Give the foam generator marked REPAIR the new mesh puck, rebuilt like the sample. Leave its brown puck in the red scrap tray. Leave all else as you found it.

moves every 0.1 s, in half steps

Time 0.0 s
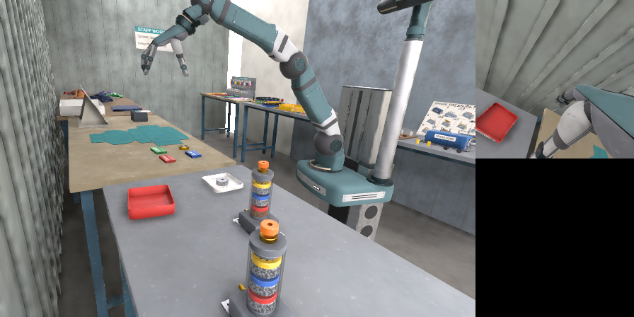C518 R440504461500600501404500473096t515488623i521606624m504606625e544493492

hold
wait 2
Re504492501
hold
Re508482501
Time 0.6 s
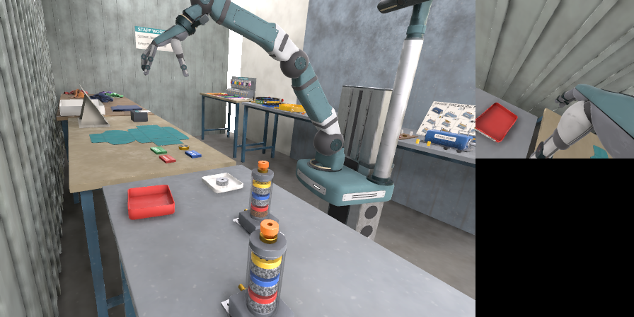C518 R440505461500600501404500473096t515488623i521606624m504606625e544492492

R500502500e510478503
Re512474504
Re512476504
Re510474503
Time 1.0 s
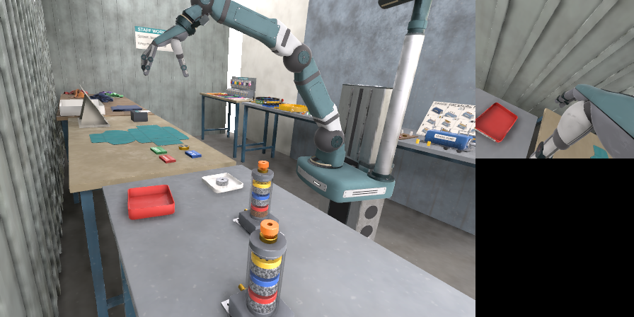C518 R440505461500600501404500473096t515488623i521606624m504606625e546487493

Re510472503
Re512468504
Re512466504
Re512464504
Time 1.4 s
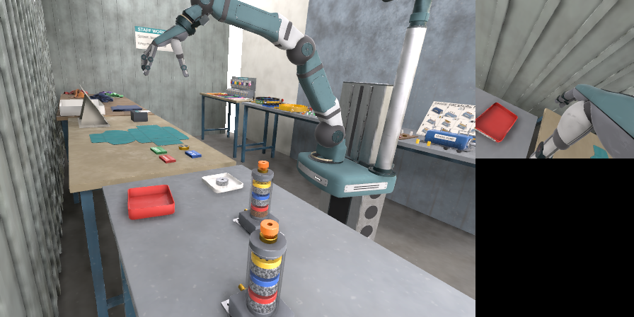C518 R440505461500600501404500473096t515488623i521606624m504606625e549481493

Re512462504
Re510460503
Re510460503
Re508458501
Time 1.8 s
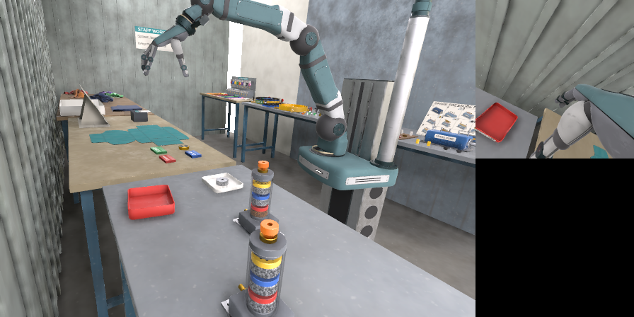C518 R440505461500600501404500473096t515488623i521606624m504606625e551472494

Re508458501
Re508456501
Re506456501
Re504456501
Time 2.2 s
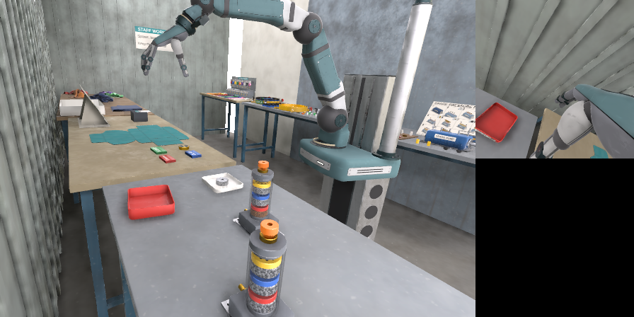C518 R440505461500600501404500473096t515488623i521606624m504606625e552463494

Re504456501
Re502456500
Re502458500
Re500458500
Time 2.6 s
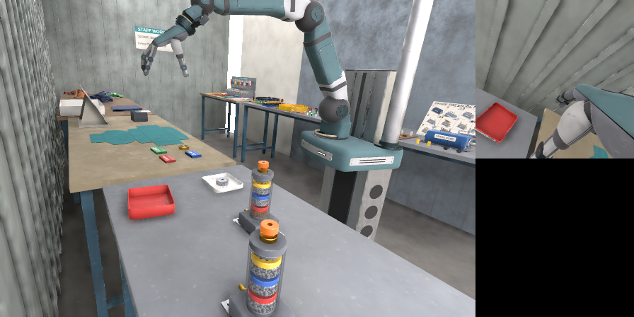C518 R440505461500600501404500473096t515488623i521606624m504606625e553454495

Re498458500
Re498458500
Re498460500
Re496460499
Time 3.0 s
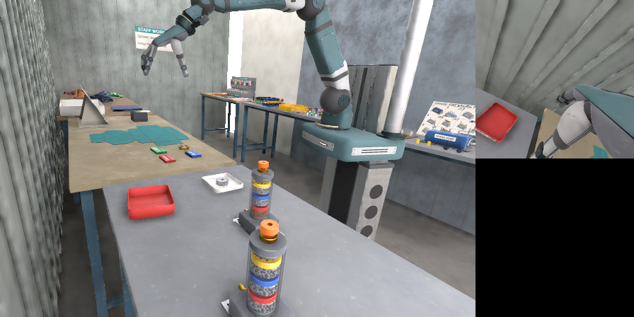C518 R440505461500600501404500473096t515488623i521606624m504606625e553445494

Re494460499
Re494460499
Re494460499
Re492460499
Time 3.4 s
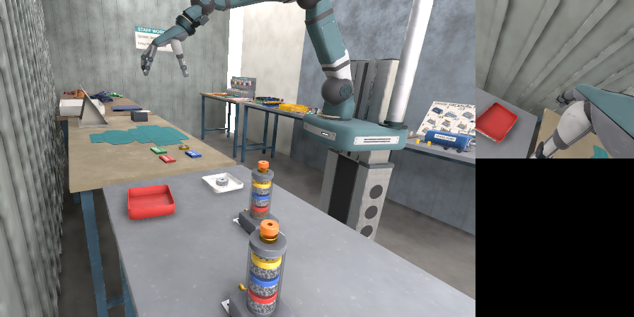C518 R440505461500600501404500473096t515488623i521606624m504606625e551437494

Re492460499
Re490462499
Re490464499
Re490464499
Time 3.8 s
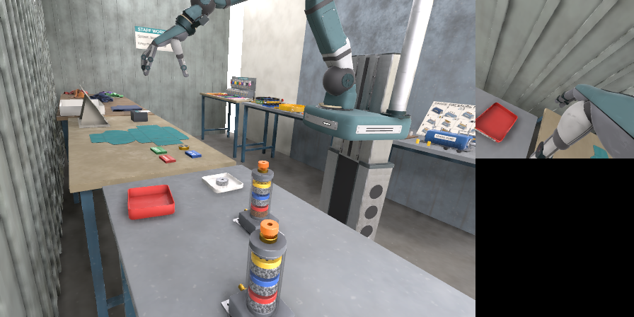C518 R440505461500600501404500473096t515488623i521606624m504606625e550429494

Re488464498
Re488464498
Re488466496
Re486466496
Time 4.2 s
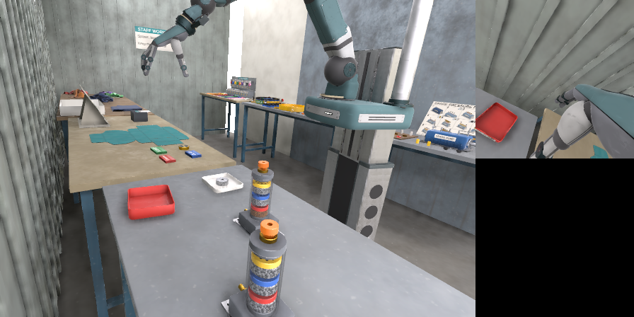C518 R440505461500600501404500473096t515488623i521606624m504606625e547421493

Re486466496
Re486466496
Re484468496
Re484468496
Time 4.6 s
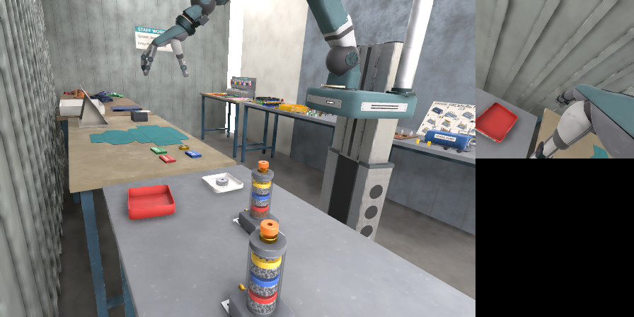C518 R440505461500600501404500473096t515488623i521606624m504606625e544414492

Re484468496
Re484468496
Re484470496
Re486476496
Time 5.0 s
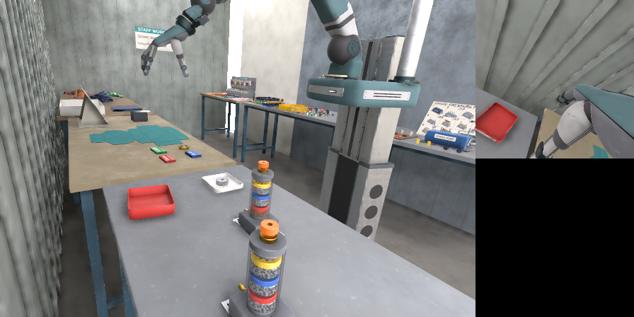C518 R440505461500600501404500473096t515488623i521606624m504606625e541408491

Re488480498
Re490480499
R500498500e490482499
Re490484499
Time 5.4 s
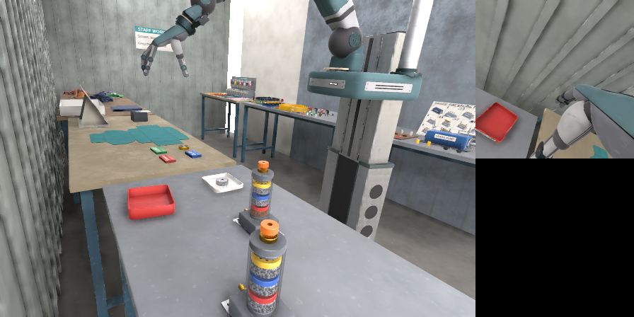C518 R440505461500600501404500473096t515488623i521606624m504606625e538404491

Re492484499
Re492486499
Re492488499
hold
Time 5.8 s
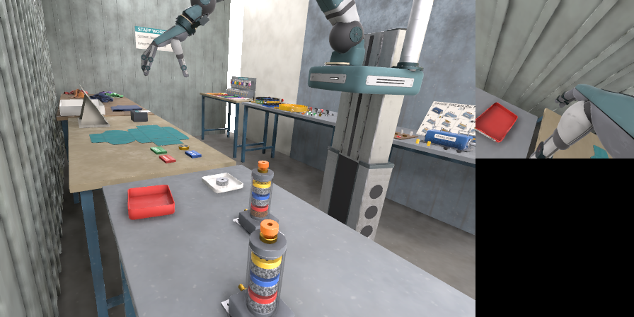C518 R440505461500600501404500473096t515488623i521606624m504606625e536401490

Re496492499
hold
R500496500
Re498496500
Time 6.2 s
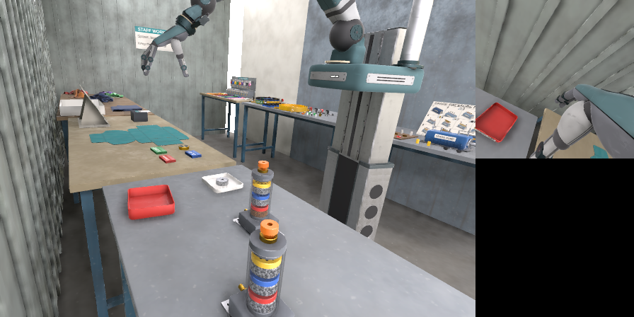C518 R440505461500600501404500473096t515488623i521606624m504606625e536400490

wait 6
Ri501500500m501500500
Ri502500500
Ri502500500m502500500
hold
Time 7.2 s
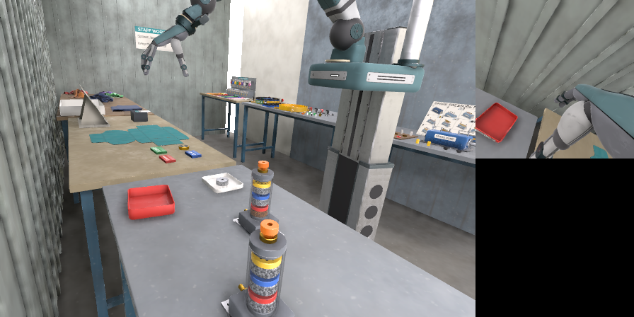C518 R440504461500600501404500473096t515488623i523605624m506606625e536399490

hold
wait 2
R522512491t500504501i501494501m500495500
R544524478498498500500t500511501i500485501m500488500
R568536466496496499500t500512501i500486501m500488500
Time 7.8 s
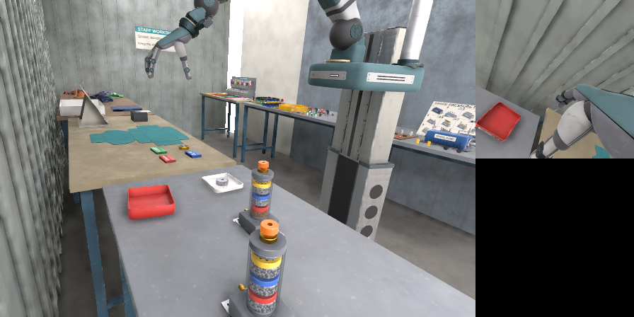C518 R443506460500600500404500473096t515490624i524601625m506603625e537398489

R581542458494496499500t500513500i500489500m500488500
R588546455494496497500t500511500i500489500m500488500
R588548455492496497500t500512500i500489500m500488500
R588548453492496497500t500513500i500489500m500488500
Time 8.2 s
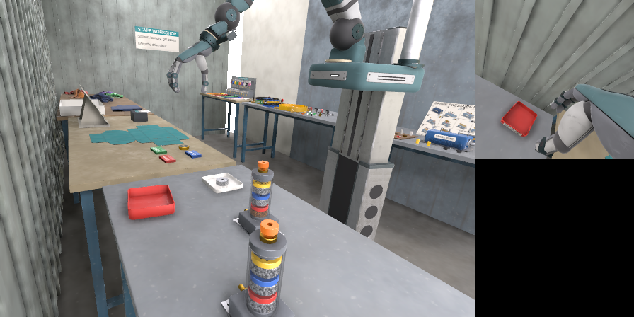C518 R462517451501600496405500470061t515508624i523582626m506585625e541397485

R590548453492496497500t500510500i500496500m500494500
R590548453492496497500t500503500i500496500m500495500
R590548453490494497500t500502500m500496500
R588548453490494497500t500503499i500497499m500497499
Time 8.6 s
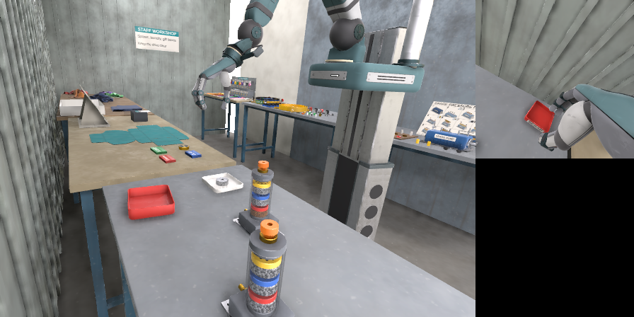C518 R481527441503599490406499466046t515516625i523576626m506577625e542397479

R588548453493492495500t501516497i500491498m500492498
R588548453493490495500t500505500i500497500m500497500
R590548453492490497500t500497501i500502501m500501501
R590550453492488497500
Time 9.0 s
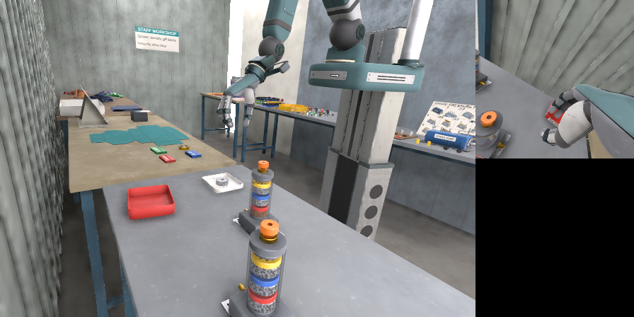C518 R499537432506599485408500461035t515523624i524572625m506573625e542402470

R586546454494486497500
R573538460494488497500
R553526472496490497500
R529514484
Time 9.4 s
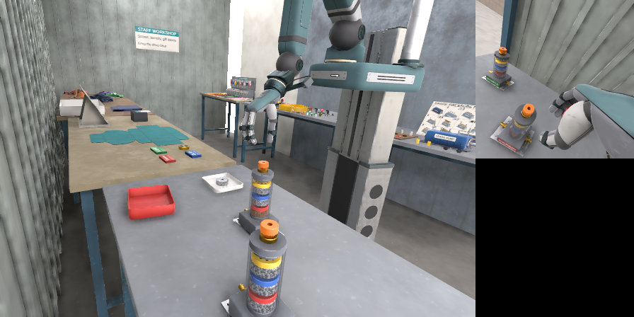C518 R513544425509598482411500454042t515519625i524575626m506575625e543407460

hold
R503500496
hold
hold
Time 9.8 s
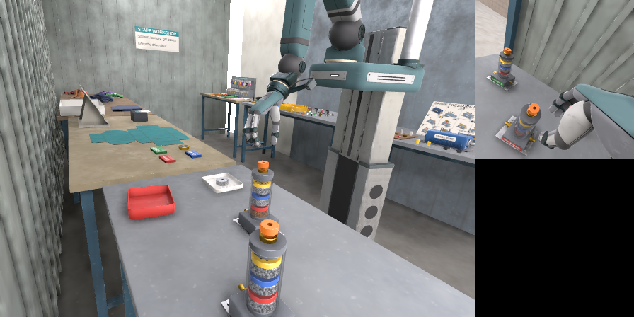C518 R516546424510598482412500452042t515518625i524575626m506575625e544408459

hold
hold
R497504495490512497500t500501500m500499500
R496510489483522493500
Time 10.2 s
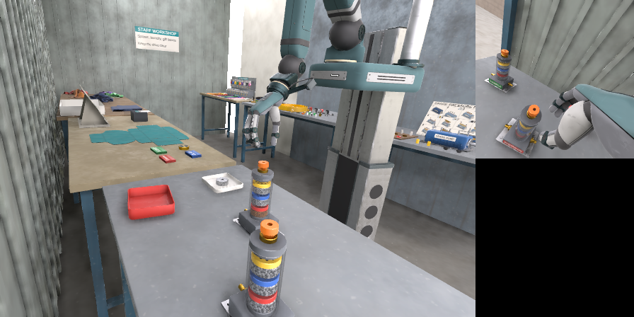C518 R516546423511597477410500457041t515519625i524575626m506575625e543408459

R496512487479526491500
R498512488477526490500i500499500
R498512488475524492500
R496512485475522494500
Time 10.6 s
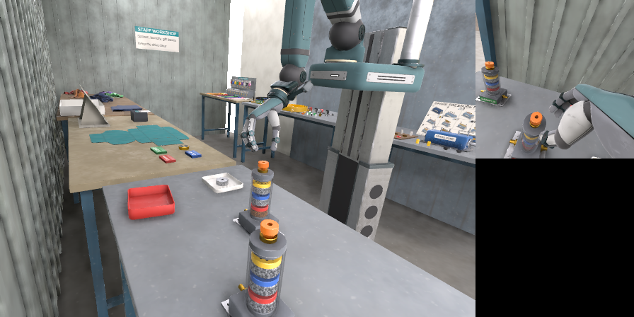C518 R515548419511591459404500474040t515519625i523574626m506574625e541414456

R495516481475520494500
R495520477475518494500
R498526475480512497500
R500530476488504498500
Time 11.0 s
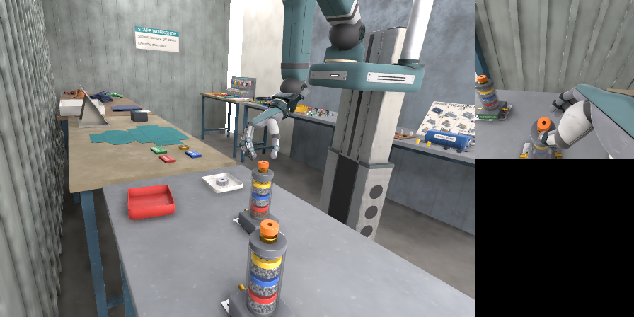C518 R514552414509583445401500484040t515519625i523574626m506574625e538422451

R501528480
R502522484498498500500
R501512492
R500504498
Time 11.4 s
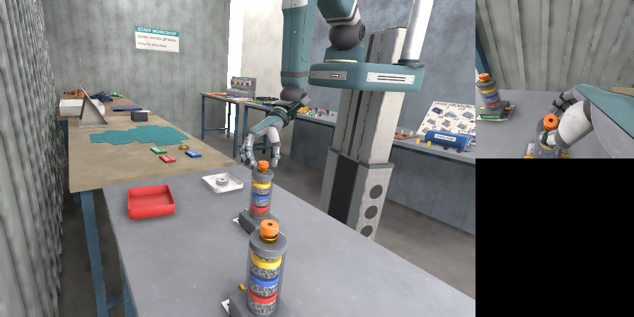C518 R515557411510582443401500483040t515519625i523574626m506574625e537427448

hold
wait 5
R500500502t500506500i500493500m500494500
Rt500512500i500487500m500488500
Rt500512500i500487500m500488500
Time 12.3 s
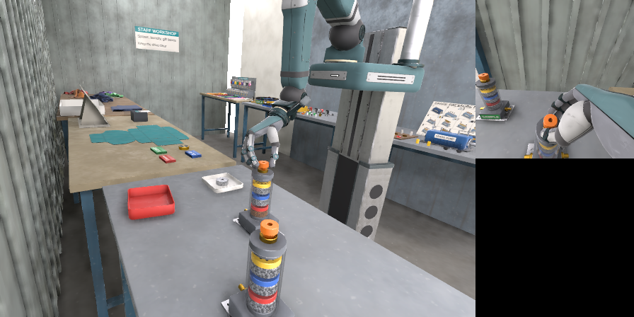C518 R514557411510582443401500484029t515524625i524568626m506569626e537428448

Rt500511500i500493500
Rt500506498i499495498m500497498
Rt502519493i498489495m500491495
Rt503531486i497482493m499485492
Rt504535484i497480492m499483492
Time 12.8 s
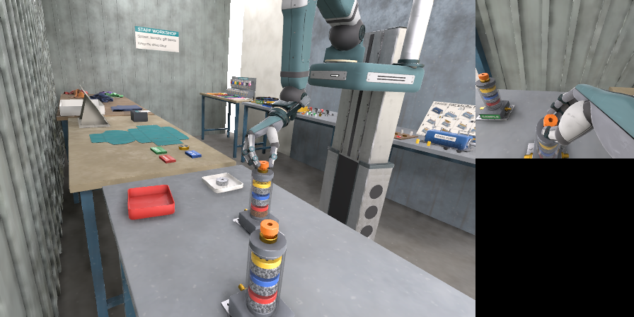C518 R514557411510582443401500483020t515529624i524564625m506564625e537428448

R500498500502498500500
R498496498514488504500
R499494496527478506500t504533486
R499494494535466509500
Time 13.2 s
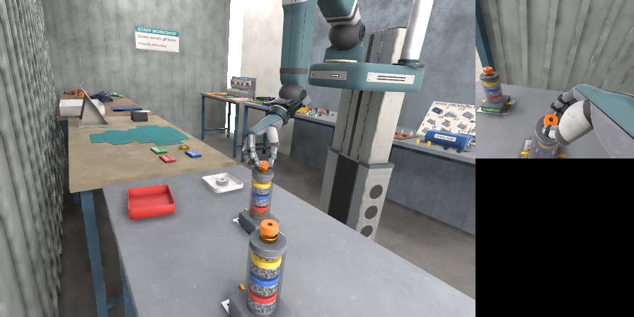C518 R515557411512587453403500475019t516530624i524563625m505563625e538425449

R499494494538460514500
R499494492540452518500
R501496492539446522500
R503496492537442526500
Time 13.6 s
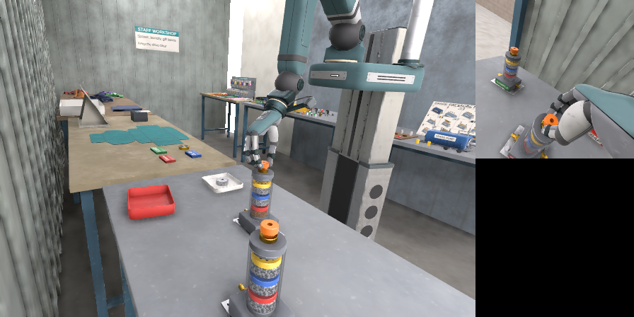C518 R514557410512597479414499449018t517529624i524563625m505563625e541419450

R505496493534438529500
R505498495531436533500
R507500495527436536500
R509500497523440538500t502534485i497482494
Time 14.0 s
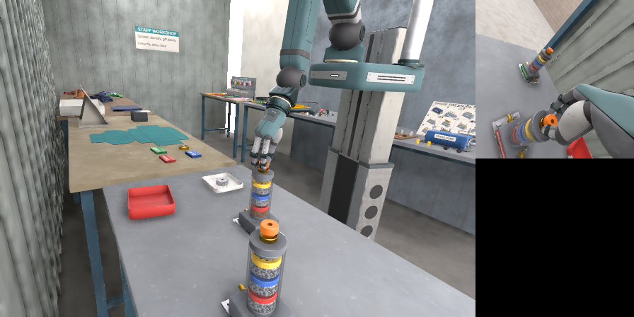C518 R515557410489599506450499413018t517529624i524562625m505562625e544418448

R508502499518442539500
R508502501514448543500
R508502501510452542500
R506504503506460539500
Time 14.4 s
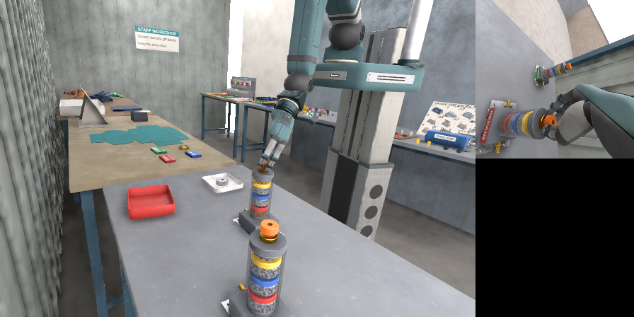C518 R515557410461592506483499402018t516529624i525562625m505563625e546420446

R504504503503468535500
R502502502501482522500
hold
hold
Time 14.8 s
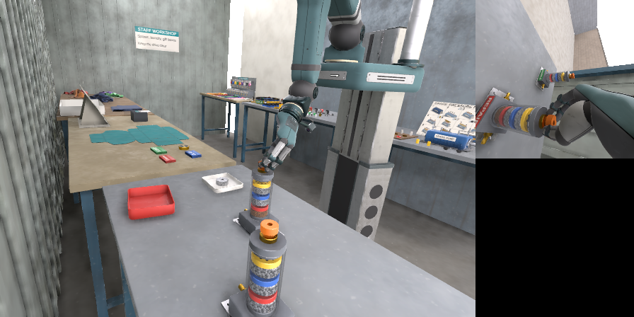C518 R516557410443582499502500400018t515530624i525562625m505563625e545423444

Rt502526490i496487495m500487494
Rt500509498i499495499m500496499
Rt500499500i500501500m500501500
Rt500497500i500503500m500503500
Rt500496500i500505500m500505500
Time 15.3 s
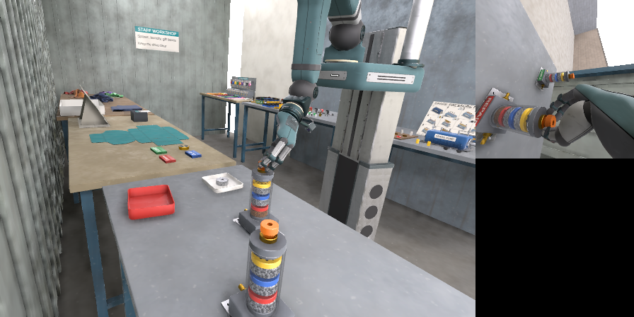C518 R516557410443582499502500400024t515526624i526564625m505566626e545423444

Rt500491499i500511499m501511499
Rt500492500i499510500m501507500
Rt500496500i498506500
R500500500501504496500i499501500m501500500
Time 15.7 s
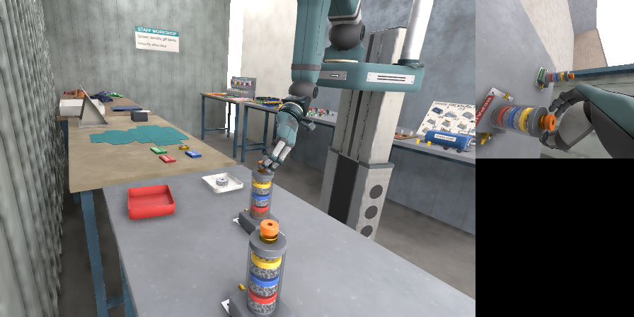C518 R515557410443582499501500400040t515519624i524574625m506574626e545423444

R496498499498520475500t500501500i499499500
R492494499495542455500t500501500
R488494498487562441500
R488494500481574440500
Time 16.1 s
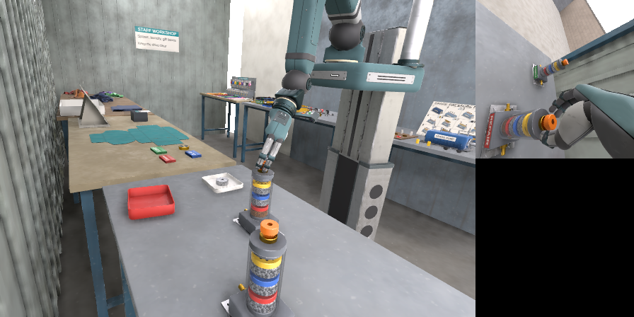C518 R515556410474596508467499406039t515520624i524573625m506573625e545419447

R490494500477572448500
R491496503478562460500
R495498503485538478500
hold
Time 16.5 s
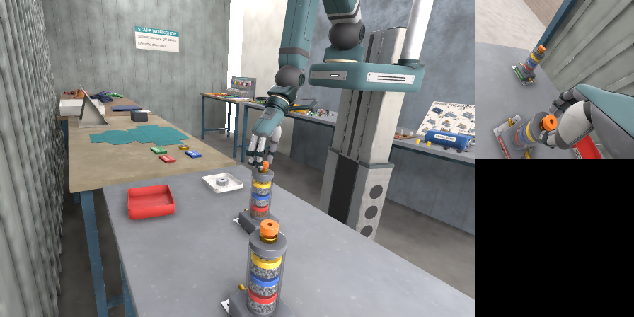C518 R515556410500600500436500423038t515520624i524573625m506573625e543418449

hold
hold
hold
R494502497500500500500
R489504492
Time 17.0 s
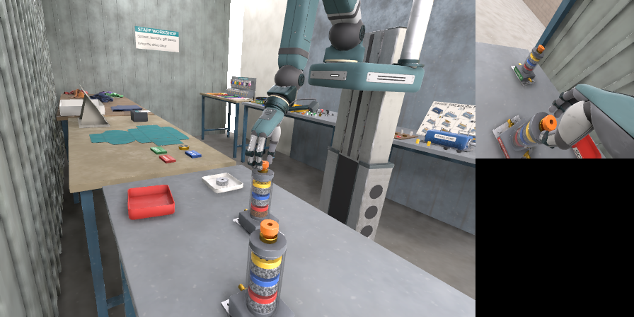C518 R514556409500600500435500424038t515520624i524573625m506573625e543418449

R473504494500504500500
R456502495500508500500
R455498479500504500500
R466498456500498500500t500506500
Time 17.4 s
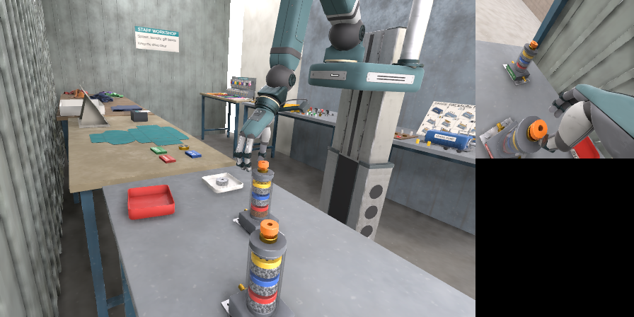C518 R507557407500600500433501426045t511513624i524573625m506573625e541420450

R496498449500494502500t502509500
R526498459500490502500t506508500
R546498491500492500500t509505500
R549498522t507500500
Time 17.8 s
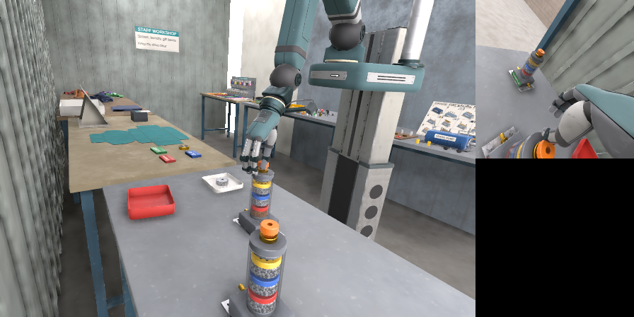C518 R511556400500600500437500422032t515526624i524573625m506573625e544420447

R529500547498502500500t504496501
R504502553500506500500t500492501
R474502539500510500500t496491501
R454500513500510500500t492493501
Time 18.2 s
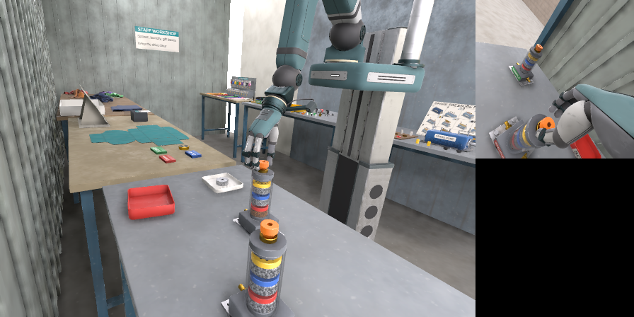C518 R512556409500600500434500424039t523519624i524573625m506573625e543418450

R452500481500504500500t491499500
R466500456500498500500t492505499
R498498449500492502500t497510499
R524498459500490502500t504512500
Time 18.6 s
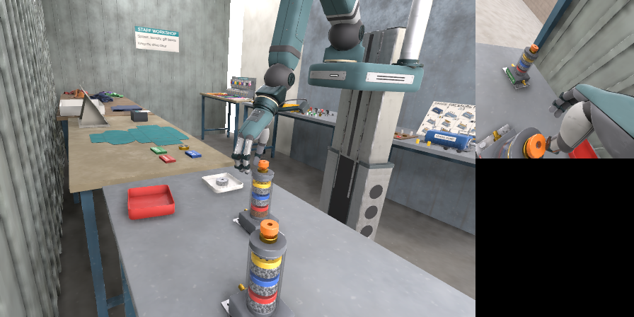C518 R507556401500600500436500423040t504518623i524573625m506573625e542420449

R544498490500492500500t510509500
R549500522t512503501
R531502547500502500500t509497501
R506502555500508500500t504490502
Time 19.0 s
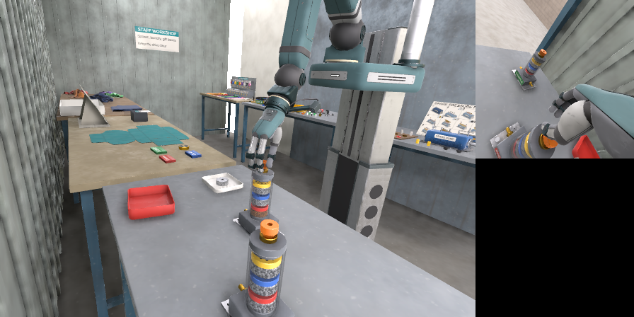C518 R514556405499600500437500422027t523531622i524573625m506573625e545418448

R474502541500510498500t498487503
R453502517500510500500t492488502
R450500482t491496501
R464500456500498500500t490504499
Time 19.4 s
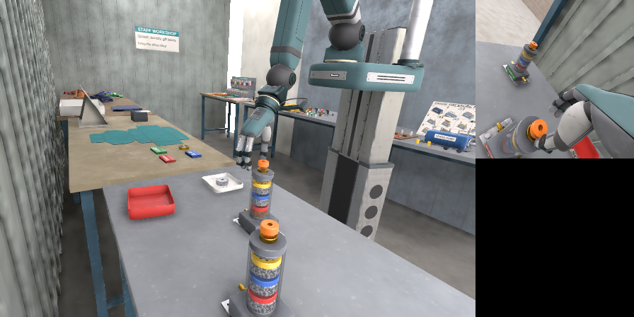C518 R507556407500600500433500426051t514507625i524573625m506573625e541419450

R496498447500492500500t495510499
R525498457498490502500t503514499
R546500491498492500500t510511500
R551500522t513504501
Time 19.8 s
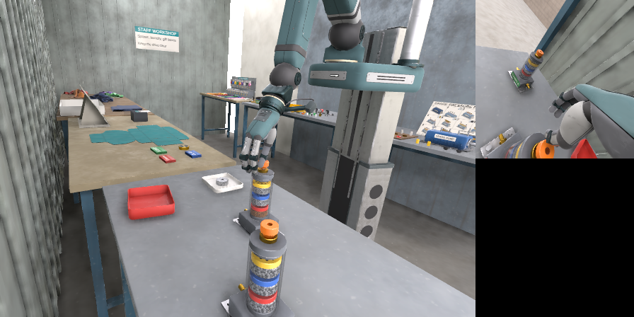C518 R512555400500600500438500422029t511530622i524573625m506573625e544420447

R531502547500502498500t510497502
R507502558500506500500t505490503
R501504547500506500500t499487503
R502506525t494489501
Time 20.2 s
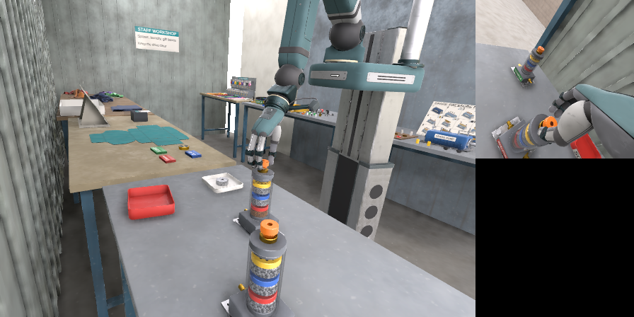C518 R514556409500600500435500424037t520522625i524573625m506573625e544417449

Rt494494500
Rt496499500
Rt497502500
hold
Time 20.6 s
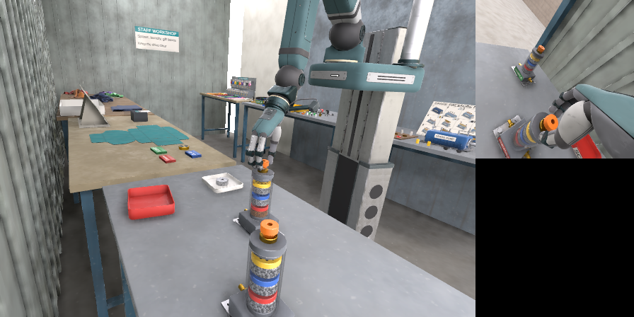C518 R515556410500600500435500424039t515519625i524573625m506573625e543418449

R500500502
hold
hold
hold
R496498497
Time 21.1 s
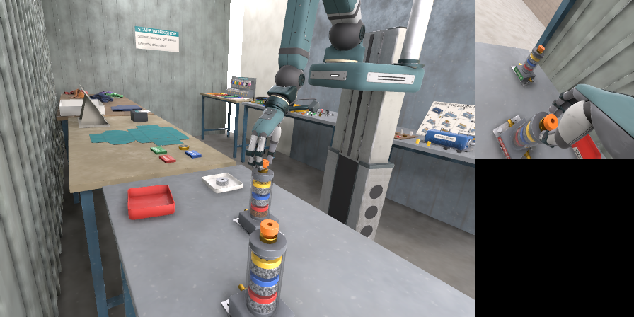C518 R515556410500600500435500424038t515520625i524573625m506573625e543418450

R491496493
R473498494500504500500
R456500495500508500500
R455498479500504500500
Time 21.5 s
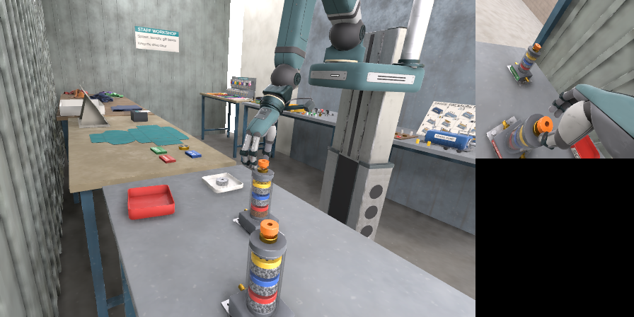C518 R510556409500600500433500426043t515515625i524573625m506573625e542418450

R466498458500498500500t500506499
R491498450500494500500t503508499
R512500457500494500500t505507499
R516500472498494500500t508505500
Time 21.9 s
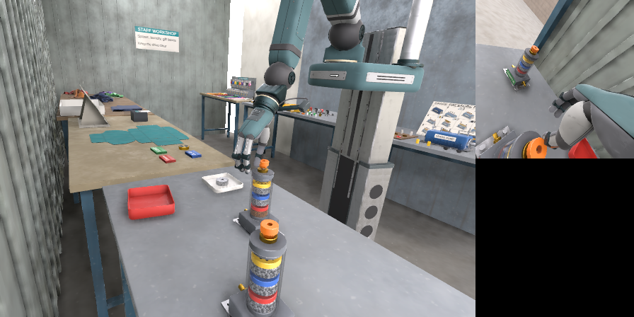C518 R507555400500600500436501424037t513522624i524573625m506573625e543420448

R506498485498500500500t505502500
R499488496493512493500t501499500
R497480504488524488500t499497500
R500480510484530485500
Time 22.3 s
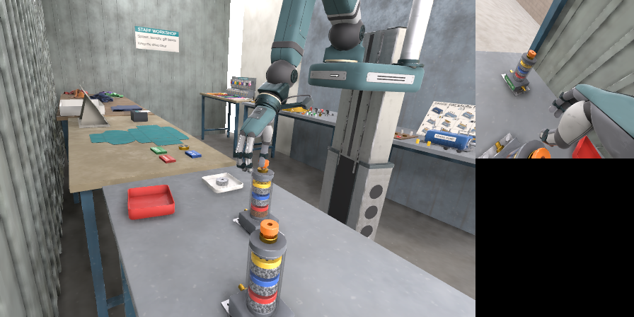C518 R508553398504600496430500429037t516522624i524573625m506573625e543419448

R504484515484530485500
R508492517482530487500
R507498519482530487500
R509500524482530487500
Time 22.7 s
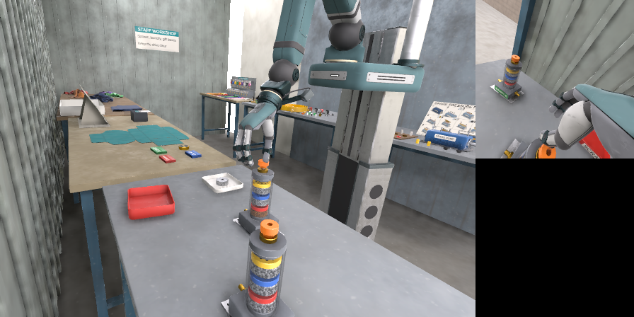C518 R509551401512597481416500446038t516520624i524573625m506573625e543417450

R510502526479528489500
R512502526477528490500
R512502526477528490500
R512502526477526490500
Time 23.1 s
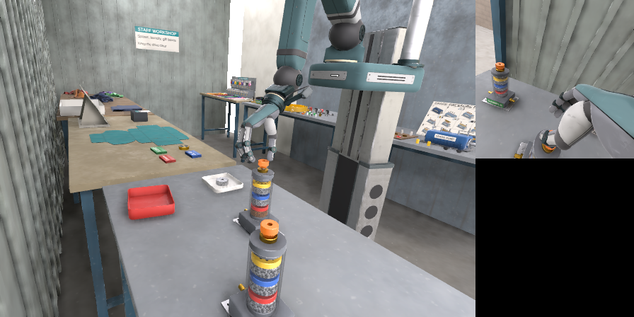C518 R512551406514592463406500465038t516520624i524573625m506573625e542418451

R514504526475526492500
R513510524473524494500
R509514522472524496500m500499499
R506520515472522496500t500505500i500498500m500497499
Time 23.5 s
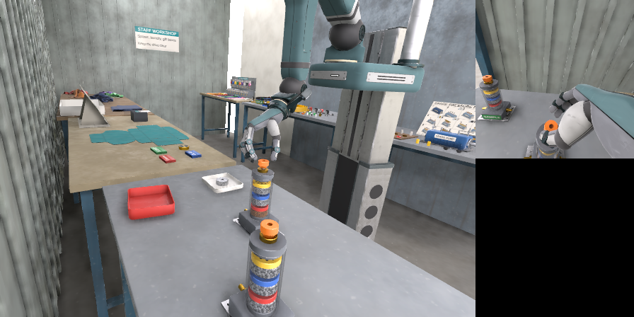C518 R514552410510582444402500483038t516520624i524573625m506573625e539423449

R505524509472518496500t499500500i500501500m500499500
R503518505482510497500t500507499i500496499m500497499
R502506502494504499500t500499500i500499500m500501500
Ri500500501
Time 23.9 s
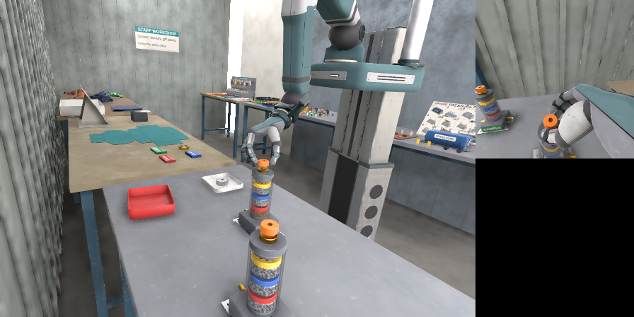C518 R515555411506574433400500491031t515525623i524571625m506571624e536431447

Ri500502501m500502501
Rt500504501i500495500m500495501
Rt500510501i500487500m500489501
Rt500511500i500487500m500488500
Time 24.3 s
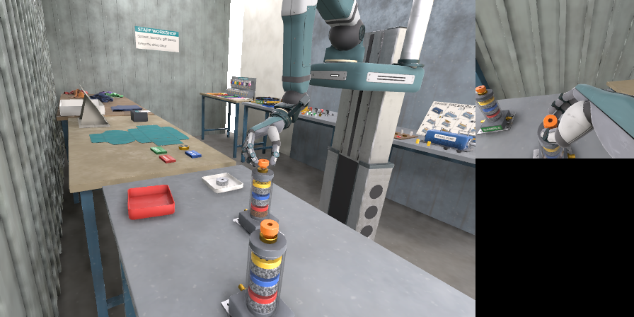C518 R515555411506574433400500491026t515526625i524567626m506567626e536430447

Rt500502499i500498499m500499499
Rt501507498i499498498m500498498
Rt501513496i498496498m500495497
R500500500504498501500t501515496i499493498m500493497
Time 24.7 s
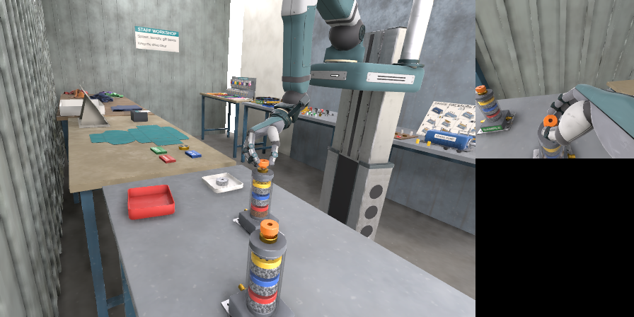C518 R515555411506574433400500491022t515528624i524565625m506566625e536430447

R498496498522486503500t501516496i499491498m500491497
R497494493541470508500t501515496
R498492490554454514500
R500492488560442519500i499493498
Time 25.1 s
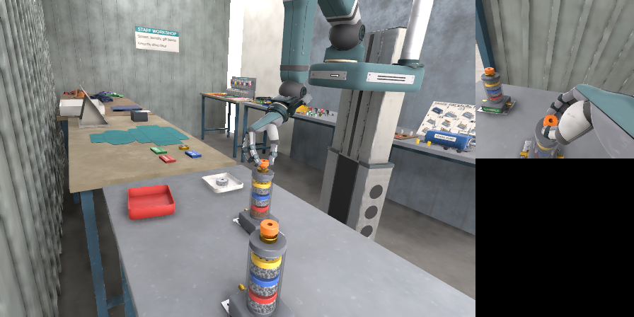C518 R514555410512589456404499472021t516529624i524564625m507565625e539422449

R502494488557430527500
R504496488552424532500
R505496491547418539500
R507498493540418544500
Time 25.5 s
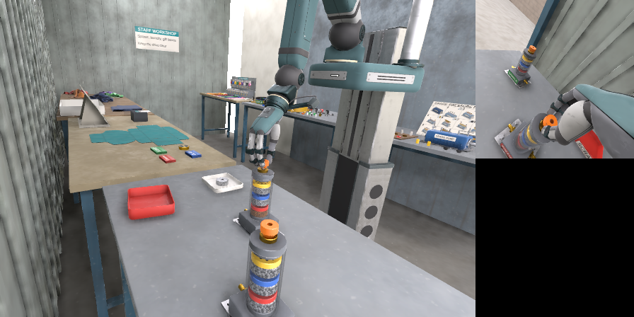C518 R515555410501600498433499426020t516529624i524563625m507564625e544417450

R509500495531422547500
R510502498523430548500
R510502500515440547500
R508502501510452542500
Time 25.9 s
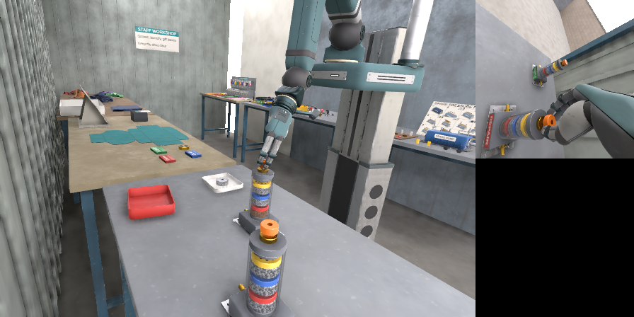C518 R515555410465593507478499402020t516529624i524563625m507564625e546418447

R504502501506472527500
hold
R500500500
R500500500500500500500
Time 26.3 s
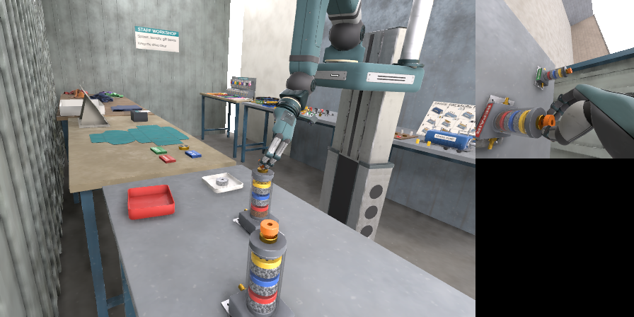C518 R515555410453588504491500400020t516528624i524563625m507564626e546419446

Rt500512497i499496499m500495498
Rt500504499i500499500m500498499
Rt500499500i500501500m500501500
Rt500497500i500503500m500503500
Rt500495500i500505500m500505500
Rt500495500i500507500m500506500
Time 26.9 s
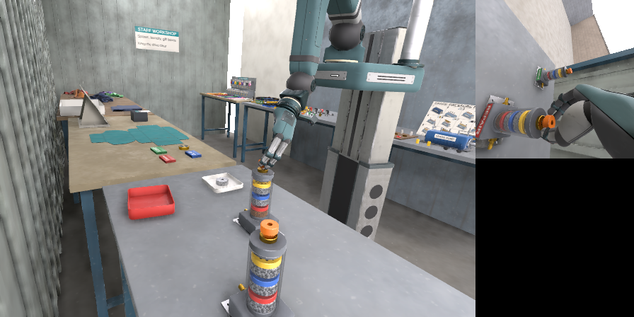C518 R515555410453588504491500400027t516525625i524566625m507567626e546419446

Rt499497499i500505500
Rm500501499
R498500500501504496500t499501500
R494498499495522479500
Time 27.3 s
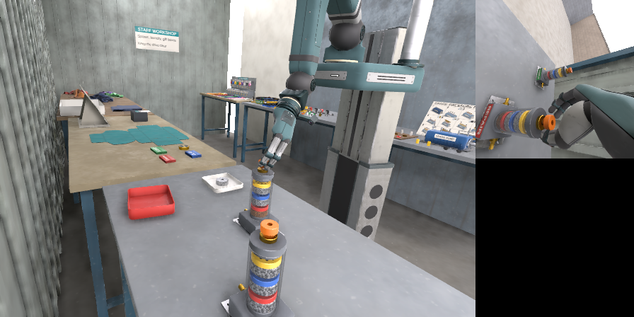C518 R515555410454589505490500400034t515522624i524571625m507571625e546419446

R492498499490546460500
R490498500480568446500
R487498504472584441500
R489498506460594443500
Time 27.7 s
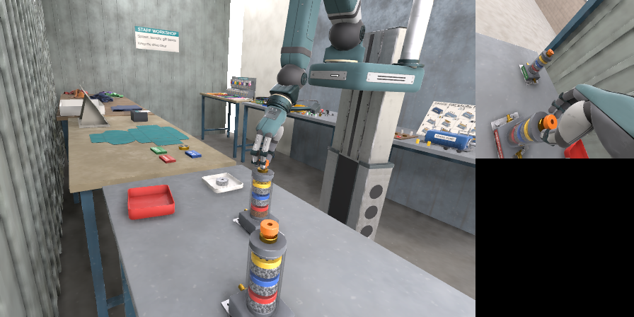C518 R515555410496600502440499420033t515523624i524571625m507570625e544417449

R490500511451596450500
R496502514441592459500
R498504516434584466500
R500506514431570475500
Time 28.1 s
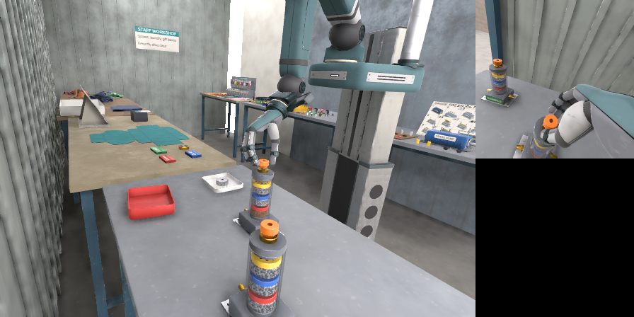C518 R515555410512589455404500473033t515523624i524571625m507570625e540421450

R502508512436552484500t500506500i499495500m500495500
R501504508458530494500t500512500i499489500m500489500
Ri500489500m500489500
Rt501503499i500501500m500501500
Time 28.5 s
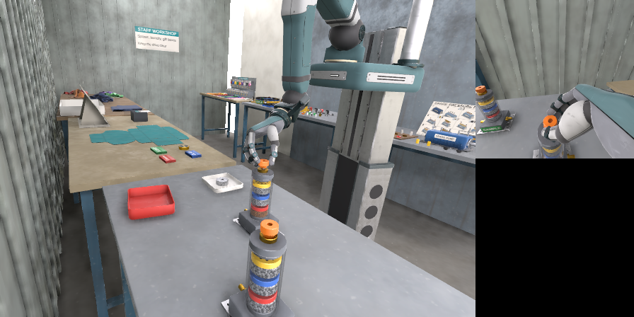C518 R514555411506574433400500491022t515527626i524564626m507565626e536430447

R502500500500500500500t501509497i499500499m499499498
Rt502515495i499497498m499496497
R500500498504498501500i499495498m499494497
R497498495522486503500t502516495i499492498m500491497
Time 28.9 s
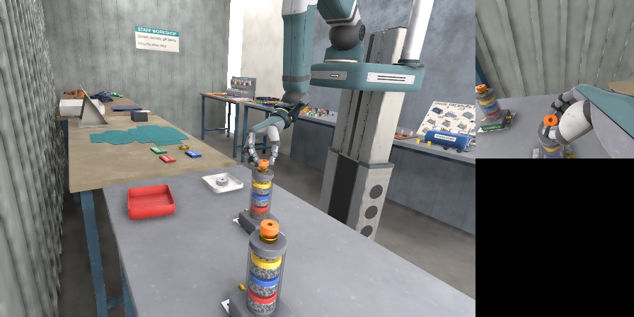C518 R515555411507576436401500489022t515529624i524566625m506566625e536430447

R495494493541470508500
R498494490556454515500m500493498
R498494488560440519500
R500494488559430527500
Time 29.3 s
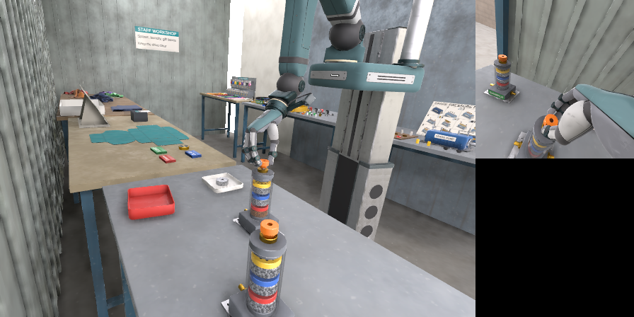C518 R515555410512596473411499455021t517529624i524565625m506565625e540420450

R502494488554422532500t499516495
R506496489547418539500
R507498491540416544500
R509498493531422547500
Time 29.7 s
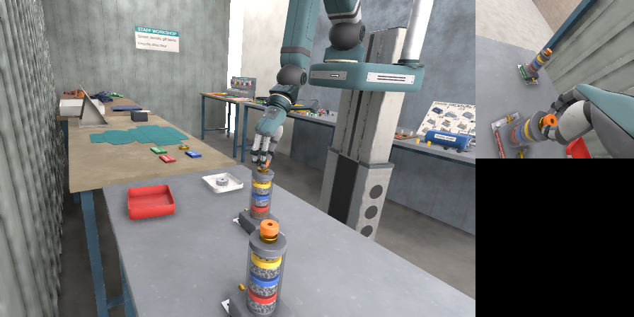C518 R515555410488599506451499413020t517530624i524564625m506565625e544417449

R509500495525428548500
R508502499517438549500
R508502499512450544500t498515495
R504498499506472527500
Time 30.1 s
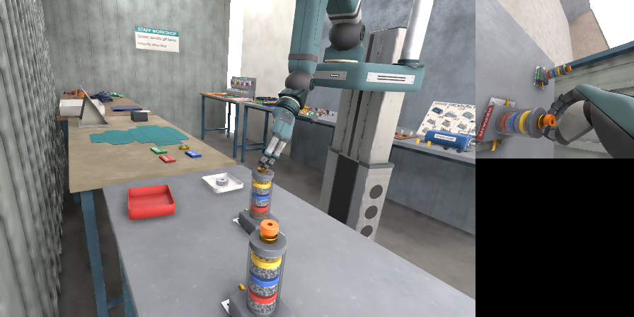C518 R515555410455589505489500401020t516529624i524564625m506565625e546419446

R500494498
R500492498500498502500
hold
hold
Rt497516495i499495498
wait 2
Rt499508498i500497500m500497499
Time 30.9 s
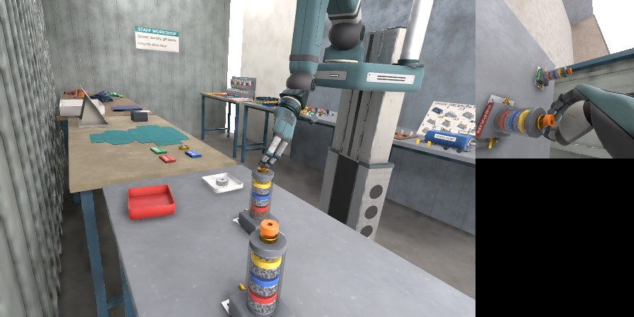C518 R516555410453588504491500400020t516529624i524564625m506565625e546419446

Rt501500500i500500501m500499500
Rt500498500i500502500m500502500
Rt500496500i500504500m500505500
Ri500505500
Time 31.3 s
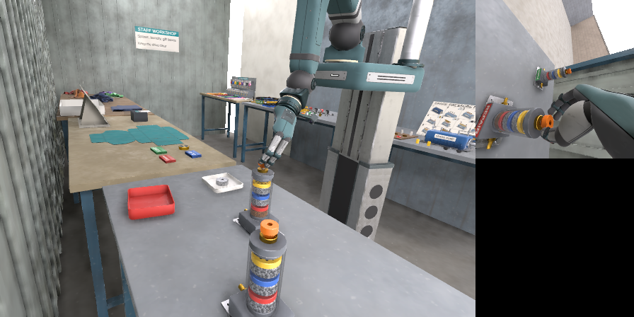C518 R515554410453588504491500400028t516525624i524567625m506568625e546418446

Ri500503500
Rt500498500m500502500
Rt499499500i500501500
R498502502498512488500t499499500
R494504499493534469500
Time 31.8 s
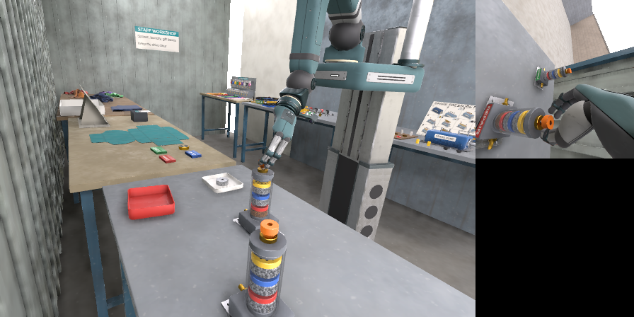C518 R515554410456590505488500401032t515523624i524570625m506571625e546418447

R488504498485558451500i500501500
R488502502476578442500
R489498506466588442500
R491498509455596447500
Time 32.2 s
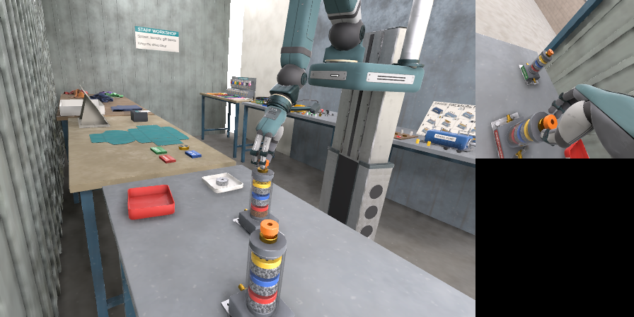C518 R515555410496600502440499420033t515523624i524571625m506571625e544417450

R492502511446596453500
R496504514437588462500
R498506514431576471500
R502506514430562481500
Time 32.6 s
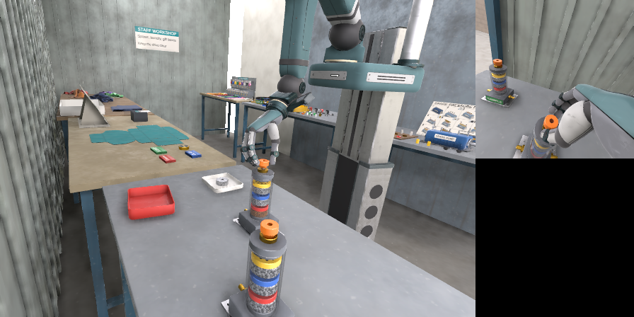C518 R515555410512589455404499473033t515523624i524571625m506571625e539423449

R502506512447540490500t500512500i500489500m500488500
R501504506472518496500
R500500502492506499500t500506500i500494500m500495500
Rt500505498i499501499m500499498
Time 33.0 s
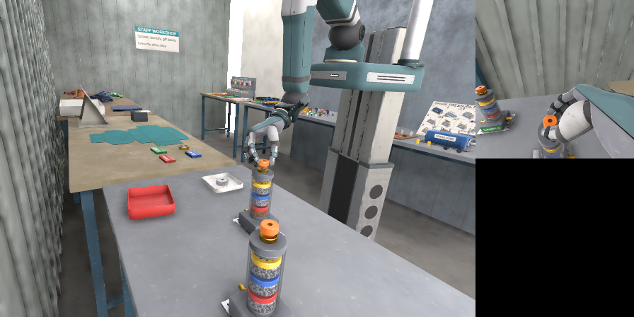C518 R514555411506574433400500491023t515527626i525564626m506565627e536430447

Rt501512495i499498498m500496496
Rt502516495i498495498m500494496
R498498498512492502500t501514496m500493497
R497496495534478505500t501515496i499493498m500492497
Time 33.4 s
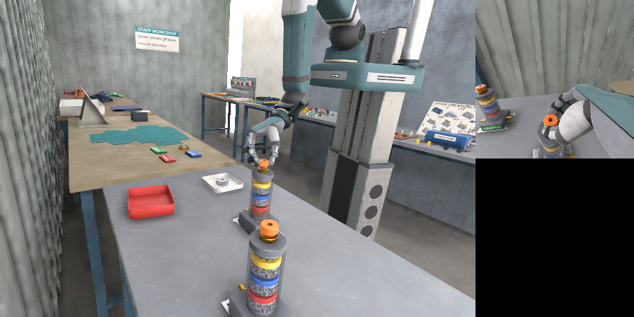C518 R515555411507576436401500489022t516529624i523565625m506566625e536429447

R497494491551462512500
R498492490558448517500
R500492488559436523500i499494499
R502494488556426529500
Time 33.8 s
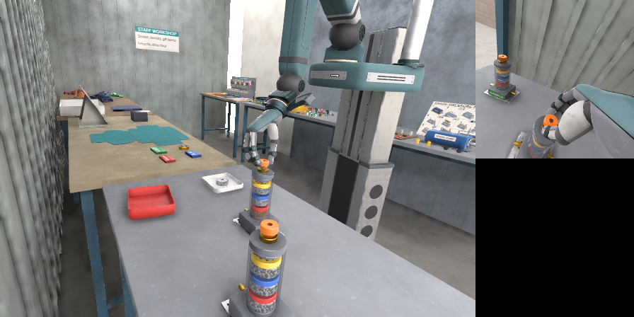C518 R515555410513594468408499461021t516529624i524564625m507565625e541419450

R504496488549420536500
R505496491542418541500
R507498493536420546500
R509500495527424549500
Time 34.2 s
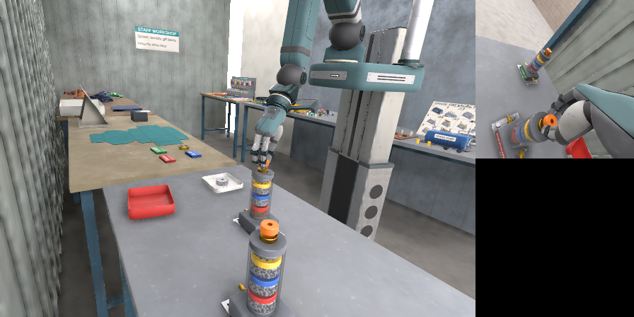C518 R515555410493600504444499417021t517529624i524564625m507565625e545417449

R510500500521432550500
R508502499513444546500t498516495m499494498
R506500501507462535500
R502496500504482517500t497514496i500496499
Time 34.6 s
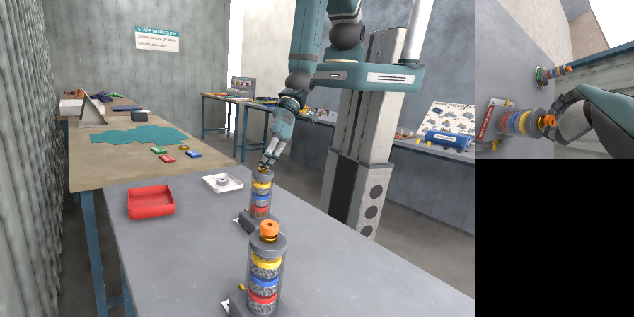C518 R515555410458590506487500401021t517529624i524564625m506565625e546419446

R500494498t498515495i499494498m500493497
hold
R498494500t497515495
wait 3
Rt498508498i500497499m500497499
Rt500499500i500499500m500499500
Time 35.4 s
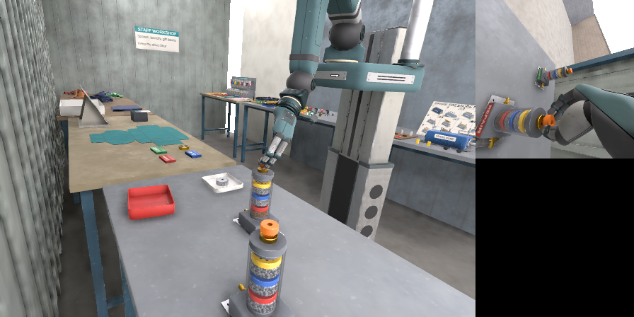C518 R516555410454588505491501400021t517529624i524565625m506565625e546419446

Rt500498500i500502500m500502500
Rt500496500i500504500m500504500
Ri500505500m500505500
Ri500503500
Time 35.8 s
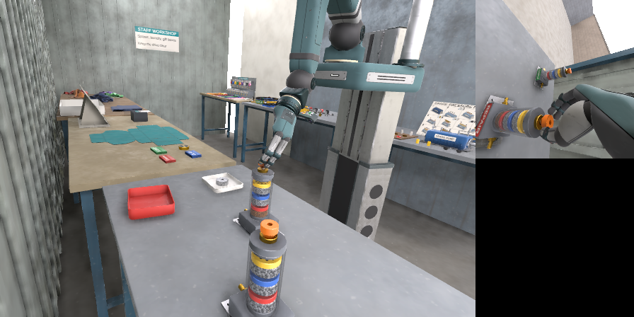C518 R515554410453588504491500400029t517525624i524568625m506569625e546418447

Rt499498500
Ri500501500m500501500
R498502500498512490500t498499500
R494504499493534469500
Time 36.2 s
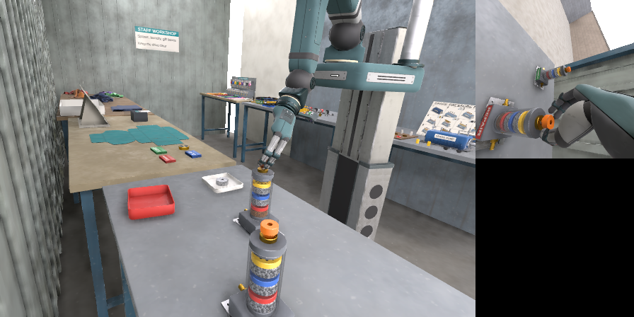C518 R515554410459591506485500401032t516523624i524570625m506570625e546418447

R490504499485558451500
R488500502476576444500
R489498504466588444500
R491500509455596447500
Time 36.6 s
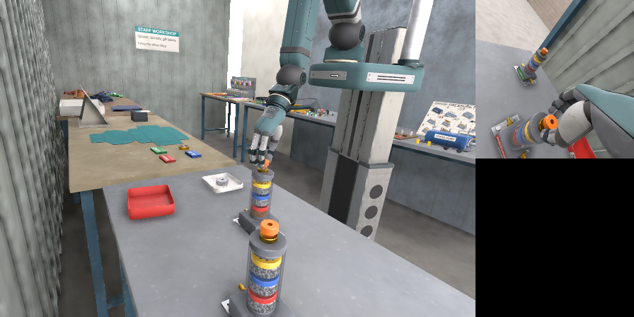C518 R515555410501600498433499426032t515523624i524570625m506571625e544417450

R492502511446596453500
R496504514437590462500
R500506516431578471500
R502506514430562481500
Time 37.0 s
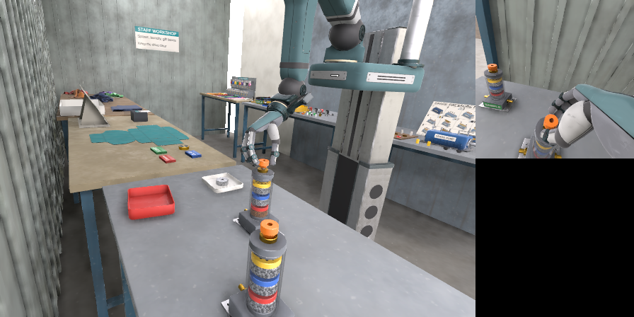C518 R515555411511585449402500478033t515523624i524570625m506571625e539423449

R500506510447540490500t500512500i500489500m500488500
R501504506472518496500
Rt500506500i500494500m500495500
Rt501505498i499501499m500499498
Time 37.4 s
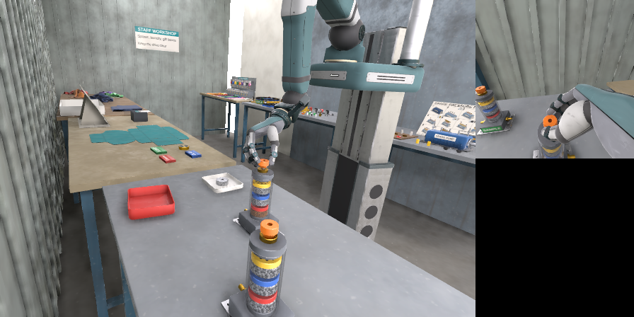C518 R514555411506574433400500491022t515528625i525564626m506565627e536431447

Rt501512496i498498498m500496496
R500500500t501515495i498495498m499493496
R498498498512492502500
R497494495534478505500t501515495i499492498m500491497
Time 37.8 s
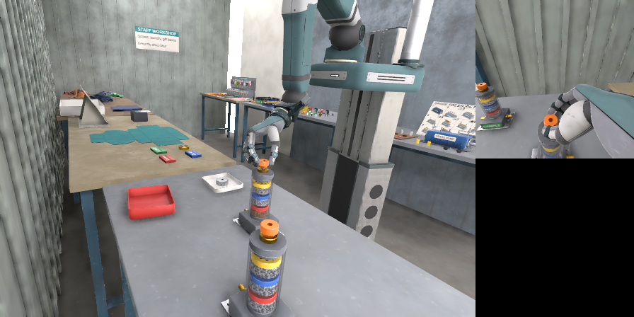C518 R515556411508578438401499487021t516529624i523565625m506566625e536430447

R497494491551462510500
R498492490558448517500t500515496
R500492488559436523500
R502494488556426529500
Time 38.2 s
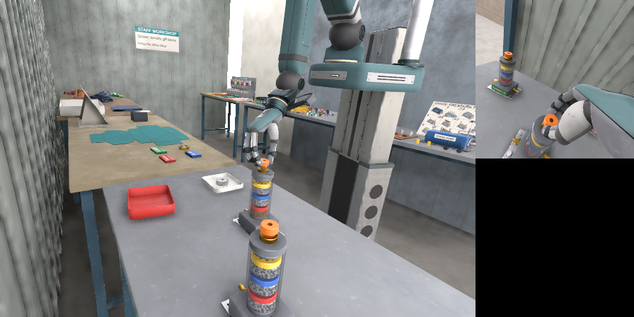C518 R515555410511597479414499449021t516529624i524564625m507565625e541419450

R503496490549420536500
R505498493542418541500
R507500495536420546500
R509500495527424549500
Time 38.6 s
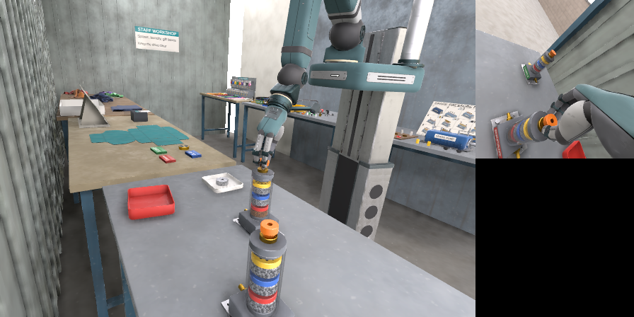C518 R515555410488599506450499413020t516529624i524564625m507565625e545417449

R508502499521432550500
R508502501513444546500
R506500501507462535500
R502496500503482519500
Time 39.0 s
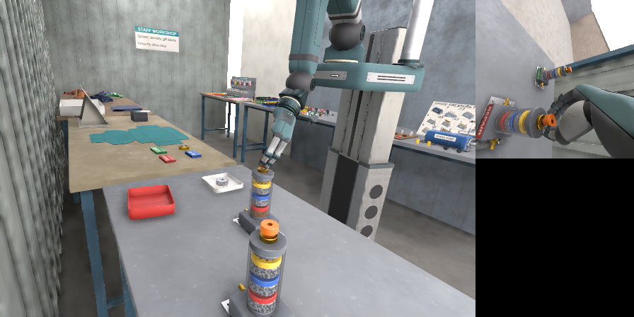C518 R515555410454589505490500400020t516529624i524564625m507565625e546419446

R500494500
hold
hold
hold
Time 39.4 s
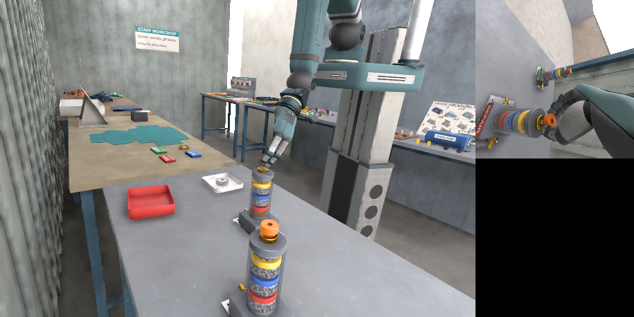C518 R516554410453588504491500400020t516529624i524564625m507564625e546418446

hold
hold
R498484500
R501470496500500500500
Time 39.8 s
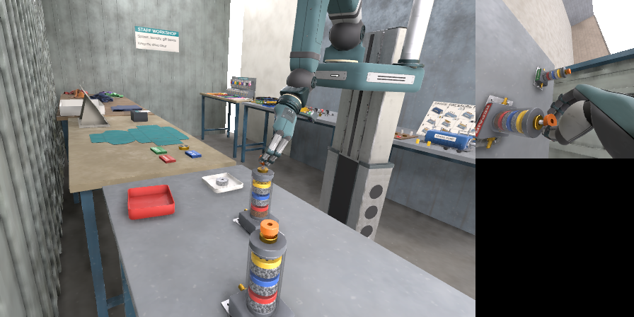C518 R515552410453588504491500400020t515529624i524564625m507564625e547417447

R511468483500496500500
R525480467500492498500
R538510447500488498500
R546540434498486498500
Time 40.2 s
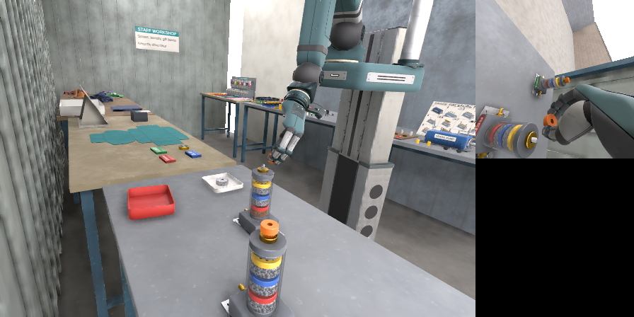C518 R521551402454589501498500400020t515529624i524564625m507564625e551415446

R546564434499488496500
R543576440499490494500
R541582445501492494500
R538586447499494492500t500515495i499494499m499494498
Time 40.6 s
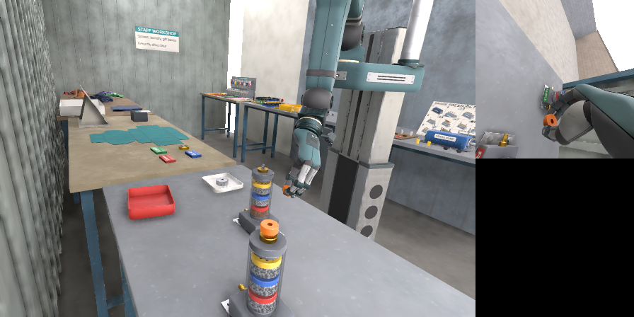C518 R530567389457590498505501400020t515529624i524564625m507564625e554429435

R536588449500498490500
R536588451500500490500
R533588452500500490500
R531588456500500490500
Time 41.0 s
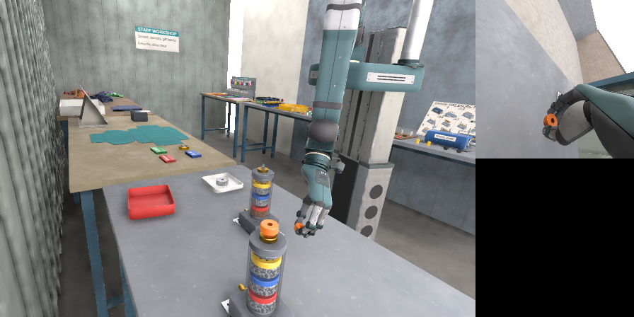C518 R537586379464593499505501400020t515530624i524565626m506565625e557447427

R521582471499502492500
R512574486
R505554497
R502534500t500510497i499495498m500494498
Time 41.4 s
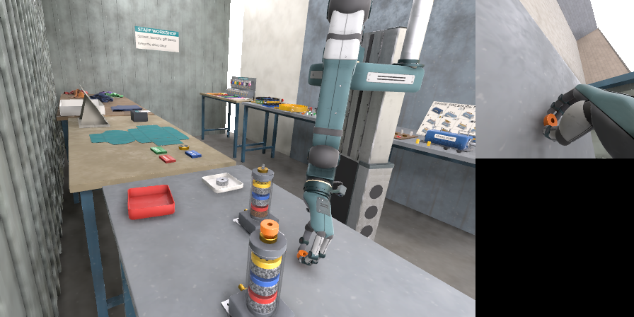C518 R539600376467594499504500400020t515530624i524565626m506565625e559463425

R502516500t500504499i500498499m500498499
Rt500499500i500501500m500501500
Rt501497500i500504501m500503500
Rt501496500i500506500m500505500
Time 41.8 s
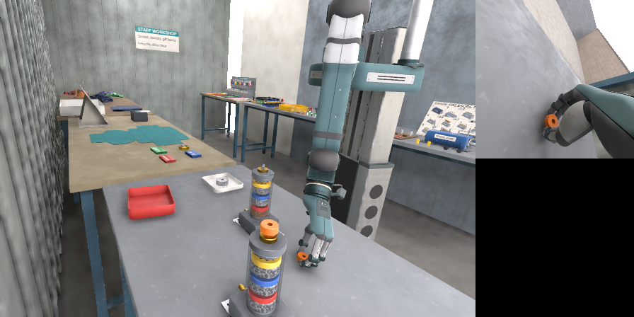C518 R539601376467594499505500400024t514528624i524566625m506567625e559465425

R500500500t501490500i500512500m500511500
Ri500513500m500508500
Ri500511500m501504500
Ri500507500
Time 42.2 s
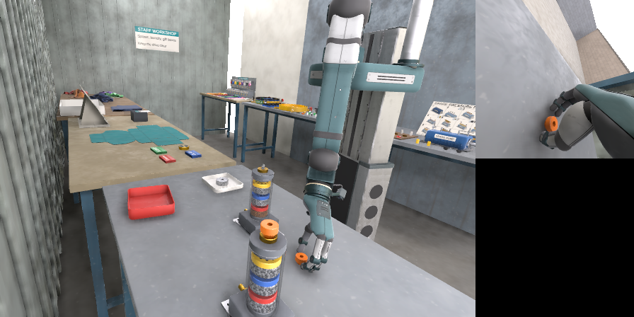C518 R539601376467594499505500400044t515519624i524579625m506576625e559465425

Ri500503500
hold
Ri500499500
Ri500498500
Ri500496500
Ri500496500
R500496500t500493500i500504500m500507500
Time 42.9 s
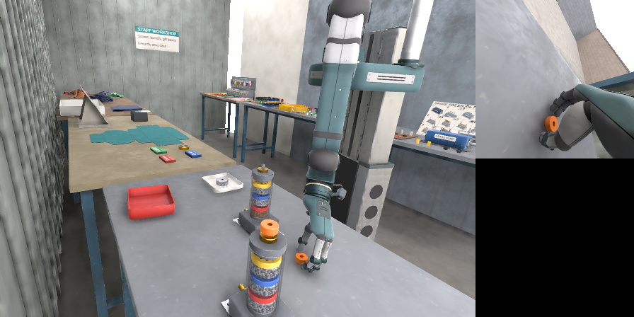C518 R539601376467594499505500400044t515518624i524577625m507576625e559465425

R504482501i500505500
R508466501
R510458501
R508458499500498500500
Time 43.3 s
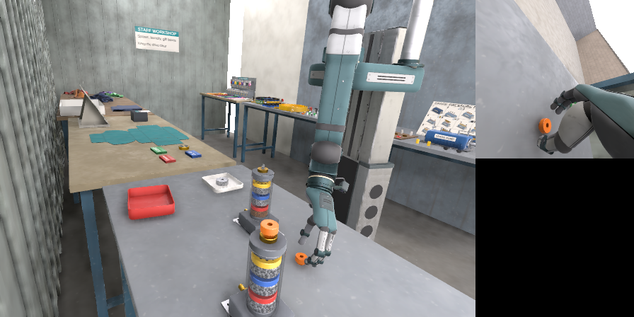C518 R540595376467594498505500400056t515511624i524582625m507582625e560459425

R506474501
R502492500
hold
hold
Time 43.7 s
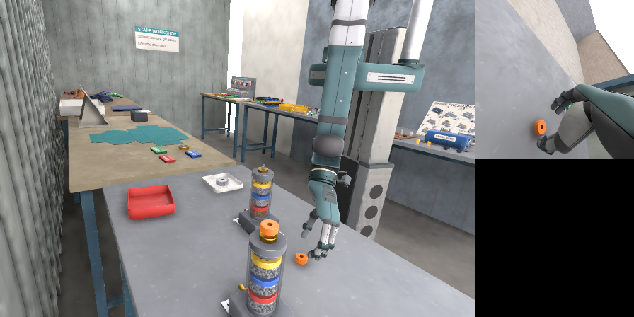C518 R541592376467594498506500400056t515511624i524582625m507582625e560456425

hold
Rt500498501i499504501m499495499
Rt500491501i497512501m498482489
Rt500483500i494518500m499468472
Rt500481499i493518498m500468460
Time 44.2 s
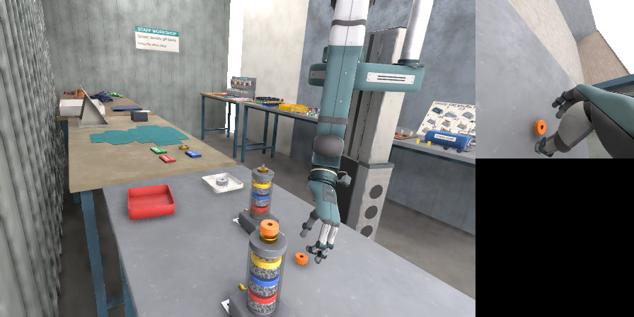C518 R541592376467594498506500400061t515502625i521594626m503562613e560456425

Rt501485498m503481463
Rt500492498m502493479
Rm500498493
Rt500499500m500500496
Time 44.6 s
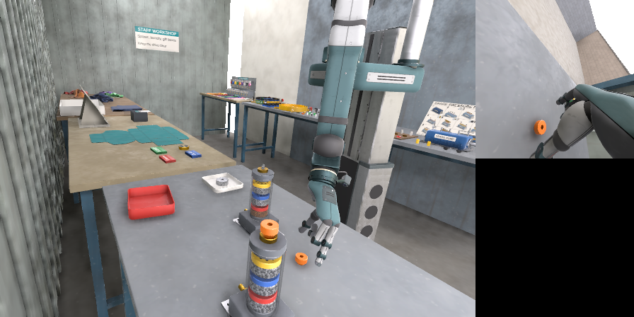C518 R541592376467594498506500400071t515488623i516605624m507543577e560456425

R498496502500502498500t500510501i500495501
R490480513501510494500i499489501
R480464523500520488500t500513501i499492501
R473456528498526484500t500509501i500494500
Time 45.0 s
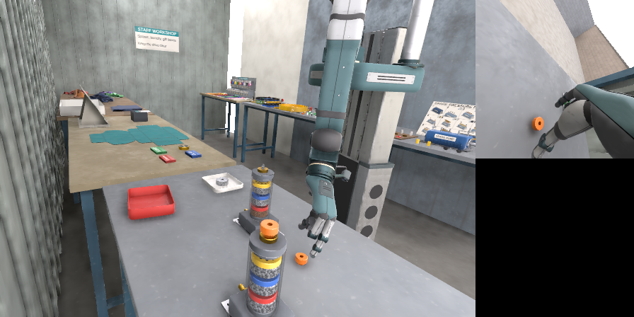C518 R539589378471596500498500400058t515497624i515595625m506544574e559451426

R472456528499530482500t500500501i500498500
R474458526497530481500t500498500i500493501m500500499
R474462526497532481500t500496498i500498500m500499500
R476466527497532481500t500500499m500499500
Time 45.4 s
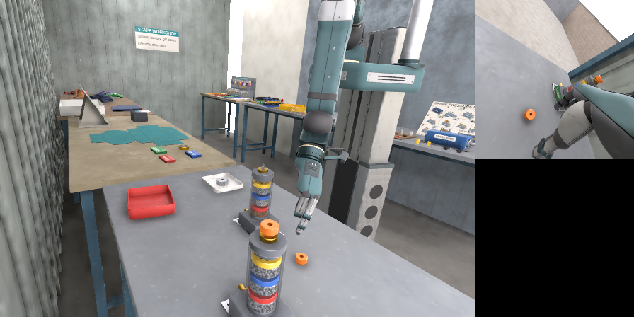C518 R535581383483598503479499402054t515499626i515591626m506544574e554442430

R476468525494532483500
R479470521492530483500t500503500
R481470521492532483500t500501500i500497500m500501500
R483472522492530485500t500508501i500491501m500501498
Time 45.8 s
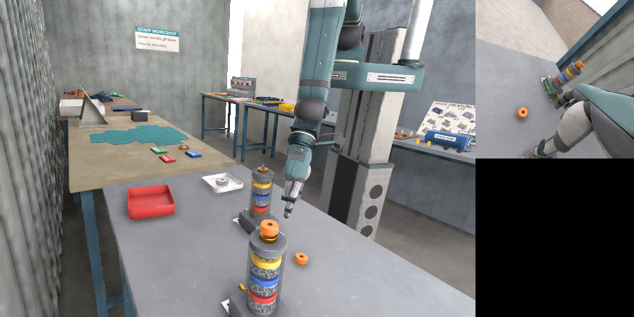C518 R531573389498600501454500411052t515501625i515591625m506543574e551435434

R481474521490530484500t500502500i500497500m500501500
R483476522490532484500i500503500m500500501
R483476522488532484500t500498499
R485476522488530486500
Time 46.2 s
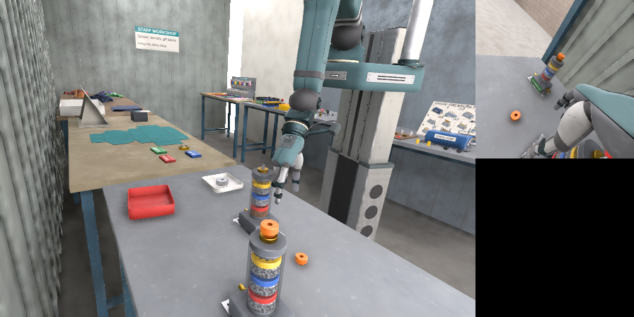C518 R528568393509599492435500424049t515503625i515590626m506544574e549430437

R484478524488530488500
R484478524486530488500
R487478522484530487500
R486478524484530487500
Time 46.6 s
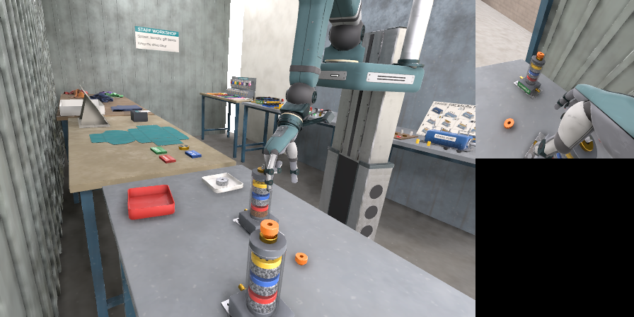C518 R525563397515597479420500440050t515502624i515591626m506544575e547427441

R486480526483528489500
R488480526481528489500
R488480526479528491500
R488482528479528491500
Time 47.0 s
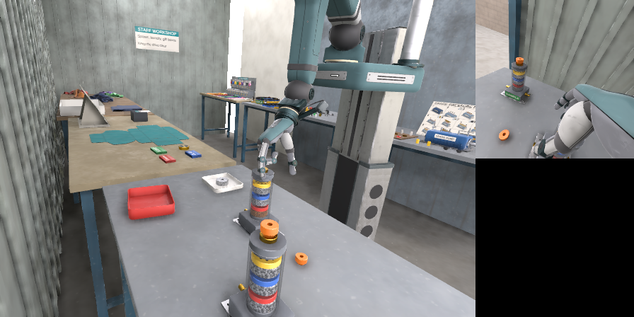C518 R522558401517591463409500458050t515502624i515591626m506544575e544424444

R488482528479528491500
R489484531477526492500
R491486533477526494500
R490488537474526496500
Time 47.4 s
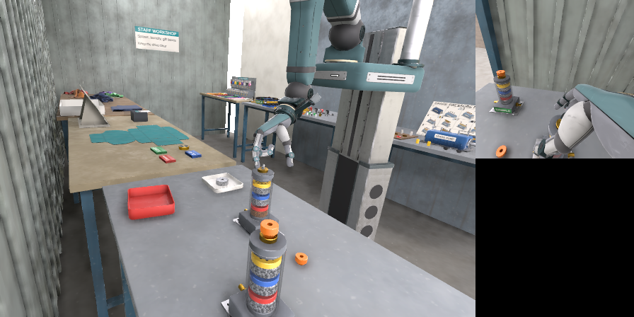C518 R520555407513583445403500477050t515502624i515591626m506544575e541425446

R490492539474524496500
R492500541474524496500
R491506543472524498500
R493514545472522500500
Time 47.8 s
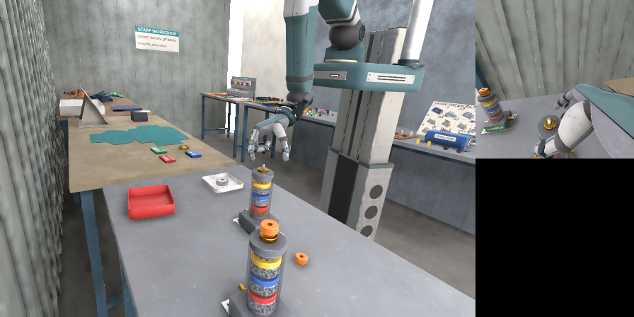C518 R518554415504570429400500495050t515502624i515591626m506544575e535432447

R495522544472522500500
R494534540469520501500
R493542531471518504500
R493546505477510503500
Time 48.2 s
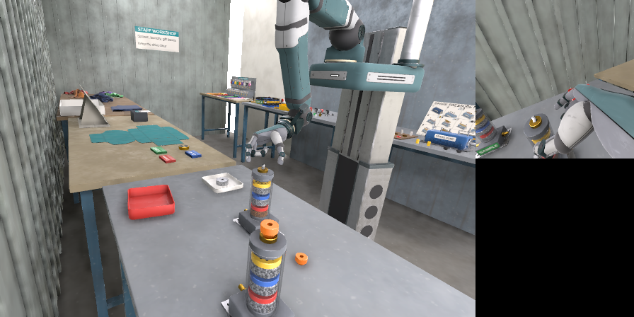C518 R516558422494556417400500508050t515502624i515591626m506544575e528450447

R493542477484502502500
R494536459492496501500
R494526457498494502500
R498514471
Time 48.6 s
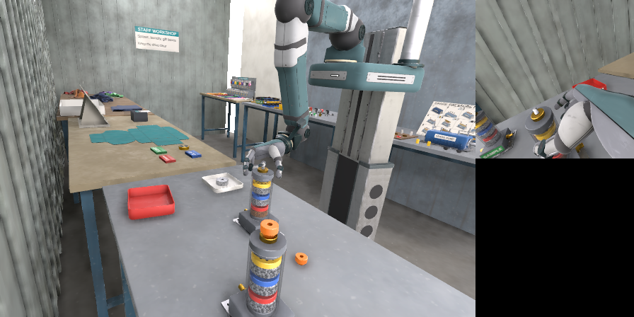C518 R515567415493547412400500507050t515502624i515591626m506544575e530460444

R500504490500498500500
hold
hold
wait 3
R499506492
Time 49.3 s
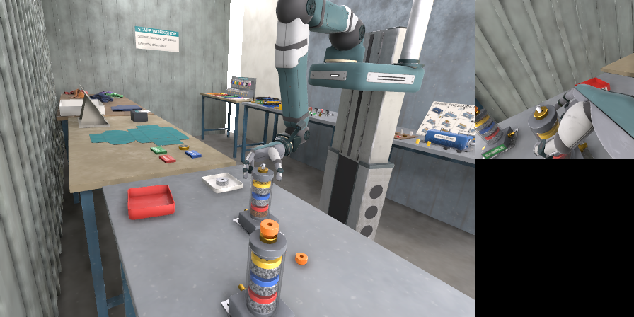C518 R515567414494547412400500507050t515502624i515591626m506544575e530460443

R498510486500498500500t500506500i500496500
R500506488
Ri500496500
R500500500t500505500i500496500
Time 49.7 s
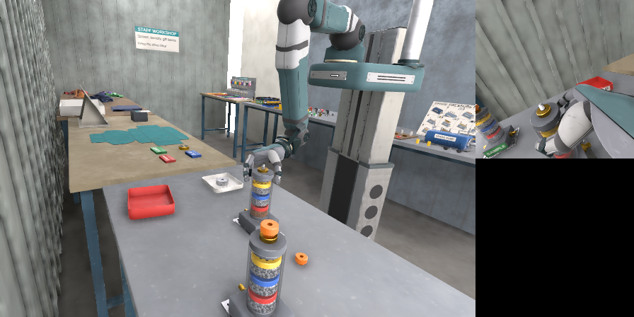C518 R515568412495547412400500505043t515508624i515587626m506544575e531461442

Rt500505500i500496500
Ri500496500
Rt500504500i500496500
Rt500499500i500496500
Rt500503500
Rt500513499i501487499m500500497
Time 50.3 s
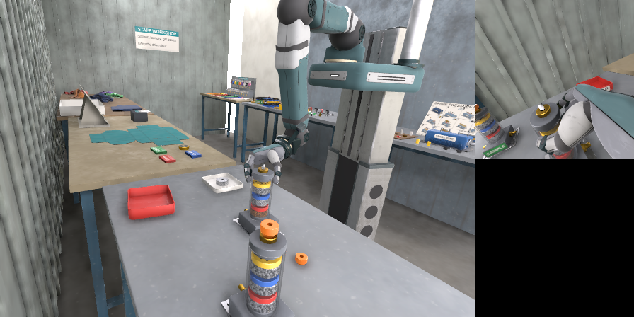C518 R515569412495547412400500506037t515511624i515582626m506544574e531461442

Rt501524496i502478496
Rt502526495i503475495m500500497
Rt502528494i503473494m500500497
Ri503473494m500500497
Rt502527495m500500497
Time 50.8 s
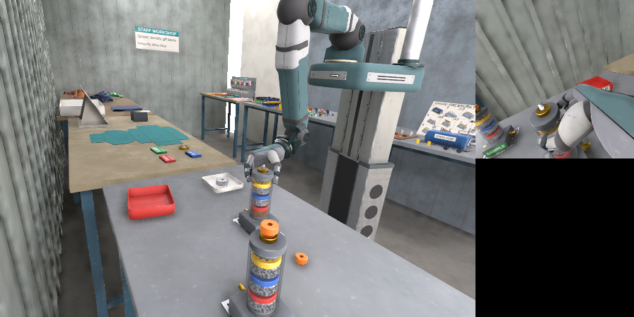C518 R515569412495547412400500506034t515514624i515580625m506544570e531461442

Rm500500497
hold
R500496500m500500497
R500484500
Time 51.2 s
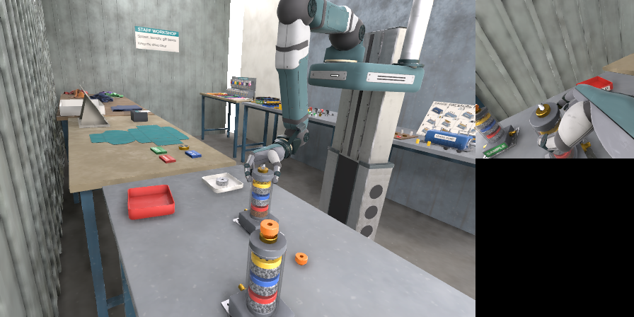C518 R515568412495547412400500505034t515513624i516580625m506544566e531461442

R500468500m500500497
R500448500
R500430502500500500500
R500412500t503528494m500501499
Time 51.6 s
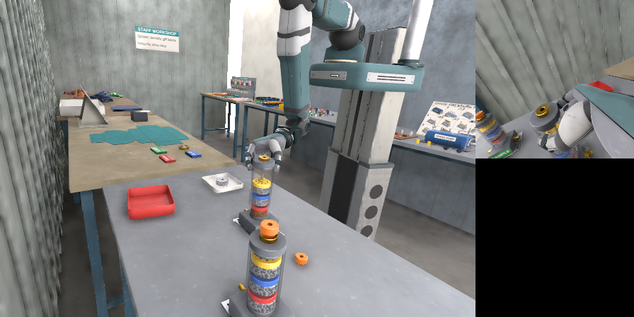C518 R515558412495547412400500506034t515513624i516580625m506544564e532451443

R500404500
R502400500
R502402500
R500410498
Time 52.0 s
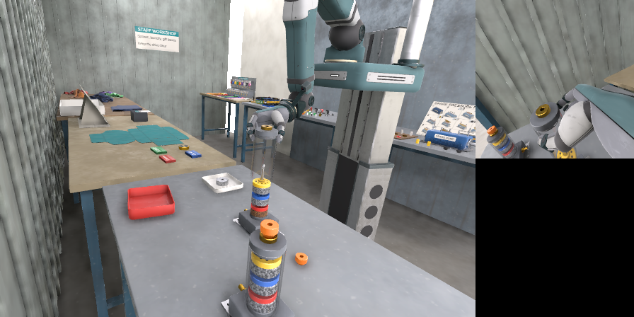C518 R515541412495547412400500506034t515514624i516580625m506545563e536429448

R502424498
R509442495500498500500
R520462491500494500500
R539482484500490500500
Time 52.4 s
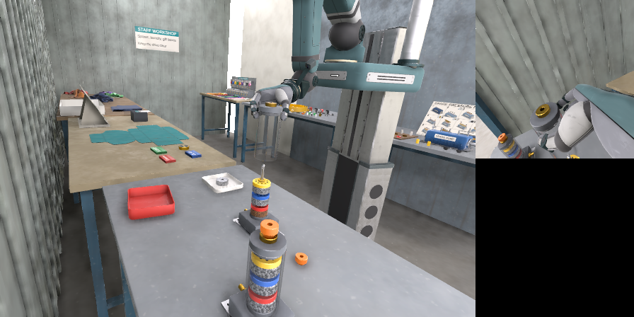C518 R517525411497547412400500504034t515514624i516580625m506545563e542415453

R560502477500486500500
R573530473498482500500
R577554471498480500500t504528494i502473494
R573572473500480500500
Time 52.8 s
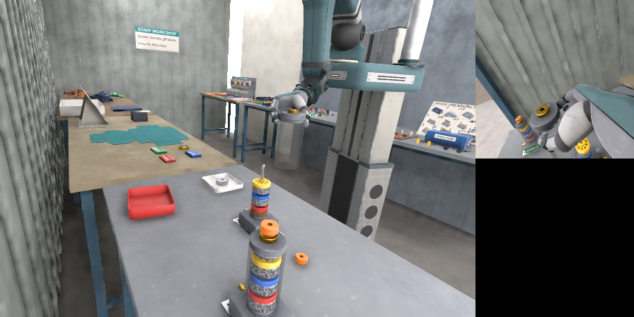C518 R531531406507547412400500492034t515514624i515580625m506545563e546422444

R566580478500482500500
R562584481500484500500
R560586481500484500500
R558586478500484500500
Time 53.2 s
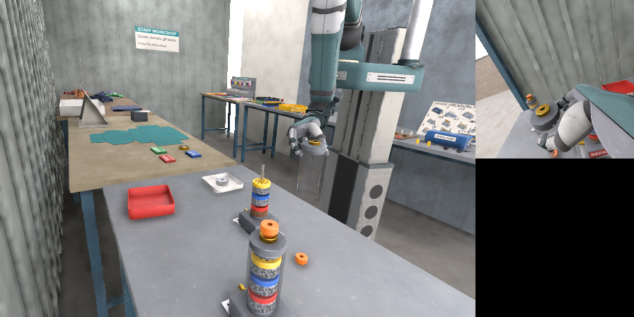C518 R544548402518547414402500480034t516513624i514580625m506545563e550442432

R556588478500484500500
R549588483500486500500
R538588488500490500500
R521578493500494500500
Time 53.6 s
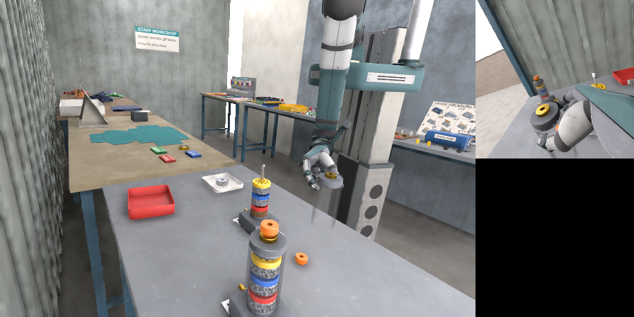C518 R555567398526547416405500470034t516513624i514580625m506545563e556462426

R507566497
R500546500
R500530502t501521497i502479497
R500514502t501507500i501493500
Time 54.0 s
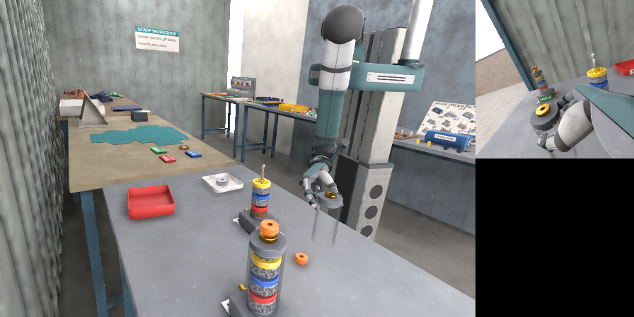C518 R556578398527547416405500469034t516513624i514580625m506545563e557473426

Rt500499500i500501500
Rt500497500i500503500
Rt500496500i500505500
Rt499488500i500512500m500499505
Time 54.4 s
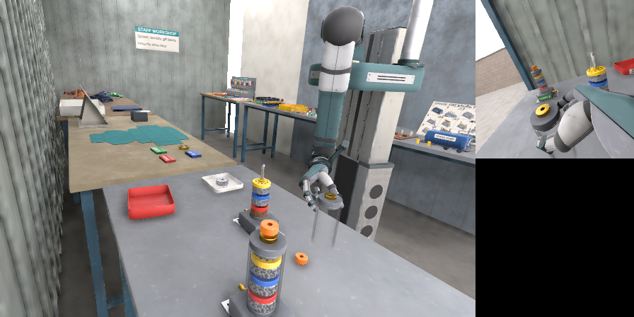C518 R556579398527547416405500469040t516510625i514584626m506545563e557473426

Rt499488499i500508500m500498507
Rt499494500m500498508
Rt499500500i501500500m500500506
Rm500501504
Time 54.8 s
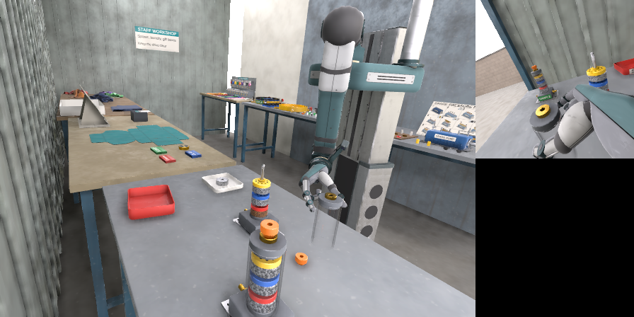C518 R555579398527547416405500469052t515500624i515591626m506543572e557473426

Rt500502500
hold
Rm500500501
R499498504
R495488521500504500500
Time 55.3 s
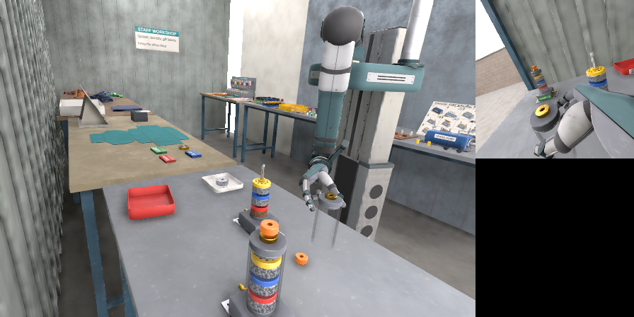C518 R555578399527547416405500470050t515502624i515591626m506544574e557473426

R488476543500508500500t500504500i500496500
R481466558502512500500
R474460565506514501500t500504500i500496500
R452454562514516502500t500504500i500496500
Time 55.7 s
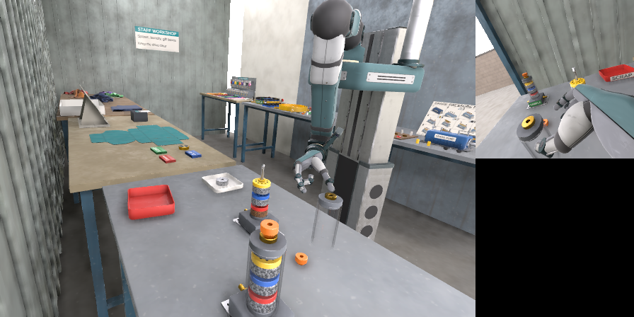C518 R550571411519550416402500478045t515506624i515587626m506544574e551469429

R431448552522518503500t500504500i500496500
R415446542528518504500t500501500i500499500
R408450535532514505500t500506500i500494500m500500499
R403458528534510505500t500502500i500498500m499500500
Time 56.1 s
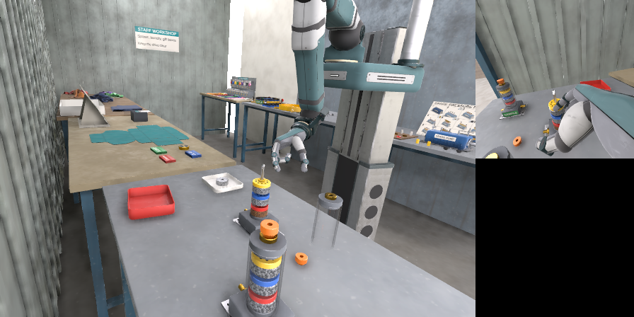C518 R534562418509565424401500489040t515509624i515584626m506544574e538448438

R400470517534508503500t500508500i500492500m500500498
R408500496530500502500t500499500i500502500m500500501
R423530474526494502500
R455550463518490503500m500500501
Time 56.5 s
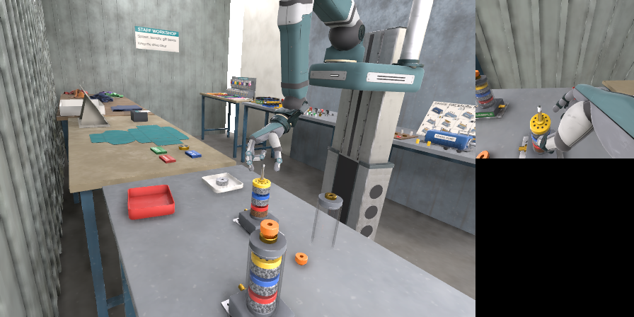C518 R515563417507580441401500489037t515511625i515583626m506543574e533435447

R484554461510490501500
R499546469502492500500
R501534478500496500500
R502520488
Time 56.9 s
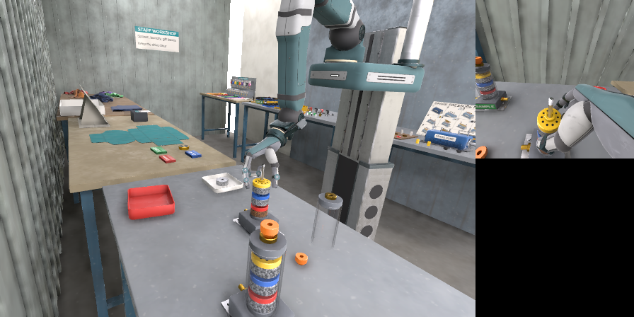C518 R514573411510582443401500484038t515510625i515583626m506544574e533443444

hold
hold
R500498500t500505500i500496500
hold
Rt500505500i500496500
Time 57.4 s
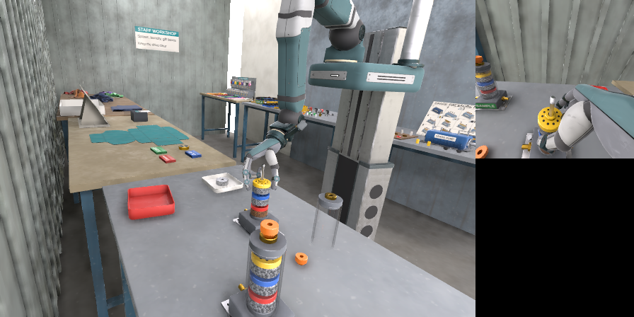C518 R514573411510582443401500484035t515512625i515581626m506544574e533444444

Rt500504500i500495500
Rt500503500i500495500
Rt500504500i500494500
Rt500500499i500499500
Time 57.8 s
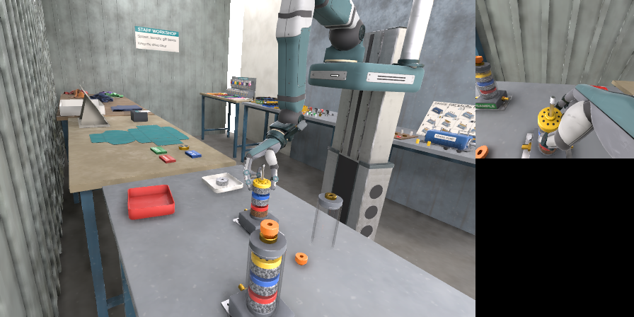C518 R514573411510582443401500484028t515517625i515576626m506544574e533444444

Rt500505499i500494499m500500499
Rt501511498i501488498m500500497
Rt501516498i501484497
Rm500500497
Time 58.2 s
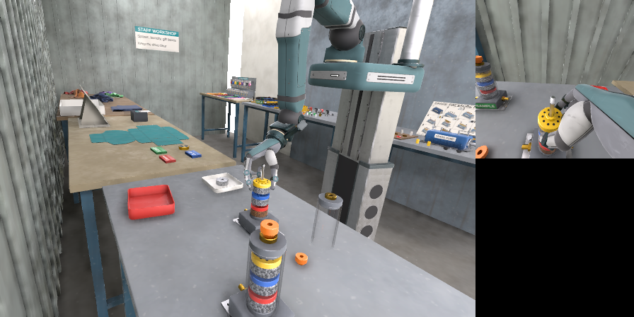C518 R514573411510582443401500484027t515517624i515574626m506544572e533444444

Rt501517497i502484496m500500497
Rm500500497
Rm500500497
Ri502484497m500500497
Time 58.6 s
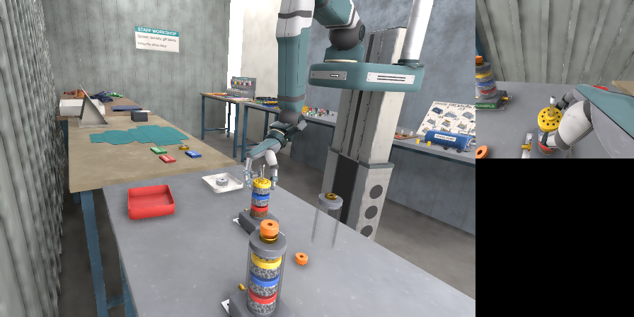C518 R514573411510582443401500484026t515518624i515574625m506544569e533444444

R500496500
R500484500m500500497
R500466500
R500440500
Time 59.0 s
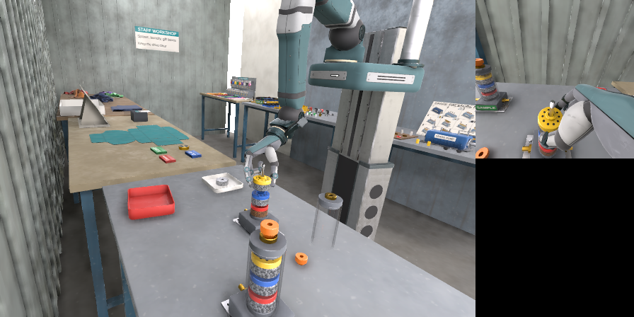C518 R514569411510582443401500484026t515518624i516574625m506544565e534440444

R500420502m500501498
R502414500
R500420502
R488440514500504500500
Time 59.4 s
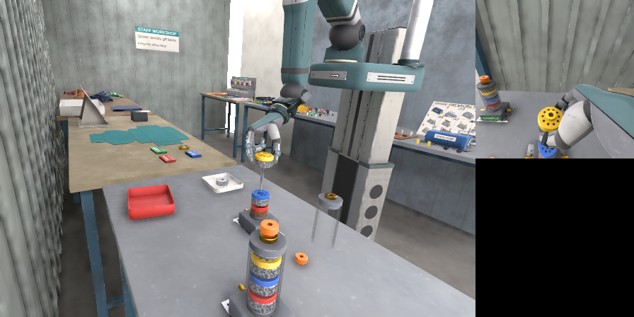C518 R514553411509582443401500484026t515518624i516574625m506545563e538423449

R475466531500510500500
R461502547500514500500
R449534559500518500500
R449564557500518500500
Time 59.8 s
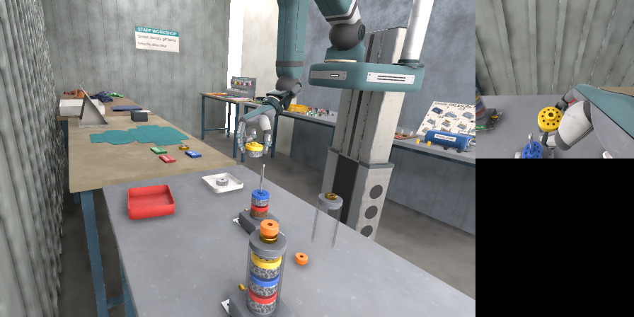C518 R507552420504582443400500493026t515518624i516574625m506545563e534422455

R456580548500516500500
R463590543500514500500
R468592540500512500500
R468594540500512500500
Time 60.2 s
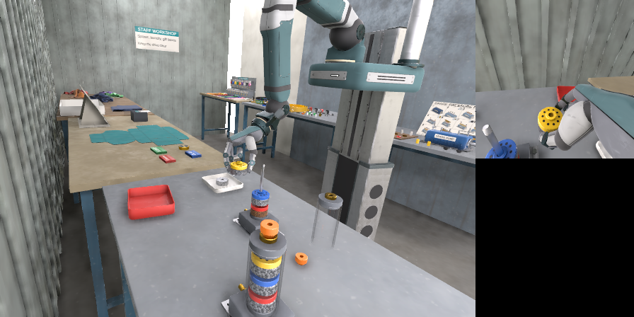C518 R498570428498582443400500504026t515518624i516574625m506545563e523441457

R468592540500512502500
R468592540500510500500
R472590536502510500500
R480584525
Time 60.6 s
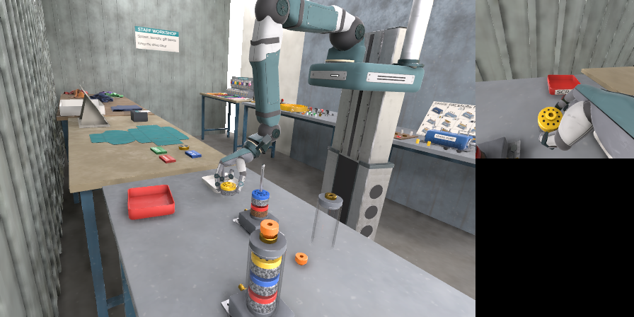C518 R492590435494582443401500512026t515518624i516574625m506545563e517461461

R490570515500504500500
R495552507
R499532504t501512498i501487498
R499514504t500504500i500496500
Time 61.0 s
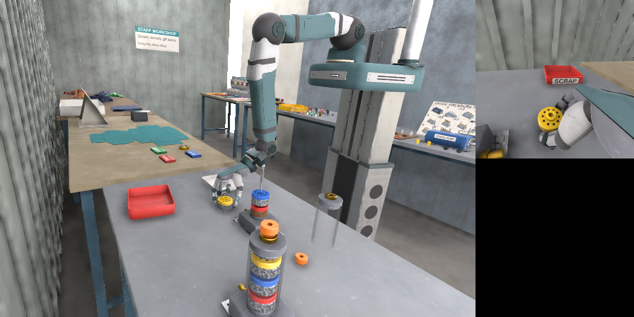C518 R490601437493582443401500513026t515518624i516574625m506545563e516472462

R500504502t500499500i500501500
Rt500497500i500503500
Rt500495500i500505500
Rt500492500i500508500m500499505
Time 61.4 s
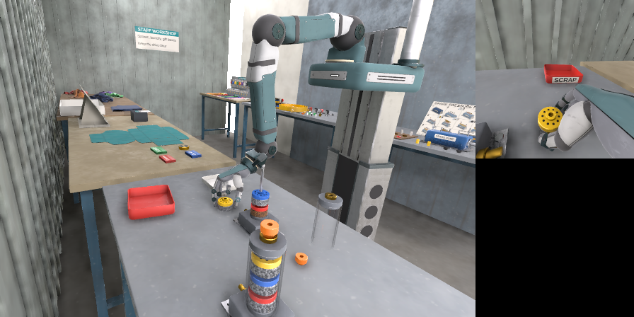C518 R490602437493582443401500513031t515515624i516578626m506545563e516473462

Rt500495500i500506500m500498507
Rm500498508
Rm500500506
Rm500501504
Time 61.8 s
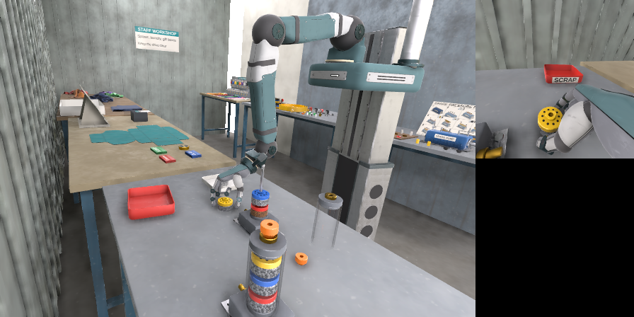C518 R490602437493582443401500513038t515510624i516583626m506543571e516473462

hold
hold
R502480512500502500500m500500501
R505460523500504500500
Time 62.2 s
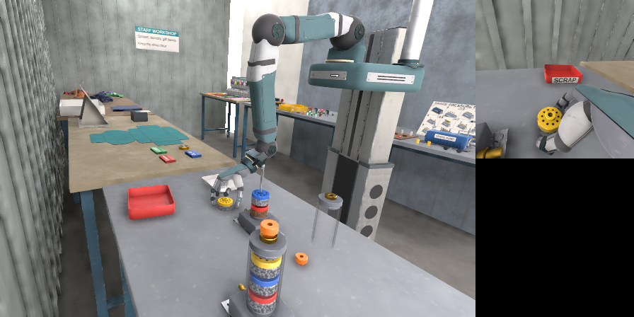C518 R491601438492582443401500514039t515510624i516584626m506544574e516472463

R506446525500504500500
R513440518
R527436494500496500500
R542434466500488500500
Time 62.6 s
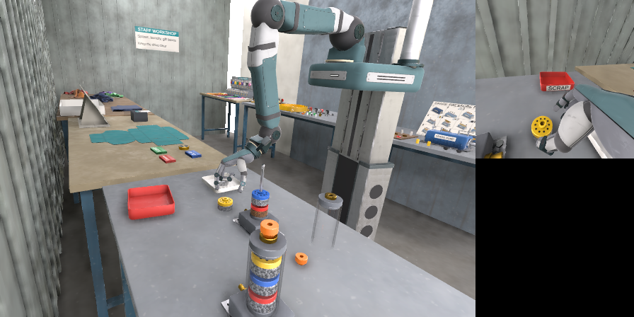C518 R493590442491582444401500516039t515510624i516584626m506543574e515460463

R553438443500482500500
R556444434500478500500
R555450429500478500500
R556456425500476500500
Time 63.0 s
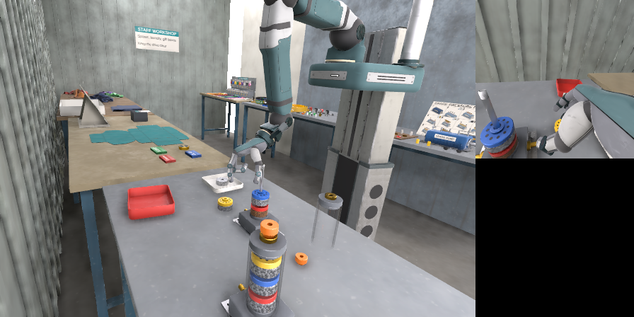C518 R505576429500582443400500500039t515510624i516584626m506543574e523448454

R549476429498478500500
R540496433498482500500
R526522445500486500500
R513540455500490500500
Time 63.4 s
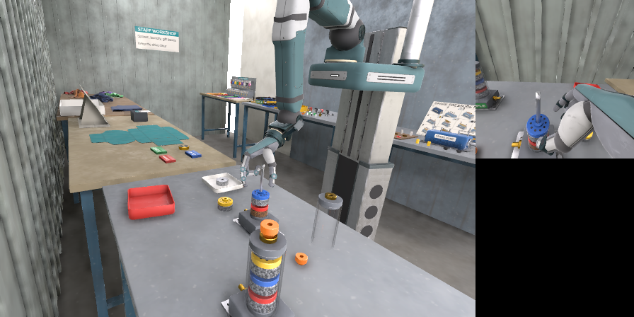C518 R513575416507582443401500487039t515510624i516584626m506543574e531446445

R507540469500494500500
R503530478500496500500
R502516488
hold
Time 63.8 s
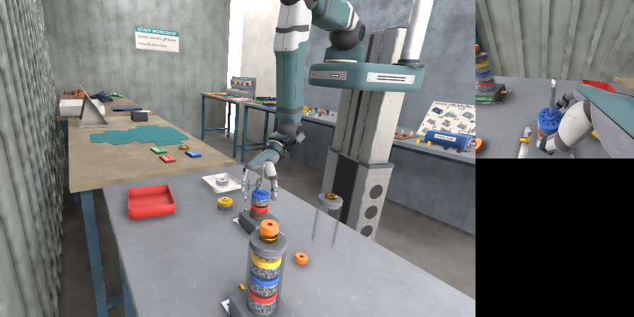C518 R514581411510582444401500483039t515510624i516584626m506543574e532452443

hold
Rt500505500i500496500
hold
Ri500496500
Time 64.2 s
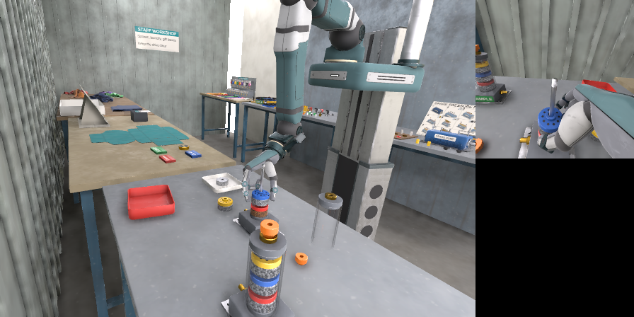C518 R514581411510582444401500483034t515513624i516581626m506543574e532452443

Rt500504500i500495500
Ri500495500
Rt500503500i500495500
Rt500504500i499494500
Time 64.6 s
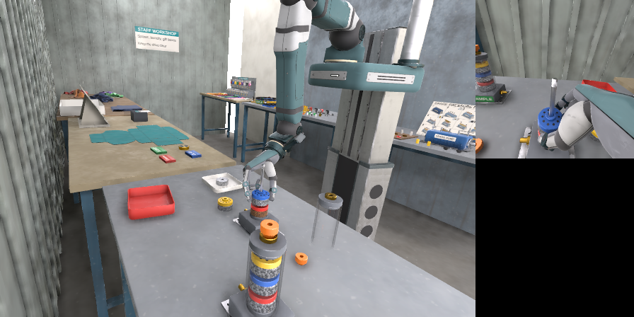C518 R514581411510582444401500483029t515516624i516576626m506543574e532452443

Rt500502500i500496500
Rt501509499i501491498m500500498
Rt501515498i502486497m500500497
Rt501516497i501485496m500500497
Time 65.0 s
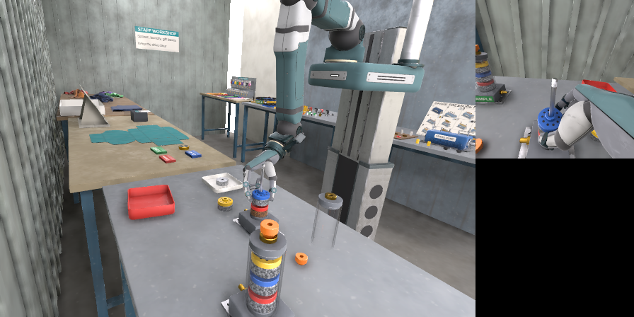C518 R514581411510582444401500483027t515517624i515574625m506544572e532452443

R502500500t501518497i501484497m500500497
Rm500500497
Rt501517497m500500497
Rm500500497
R500498500
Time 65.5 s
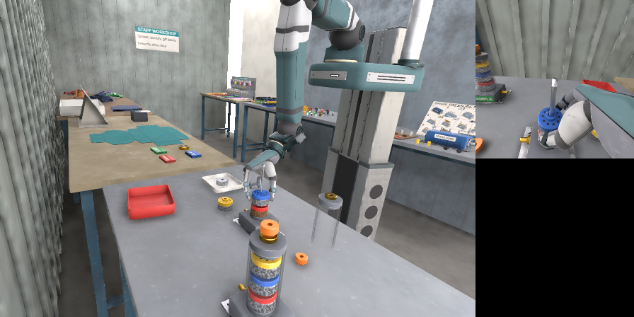C518 R514581411510582444401500483026t515518624i515574625m506544568e532452443

R500482500i503483496m500500497
R500462500
R500434500t500516497m500500497
R500412500
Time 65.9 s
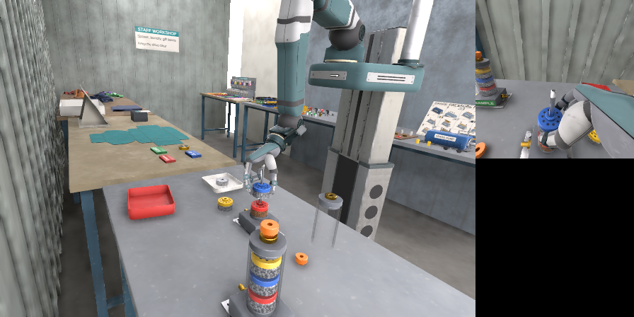C518 R514574411510582444401500483026t515518624i516574625m506544565e533445444

R500400500
R502400500t501516497m500501499
R502412502
R504430511500502500500
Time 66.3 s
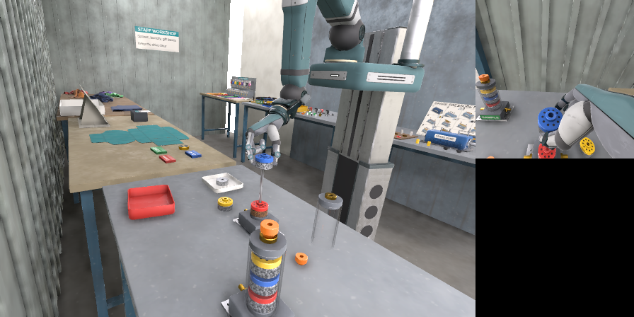C518 R514554411509582444401500483026t514518624i516574625m506544563e538424449

R514464539500504500500
R522496566500508500500
R525536579500510500500
R521568574500512500500
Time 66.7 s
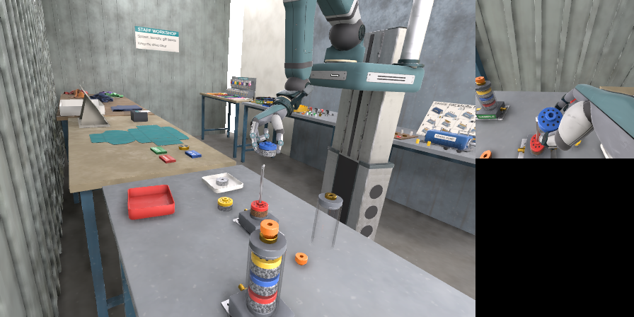C518 R518552423506582443401500488027t514518624i516574625m506545563e536423452

R517588561500510500500
R515598551500508500500t502517497i501484497
R514602545500508500500
R512604544500508500500
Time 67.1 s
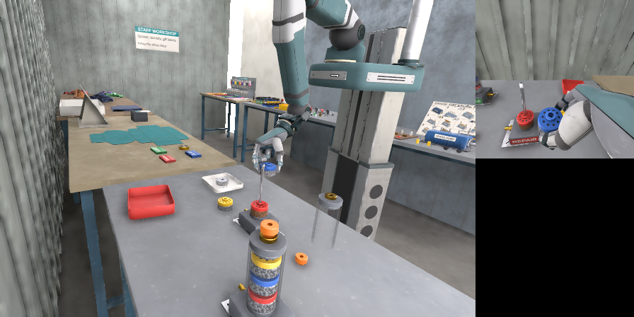C518 R521572434503582443400500495027t515518624i516574625m506545563e526447450

R512602542500508500500
R512600540500508500500
R510592530
R505580519
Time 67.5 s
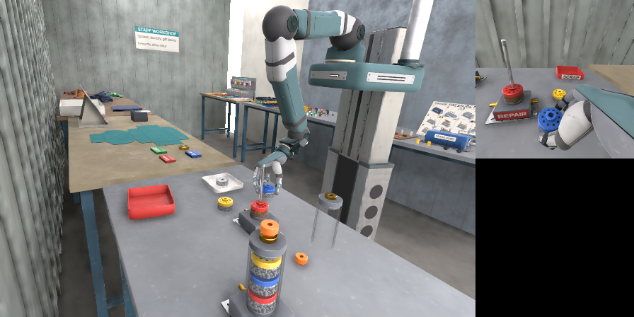C518 R523593442500582442400500500027t515518624i515574625m506545563e523472452

R502558510
R501538504t501513498i501488498
R498516502500500500500t500504500i500496500
Rt500499500i500501500
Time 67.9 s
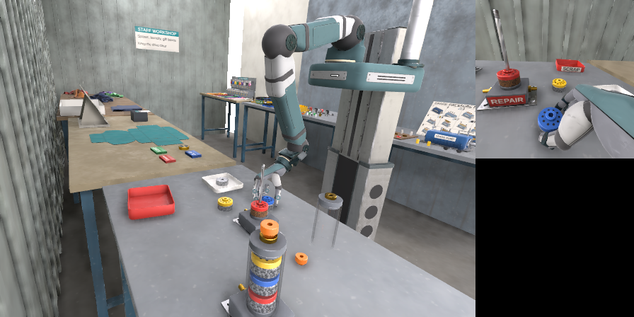C518 R524602443500582442400500500027t515517625i515574626m506545563e523481454

Rt499497500i500503500
R500500500t499495500i500505500
R500500500t500492500i500509500m500499505
Rt500495500i500507500m500498507
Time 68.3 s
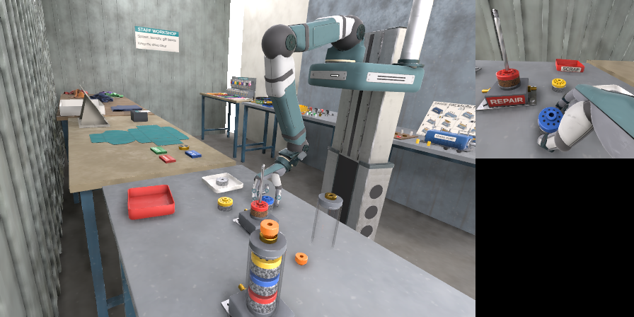C518 R524602443500582443400500500035t514512625i515580626m506544564e523481454

Ri500503500m500499509
Rm500500506
Rm500501504
hold
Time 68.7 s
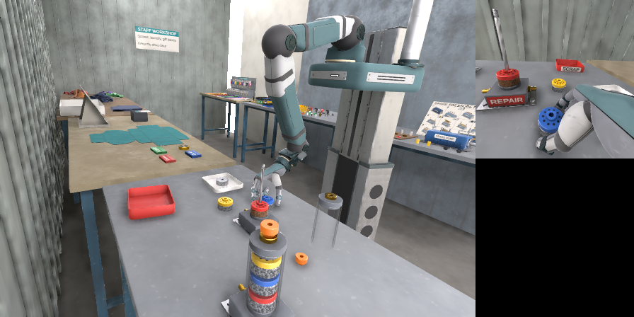C518 R524602443500582443400500500039t515510625i515583626m506543573e523481454

Rt500501500
Rm500500501
R500496502
R500478512500504500500
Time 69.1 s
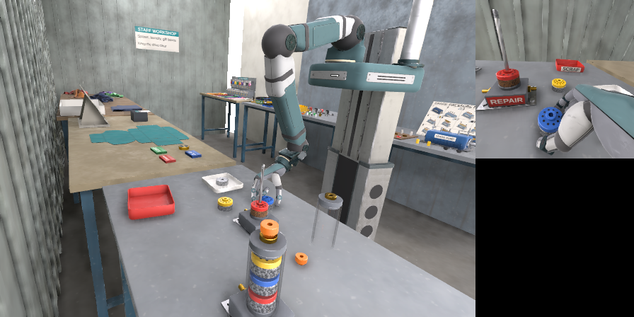C518 R524602443500582443400500500039t515510625i515583626m506544574e523480454

R501458522500506500500
R499446522500506500500
R493442509
R480444471500496500500
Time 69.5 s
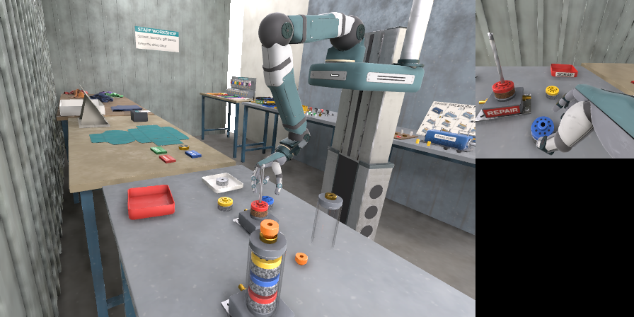C518 R523591447498582443400500504038t515510625i515583626m506544574e520471456

R470446433500490500500
R465452410500486500500
R466460404500484500500
R470478402500484500500
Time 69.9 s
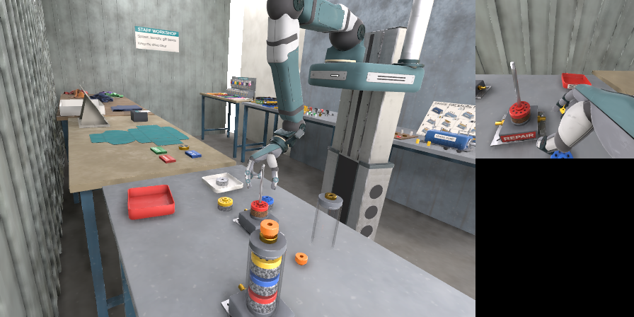C518 R517581430503582443400500494038t515510625i515583626m506544574e525455449

R476498405500486500500
R487524423500488500500
R500542447500490500500
R505544466500494500500
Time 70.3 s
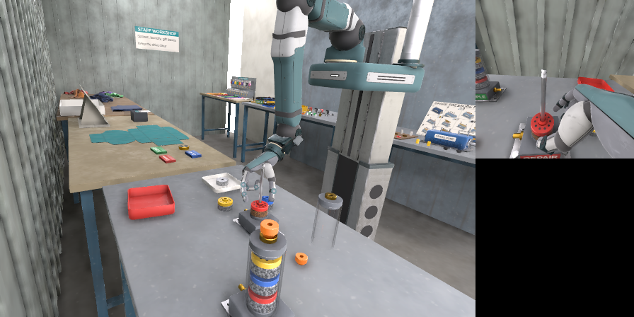C518 R514585414508582443401500485038t515510625i515583626m506544574e530456443

R503534478500496500500
R502518488
hold
hold
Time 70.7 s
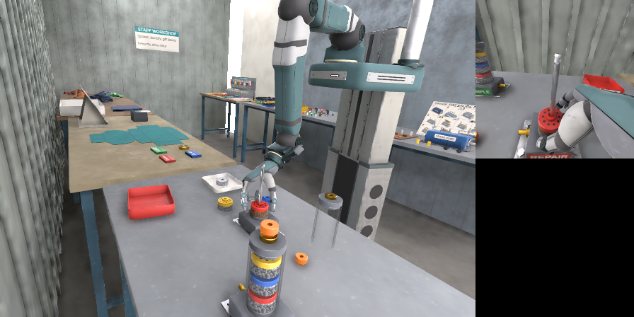C518 R514590411510582444401500483038t515510625i515583626m506544574e532461442

Rt500504500i500496500
hold
R500500500500500500500t500504500i500496500
Rt500504500i500495500
Ri500495500
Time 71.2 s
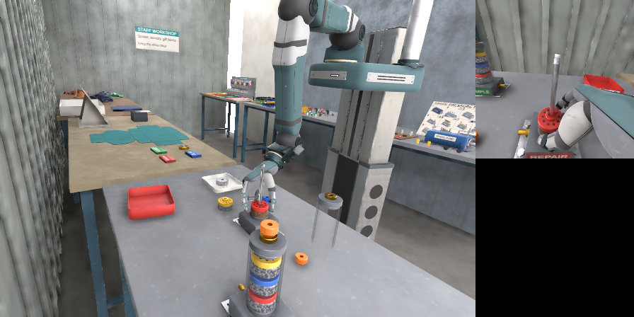C518 R514590411510582444401500483031t515515625i515578626m506544574e532461442

Rt500504500i500494500
Rt500504500i500494500
Rt500502499i500496499
Rt501509499i501491498m500500498
Rt502515497i502485496m500500497
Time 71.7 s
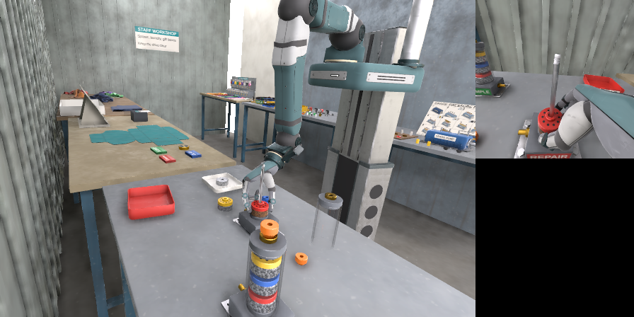C518 R514590411510582444401500483028t515517624i515574626m506544574e532461442

Rt502516497i502484496m500500497
Rt501517497i502483497m500500497
Rm500500497
Rm500500497
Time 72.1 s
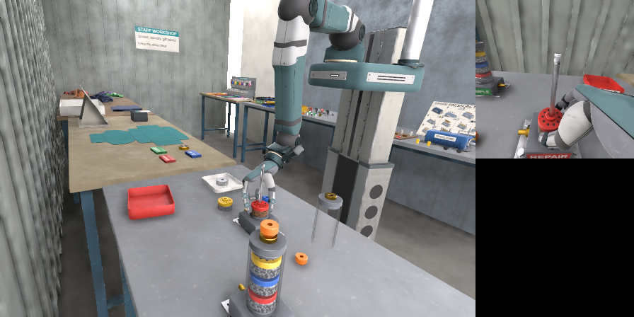C518 R514590411510582444401500483026t515518624i516574626m506544570e532461442

Rt501516497m500500497
R502498502
R502482502m500500497
R500462500
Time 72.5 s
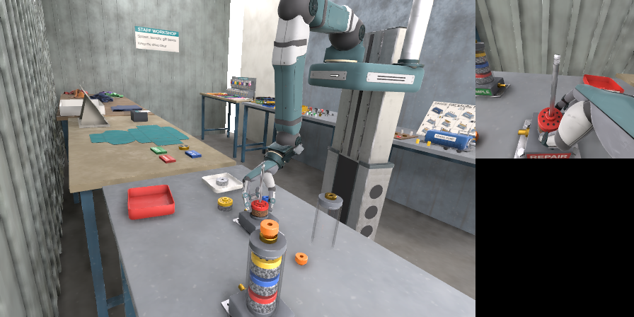C518 R514589411510582444401500483026t515518624i516574626m506544566e532460442

R500436500m500500497
R500416500
R500404500
R502400500m500501499
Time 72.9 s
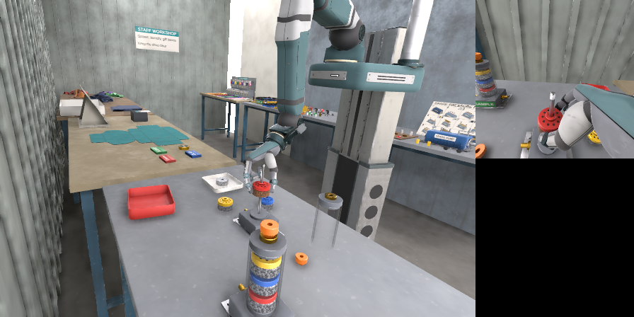C518 R514572411509582444401500483026t515518624i516574626m506544564e533443444

R502398500
R500402500
R496416501
R485436504500504500500
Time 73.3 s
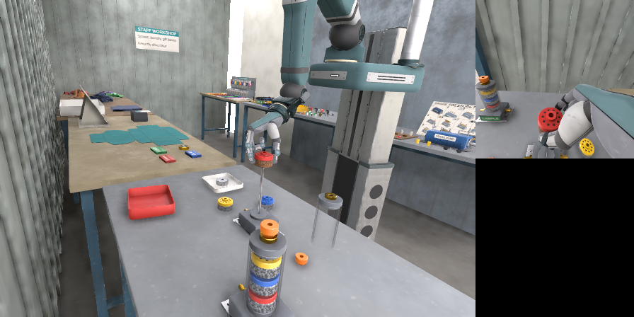C518 R514552411509582444401500484027t515518624i516574626m506545563e538423450

R456470510500510500500
R429500516500514500500
R410524523500518500500
R405538526500518500500
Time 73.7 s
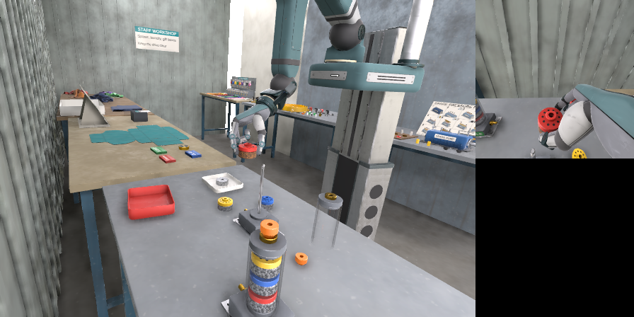C518 R501551414504582443400500493027t515518624i516574626m506545563e534422455

R405544528500518500500
R405546526500516500500
R405548528500516502500
R405550528500516502500
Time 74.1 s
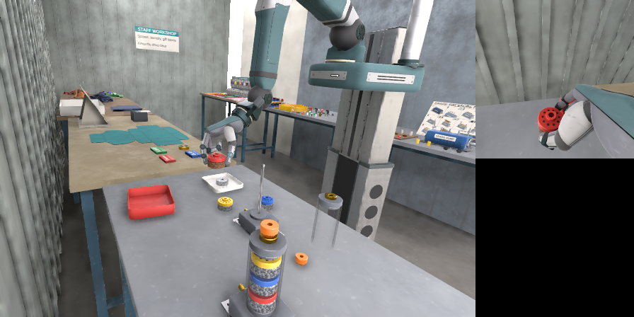C518 R481560418497582443400500505027t515518624i516574626m506545563e524433459

R407550528500514500500
R407552528500514500500
R407552528500514500500
R407552528500512502500
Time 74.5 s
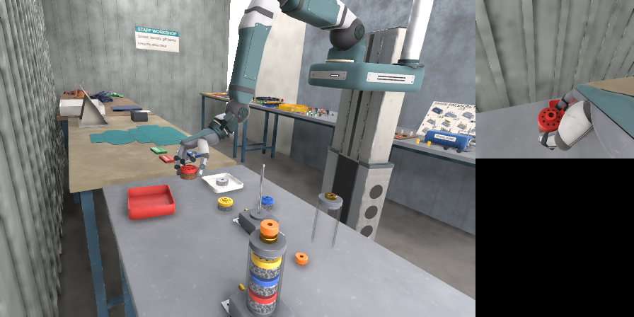C518 R461571423492582443401501515027t515518624i516574626m506545563e517446464

R407552528500512502500
R407552528500512500500
R409550529500510500500
R411550527500510502500
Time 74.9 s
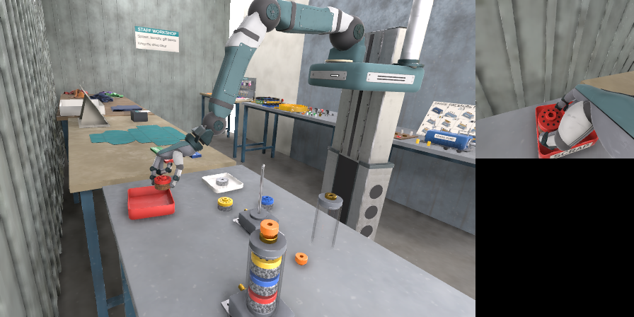C518 R442583428487582444403501523027t515518624i516574626m506545563e512462469

R428542523500508502500
R447530518
R472514510
R491504507500502500500
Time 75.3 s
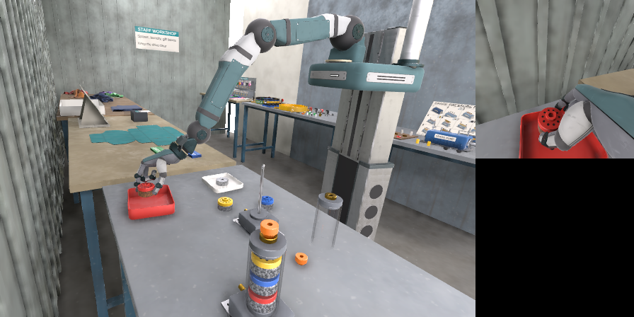C518 R431589430485582445404500526027t515518624i516574626m506545563e511474473

hold
hold
hold
hold
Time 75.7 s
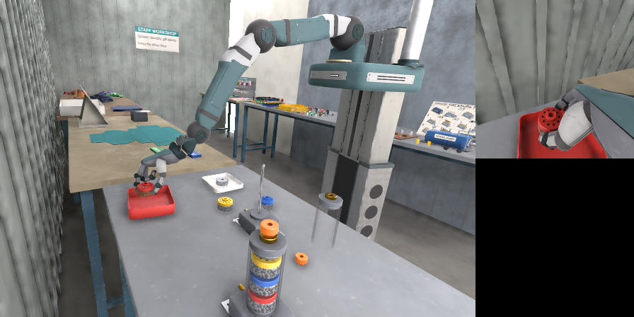C518 R430589431485582445404500527027t515518624i516574626m506545563e511474473

R503514507
R506528513
R506544511
R503548507
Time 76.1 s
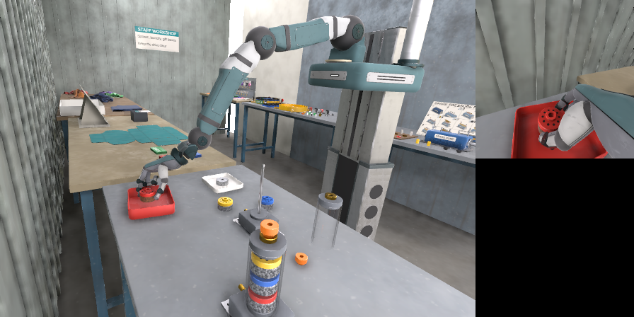C518 R431595433484582445404500527027t515518624i516574626m506545563e512479474

R502540502
R500526502t501512498i501487497
Rt500504499i500496499
Rt500499500i500501500
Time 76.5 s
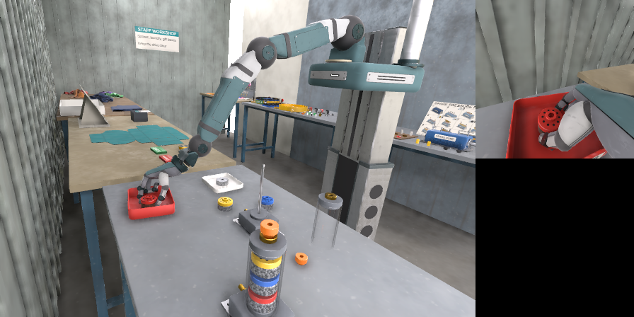C518 R431601433484582445404500528028t515517624i515574625m506545563e513486474

R500500500500500500500t500497500i500504500
Rt500496500i500505500
Rt500493500i500509500m500499505
Rt500496500i500506500m500498507
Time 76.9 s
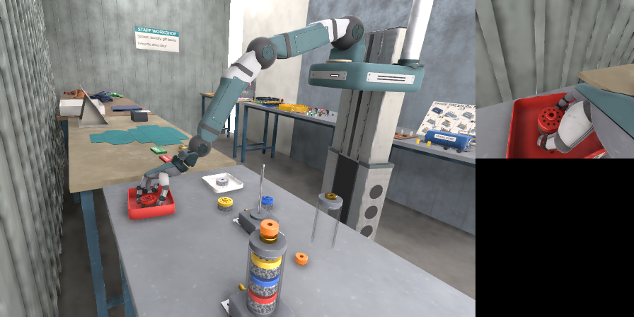C518 R431601433484582445404500527037t515511624i515582626m506544566e513486474

Ri500503500m500498507
Rt500501500m500500506
Ri500499500m500501504
Rm500501503
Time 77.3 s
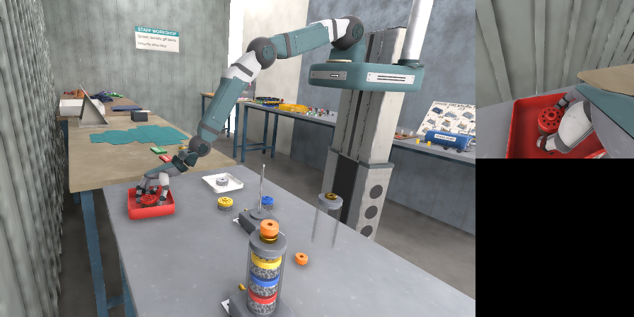C518 R431601433484582445404500527037t515511624i515583626m506543573e513486474

hold
hold
R502488502
R502476502t500505500i500496500
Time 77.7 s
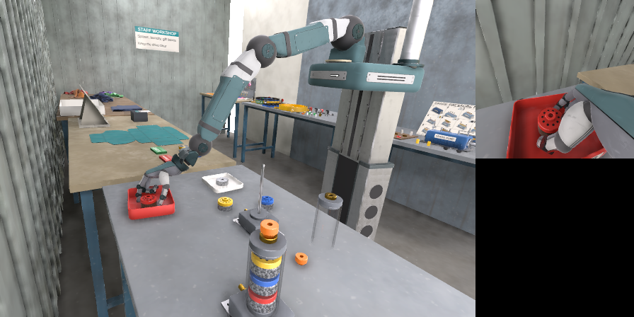C518 R431599433484582445404500528036t515512624i515582626m506543574e513485474

hold
R502494500i500495500
Rt500504500i500495500
Ri500495500
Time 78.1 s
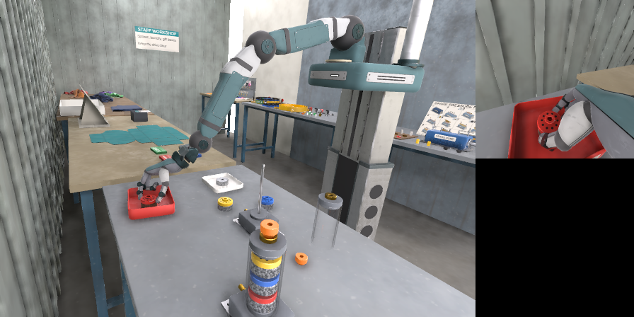C518 R431598433484582445404500528029t515517624i515577626m506543574e512482474

Rt500504500i500494500
R500500500t500503500i500496499
Rt501509499i501491498m500500498
Rt501515498i501485497m500500497
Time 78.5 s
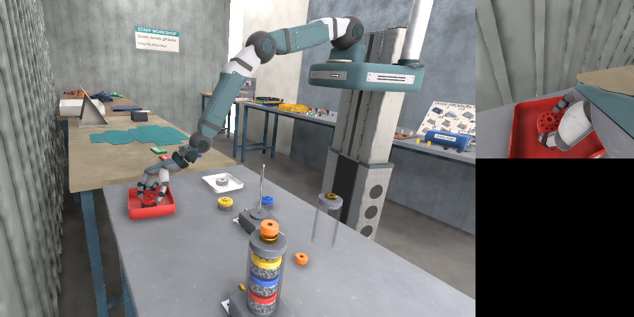C518 R431598433484582445404500528027t515517624i515574625m506544573e512482474

Rt501516497m500500497
Rt501517497i501484497m500500497
Ri502484497m500500497
Rm500500497
Rm500500497
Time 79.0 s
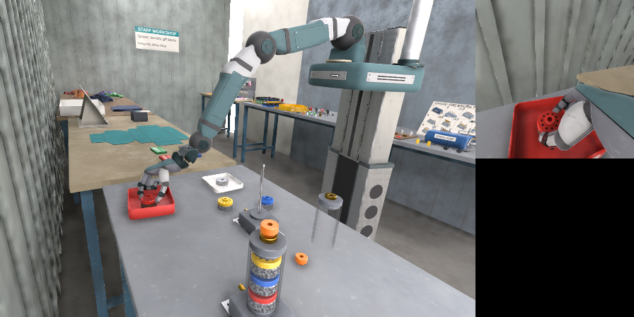C518 R431598433484582445404500528026t515518624i515574625m506544569e512482474

hold
R500496500m500500497
R500478500
R502458502
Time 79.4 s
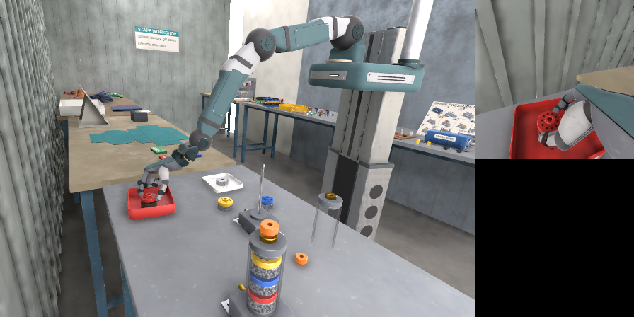C518 R431596433484582445404500528026t515518624i515574625m506544565e512480474

R510446512500502500500m500501498
R523446524
R546458545500506500500
R567476567500508500500
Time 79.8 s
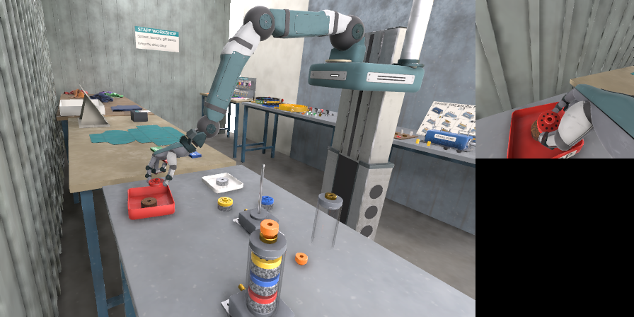C518 R438585441482582445405500530026t515518624i515574625m506545563e510465475

R577490578500510500500
R581498581500510500500
R581506581500510498500
R581508581500512498500
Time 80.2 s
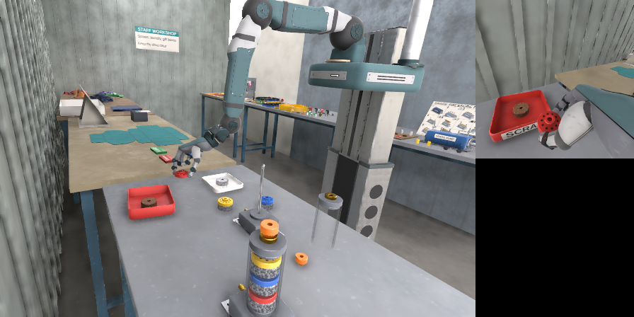C518 R455585458479582447407500537026t515518624i515574625m506545563e508457481

R581508581500512500500
R579508581500514500500
R579510581500514500500
R579510581500516500500
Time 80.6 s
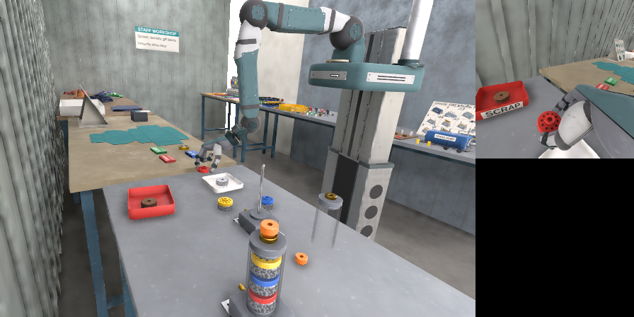C518 R471586476473582449412500547026t515518624i515574625m506545563e506457489

R579508581500516500500
R575508578500518498500
R563508564500516498500
R545506547500512500500
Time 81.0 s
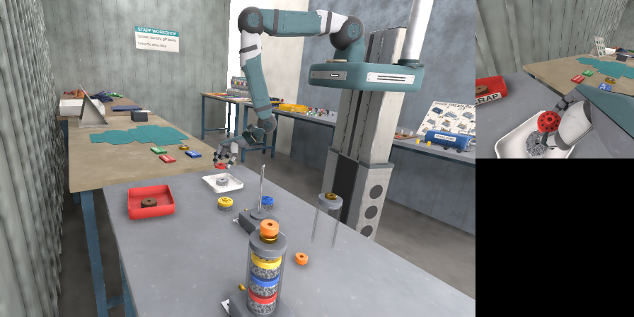C518 R485588490468582453418500557026t515518624i515574625m506545563e505461499

R524504526
R509502509500502500500
hold
Rt499517497
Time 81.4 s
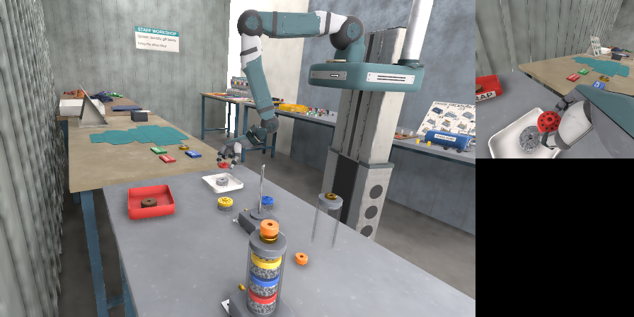C518 R487588492467582453419500558026t515518624i515574625m506545563e505462502

hold
hold
hold
R495506479500494500500t502516497
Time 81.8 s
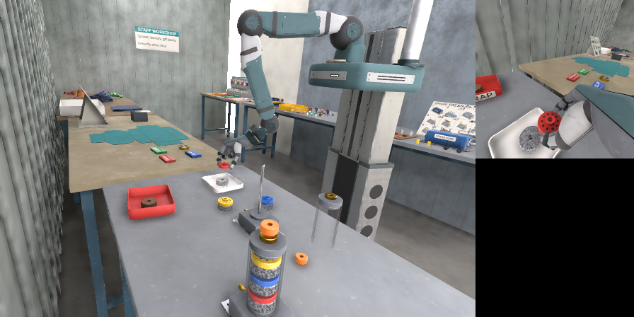C518 R487588492467582453419500558026t513518624i515574625m506545563e505462502

R494516459500488500500
R493530454500488500500
R494542461500490500500
R497540477500494500500
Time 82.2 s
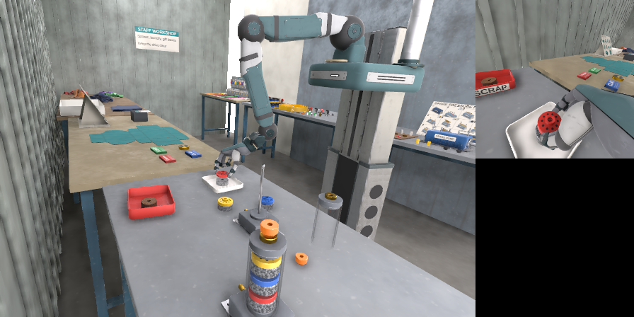C518 R486595483471582451414500551026t514518624i515574625m506545563e505467495

R499528492t502513498i502488498
R500514498t501504500i501496500
Rt500499500i500501500
Rt499497500i499503500
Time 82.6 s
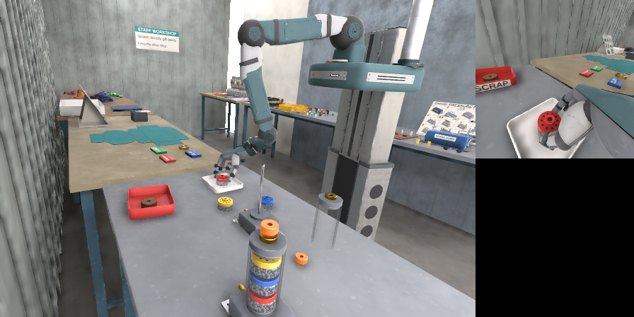C518 R486598483471582451414500551028t514517624i515575626m506545563e506471494

Rt499495500i499505500
Rt500492500i500508500m500499505
Rt501495500i500506500m500500506
Rm500500506
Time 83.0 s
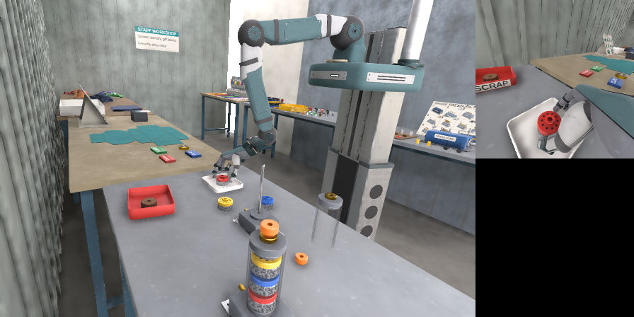C518 R486598483471582451414500551039t514510624i515583626m506544568e506471494

Rm500500506
Rm500499505
hold
hold
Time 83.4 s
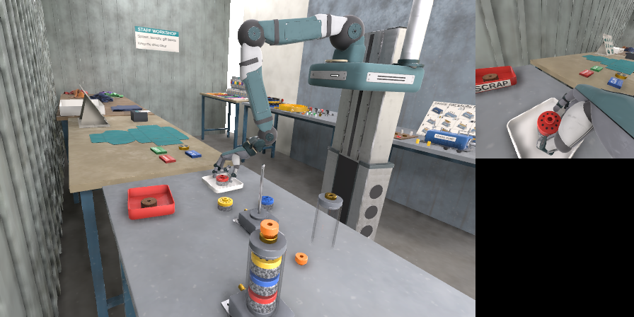C518 R486598483471582451414500551039t515510624i515583626m506543574e506471494

R500512498
R502522498t500505500i500496500
R502516498500500500500
Ri500496500
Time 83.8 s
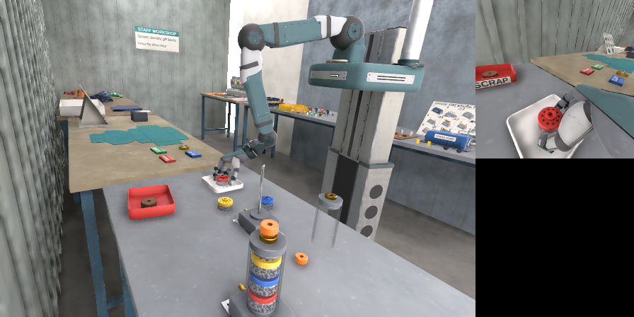C518 R486601483471582450414500551034t515513624i515581626m506543574e506474494

R500500500t500504500i500495500
Ri500495500
Rt500504500i500494500
Rt500499500i500498500
Rt501505499i501493499
Rt501512498i501488497m500500497
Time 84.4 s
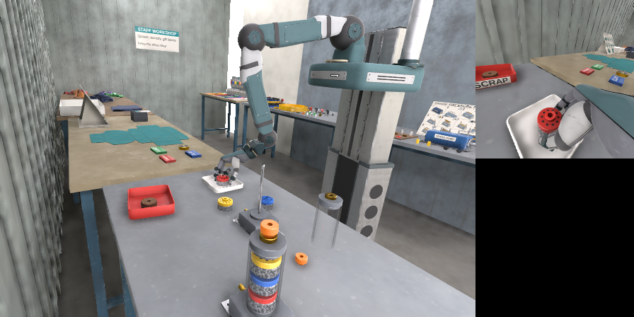C518 R486601483471582450414500551028t515516624i515575626m506543574e506474494

Rt501517497i502484496
R500500500i502485497m500500497
Rt501517497i502485497m500500497
Rm500500497
Rm500500497
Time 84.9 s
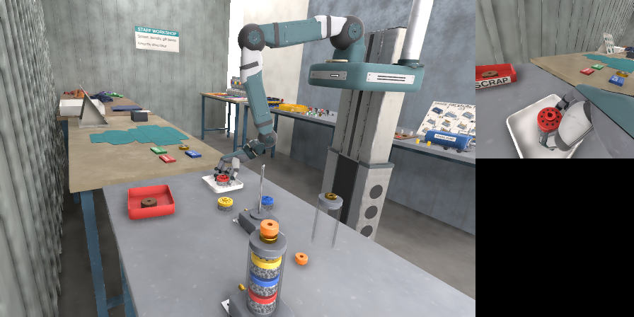C518 R486601483471582450414500551027t515517624i515574625m506543569e506474494

hold
R500496500m500500497
R500484500
R500466498
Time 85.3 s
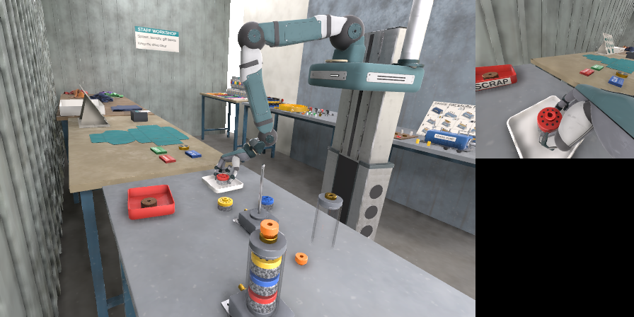C518 R486599483471582450414500551027t515517624i515574625m506543565e506473494

R503444490500496500500m500501498
R508430477500494500500
R515426456500488500500
R522428437500482500500
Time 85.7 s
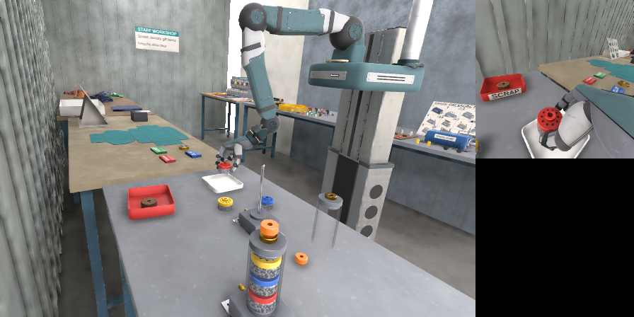C518 R489584476474582449411500545027t515517624i515574625m506544564e506460490

R528432423500478500500
R529436417500476500500
R529442415500476500500
R531446412500474500500
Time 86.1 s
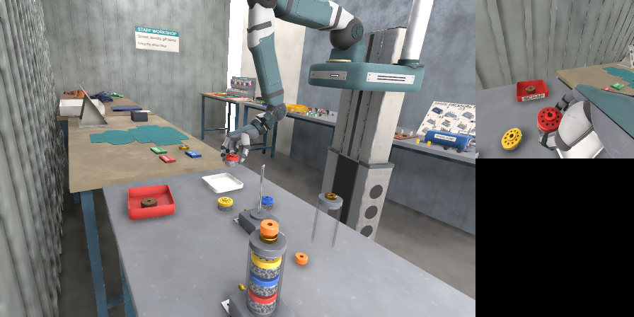C518 R495571460483582445404500529027t515517624i515574625m506544564e511446477

R532448410500474500500
R532448410498474500500
R532446410498476500500
R532446410498476500500
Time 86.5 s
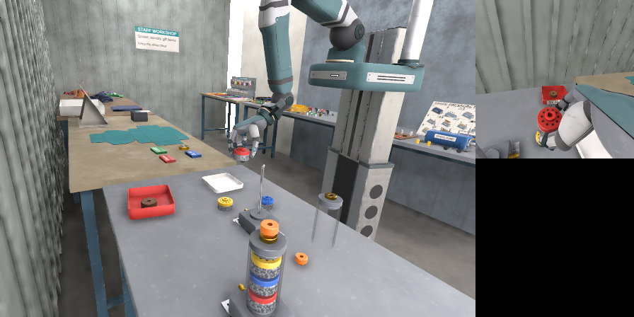C518 R501561444492582443401500513027t515517624i515574625m506544564e520433465

R532448410500476500500
R534450410500476500500
R534452408500476500500
R534458408500476500500
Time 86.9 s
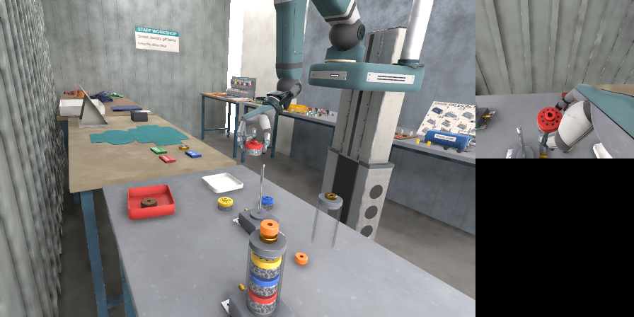C518 R509550423504582443400500494027t515517624i515574625m506544564e533422457

R531474418500480500500
R527492431498484500500
R517512456498490500500
R509526481
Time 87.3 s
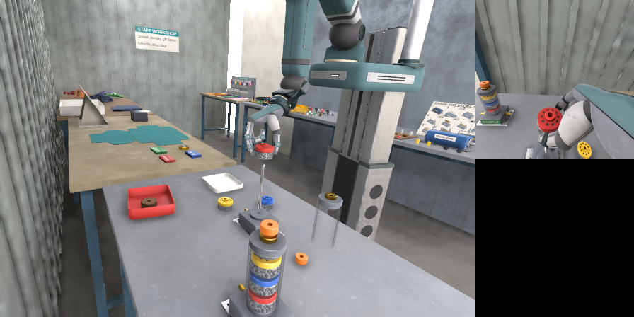C518 R514550411509582444401500484027t515517624i515574625m506544564e539420451

R503522496
hold
hold
hold
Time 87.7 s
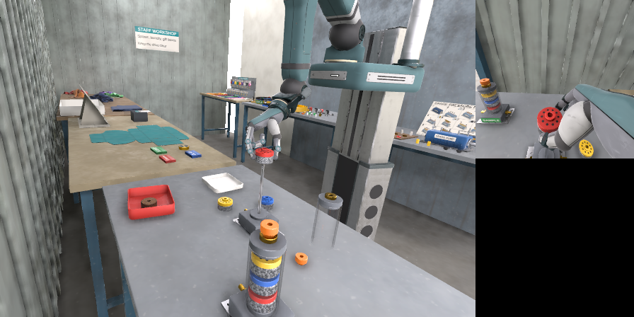C518 R514552411509582443401500484027t515517624i515574625m506544564e539422450

hold
R500508500
R502518500
R500526500t503517497m500501499
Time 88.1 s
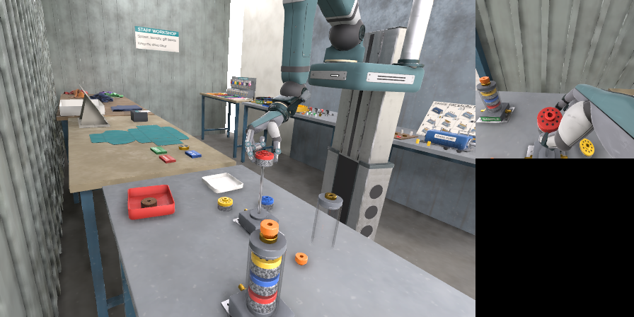C518 R514553411509582443401500484027t515517624i515574625m506544564e538424449

R500528500
R500528502
R500530500
R500546500
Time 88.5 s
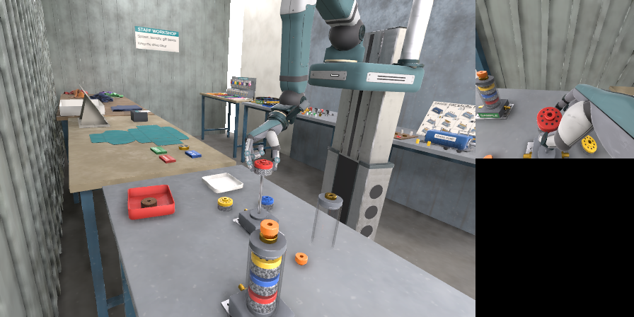C518 R514561411509582443401500484028t516517624i515574625m506545563e536430447

R500564500
R500580500
R500590500
R500592500
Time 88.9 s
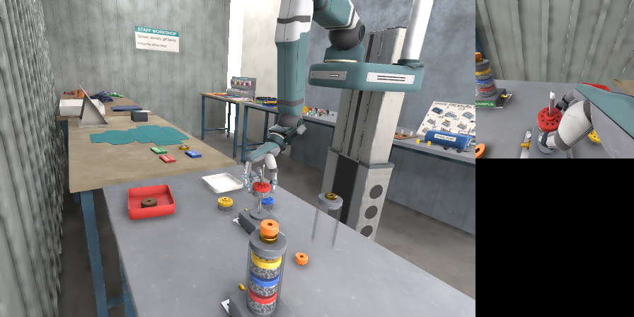C518 R514578411509582443401500484028t516517624i515574625m506545563e533447443

R500584500
R500564502t501516497
R498540502t501512498i502488498
R498518500t500504500i500496500
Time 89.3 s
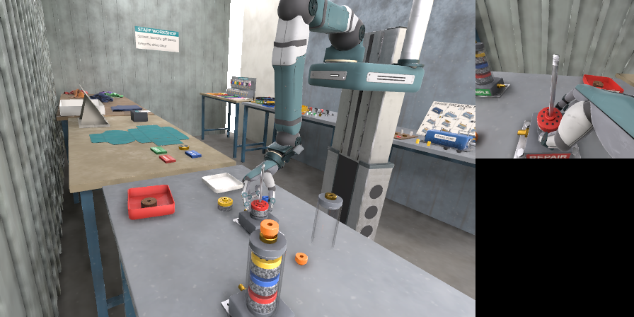C518 R514590411509582443401500484028t515517624i515575625m506545563e532461442

Rt500499500i500501500
Rt500497500i500503500
Rt500495500i500505500
Rt500493500i500507500m500499505
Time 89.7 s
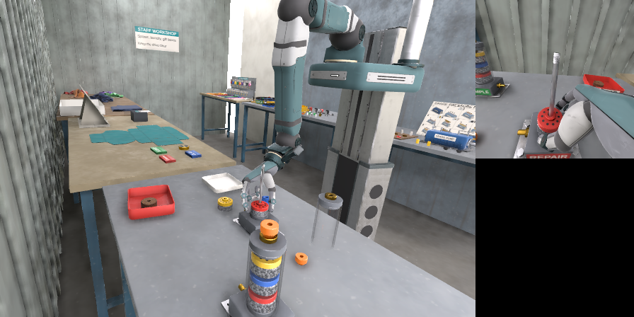C518 R514590411509582443401500484034t515513624i515579625m506545563e532461442

Rt500495500m500498507
Rt500498500m500498507
Rm500500506
Rm500500505
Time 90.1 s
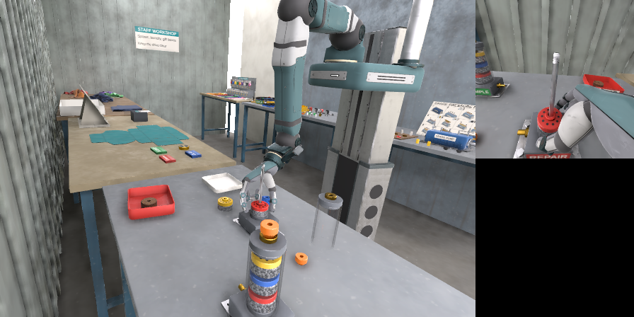C518 R514590411509582443401500484039t515510624i515583625m506543571e532461442

hold
hold
R498482512500502500500
R498466526500504500500
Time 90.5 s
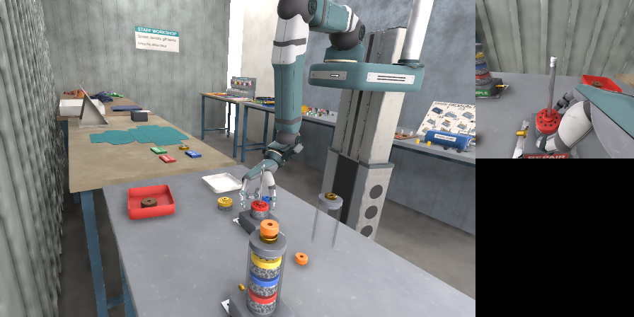C518 R514588412509582443401500485039t515510624i515583625m506543574e531460443

R499456536500506500500
R501460545500508500500
R509478560500510500500
R521502576500512500500
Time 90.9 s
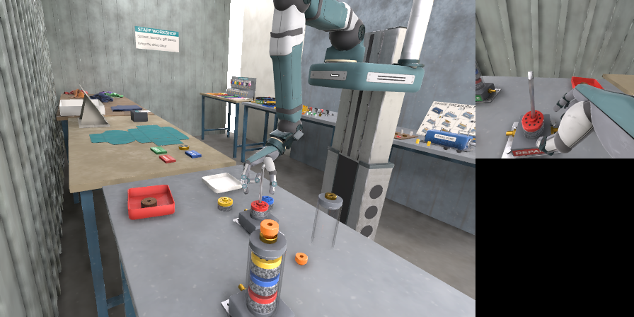C518 R515581423505582443400500491039t515510624i515583625m506543574e528453446

R530520585500512500500
R534530586500512500500
R534536582500514500500
R532538580500514500500
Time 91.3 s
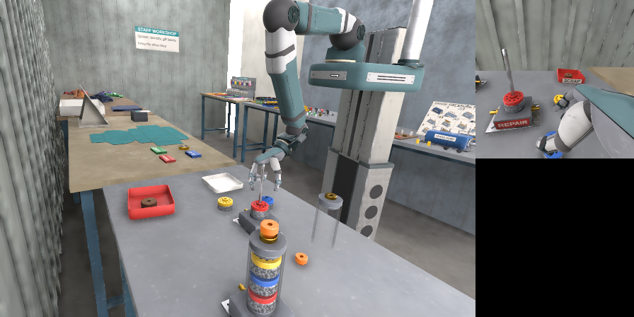C518 R522588441500582442400500500039t515510624i515583625m506543574e523464452

R523536562500512500500
R512532542500508500500
R505520521500506500500
R501508508
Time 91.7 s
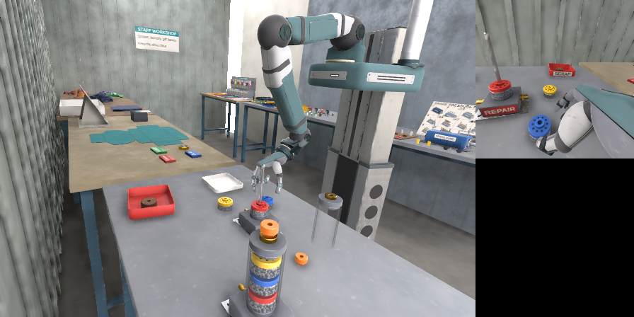C518 R524593449497582442400500506039t515510624i515583625m506543574e520474457

hold
hold
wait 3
R500520486500496500500
R500540474500492500500
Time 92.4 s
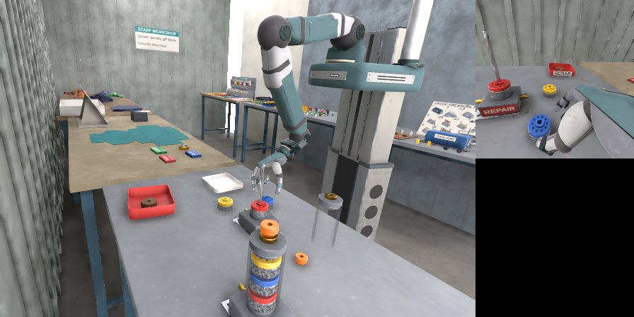C518 R524595448497582442400500505039t515510624i515583625m506543574e520475456

R499542469500492500500
R500532476500494500500
R500518488500496500500
hold
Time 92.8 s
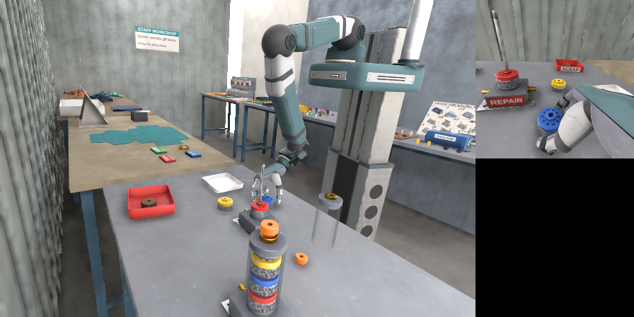C518 R524602443500582442400500500039t515510624i515583625m506543574e523481454

hold
Rt500505500i500495500
hold
Rt500505500i500495500
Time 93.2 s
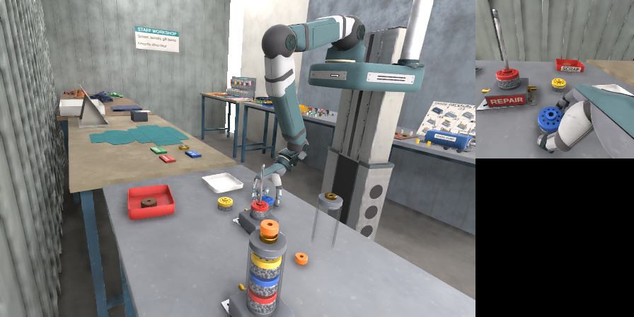C518 R524602443500582442400500500034t515513624i515580625m506543574e523480454

Rt500504500i500495500
Rt500504500i500495500
Ri500495500
Rt500499500i500499500
Rt500506499i501494499m500500499
Rt501512498i502489498m500500497
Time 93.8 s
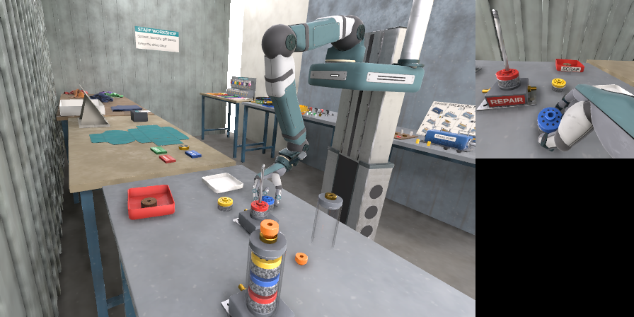C518 R524602443500582442400500500027t515517624i515575625m506543574e523480454

Rt501516497i502485497
Rt501515498m500500497
Rt501516498i501484497m500500497
Rm500500497
Rm500500497
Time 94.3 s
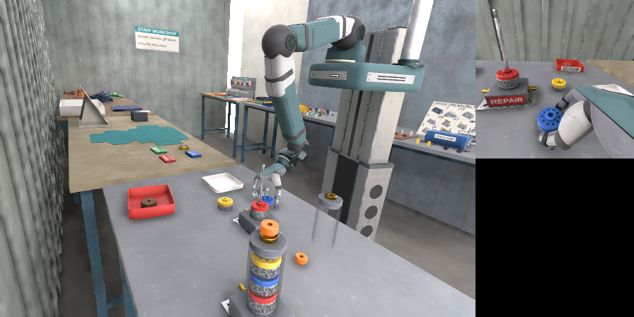C518 R524602443500582442400500500026t515518624i515574625m506543569e523480454

Rm500500497
R500498500
R500484500m500500497
R498464500
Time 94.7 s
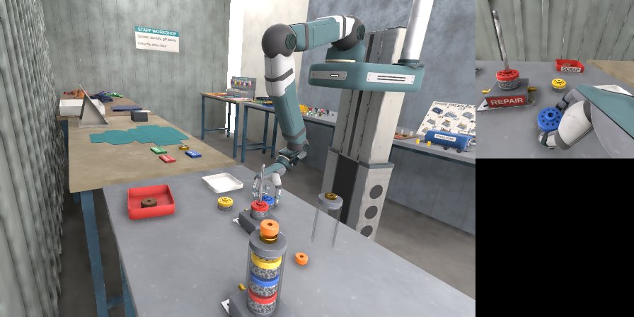C518 R524601443500582442400500500026t515518624i515574625m507543566e523479454

R499436496
R496414489500498500500t501516497m500501498
R493402481500496500500
R492398473500494500500
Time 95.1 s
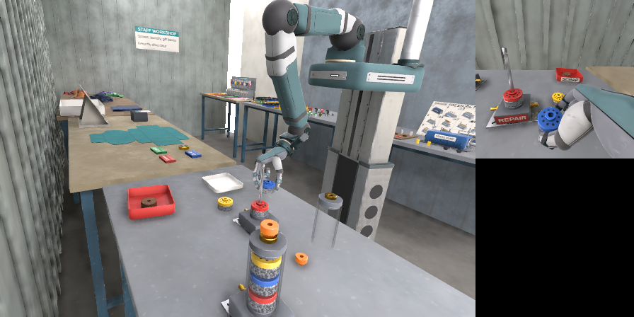C518 R523587442500582443400500499026t515518624i515574625m507544563e523462452

R491398464500494500500
R488402458500492500500
R485406451500492500500
R484410443500492500500
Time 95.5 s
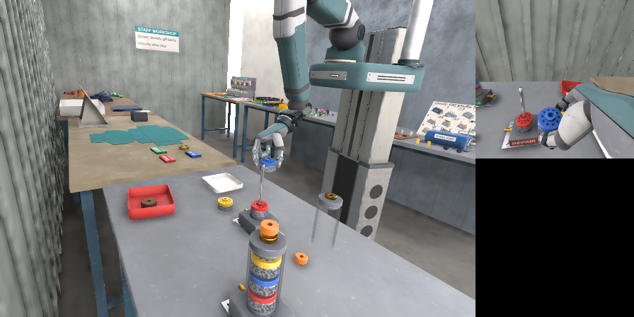C518 R520563433504582443400500494026t515518624i515574625m507544563e528437451

R482416433500490500500
R479428426500490500500
R477454422500490500500
R477480424498490500500
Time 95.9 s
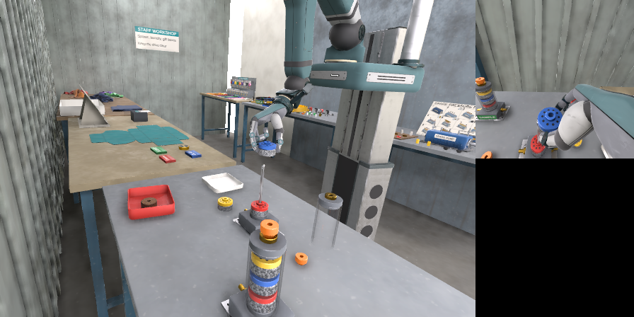C518 R516549418508582443401500486026t515518624i515574625m507544563e538419453

R483508449
R491522476
R499520496500498500500
hold
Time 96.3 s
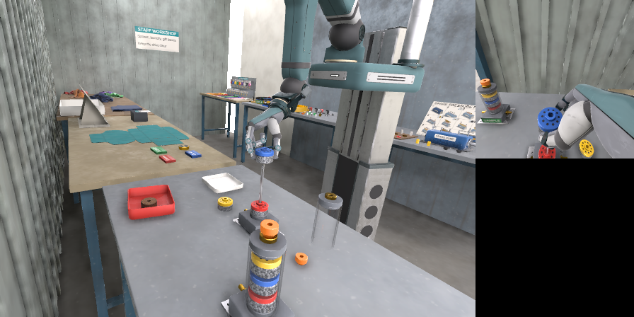C518 R514551411510582443401500484026t515518624i515574625m507544563e539422450

hold
hold
hold
R500510500
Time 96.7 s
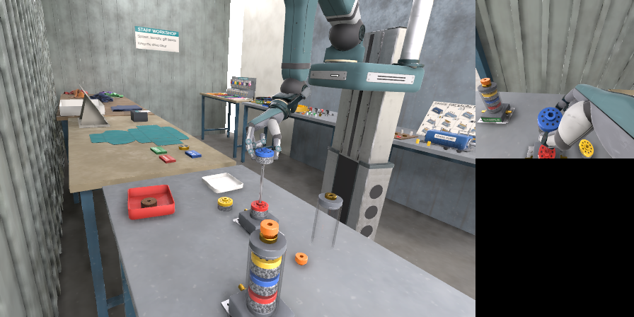C518 R514552411510582444401500483026t515518624i515574625m507544563e539422450

R500518500
R498526500
R498528500
R500530502500500500500
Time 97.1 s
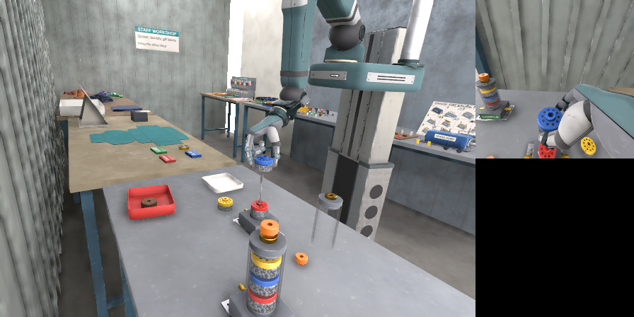C518 R514557411510582444401500483026t515518624i515574625m507544563e537427448

R500532502
R500550502
R500568500
R500582500
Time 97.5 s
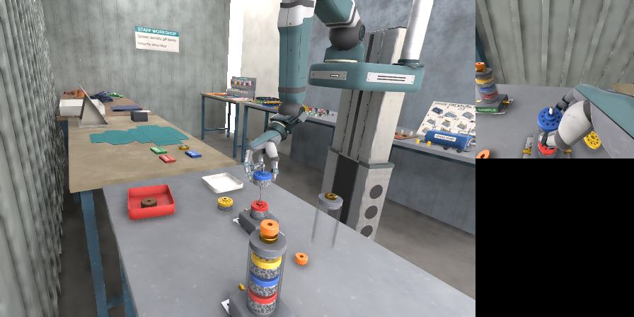C518 R514567411510582444401500483026t515518624i515574625m507544563e534438445

R500582502
R500564502
R500540502t501512498i502488498
R500518502t500504500i501496500
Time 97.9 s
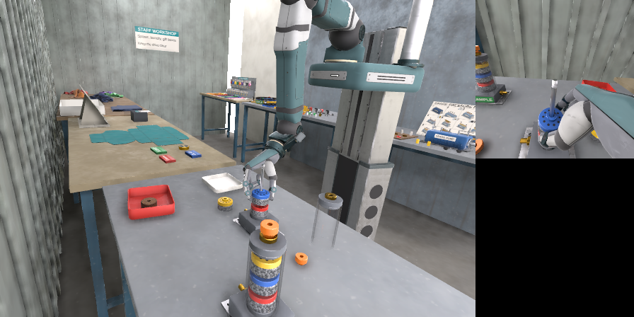C518 R514581411510582444401500483027t515518624i515574625m507544563e532452443

Rt500499500i500501500
Rt500497500i500503500
Rt500495500i500505500
Rt500492500i500508500m500499505
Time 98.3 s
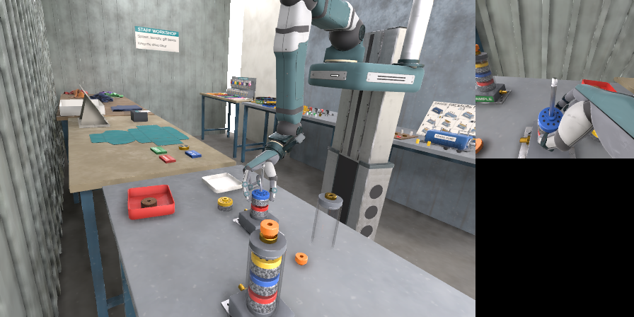C518 R514581411510582444401500483033t515514625i515579625m507544563e532452443

Rt500495500i500506500m500499506
Rm500500506
Rm500500506
Rm500500505
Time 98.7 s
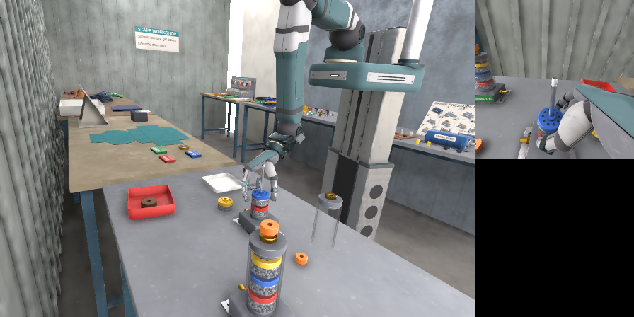C518 R514581411510582444401500483039t515510624i515583625m507543571e532452443

Rm500500504
hold
hold
R498480514500502500500
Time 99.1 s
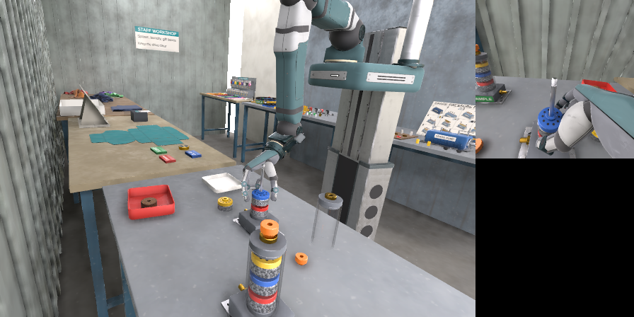C518 R514581411510582444401500483039t515510624i515583625m507544574e532452443

R496462528500506500500
R490456539500508500500
R485466546500510500500
R469492558500516500500
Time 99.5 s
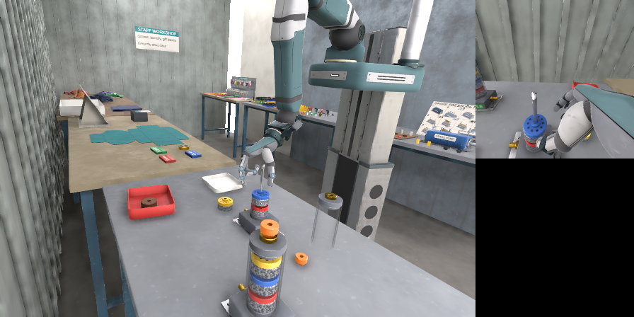C518 R511573420505582443400500490039t515510624i515583625m507544574e530445447

R453522568500522500500
R445544573500524500500
R443552570500522500500
R443556568500522500500
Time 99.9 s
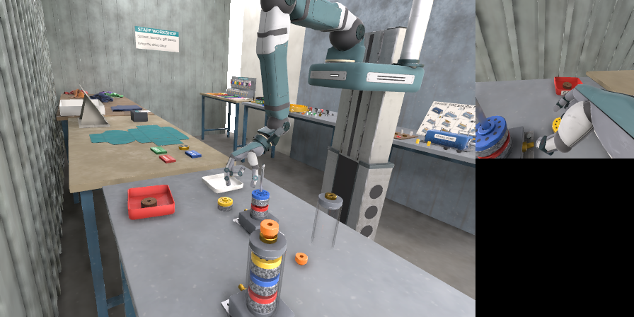C518 R500582434496582443400500507039t515510624i515583625m507544574e520453456

R444558566500522500500
R456554552500516500500
R470544536500510500500
R485526520
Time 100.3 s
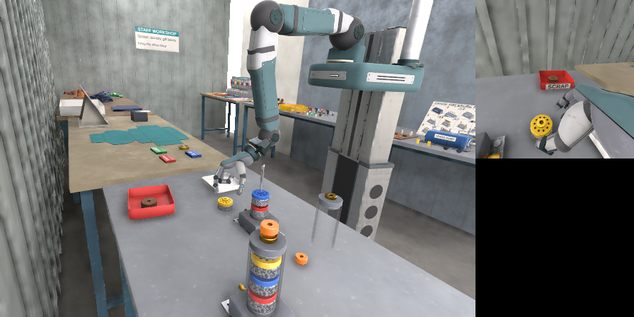C518 R492593443491582443401500517039t515510624i515583625m507544574e515464464

hold
R497500504500500500500
hold
hold
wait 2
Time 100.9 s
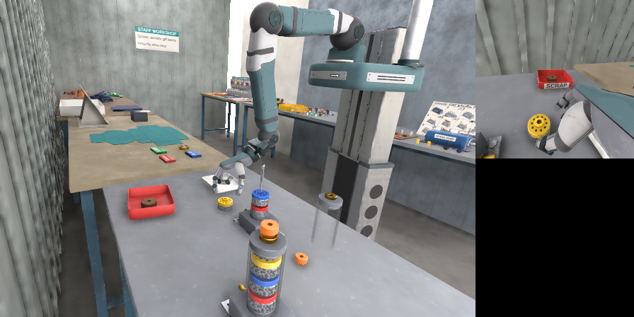C518 R491593443490582444402500517039t515510624i515583625m507544574e514465465

R498520488500496500500
R496538473500494500500
R496542471500494500500
R497532477500496500500
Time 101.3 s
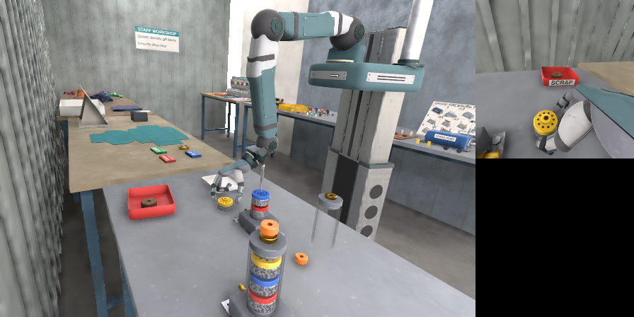C518 R491599439492582443401500514039t515510624i515583625m507544574e516470463

R498518488
hold
hold
Rt500504500i500495500
hold
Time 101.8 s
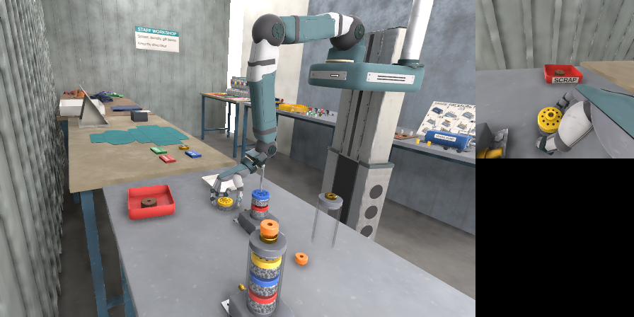C518 R490602437493582443401500513038t515510625i515582625m507544574e516473462

Rt500504500i500495500
Rt500504500i500495500
Rt500504500i500495500
Rt500504500i500495500
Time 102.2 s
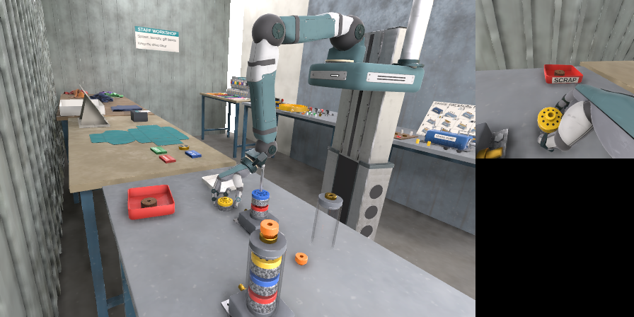C518 R490602437493582443401500513029t515516625i515575625m507544574e516473462

Rt500504500i500499500
Rt500505499i500495499
Rt500510498i501489498m500500497
Rt501515498i502484497
Rt501515498m500500497
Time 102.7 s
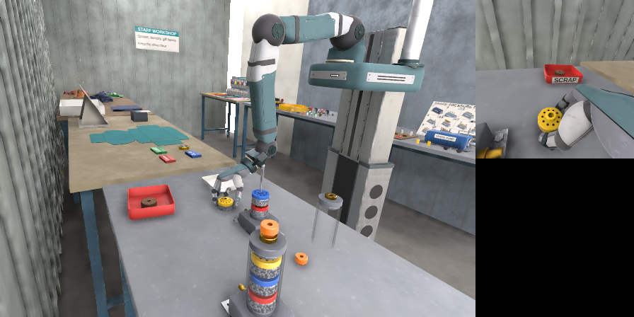C518 R490602437493582443401500513027t515517624i515574625m507544572e516473462

Rt501516498i502483497m500500497
Rt501516497m500500497
Rm500500497
hold
R500498500m500500497
R500484500
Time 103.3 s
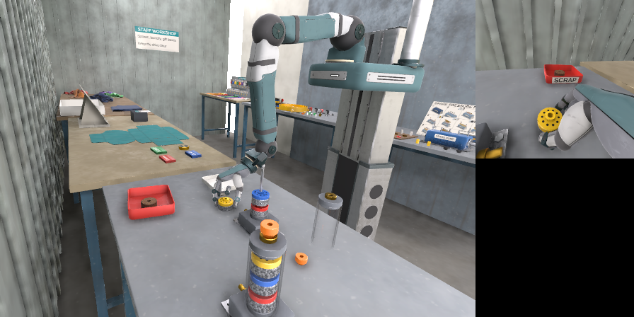C518 R490602437493582443401500513026t515517624i515573625m507544567e516473462

R502464498
R507438493500498500500m500501497
R513418484500494500500
R522408473500490502500
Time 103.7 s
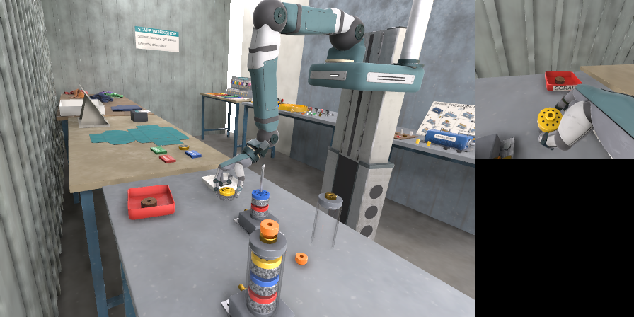C518 R491592437493582443401500512027t515517624i515573625m507544564e516461461

R532404464500488500500
R535404459500488500500
R535404459500488500500
R537404459500488500500
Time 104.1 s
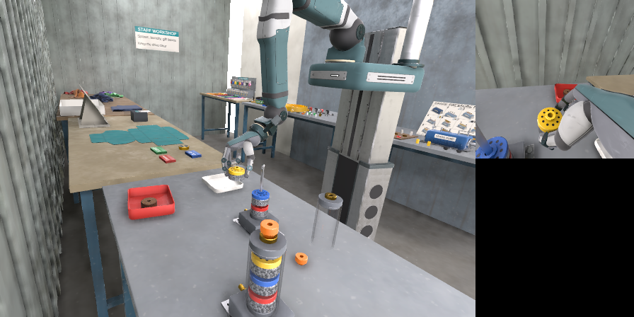C518 R498570429498582443400500503027t515517624i515573625m507545563e523441457

R537404457500486500500
R540410451500486500500
R545422446500484500500
R549450441500482500500
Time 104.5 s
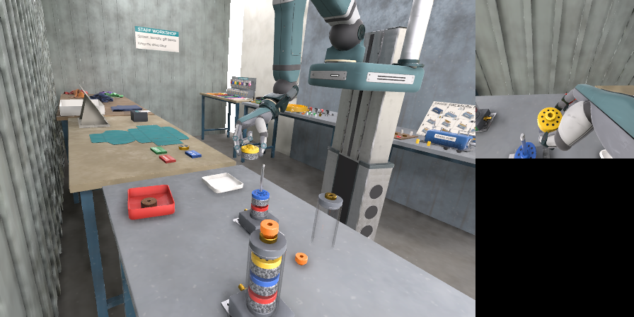C518 R507551419504582443400500493027t515517624i515573625m507545563e534422455

R547478440500482500500
R533508456498488500500
R515524478
R505520495
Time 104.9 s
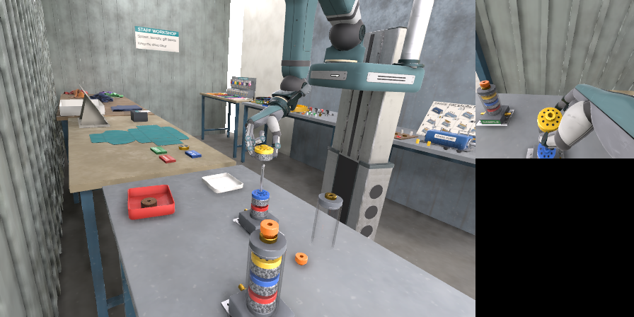C518 R514550411509582443401499484027t515517624i515573625m507545563e539422450

hold
R502500500
hold
hold
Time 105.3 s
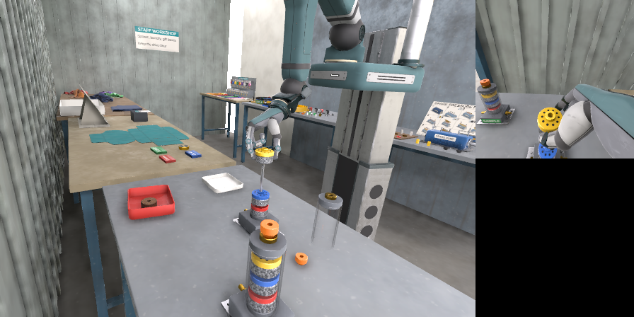C518 R514551411509582443401500484027t515517624i515573625m507545563e539422450

hold
R500508500
R500516500
R500522500
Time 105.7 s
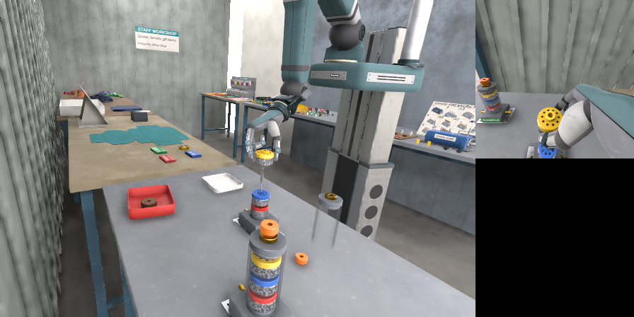C518 R514553411509582443401500484027t515517624i515573625m507545563e538424449

R500524502
R500526502
R500526500
R500532500
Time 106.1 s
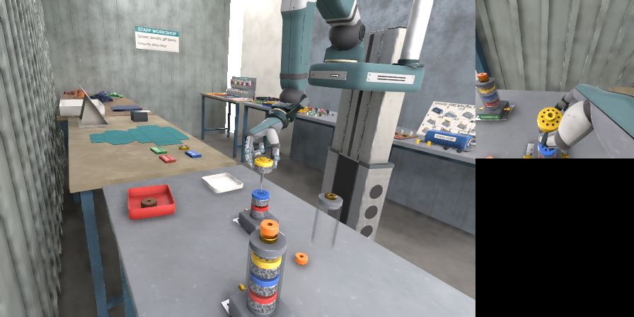C518 R514559411509582443401500484027t515517624i515573625m507545563e536430447

R500538502
R500550502
R500558500
R500548500
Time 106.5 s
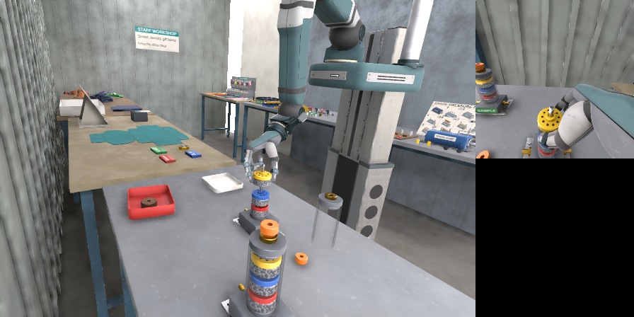C518 R514569411509582443401500484027t515517624i515573625m507545563e534440444

R500530500t501512498i501488497
R500512502t500504500i500496500
Rt500499500i500501500
Rt499497500i500503500
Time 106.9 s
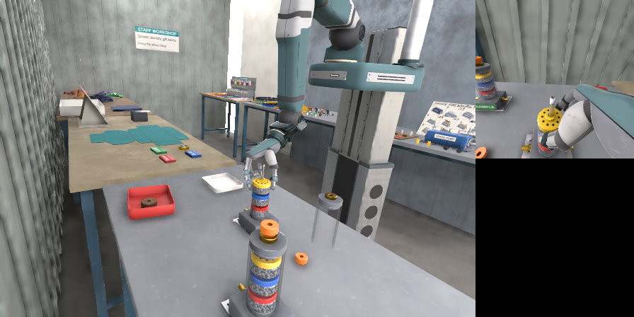C518 R514573411509582443401500484028t515516625i515574626m507545563e533444444

Rt500495500i501505500
Rt500492500i501510500m500499505
Rt500495500i500507500m500498507
R500500500t500498500m500499509
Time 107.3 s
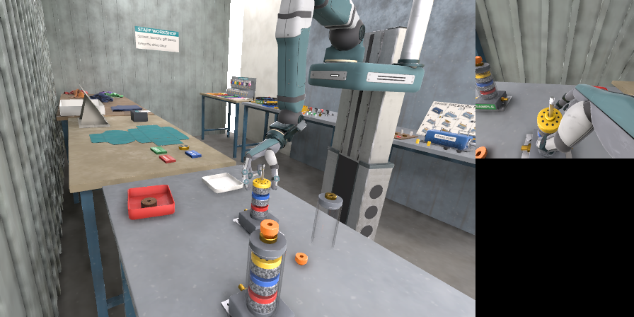C518 R514573411509582443401500484039t515509625i515583626m507543567e533444444

Rt500501500
Rm500501504
hold
hold
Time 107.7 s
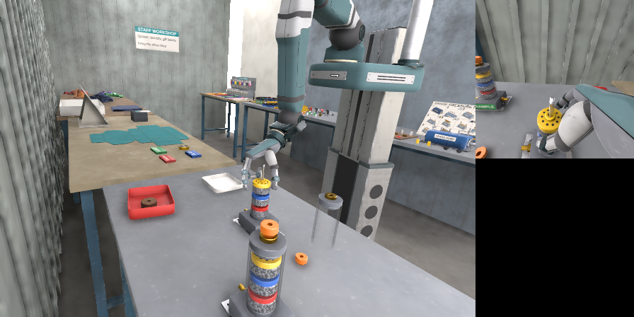C518 R514573411509582443401500484039t515510625i515583626m507544573e533444444

R498482512502502500500t500492500i500508500
R498464526500504500500
R499450536498508500500
R506448539494510499500m500500501
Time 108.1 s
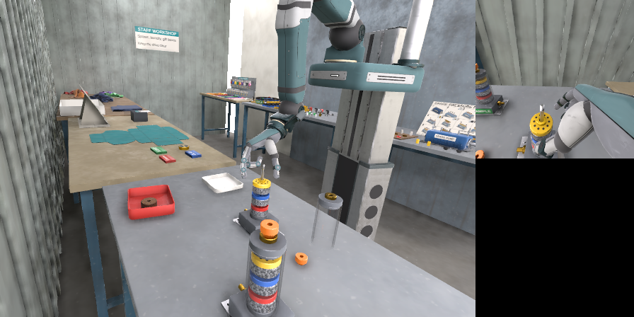C518 R514565416507581442401500488050t515503625i515591626m507544574e532438447

R533456533486510498500
R563472526478506497500
R583492511472502498500
R591512498468496497500
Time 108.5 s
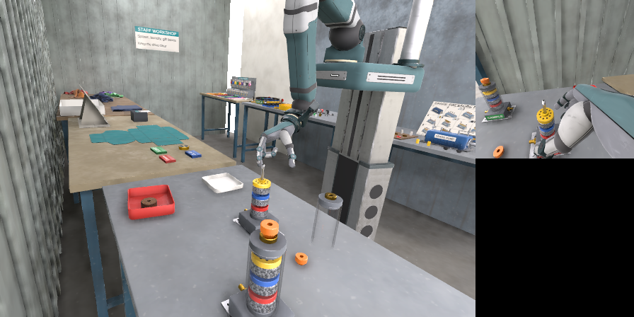C518 R524560421506573432400500492051t515502625i515591626m507544574e534438445

R590528483468492497500
R585538472468488497500
R580546464470486496500
R573550460474484496500
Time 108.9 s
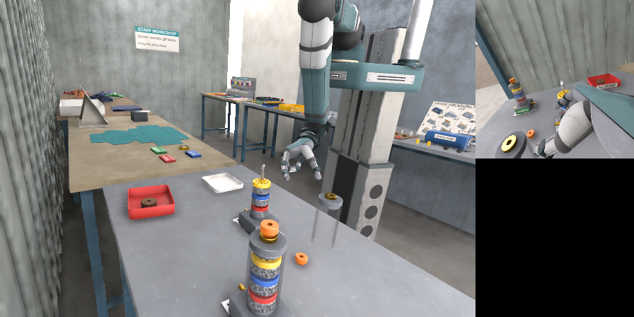C518 R542566415513556418401500485051t515502625i515591626m507544574e543460433

R558542466481486495500
R542528476488490496500
R524514485494494499500
hold
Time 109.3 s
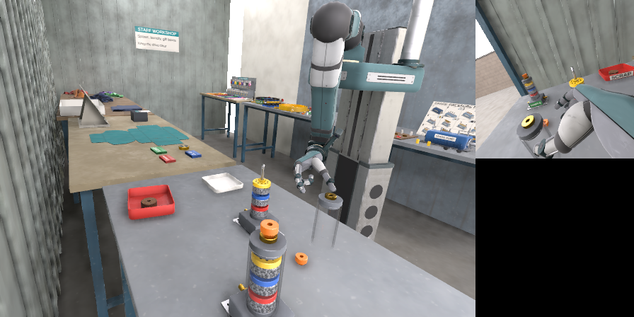C518 R552572410520547414403500477051t515502625i515591626m507544574e551471429

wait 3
R500500500500500500500
hold
hold
R504508484500496500500
R509518467500494500500
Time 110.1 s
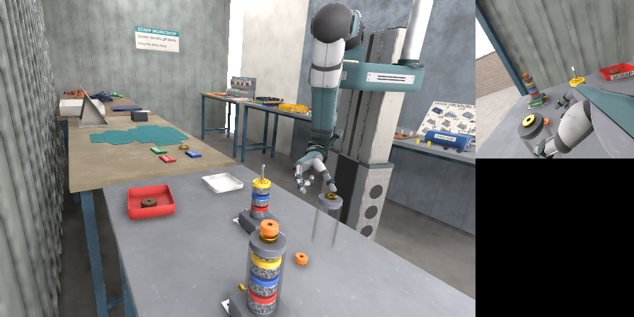C518 R552573408521547414403500476051t515502625i515591626m507544574e552471428

R513522455500492500500
R513522455500492500500
R509518465500494500500
R508514475500496500500
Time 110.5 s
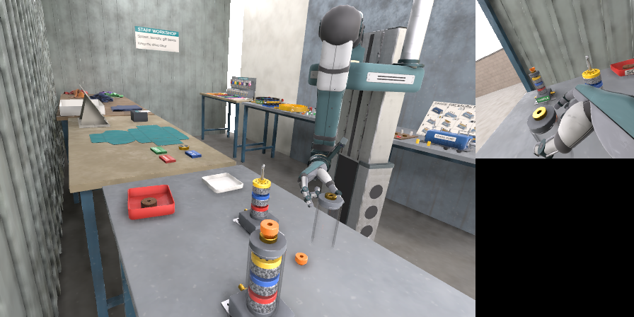C518 R555578400526546415404500471051t515502625i515591626m507544574e556473426

R504508486
hold
R500498500502500500500
Rt500504500i500496500
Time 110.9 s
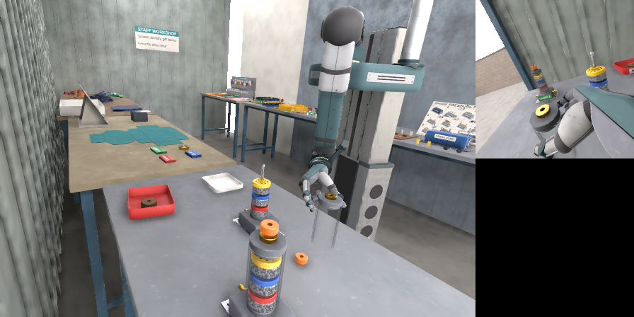C518 R555579398527547416405500469051t515502625i515591626m507544574e557473426

hold
Rt500504500i500496500
Rt500504500i500496500
Rt500504500i500496500
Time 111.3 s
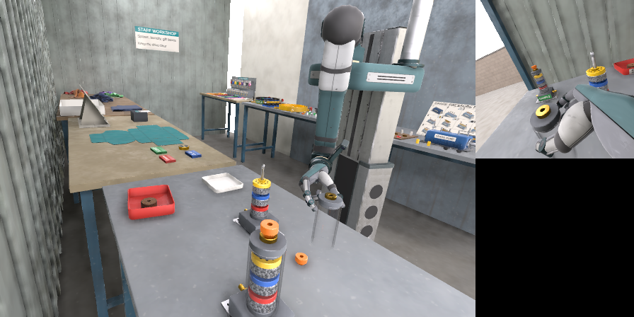C518 R555578398527547416405500469043t515507625i515586626m507544574e557473426

Rt500504500i500496500
Rt500503500i500496500
Rt500503500i500496500
Rt500499500i500495500
Rt500499500i500499500
Rt501509499i501491499m500500498
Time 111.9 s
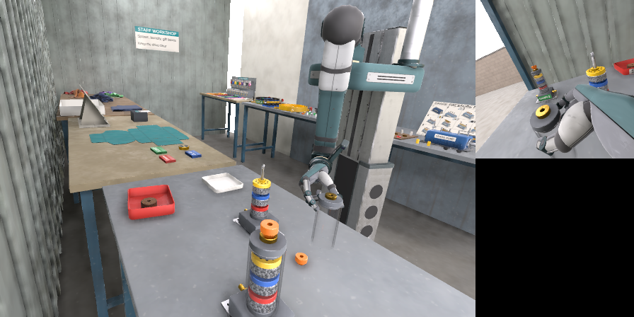C518 R555578398527547416405500469039t515509625i515581626m507544574e557473426

Rt501520498i502481497m500500497
Rt502527496i503474495m500500497
Rm500500497
Rt502528495i503473494m500500497
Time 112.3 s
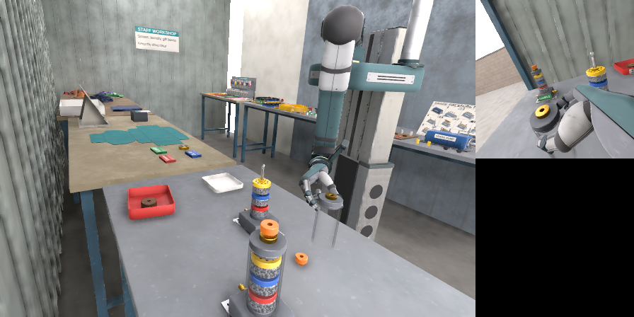C518 R555579398527547416405500469035t515511624i516578625m507544571e557473426

Ri502473494m500500497
Rm500500497
R500498500
R500486502m500500497
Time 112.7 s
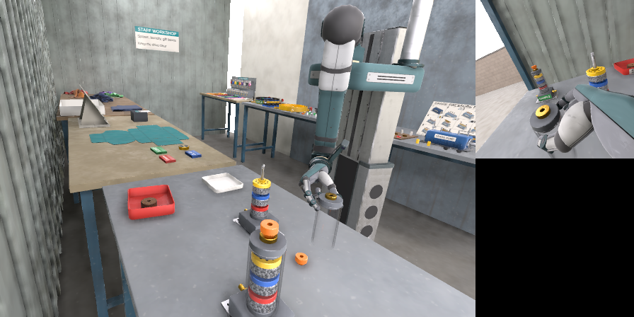C518 R555578398527547416405500469035t515512624i515579625m507544567e557473426

R500470502
R498450502m500500497
R493432503500502500500
R481418507498506500500
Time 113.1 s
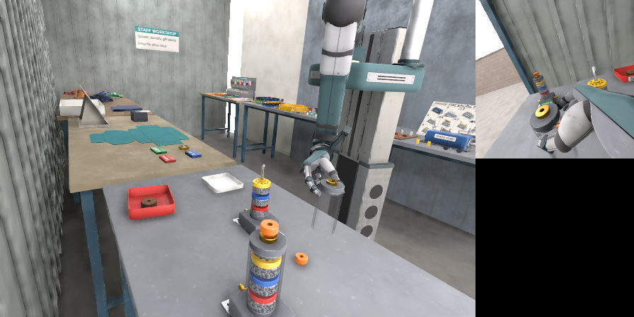C518 R555569398526547416405500470035t515512624i515579625m507544564e557463426

R466410513498510500500m500501498
R455410517498512500500
R448410521500514500500
R446412520500516500500
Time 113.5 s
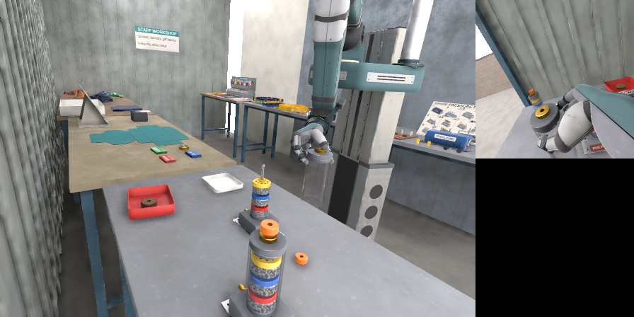C518 R546550401519547414402500478035t515512624i515579625m507545562e551444431

R444412520498516500500
R442416522498516500500
R438420523498516500500
R431430528498518500500
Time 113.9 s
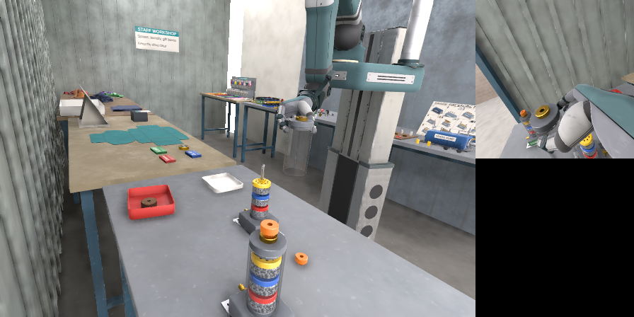C518 R531530406508546412400500492035t515512624i515579625m507545562e547424442

R425444529498520502500
R425468527498520502500
R434490524498516500500
R455512517500512500500
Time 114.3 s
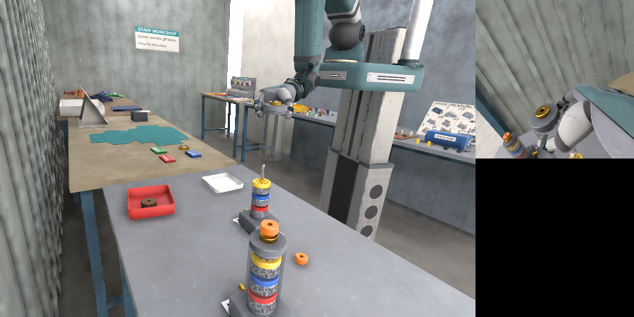C518 R517525411496545411400500504035t515512624i515579625m507545562e543416452

R474530510500506500500
R489546506
R495554503
R500550502
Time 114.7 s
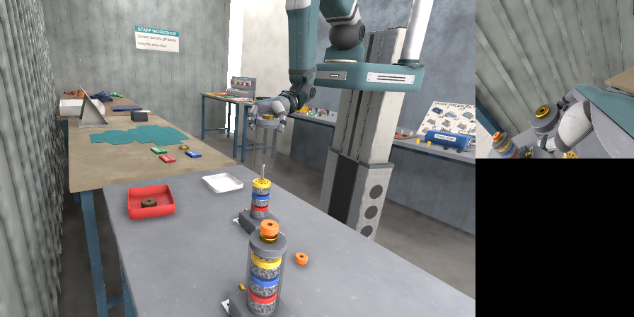C518 R515535412495545411400500506035t515512624i515579625m507545562e537425449

R500536502
R500518502500500500500
hold
hold
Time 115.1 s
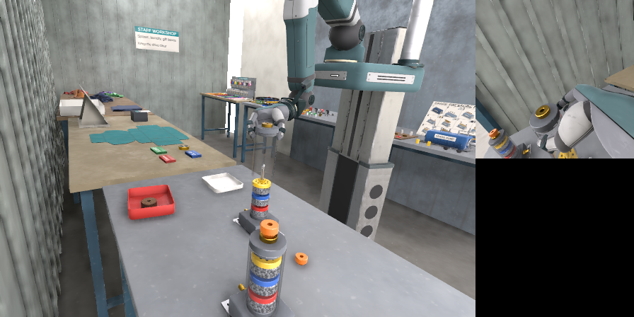C518 R514539412494545411400500506035t515512624i515579625m507545562e536431447

hold
hold
R500506500498500500500
R500514498
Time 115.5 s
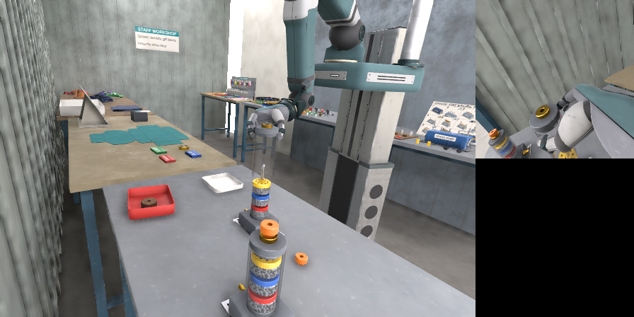C518 R514539412494545411400500506035t515512624i515579625m507545562e535431447

R500522498498500500500
R500526500
R500528500
R500534502
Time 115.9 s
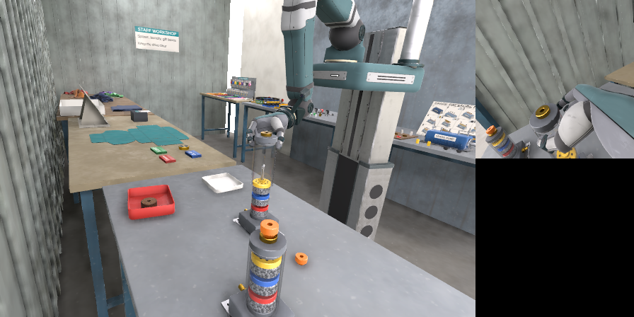C518 R514545412494544411400500506035t515512624i515579625m507545562e534437445

R500550502
R500562502
R500554500
R500538500
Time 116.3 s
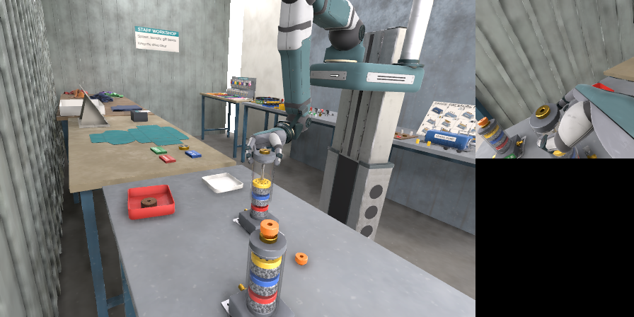C518 R514556412494544411400500506035t515512624i515579625m507545562e532449443

R500524502
R500516502
hold
R500502502
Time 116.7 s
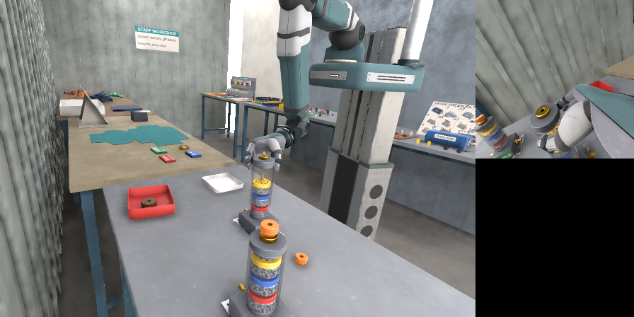C518 R514559412494544411400500506035t515512624i515579625m507545562e531453443

hold
hold
hold
R500508500
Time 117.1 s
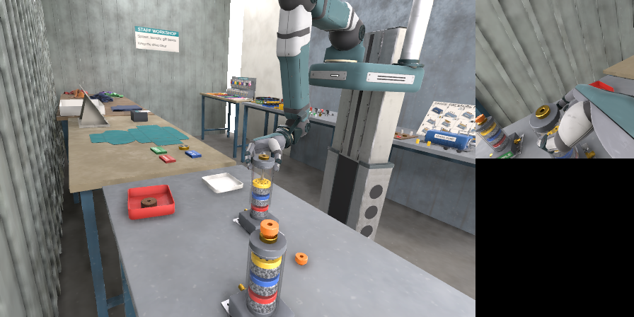C518 R514560412494544411400500507035t515512624i515579625m507545562e531453443

R500518500
R500520500
R500520500
R502520502
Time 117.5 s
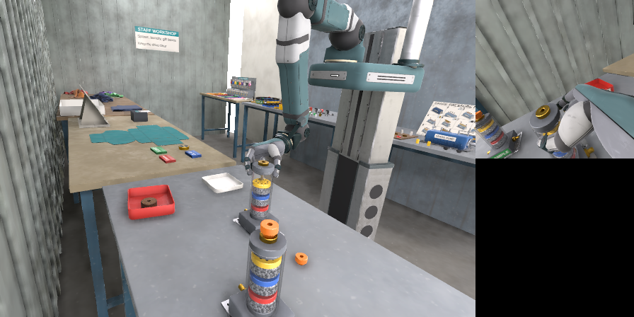C518 R514564412494544411400500506035t515512624i515579625m507545562e531457443

R500522502
R500522502
R500518500t502521497i502479496
R500510500t501507499i501493499
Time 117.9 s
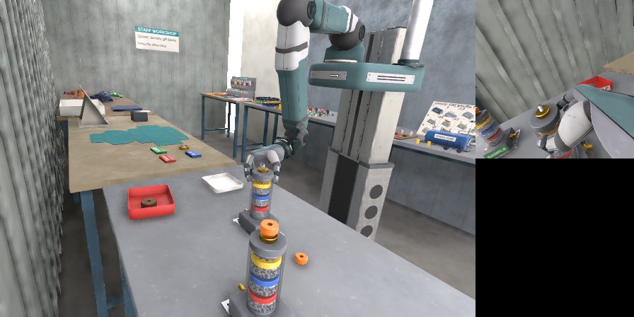C518 R514569412494544411400500506036t515512624i515579625m507545562e531462443

Rt500499500i500501500
Rt500497500i500503500
Rt500495500i500505500
Rt500490500i500512500m500499505
Rt500492500i500510500m500498507
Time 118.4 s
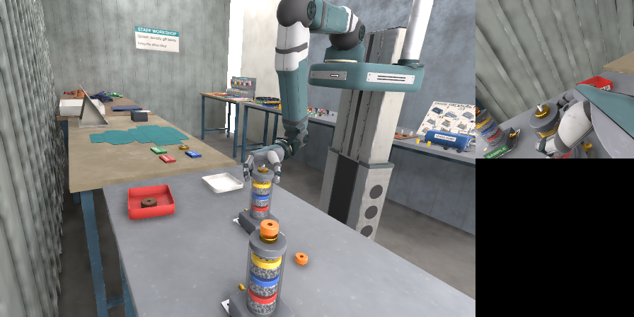C518 R514569412494544411400500506042t515507624i515583625m507545562e531462443

Rt500496500i500506500m500499509
hold
Rt500501500m500500505
hold
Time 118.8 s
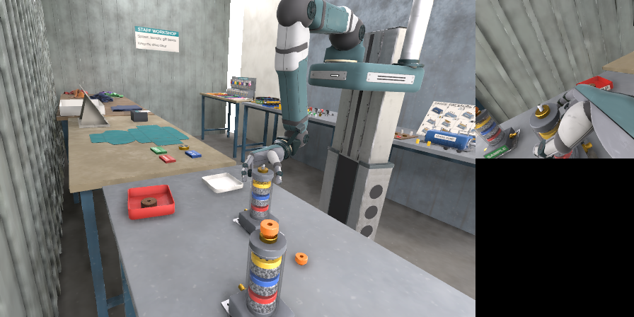C518 R514569412494544411400500506051t515501624i515592625m507543572e531462443

hold
R503490523500504500500
R505478545500506500500t500506500i500495500
R509468562502510500500t500512500i500489500
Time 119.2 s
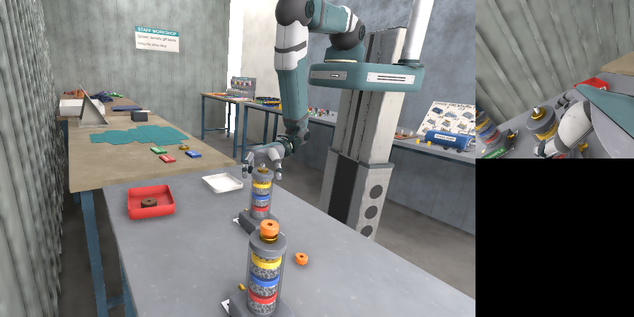C518 R515566416492545411400500509049t515503624i515591625m507543574e530461444

R515468565506508499500t500512500i500489500
R536476554514500498500t500511500i500489500
R557486537522490499500t500503500i500497500
R565500512526482500500t501511499i501489499m500500498
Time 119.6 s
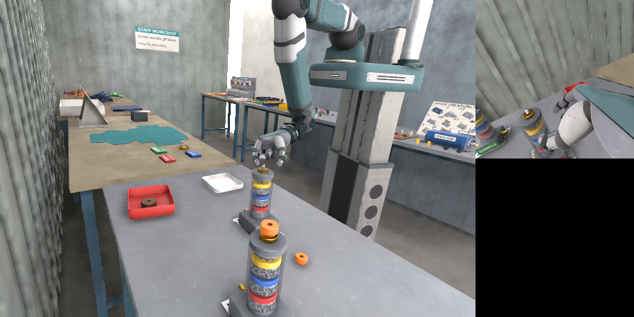C518 R522562428492553416400500509030t515516624i515578626m507543574e528456446

R562510493527476498500t500502500i500497500m499500500
R554514480527474498500t500502500i500496500
R545516472526474500500t500498500i500502500
R537518469526472502500t500499500i500502500
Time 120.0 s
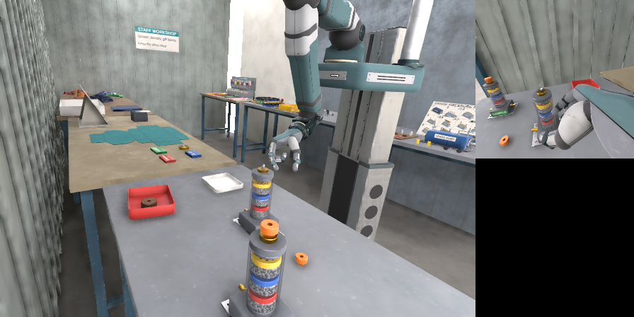C518 R532564426505567426400500494024t515519624i515574625m506543574e534451441

R531516466526472504500
R527516466526472504500
R523516465523472506500
R519516466523472508500
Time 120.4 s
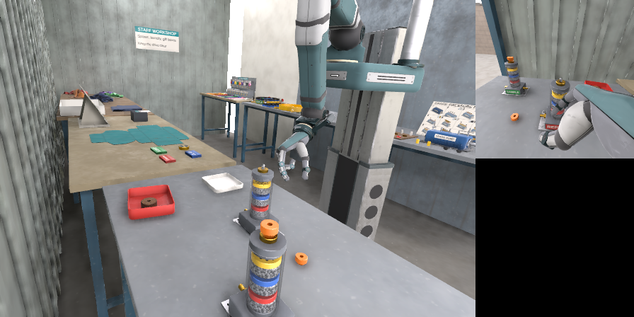C518 R540569419516581444404500472026t515519624i515575625m506543574e541445437

R517516466523472508500
R515514466521472507500
R513514466521472509500
R511514467521472511500
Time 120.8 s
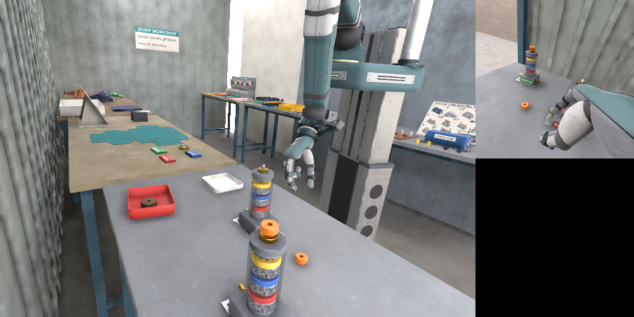C518 R543572414520589459411500455026t515519624i515575625m506543574e547441434

R509512469521472511500
R509512469519470511500
R509514469516470513500
R508514471516470515500
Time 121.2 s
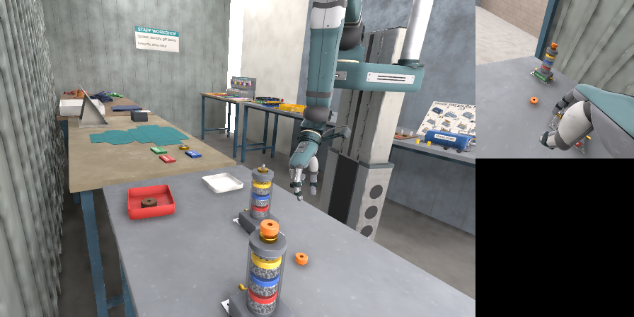C518 R545576407518596478424500435026t515519624i515575625m506543574e551439433

R506512473514470514500
R504512472514470514500
R504512472514470514500
R504512472512470516500
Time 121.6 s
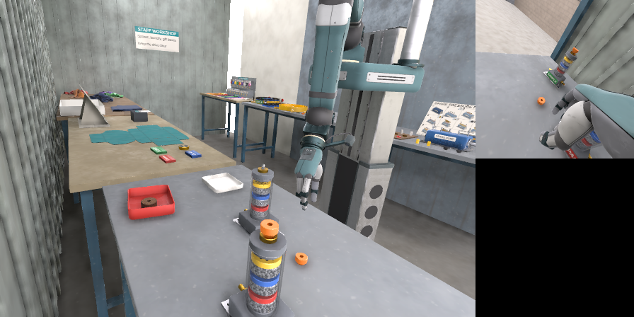C518 R546579402511599492440500420026t515519624i515575625m506543574e554439431

R506512475509468518500
R506512475509470518500
R504512474509470518500
R502512474508470517500
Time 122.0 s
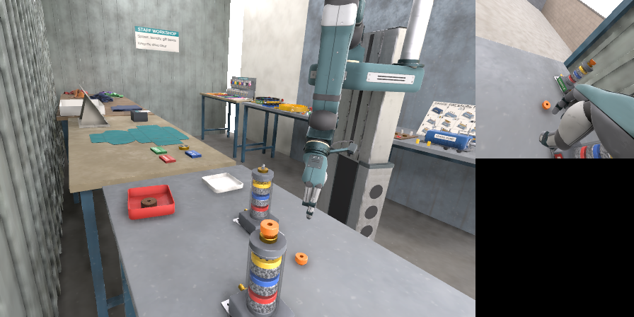C518 R546582397499600500460500408026t515519624i515575625m506543574e556441429

R504512474506470517500
R502512476505470519500
R502514476505470519500
R502514474503470521500
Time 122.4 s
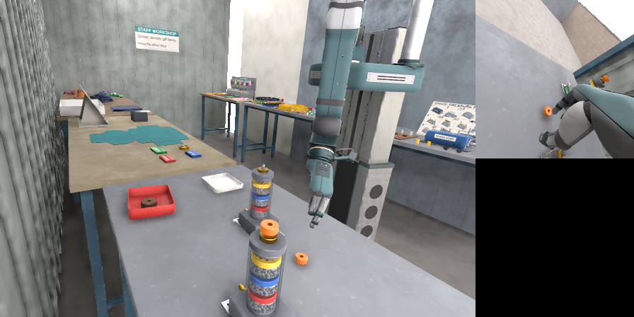C518 R546585391485599503481500402026t515519624i515575625m506543574e559444427

R502514474503470521500
R500516474501472520500
R498516471499472522500
R499518469499472522500
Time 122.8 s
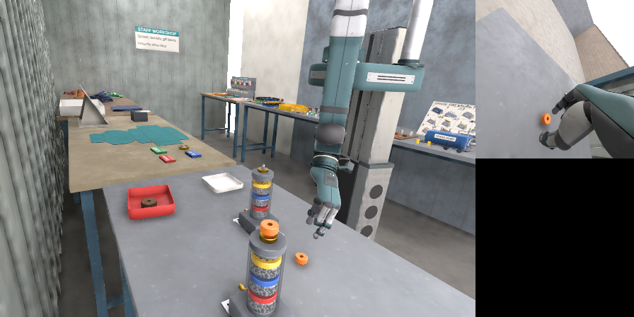C518 R545588385470595499503500400026t515519624i515575625m506543574e561449425

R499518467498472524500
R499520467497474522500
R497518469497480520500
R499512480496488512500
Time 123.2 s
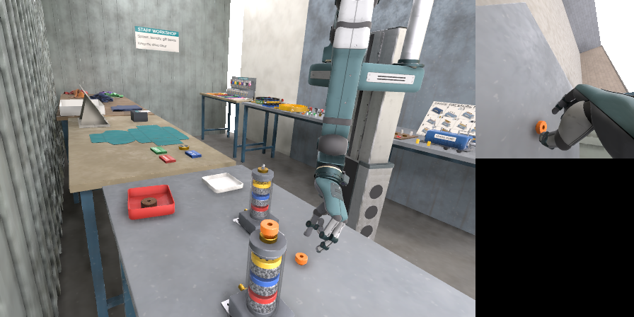C518 R544591379457590492519500402026t515519624i515575625m506543574e562456424

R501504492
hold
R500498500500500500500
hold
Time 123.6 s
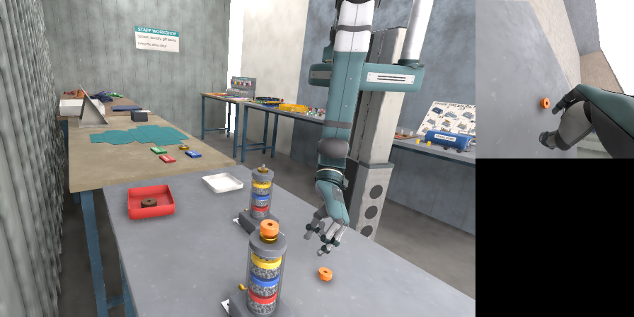C518 R544592377454588489523500403026t515519624i515575625m506543574e563457424

hold
hold
R517500478500496500500
R535500455500490500500
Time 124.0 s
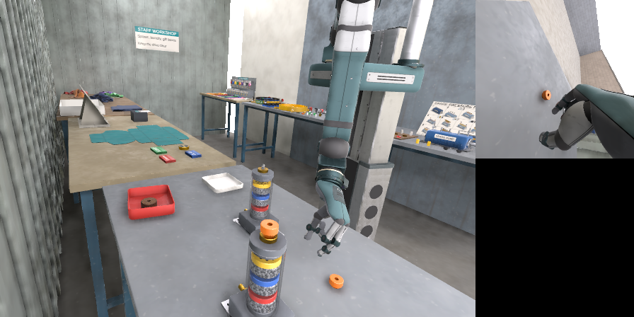C518 R545592376454588489524500403026t515519624i515575625m506543574e564457423

R543500444500488500500
R538500451500490500500
R523500471500494500500
hold
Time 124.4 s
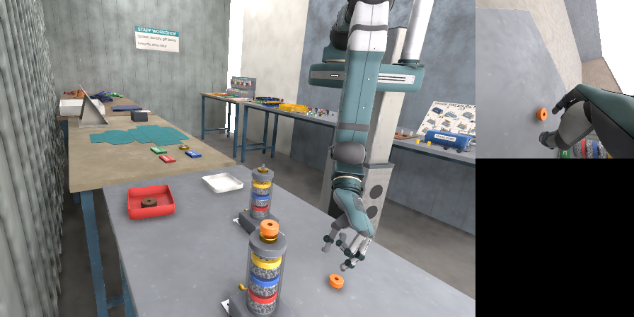C518 R552592366455588486530500405026t515519624i515575625m506543574e569459422

R504500499
hold
hold
hold
hold
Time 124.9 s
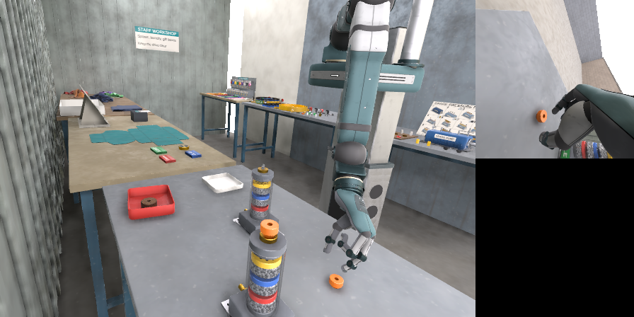C518 R553592366455588485531500405026t515519624i515575625m506543574e569459422

R509498491500498500500
R517498482500496500500
R519500479500496500500
R519500481500496500500
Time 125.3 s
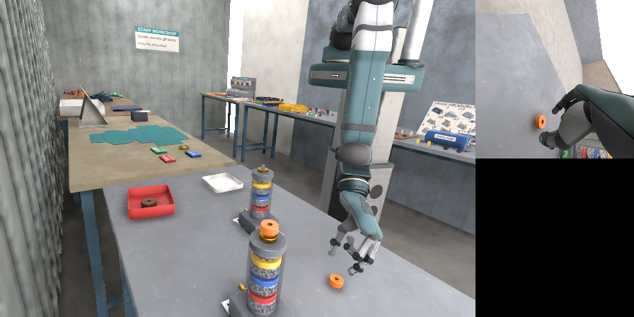C518 R555592363456588484533500406026t515519624i515575625m506543574e571459421

R512500488
hold
hold
hold
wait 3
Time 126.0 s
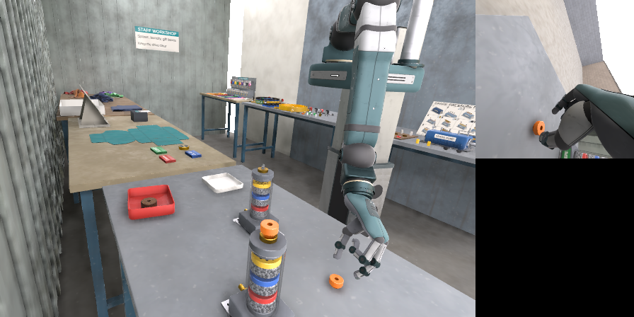C518 R557592361456588484534500406026t515519624i515575625m506543574e572460421

R488520496500502500500
R479542493500504500500
R477546494
R481536495500502500500
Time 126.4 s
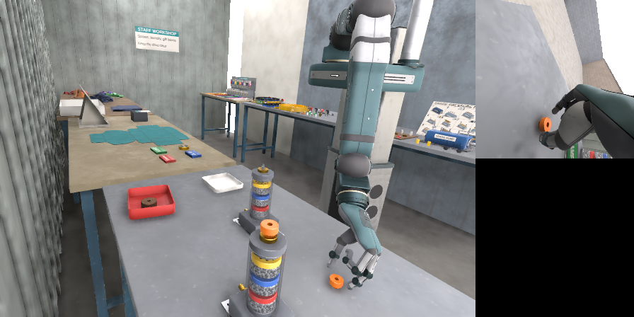C518 R554599360456588485532500405026t515519624i515575625m506543574e571467421

R490520499
hold
hold
Rt500505500i500495500
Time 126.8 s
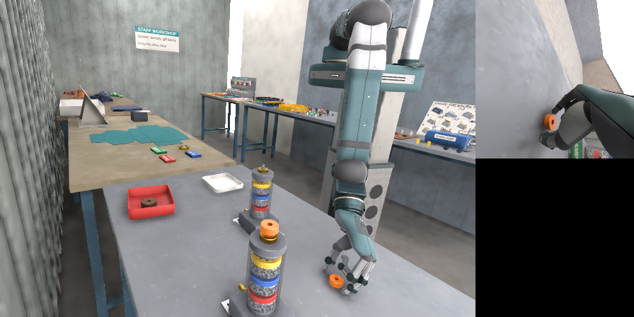C518 R552601360455588485532500405026t515519624i515575625m506543574e570470422

hold
Rt500505500i500495500
Rt500504500i500495500
Rt500503500i500495500
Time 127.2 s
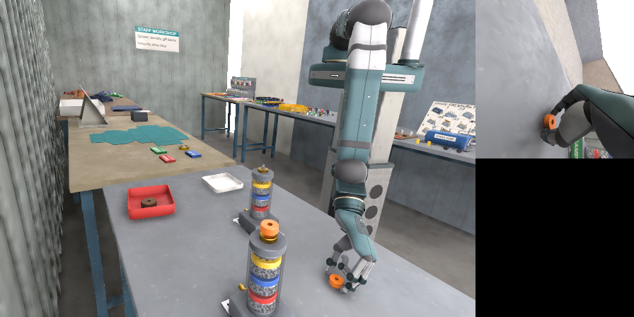C518 R552601360455588485532500405017t515525624i516569626m506543574e570470421

Rt500504500i500495500
Rt500504500i500495500
Rt500504500i500495500
R500500500500500500500t500503499i500496499
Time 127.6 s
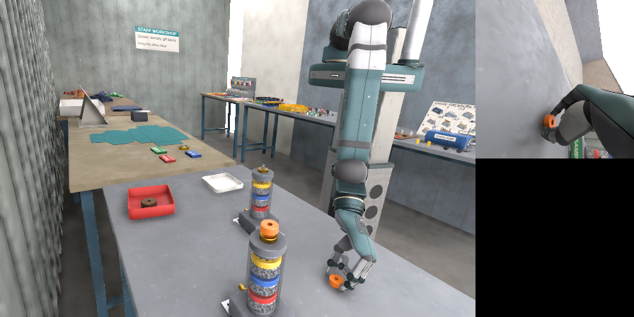C518 R552601360455588485532500405013t515527625i515566626m506543574e570470421

Rt501509498i501490497m501500498
Rt501514496i502485495m501500497
Rt501515496m500500497
Rt501516495i502485495m500500497
Rm500500497
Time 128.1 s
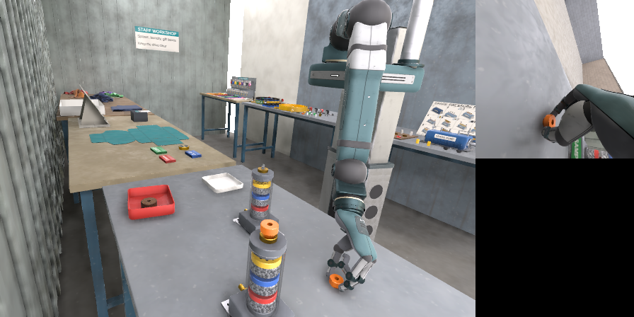C518 R552601360455588485532500405011t515528624i515564625m506543570e570470421

Rm500500497
Rt501515496m500500497
hold
R500496500m500500497
R500484500
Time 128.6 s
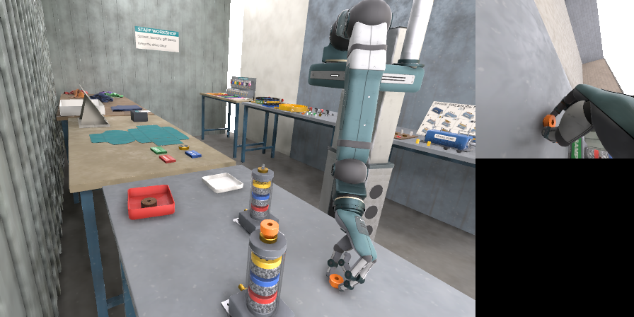C518 R552601360455588485532500405011t515528624i515564625m507543567e570470421

R500466502
R495444509500502500500m500501498
R485428518500504500500
R473424534500508500500
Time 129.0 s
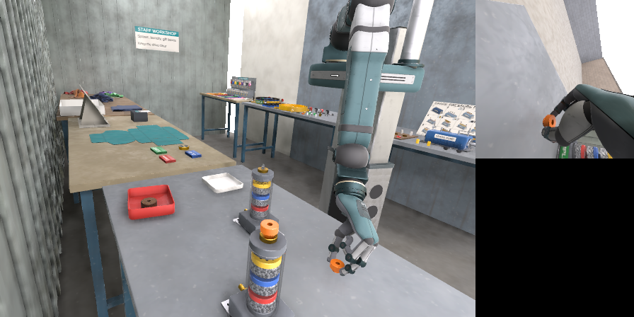C518 R551590361455588486531500405012t515528624i515564625m507544564e569458422

R460426551500510500500
R455428560500512500500
R452432564500514500500
R450434565502514500500
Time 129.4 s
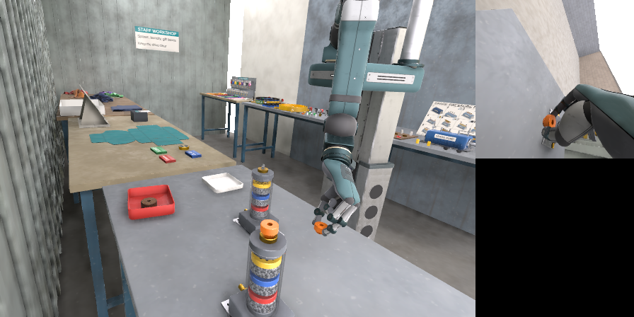C518 R544577371455588488524499403012t515528624i515564625m507544563e564442426

R447434567502514500500
R447434567502514500500
R447434567500516500500
R447436567500516500500
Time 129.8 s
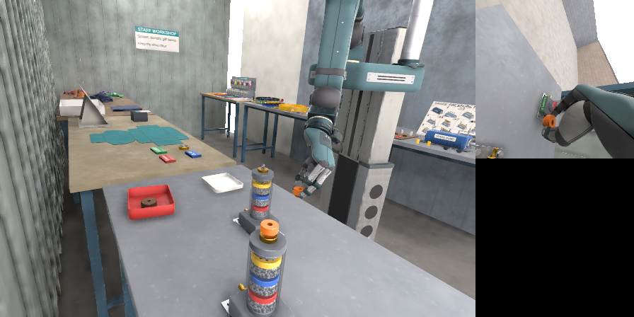C518 R534563385454588493514500401012t515528624i515564625m507544563e558427434

R447440569500518500500
R445446573502518500500
R442454574502520500500
R447474569500518500500
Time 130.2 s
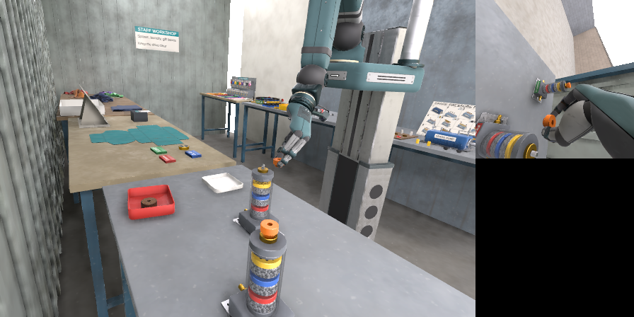C518 R522550401453588500499500400012t515528624i515564625m507544563e552415445

R455492558500516500500
R470512536502510500500
R483524516
R493520505
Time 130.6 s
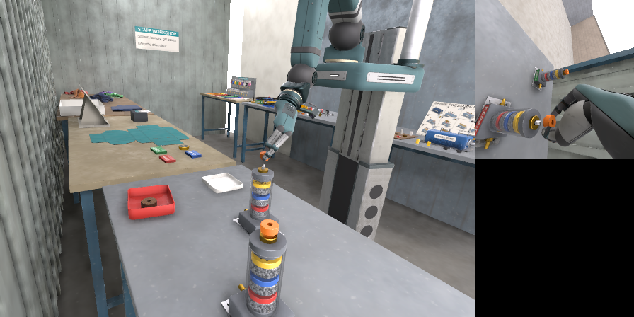C518 R515551409454588504491500400012t515528624i515564625m507544563e548416448

R498508502
hold
hold
hold
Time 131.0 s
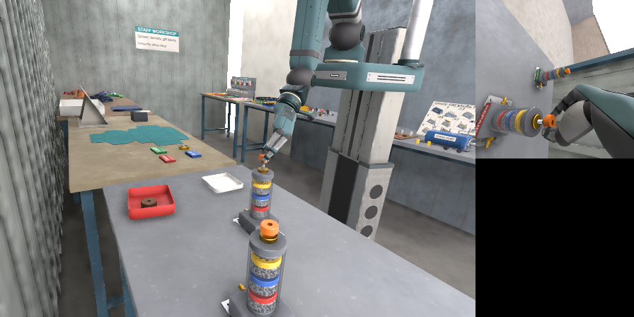C518 R515552410453588504491500400012t515528624i515564625m507544563e547417447

R500504500
R500508500
R500510500t500516496m500501499
R500508500
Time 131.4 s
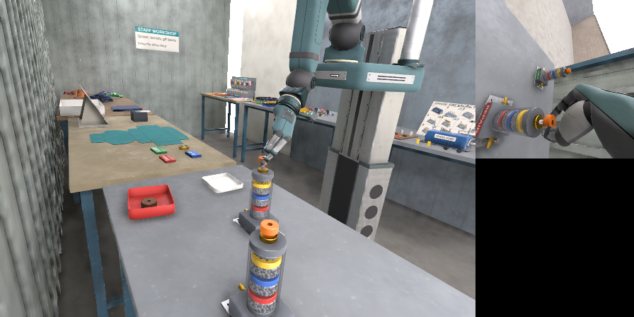C518 R515553410453588504491500400012t515528624i515564625m507545563e547418447

R500508500
R500508500
hold
hold
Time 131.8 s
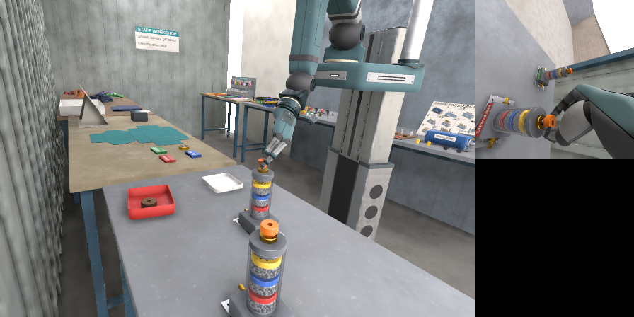C518 R515555410453588505491500400012t514528624i515564625m507545562e546419446

hold
hold
hold
R500502500
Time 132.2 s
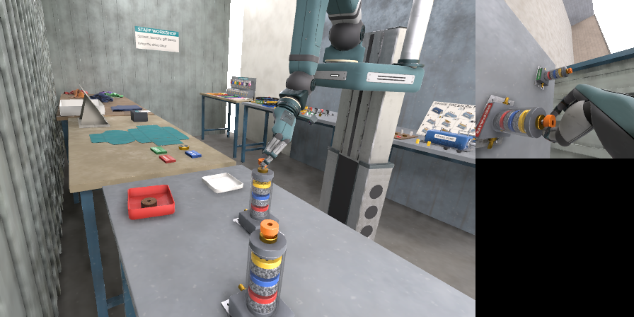C518 R515555410453588504491500400012t514528624i515564625m507545562e546419446

R500506500
hold
R498502500498504498500
R496500499496518483500
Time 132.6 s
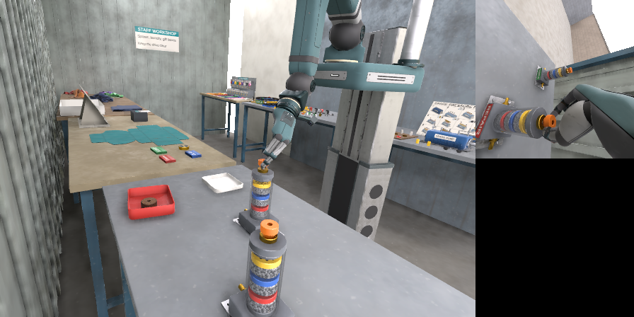C518 R515555410455589505489500401012t514528624i515564625m507545562e546420446

R494500499493536467500
R490498500486552455500
R490498502481564453500
R489500504475574452500
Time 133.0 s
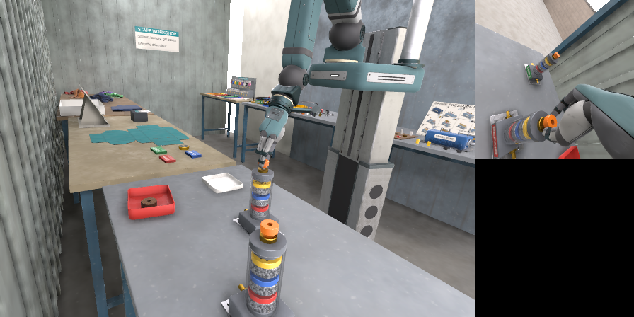C518 R515555410488599506451499413012t513528624i515564625m507545562e545417449

R491502507468578455500
R493502509460580460500t504516496
R496504512453578465500
R498506512448572470500
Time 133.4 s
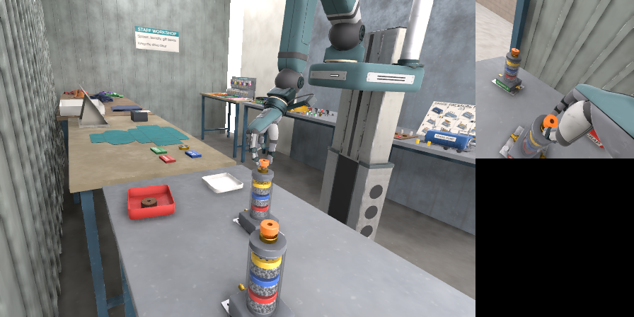C518 R514555410512596475411499454012t513528624i515564625m507545562e542419450

R500506512445564476500
R502506512444554483500
R502508510449542488500
R503506507468522495500
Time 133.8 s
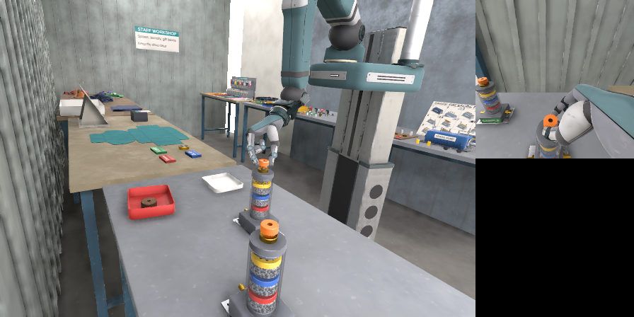C518 R514556411509580441401500486012t514528624i515565625m507545562e537427448

R501502504488508500500
hold
R502502500500500500500
Rt502512497i502488497
Rt501504499i501496499
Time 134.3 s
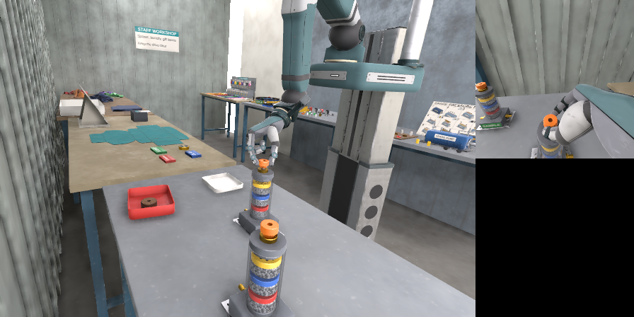C518 R514556411507577436401500489012t514528624i515565625m507545562e536430447

Rt500499500i500501500
R500500500t500496500i500503500
Rt500494500i500504500
Rt501492500i500507500m500499505
Rt501495500i500505500m500498507
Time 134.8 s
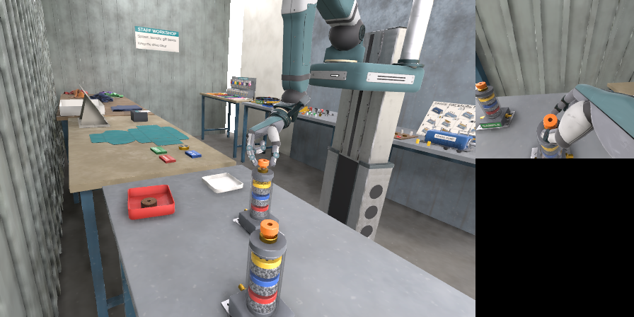C518 R515556411507577436401500489020t515522624i515571625m507545563e536430447

Rm500499508
R500500500504498501500m500500506
R499496496520486503500m500500505
R499494494537470508500
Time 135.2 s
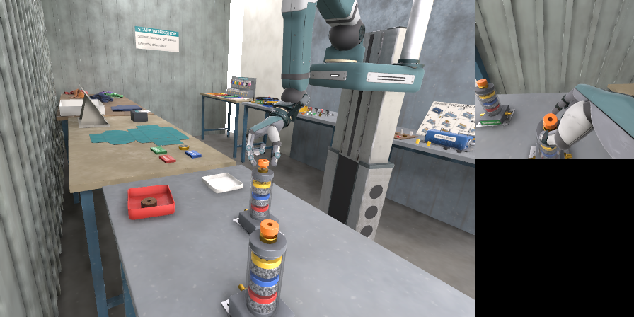C518 R515556411508578438401500487024t515520624i515573625m507544572e537428448

R500492490551456514500
R498496490554446518500
R500498490551440522500
R501498490545438525500
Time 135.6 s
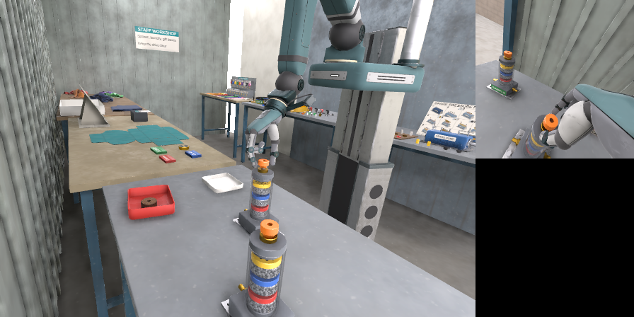C518 R514556410512597478413499450024t515520624i515573625m507543574e541419450

R503498492535442525500
R505500495525452522500
R505502497514472512500
R500500498505490505500
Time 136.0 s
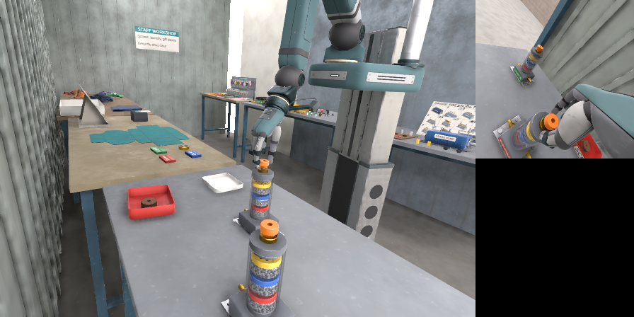C518 R515556410501600499434500425024t515520624i515573625m507543574e543418450

hold
hold
hold
R499498496
R496496489
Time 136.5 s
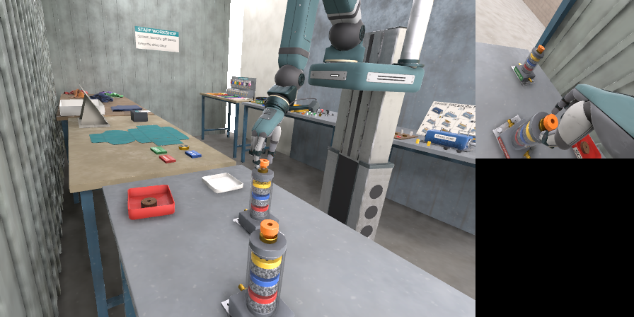C518 R514556410500600500435500424024t515520624i515573625m507543574e543417450

R498498471500496500500
R501500456500494500500
R483500453t500502500
R461500464500502500500t500506500
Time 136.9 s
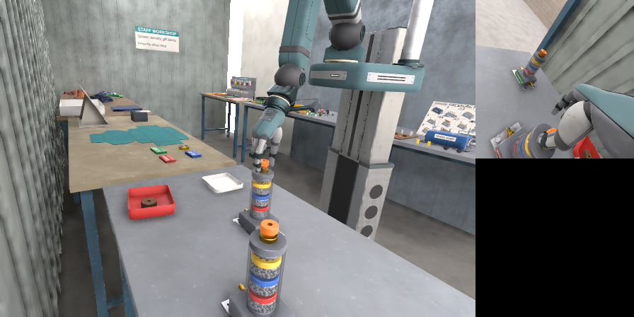C518 R513556402500600500437500422029t517514625i515573625m507543574e545419447

R451500493500506500500
R456500522500508500500t494508499
R485500544500508500500t492504499
R514502553t492499500
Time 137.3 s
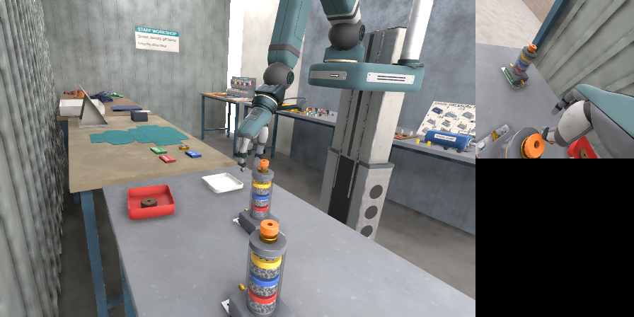C518 R506555404500600500433500426016t516527623i515573625m507543574e541419450

R541502537500498500500t495495500
R553504512500494500500t499491501
R541502482500490500500t503490502
R518502458500490500500t508494502
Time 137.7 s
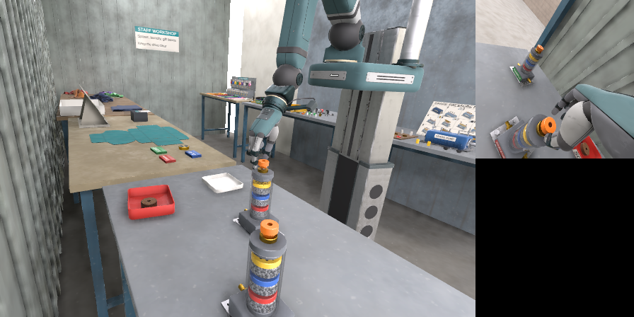C518 R514556408500600500436500423025t507519624i515573625m507543574e544418449

R485500451500496500500t509499501
R459500462498502500500t508505500
R451500489498508500500t504511499
R457500520500510500500t496513499
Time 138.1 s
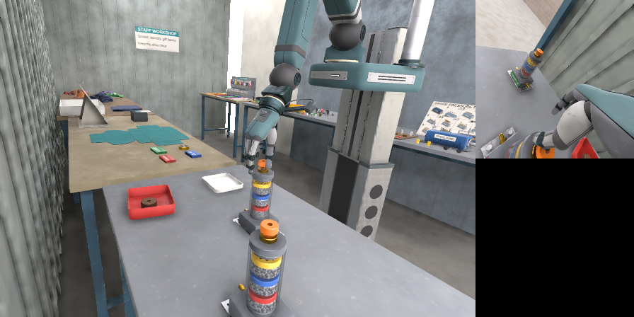C518 R509556400500600500436500423030t526514625i515573625m507543574e543420448

R481502544500508500500t492510499
R512502554500504502500t490503500
R540504541500498502500t490497501
R556504515502492500500t493489502
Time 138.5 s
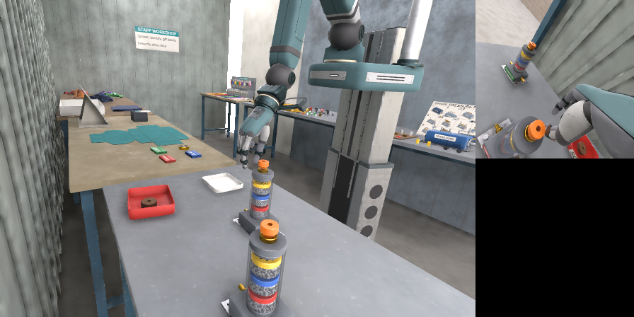C518 R508555408500600499433499426010t512533622i515573625m507543574e541418450

R545504481502490500500t499486503
R523502457500490500500t508488502
R489502450500496500500t511496501
R462502460500502500500t511504501
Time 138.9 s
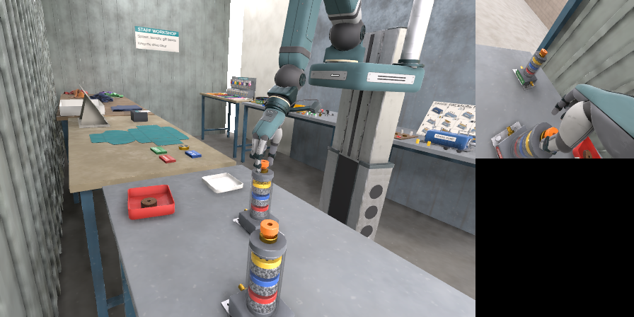C518 R514556403500600501438500422035t513509625i515573625m507543574e544419447

R449500488498508500500t506510500
R453500519498510502500t498514500
R481500544500508502500t493512499
R510502554500504500500t486506500
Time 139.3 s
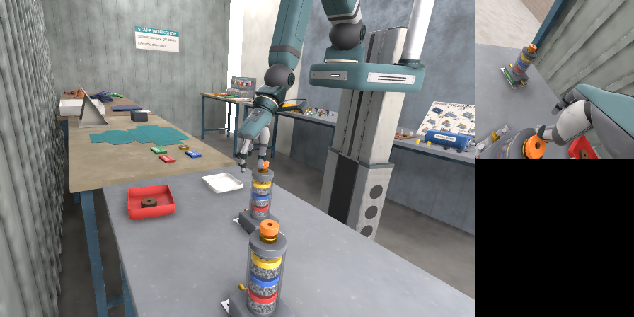C518 R506556404500600499433499426017t525527624i515573625m507543574e541420450

R540504541502498500500t488497500
R558504519502492500500t491489502
R547502507t497485502
R527500506t506486503
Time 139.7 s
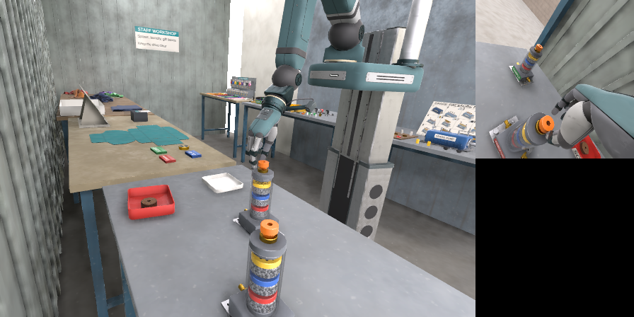C518 R513556409500600500435500424020t507524623i515573625m507543574e543418450

R512500504500500500500t507492501
Rt505498501
R500500502t503502500
hold
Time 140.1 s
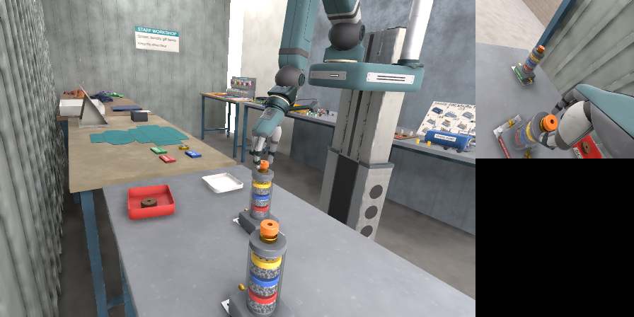C518 R515556410500600500435500424026t514517625i515573625m507543574e543418449

hold
hold
hold
R496500497
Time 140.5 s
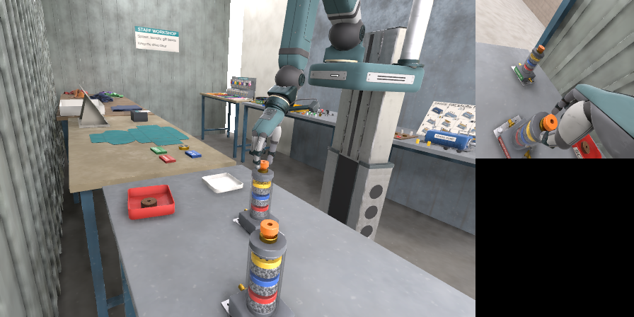C518 R515556410500600500435500424024t515520624i515573625m507543574e543418449

R494502489
R498502471500496500500
R501502456500494500500
R483500453t501502500
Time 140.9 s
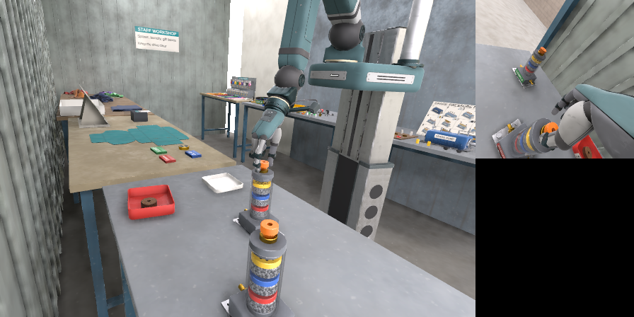C518 R514556405500600500437500422028t514515625i515573625m507543574e544419448

R461500462500502500500t501506500
R451500491500506500500t499509499
R456500522500508500500t494509499
R483500546500508502500t491505499
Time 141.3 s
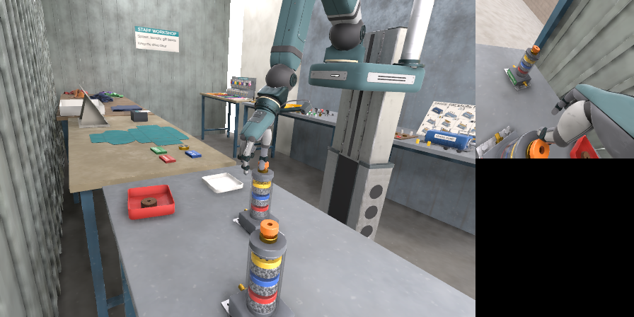C518 R506556402500600500434501425019t520525624i515573625m507543574e542421449

R514500553t492500500
R541502537500498500500t495496500
R553504512500494500500t499492501
R541502480500490500500t503490501
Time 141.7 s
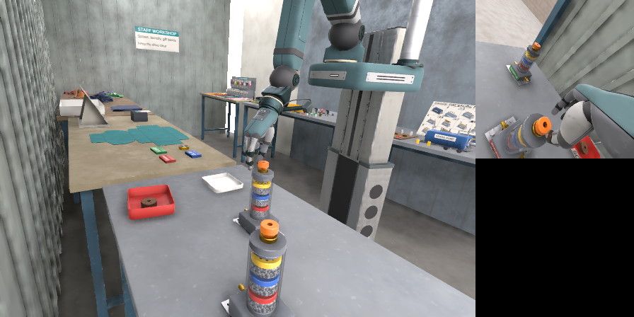C518 R512557409500600500434500425019t506524623i515573625m507543574e542419449

R521500457500490500500t508494502
R499500455t510499501
R487500466t509505501
R494500475500498500500t505508500
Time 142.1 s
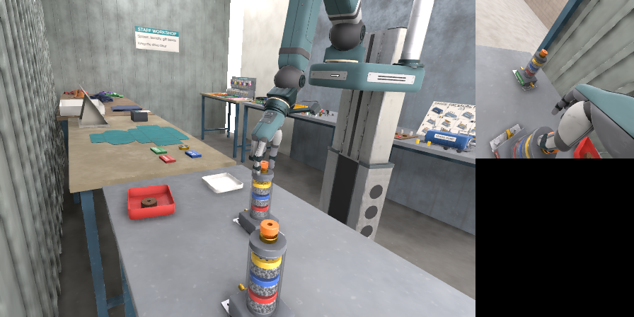C518 R513557401500600500438500422030t517514625i515573625m507543574e544420447

R505498483500494500500t501508499
R509488491505486507500t499504499
R507480497508478513500t498501500
R505480507510472516500t498499500
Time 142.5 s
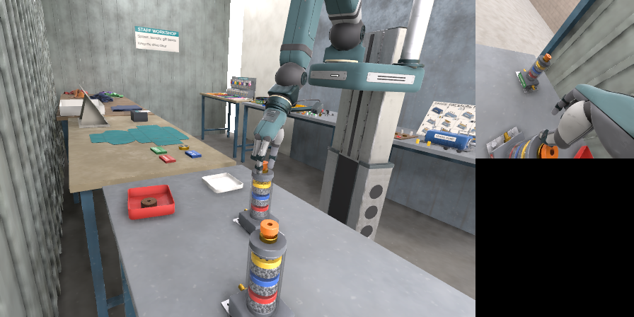C518 R514555399495600503446500416023t517521624i515573625m507543574e546419446

R506484515509472518500t498499500
R507492523509474520500
R506498529509474520500t499500500
R505500533509474522500
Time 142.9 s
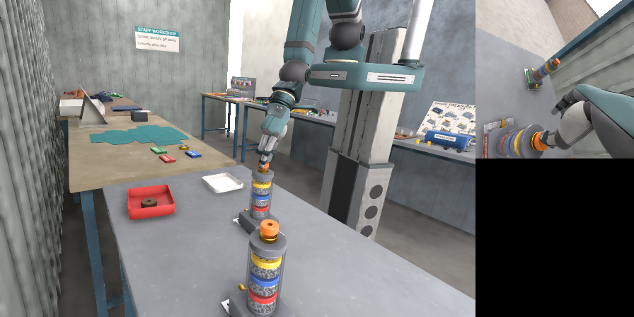C518 R515552403482598507461499408023t515520624i515573625m507543574e547416448

R505504533509476522500
R506508527507476521500
R505514521507476523500
R504518513505476523500t500505499i500494499m500500499
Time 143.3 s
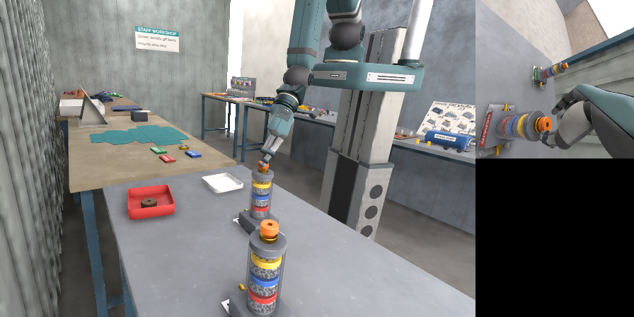C518 R515554409463593507481500402023t515520624i515573625m507543574e546417447

R503520507503480521500t500501500i500499500m500500501
R502514502502488512500t500507499i500493499m500500499
Rt500498501i500502501m500500501
Ri500502500
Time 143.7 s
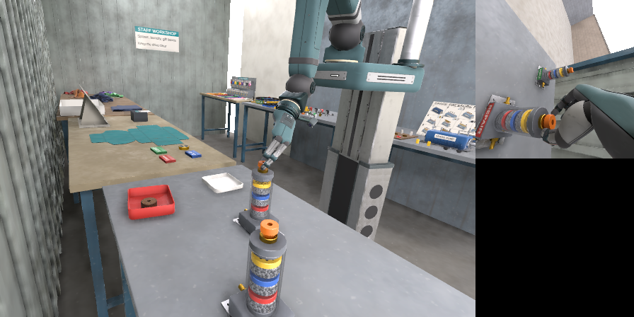C518 R515556410453588504491500400017t515525624i515569625m507543574e545421445

R500500500500500500500
Rt500506500i500494500
Rt500513500i500489500
Rt500513500i500489500
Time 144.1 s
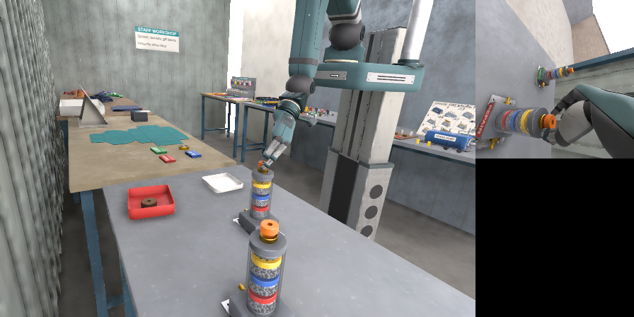C518 R515557410453588504491500400014t515527625i515567626m507543574e546421445

Rt500502499i500499499
Rt501508497i501493497m500500498
R500500500t502515494i503485494m500500497
R500498500498502498500t502519493i503482494m500500497
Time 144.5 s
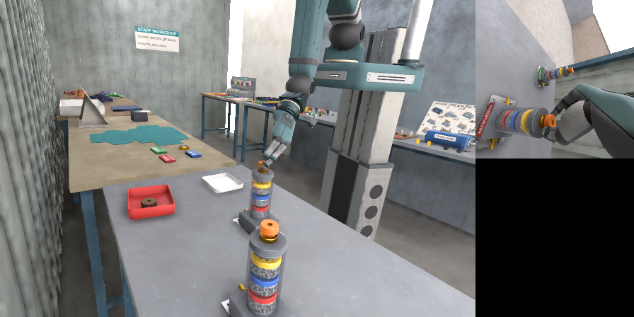C518 R515557410454588504491500400012t515528624i516565625m507543573e546421445

R498496500496518483500t502520494m500500497
R494496499493536467500m500500497
R492496499486554455500m500500497
R490494500481566451500t504519494m500500497
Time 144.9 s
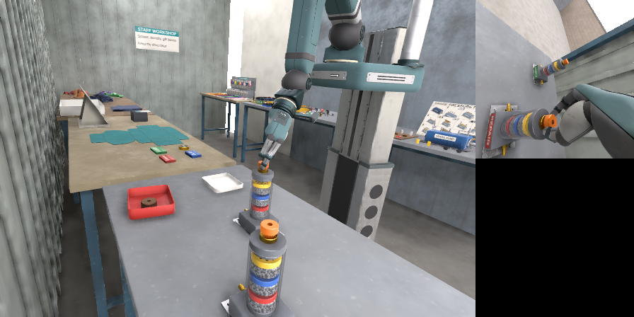C518 R515557410474596508468499405011t513528624i516565625m507544569e545419447

R489496504473574451500
R489498506466580454500t506520494m500500497
R493498509458582459500
R494500511451580464500t507520494m500500497
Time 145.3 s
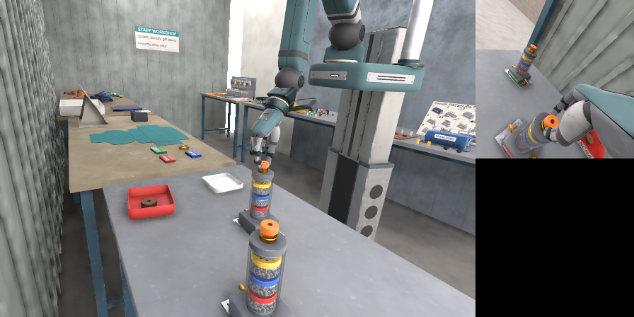C518 R515556410508599489422499437011t512529624i517565625m507544566e542419449

R496502516446574470500
R498504516441566475500
R500506514442554483500t509518495m500501499
R500506512447540490500
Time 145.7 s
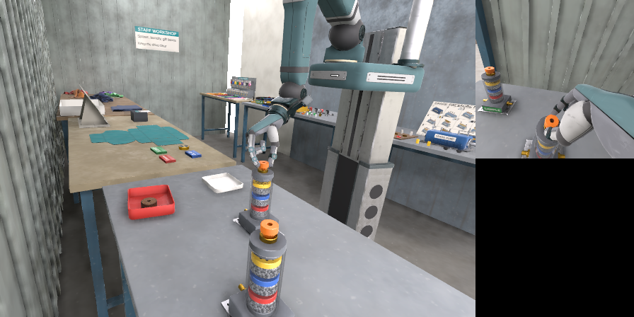C518 R515556410511586451403500477010t511530624i517565625m507544564e538426448

R499504510466524495500
Rt510518494m500501499
hold
hold
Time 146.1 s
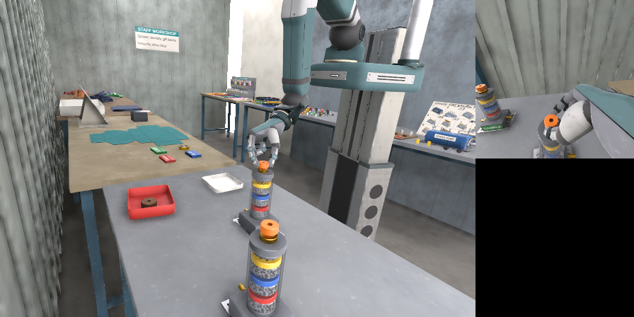C518 R515557411506574434400500491011t512530623i517566625m507545563e536432446

R497500504
Rt511518495i501482494
R495500505
hold
hold
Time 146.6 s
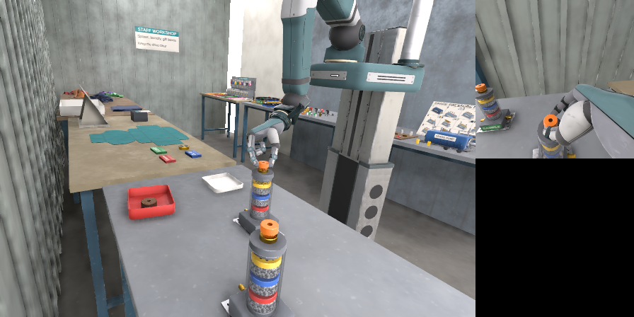C518 R515557411506575434400500491012t514529624i516566625m507545562e536432447

hold
Rt506511497i501490497
Rt500501500i500499500
Rt500498500i500502500
Rt500496500i500504500
hold
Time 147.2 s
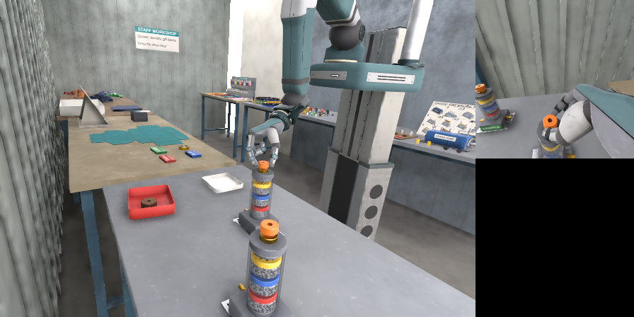C518 R514557411506575434400500491016t513526624i516568625m507545562e536432447

hold
Rt501498500i499500500m500499502
Rm500498506
R500498498512492502500t502499500i500501500m500498507
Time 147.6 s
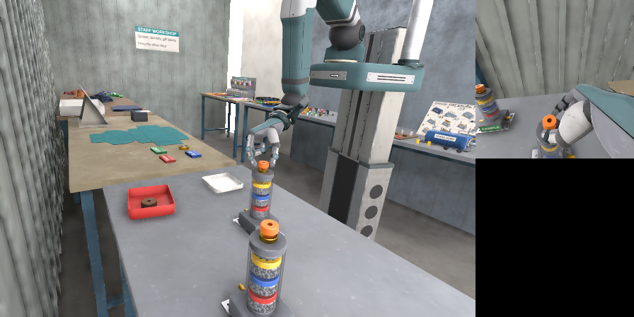C518 R514557411506575434400500491018t514524624i515570625m507544565e535432447

R499496494538474506500t501499500m500499507
R498492490559452513500m499500506
R498492488569434523500
R500494488568418532500m500500502
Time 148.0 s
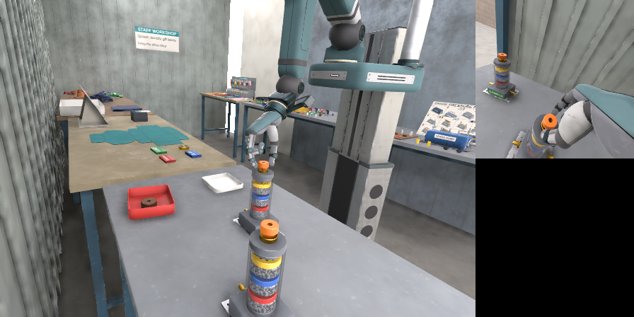C518 R514557411512594468408499461019t515523624i515571625m506543573e540421450

R504496486560408541500m500501501
R510498489551404548500
R511498494542406555500
R512500498532414557500
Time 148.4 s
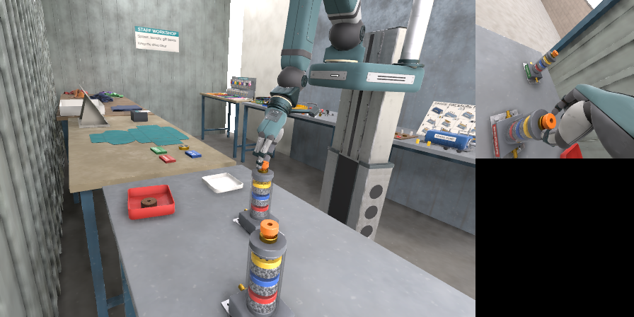C518 R514556410485599506454499411020t515523624i516571625m506544574e544418449

R512504500520428556500
R510504501512450544500t501510500i500490500
R506502501505474523500t501511500i500489500
Rt500511500i500489500
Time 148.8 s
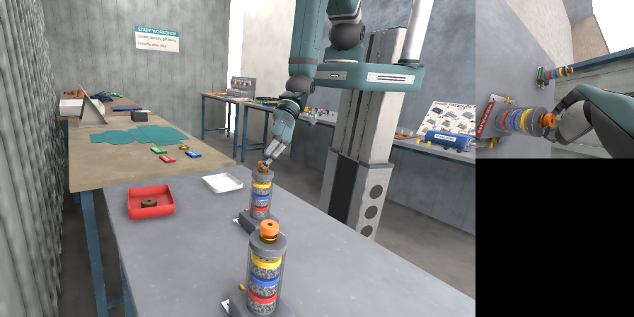C518 R515556410453588504491500400012t515528625i515567626m506544574e545420446

R500500500500500500500t500501499i500497498
Rt501508497i502489496m500500498
Rt502515494i503482493m500500497
R498500502499508492500t502517494m500500497
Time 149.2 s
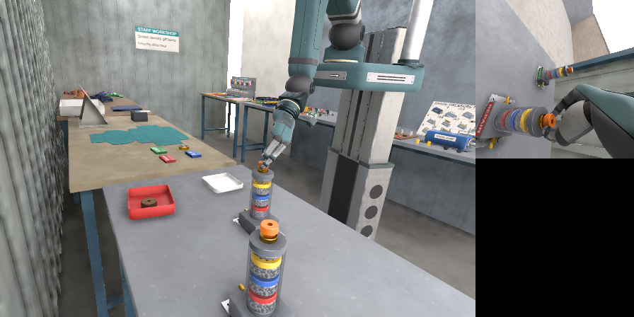C518 R515556410454588504490500400011t515529624i515565625m506544572e545421446

R496498499496526475500t502519494i503481494m500500497
R494496499490544462500m500500497
R492496501485558453500m500500497
R490498502477570452500m500500497
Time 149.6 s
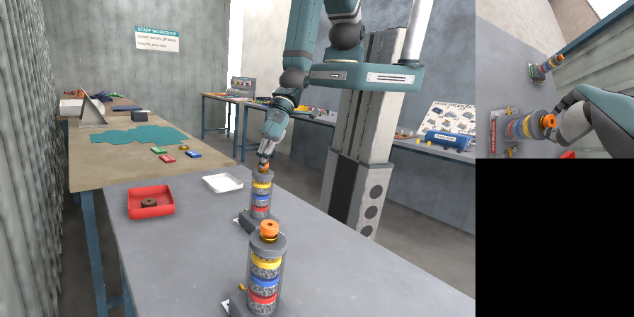C518 R515556410483598507457499410011t511529624i516565625m506544568e545418448

R489498506471578453500
R488500510464582456500t509519495m500500497
R492500513455582461500
R498502514448578468500t513518495i502483495m500500497
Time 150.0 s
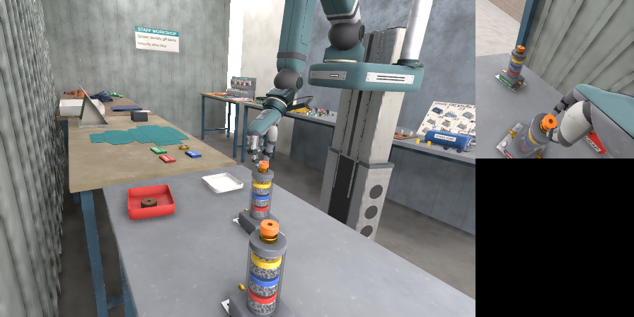C518 R514556410510598485418499442009t506530623i516564625m506544565e542419450

R500504514443572473500
R500506512440562479500t517516496i502482494m500501498
R501508508441550487500
R501506504455534493500
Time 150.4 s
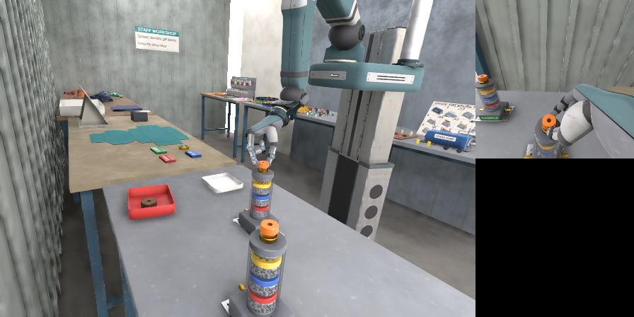C518 R514556412508579439401500487008t507532622i516565626m506545563e537428448

R500504502476516496500t517515496i502482494
hold
hold
R497500491498500502500
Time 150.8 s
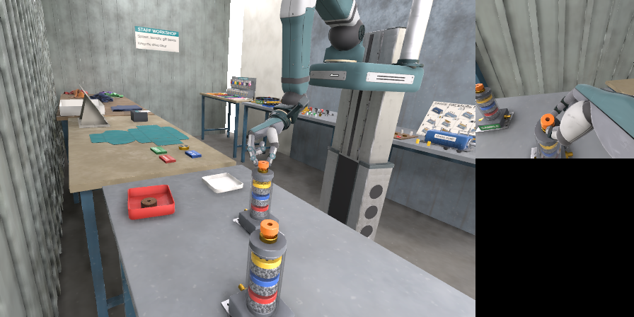C518 R514557412506575434400501492007t510533623i515565625m506545563e535431447

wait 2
Rt509508498i501490497
Rt501501500i500499500
Rt500498500i500502500
Rt501496500i500504500
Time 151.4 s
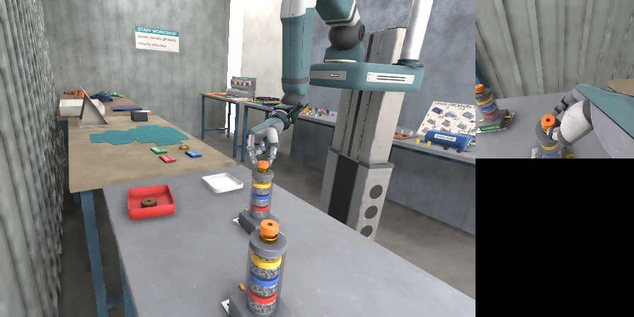C518 R514557412506574433400501492009t507532622i515566626m506545563e535432447

Rt504490501i500509500m500500502
Rt507487502i500510500m500499506
R500500500t508487502i500506500m500498507
Rt504494501m500499508
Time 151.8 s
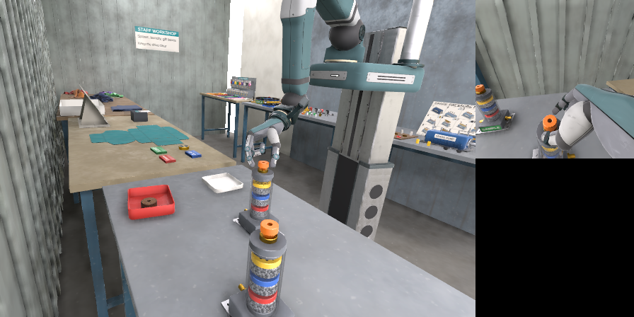C518 R514557411506574433400500492026t513519624i515576625m506544568e535432447

R500500502t502499500i500499500m500500506
Rt500502500
R499490506t500491500i500510500m500500502
R499470520502502500500t500487500i500514500
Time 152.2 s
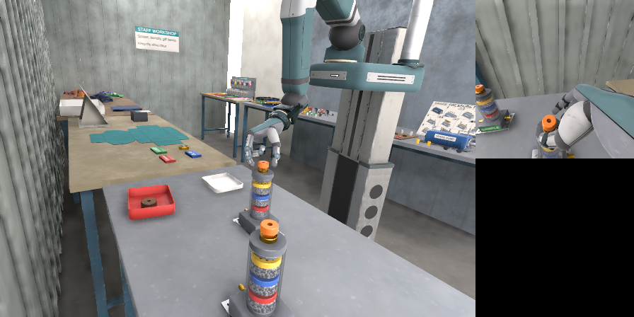C518 R514556412506574433400500492030t515516625i515577626m506544574e535431447

R492450537506504501500
R478438553514504502500
R464434565524502502500
R453438568532498501500
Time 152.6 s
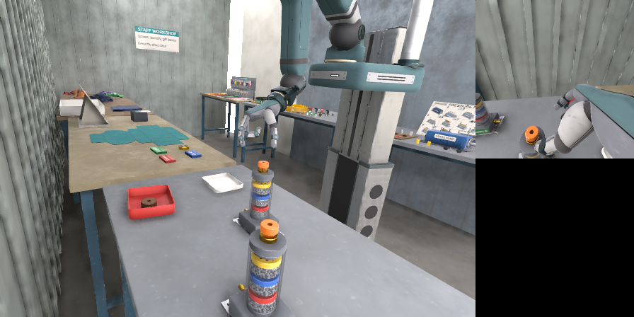C518 R510544422503581441400499494047t515505624i515589625m506543574e537416458

R452446564532496501500
R460456553526496502500
R470470538518496501500
hold
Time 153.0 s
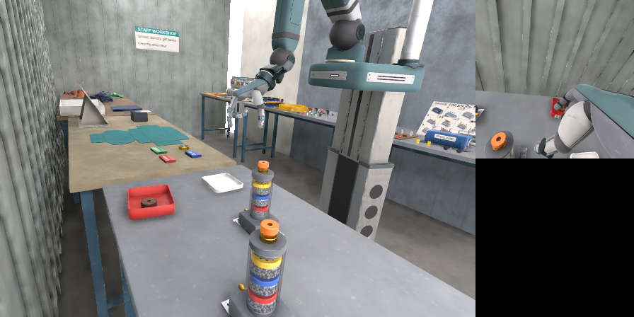C518 R502536433503590456400500492047t515505624i515589625m506543574e541403470

R495498505
hold
hold
hold
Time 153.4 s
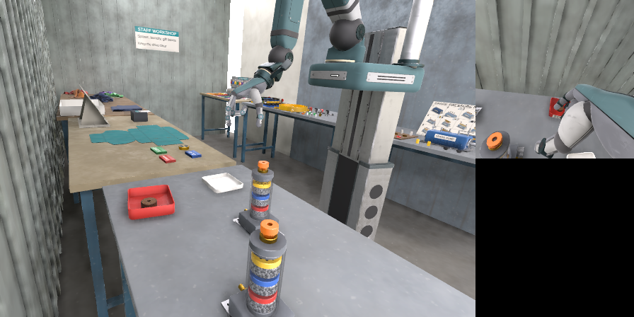C518 R501535434504591458400500491047t515505624i515589625m506543574e541402471

hold
hold
hold
hold
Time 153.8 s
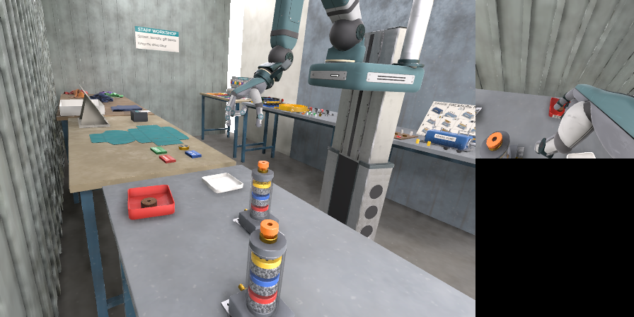C518 R501535434504591458400500491047t515505624i515589625m506543574e541402471

hold
hold
hold
hold
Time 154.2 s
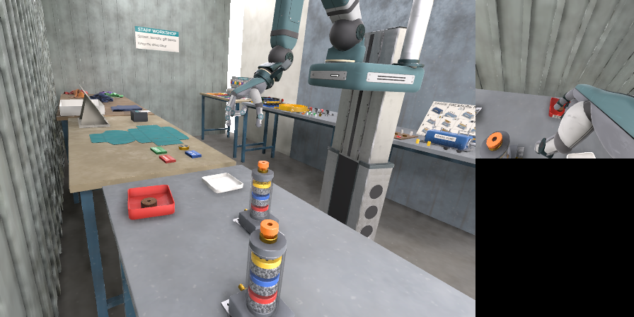C518 R501535434504591458400500491047t515505624i515589625m506543574e541402471

done
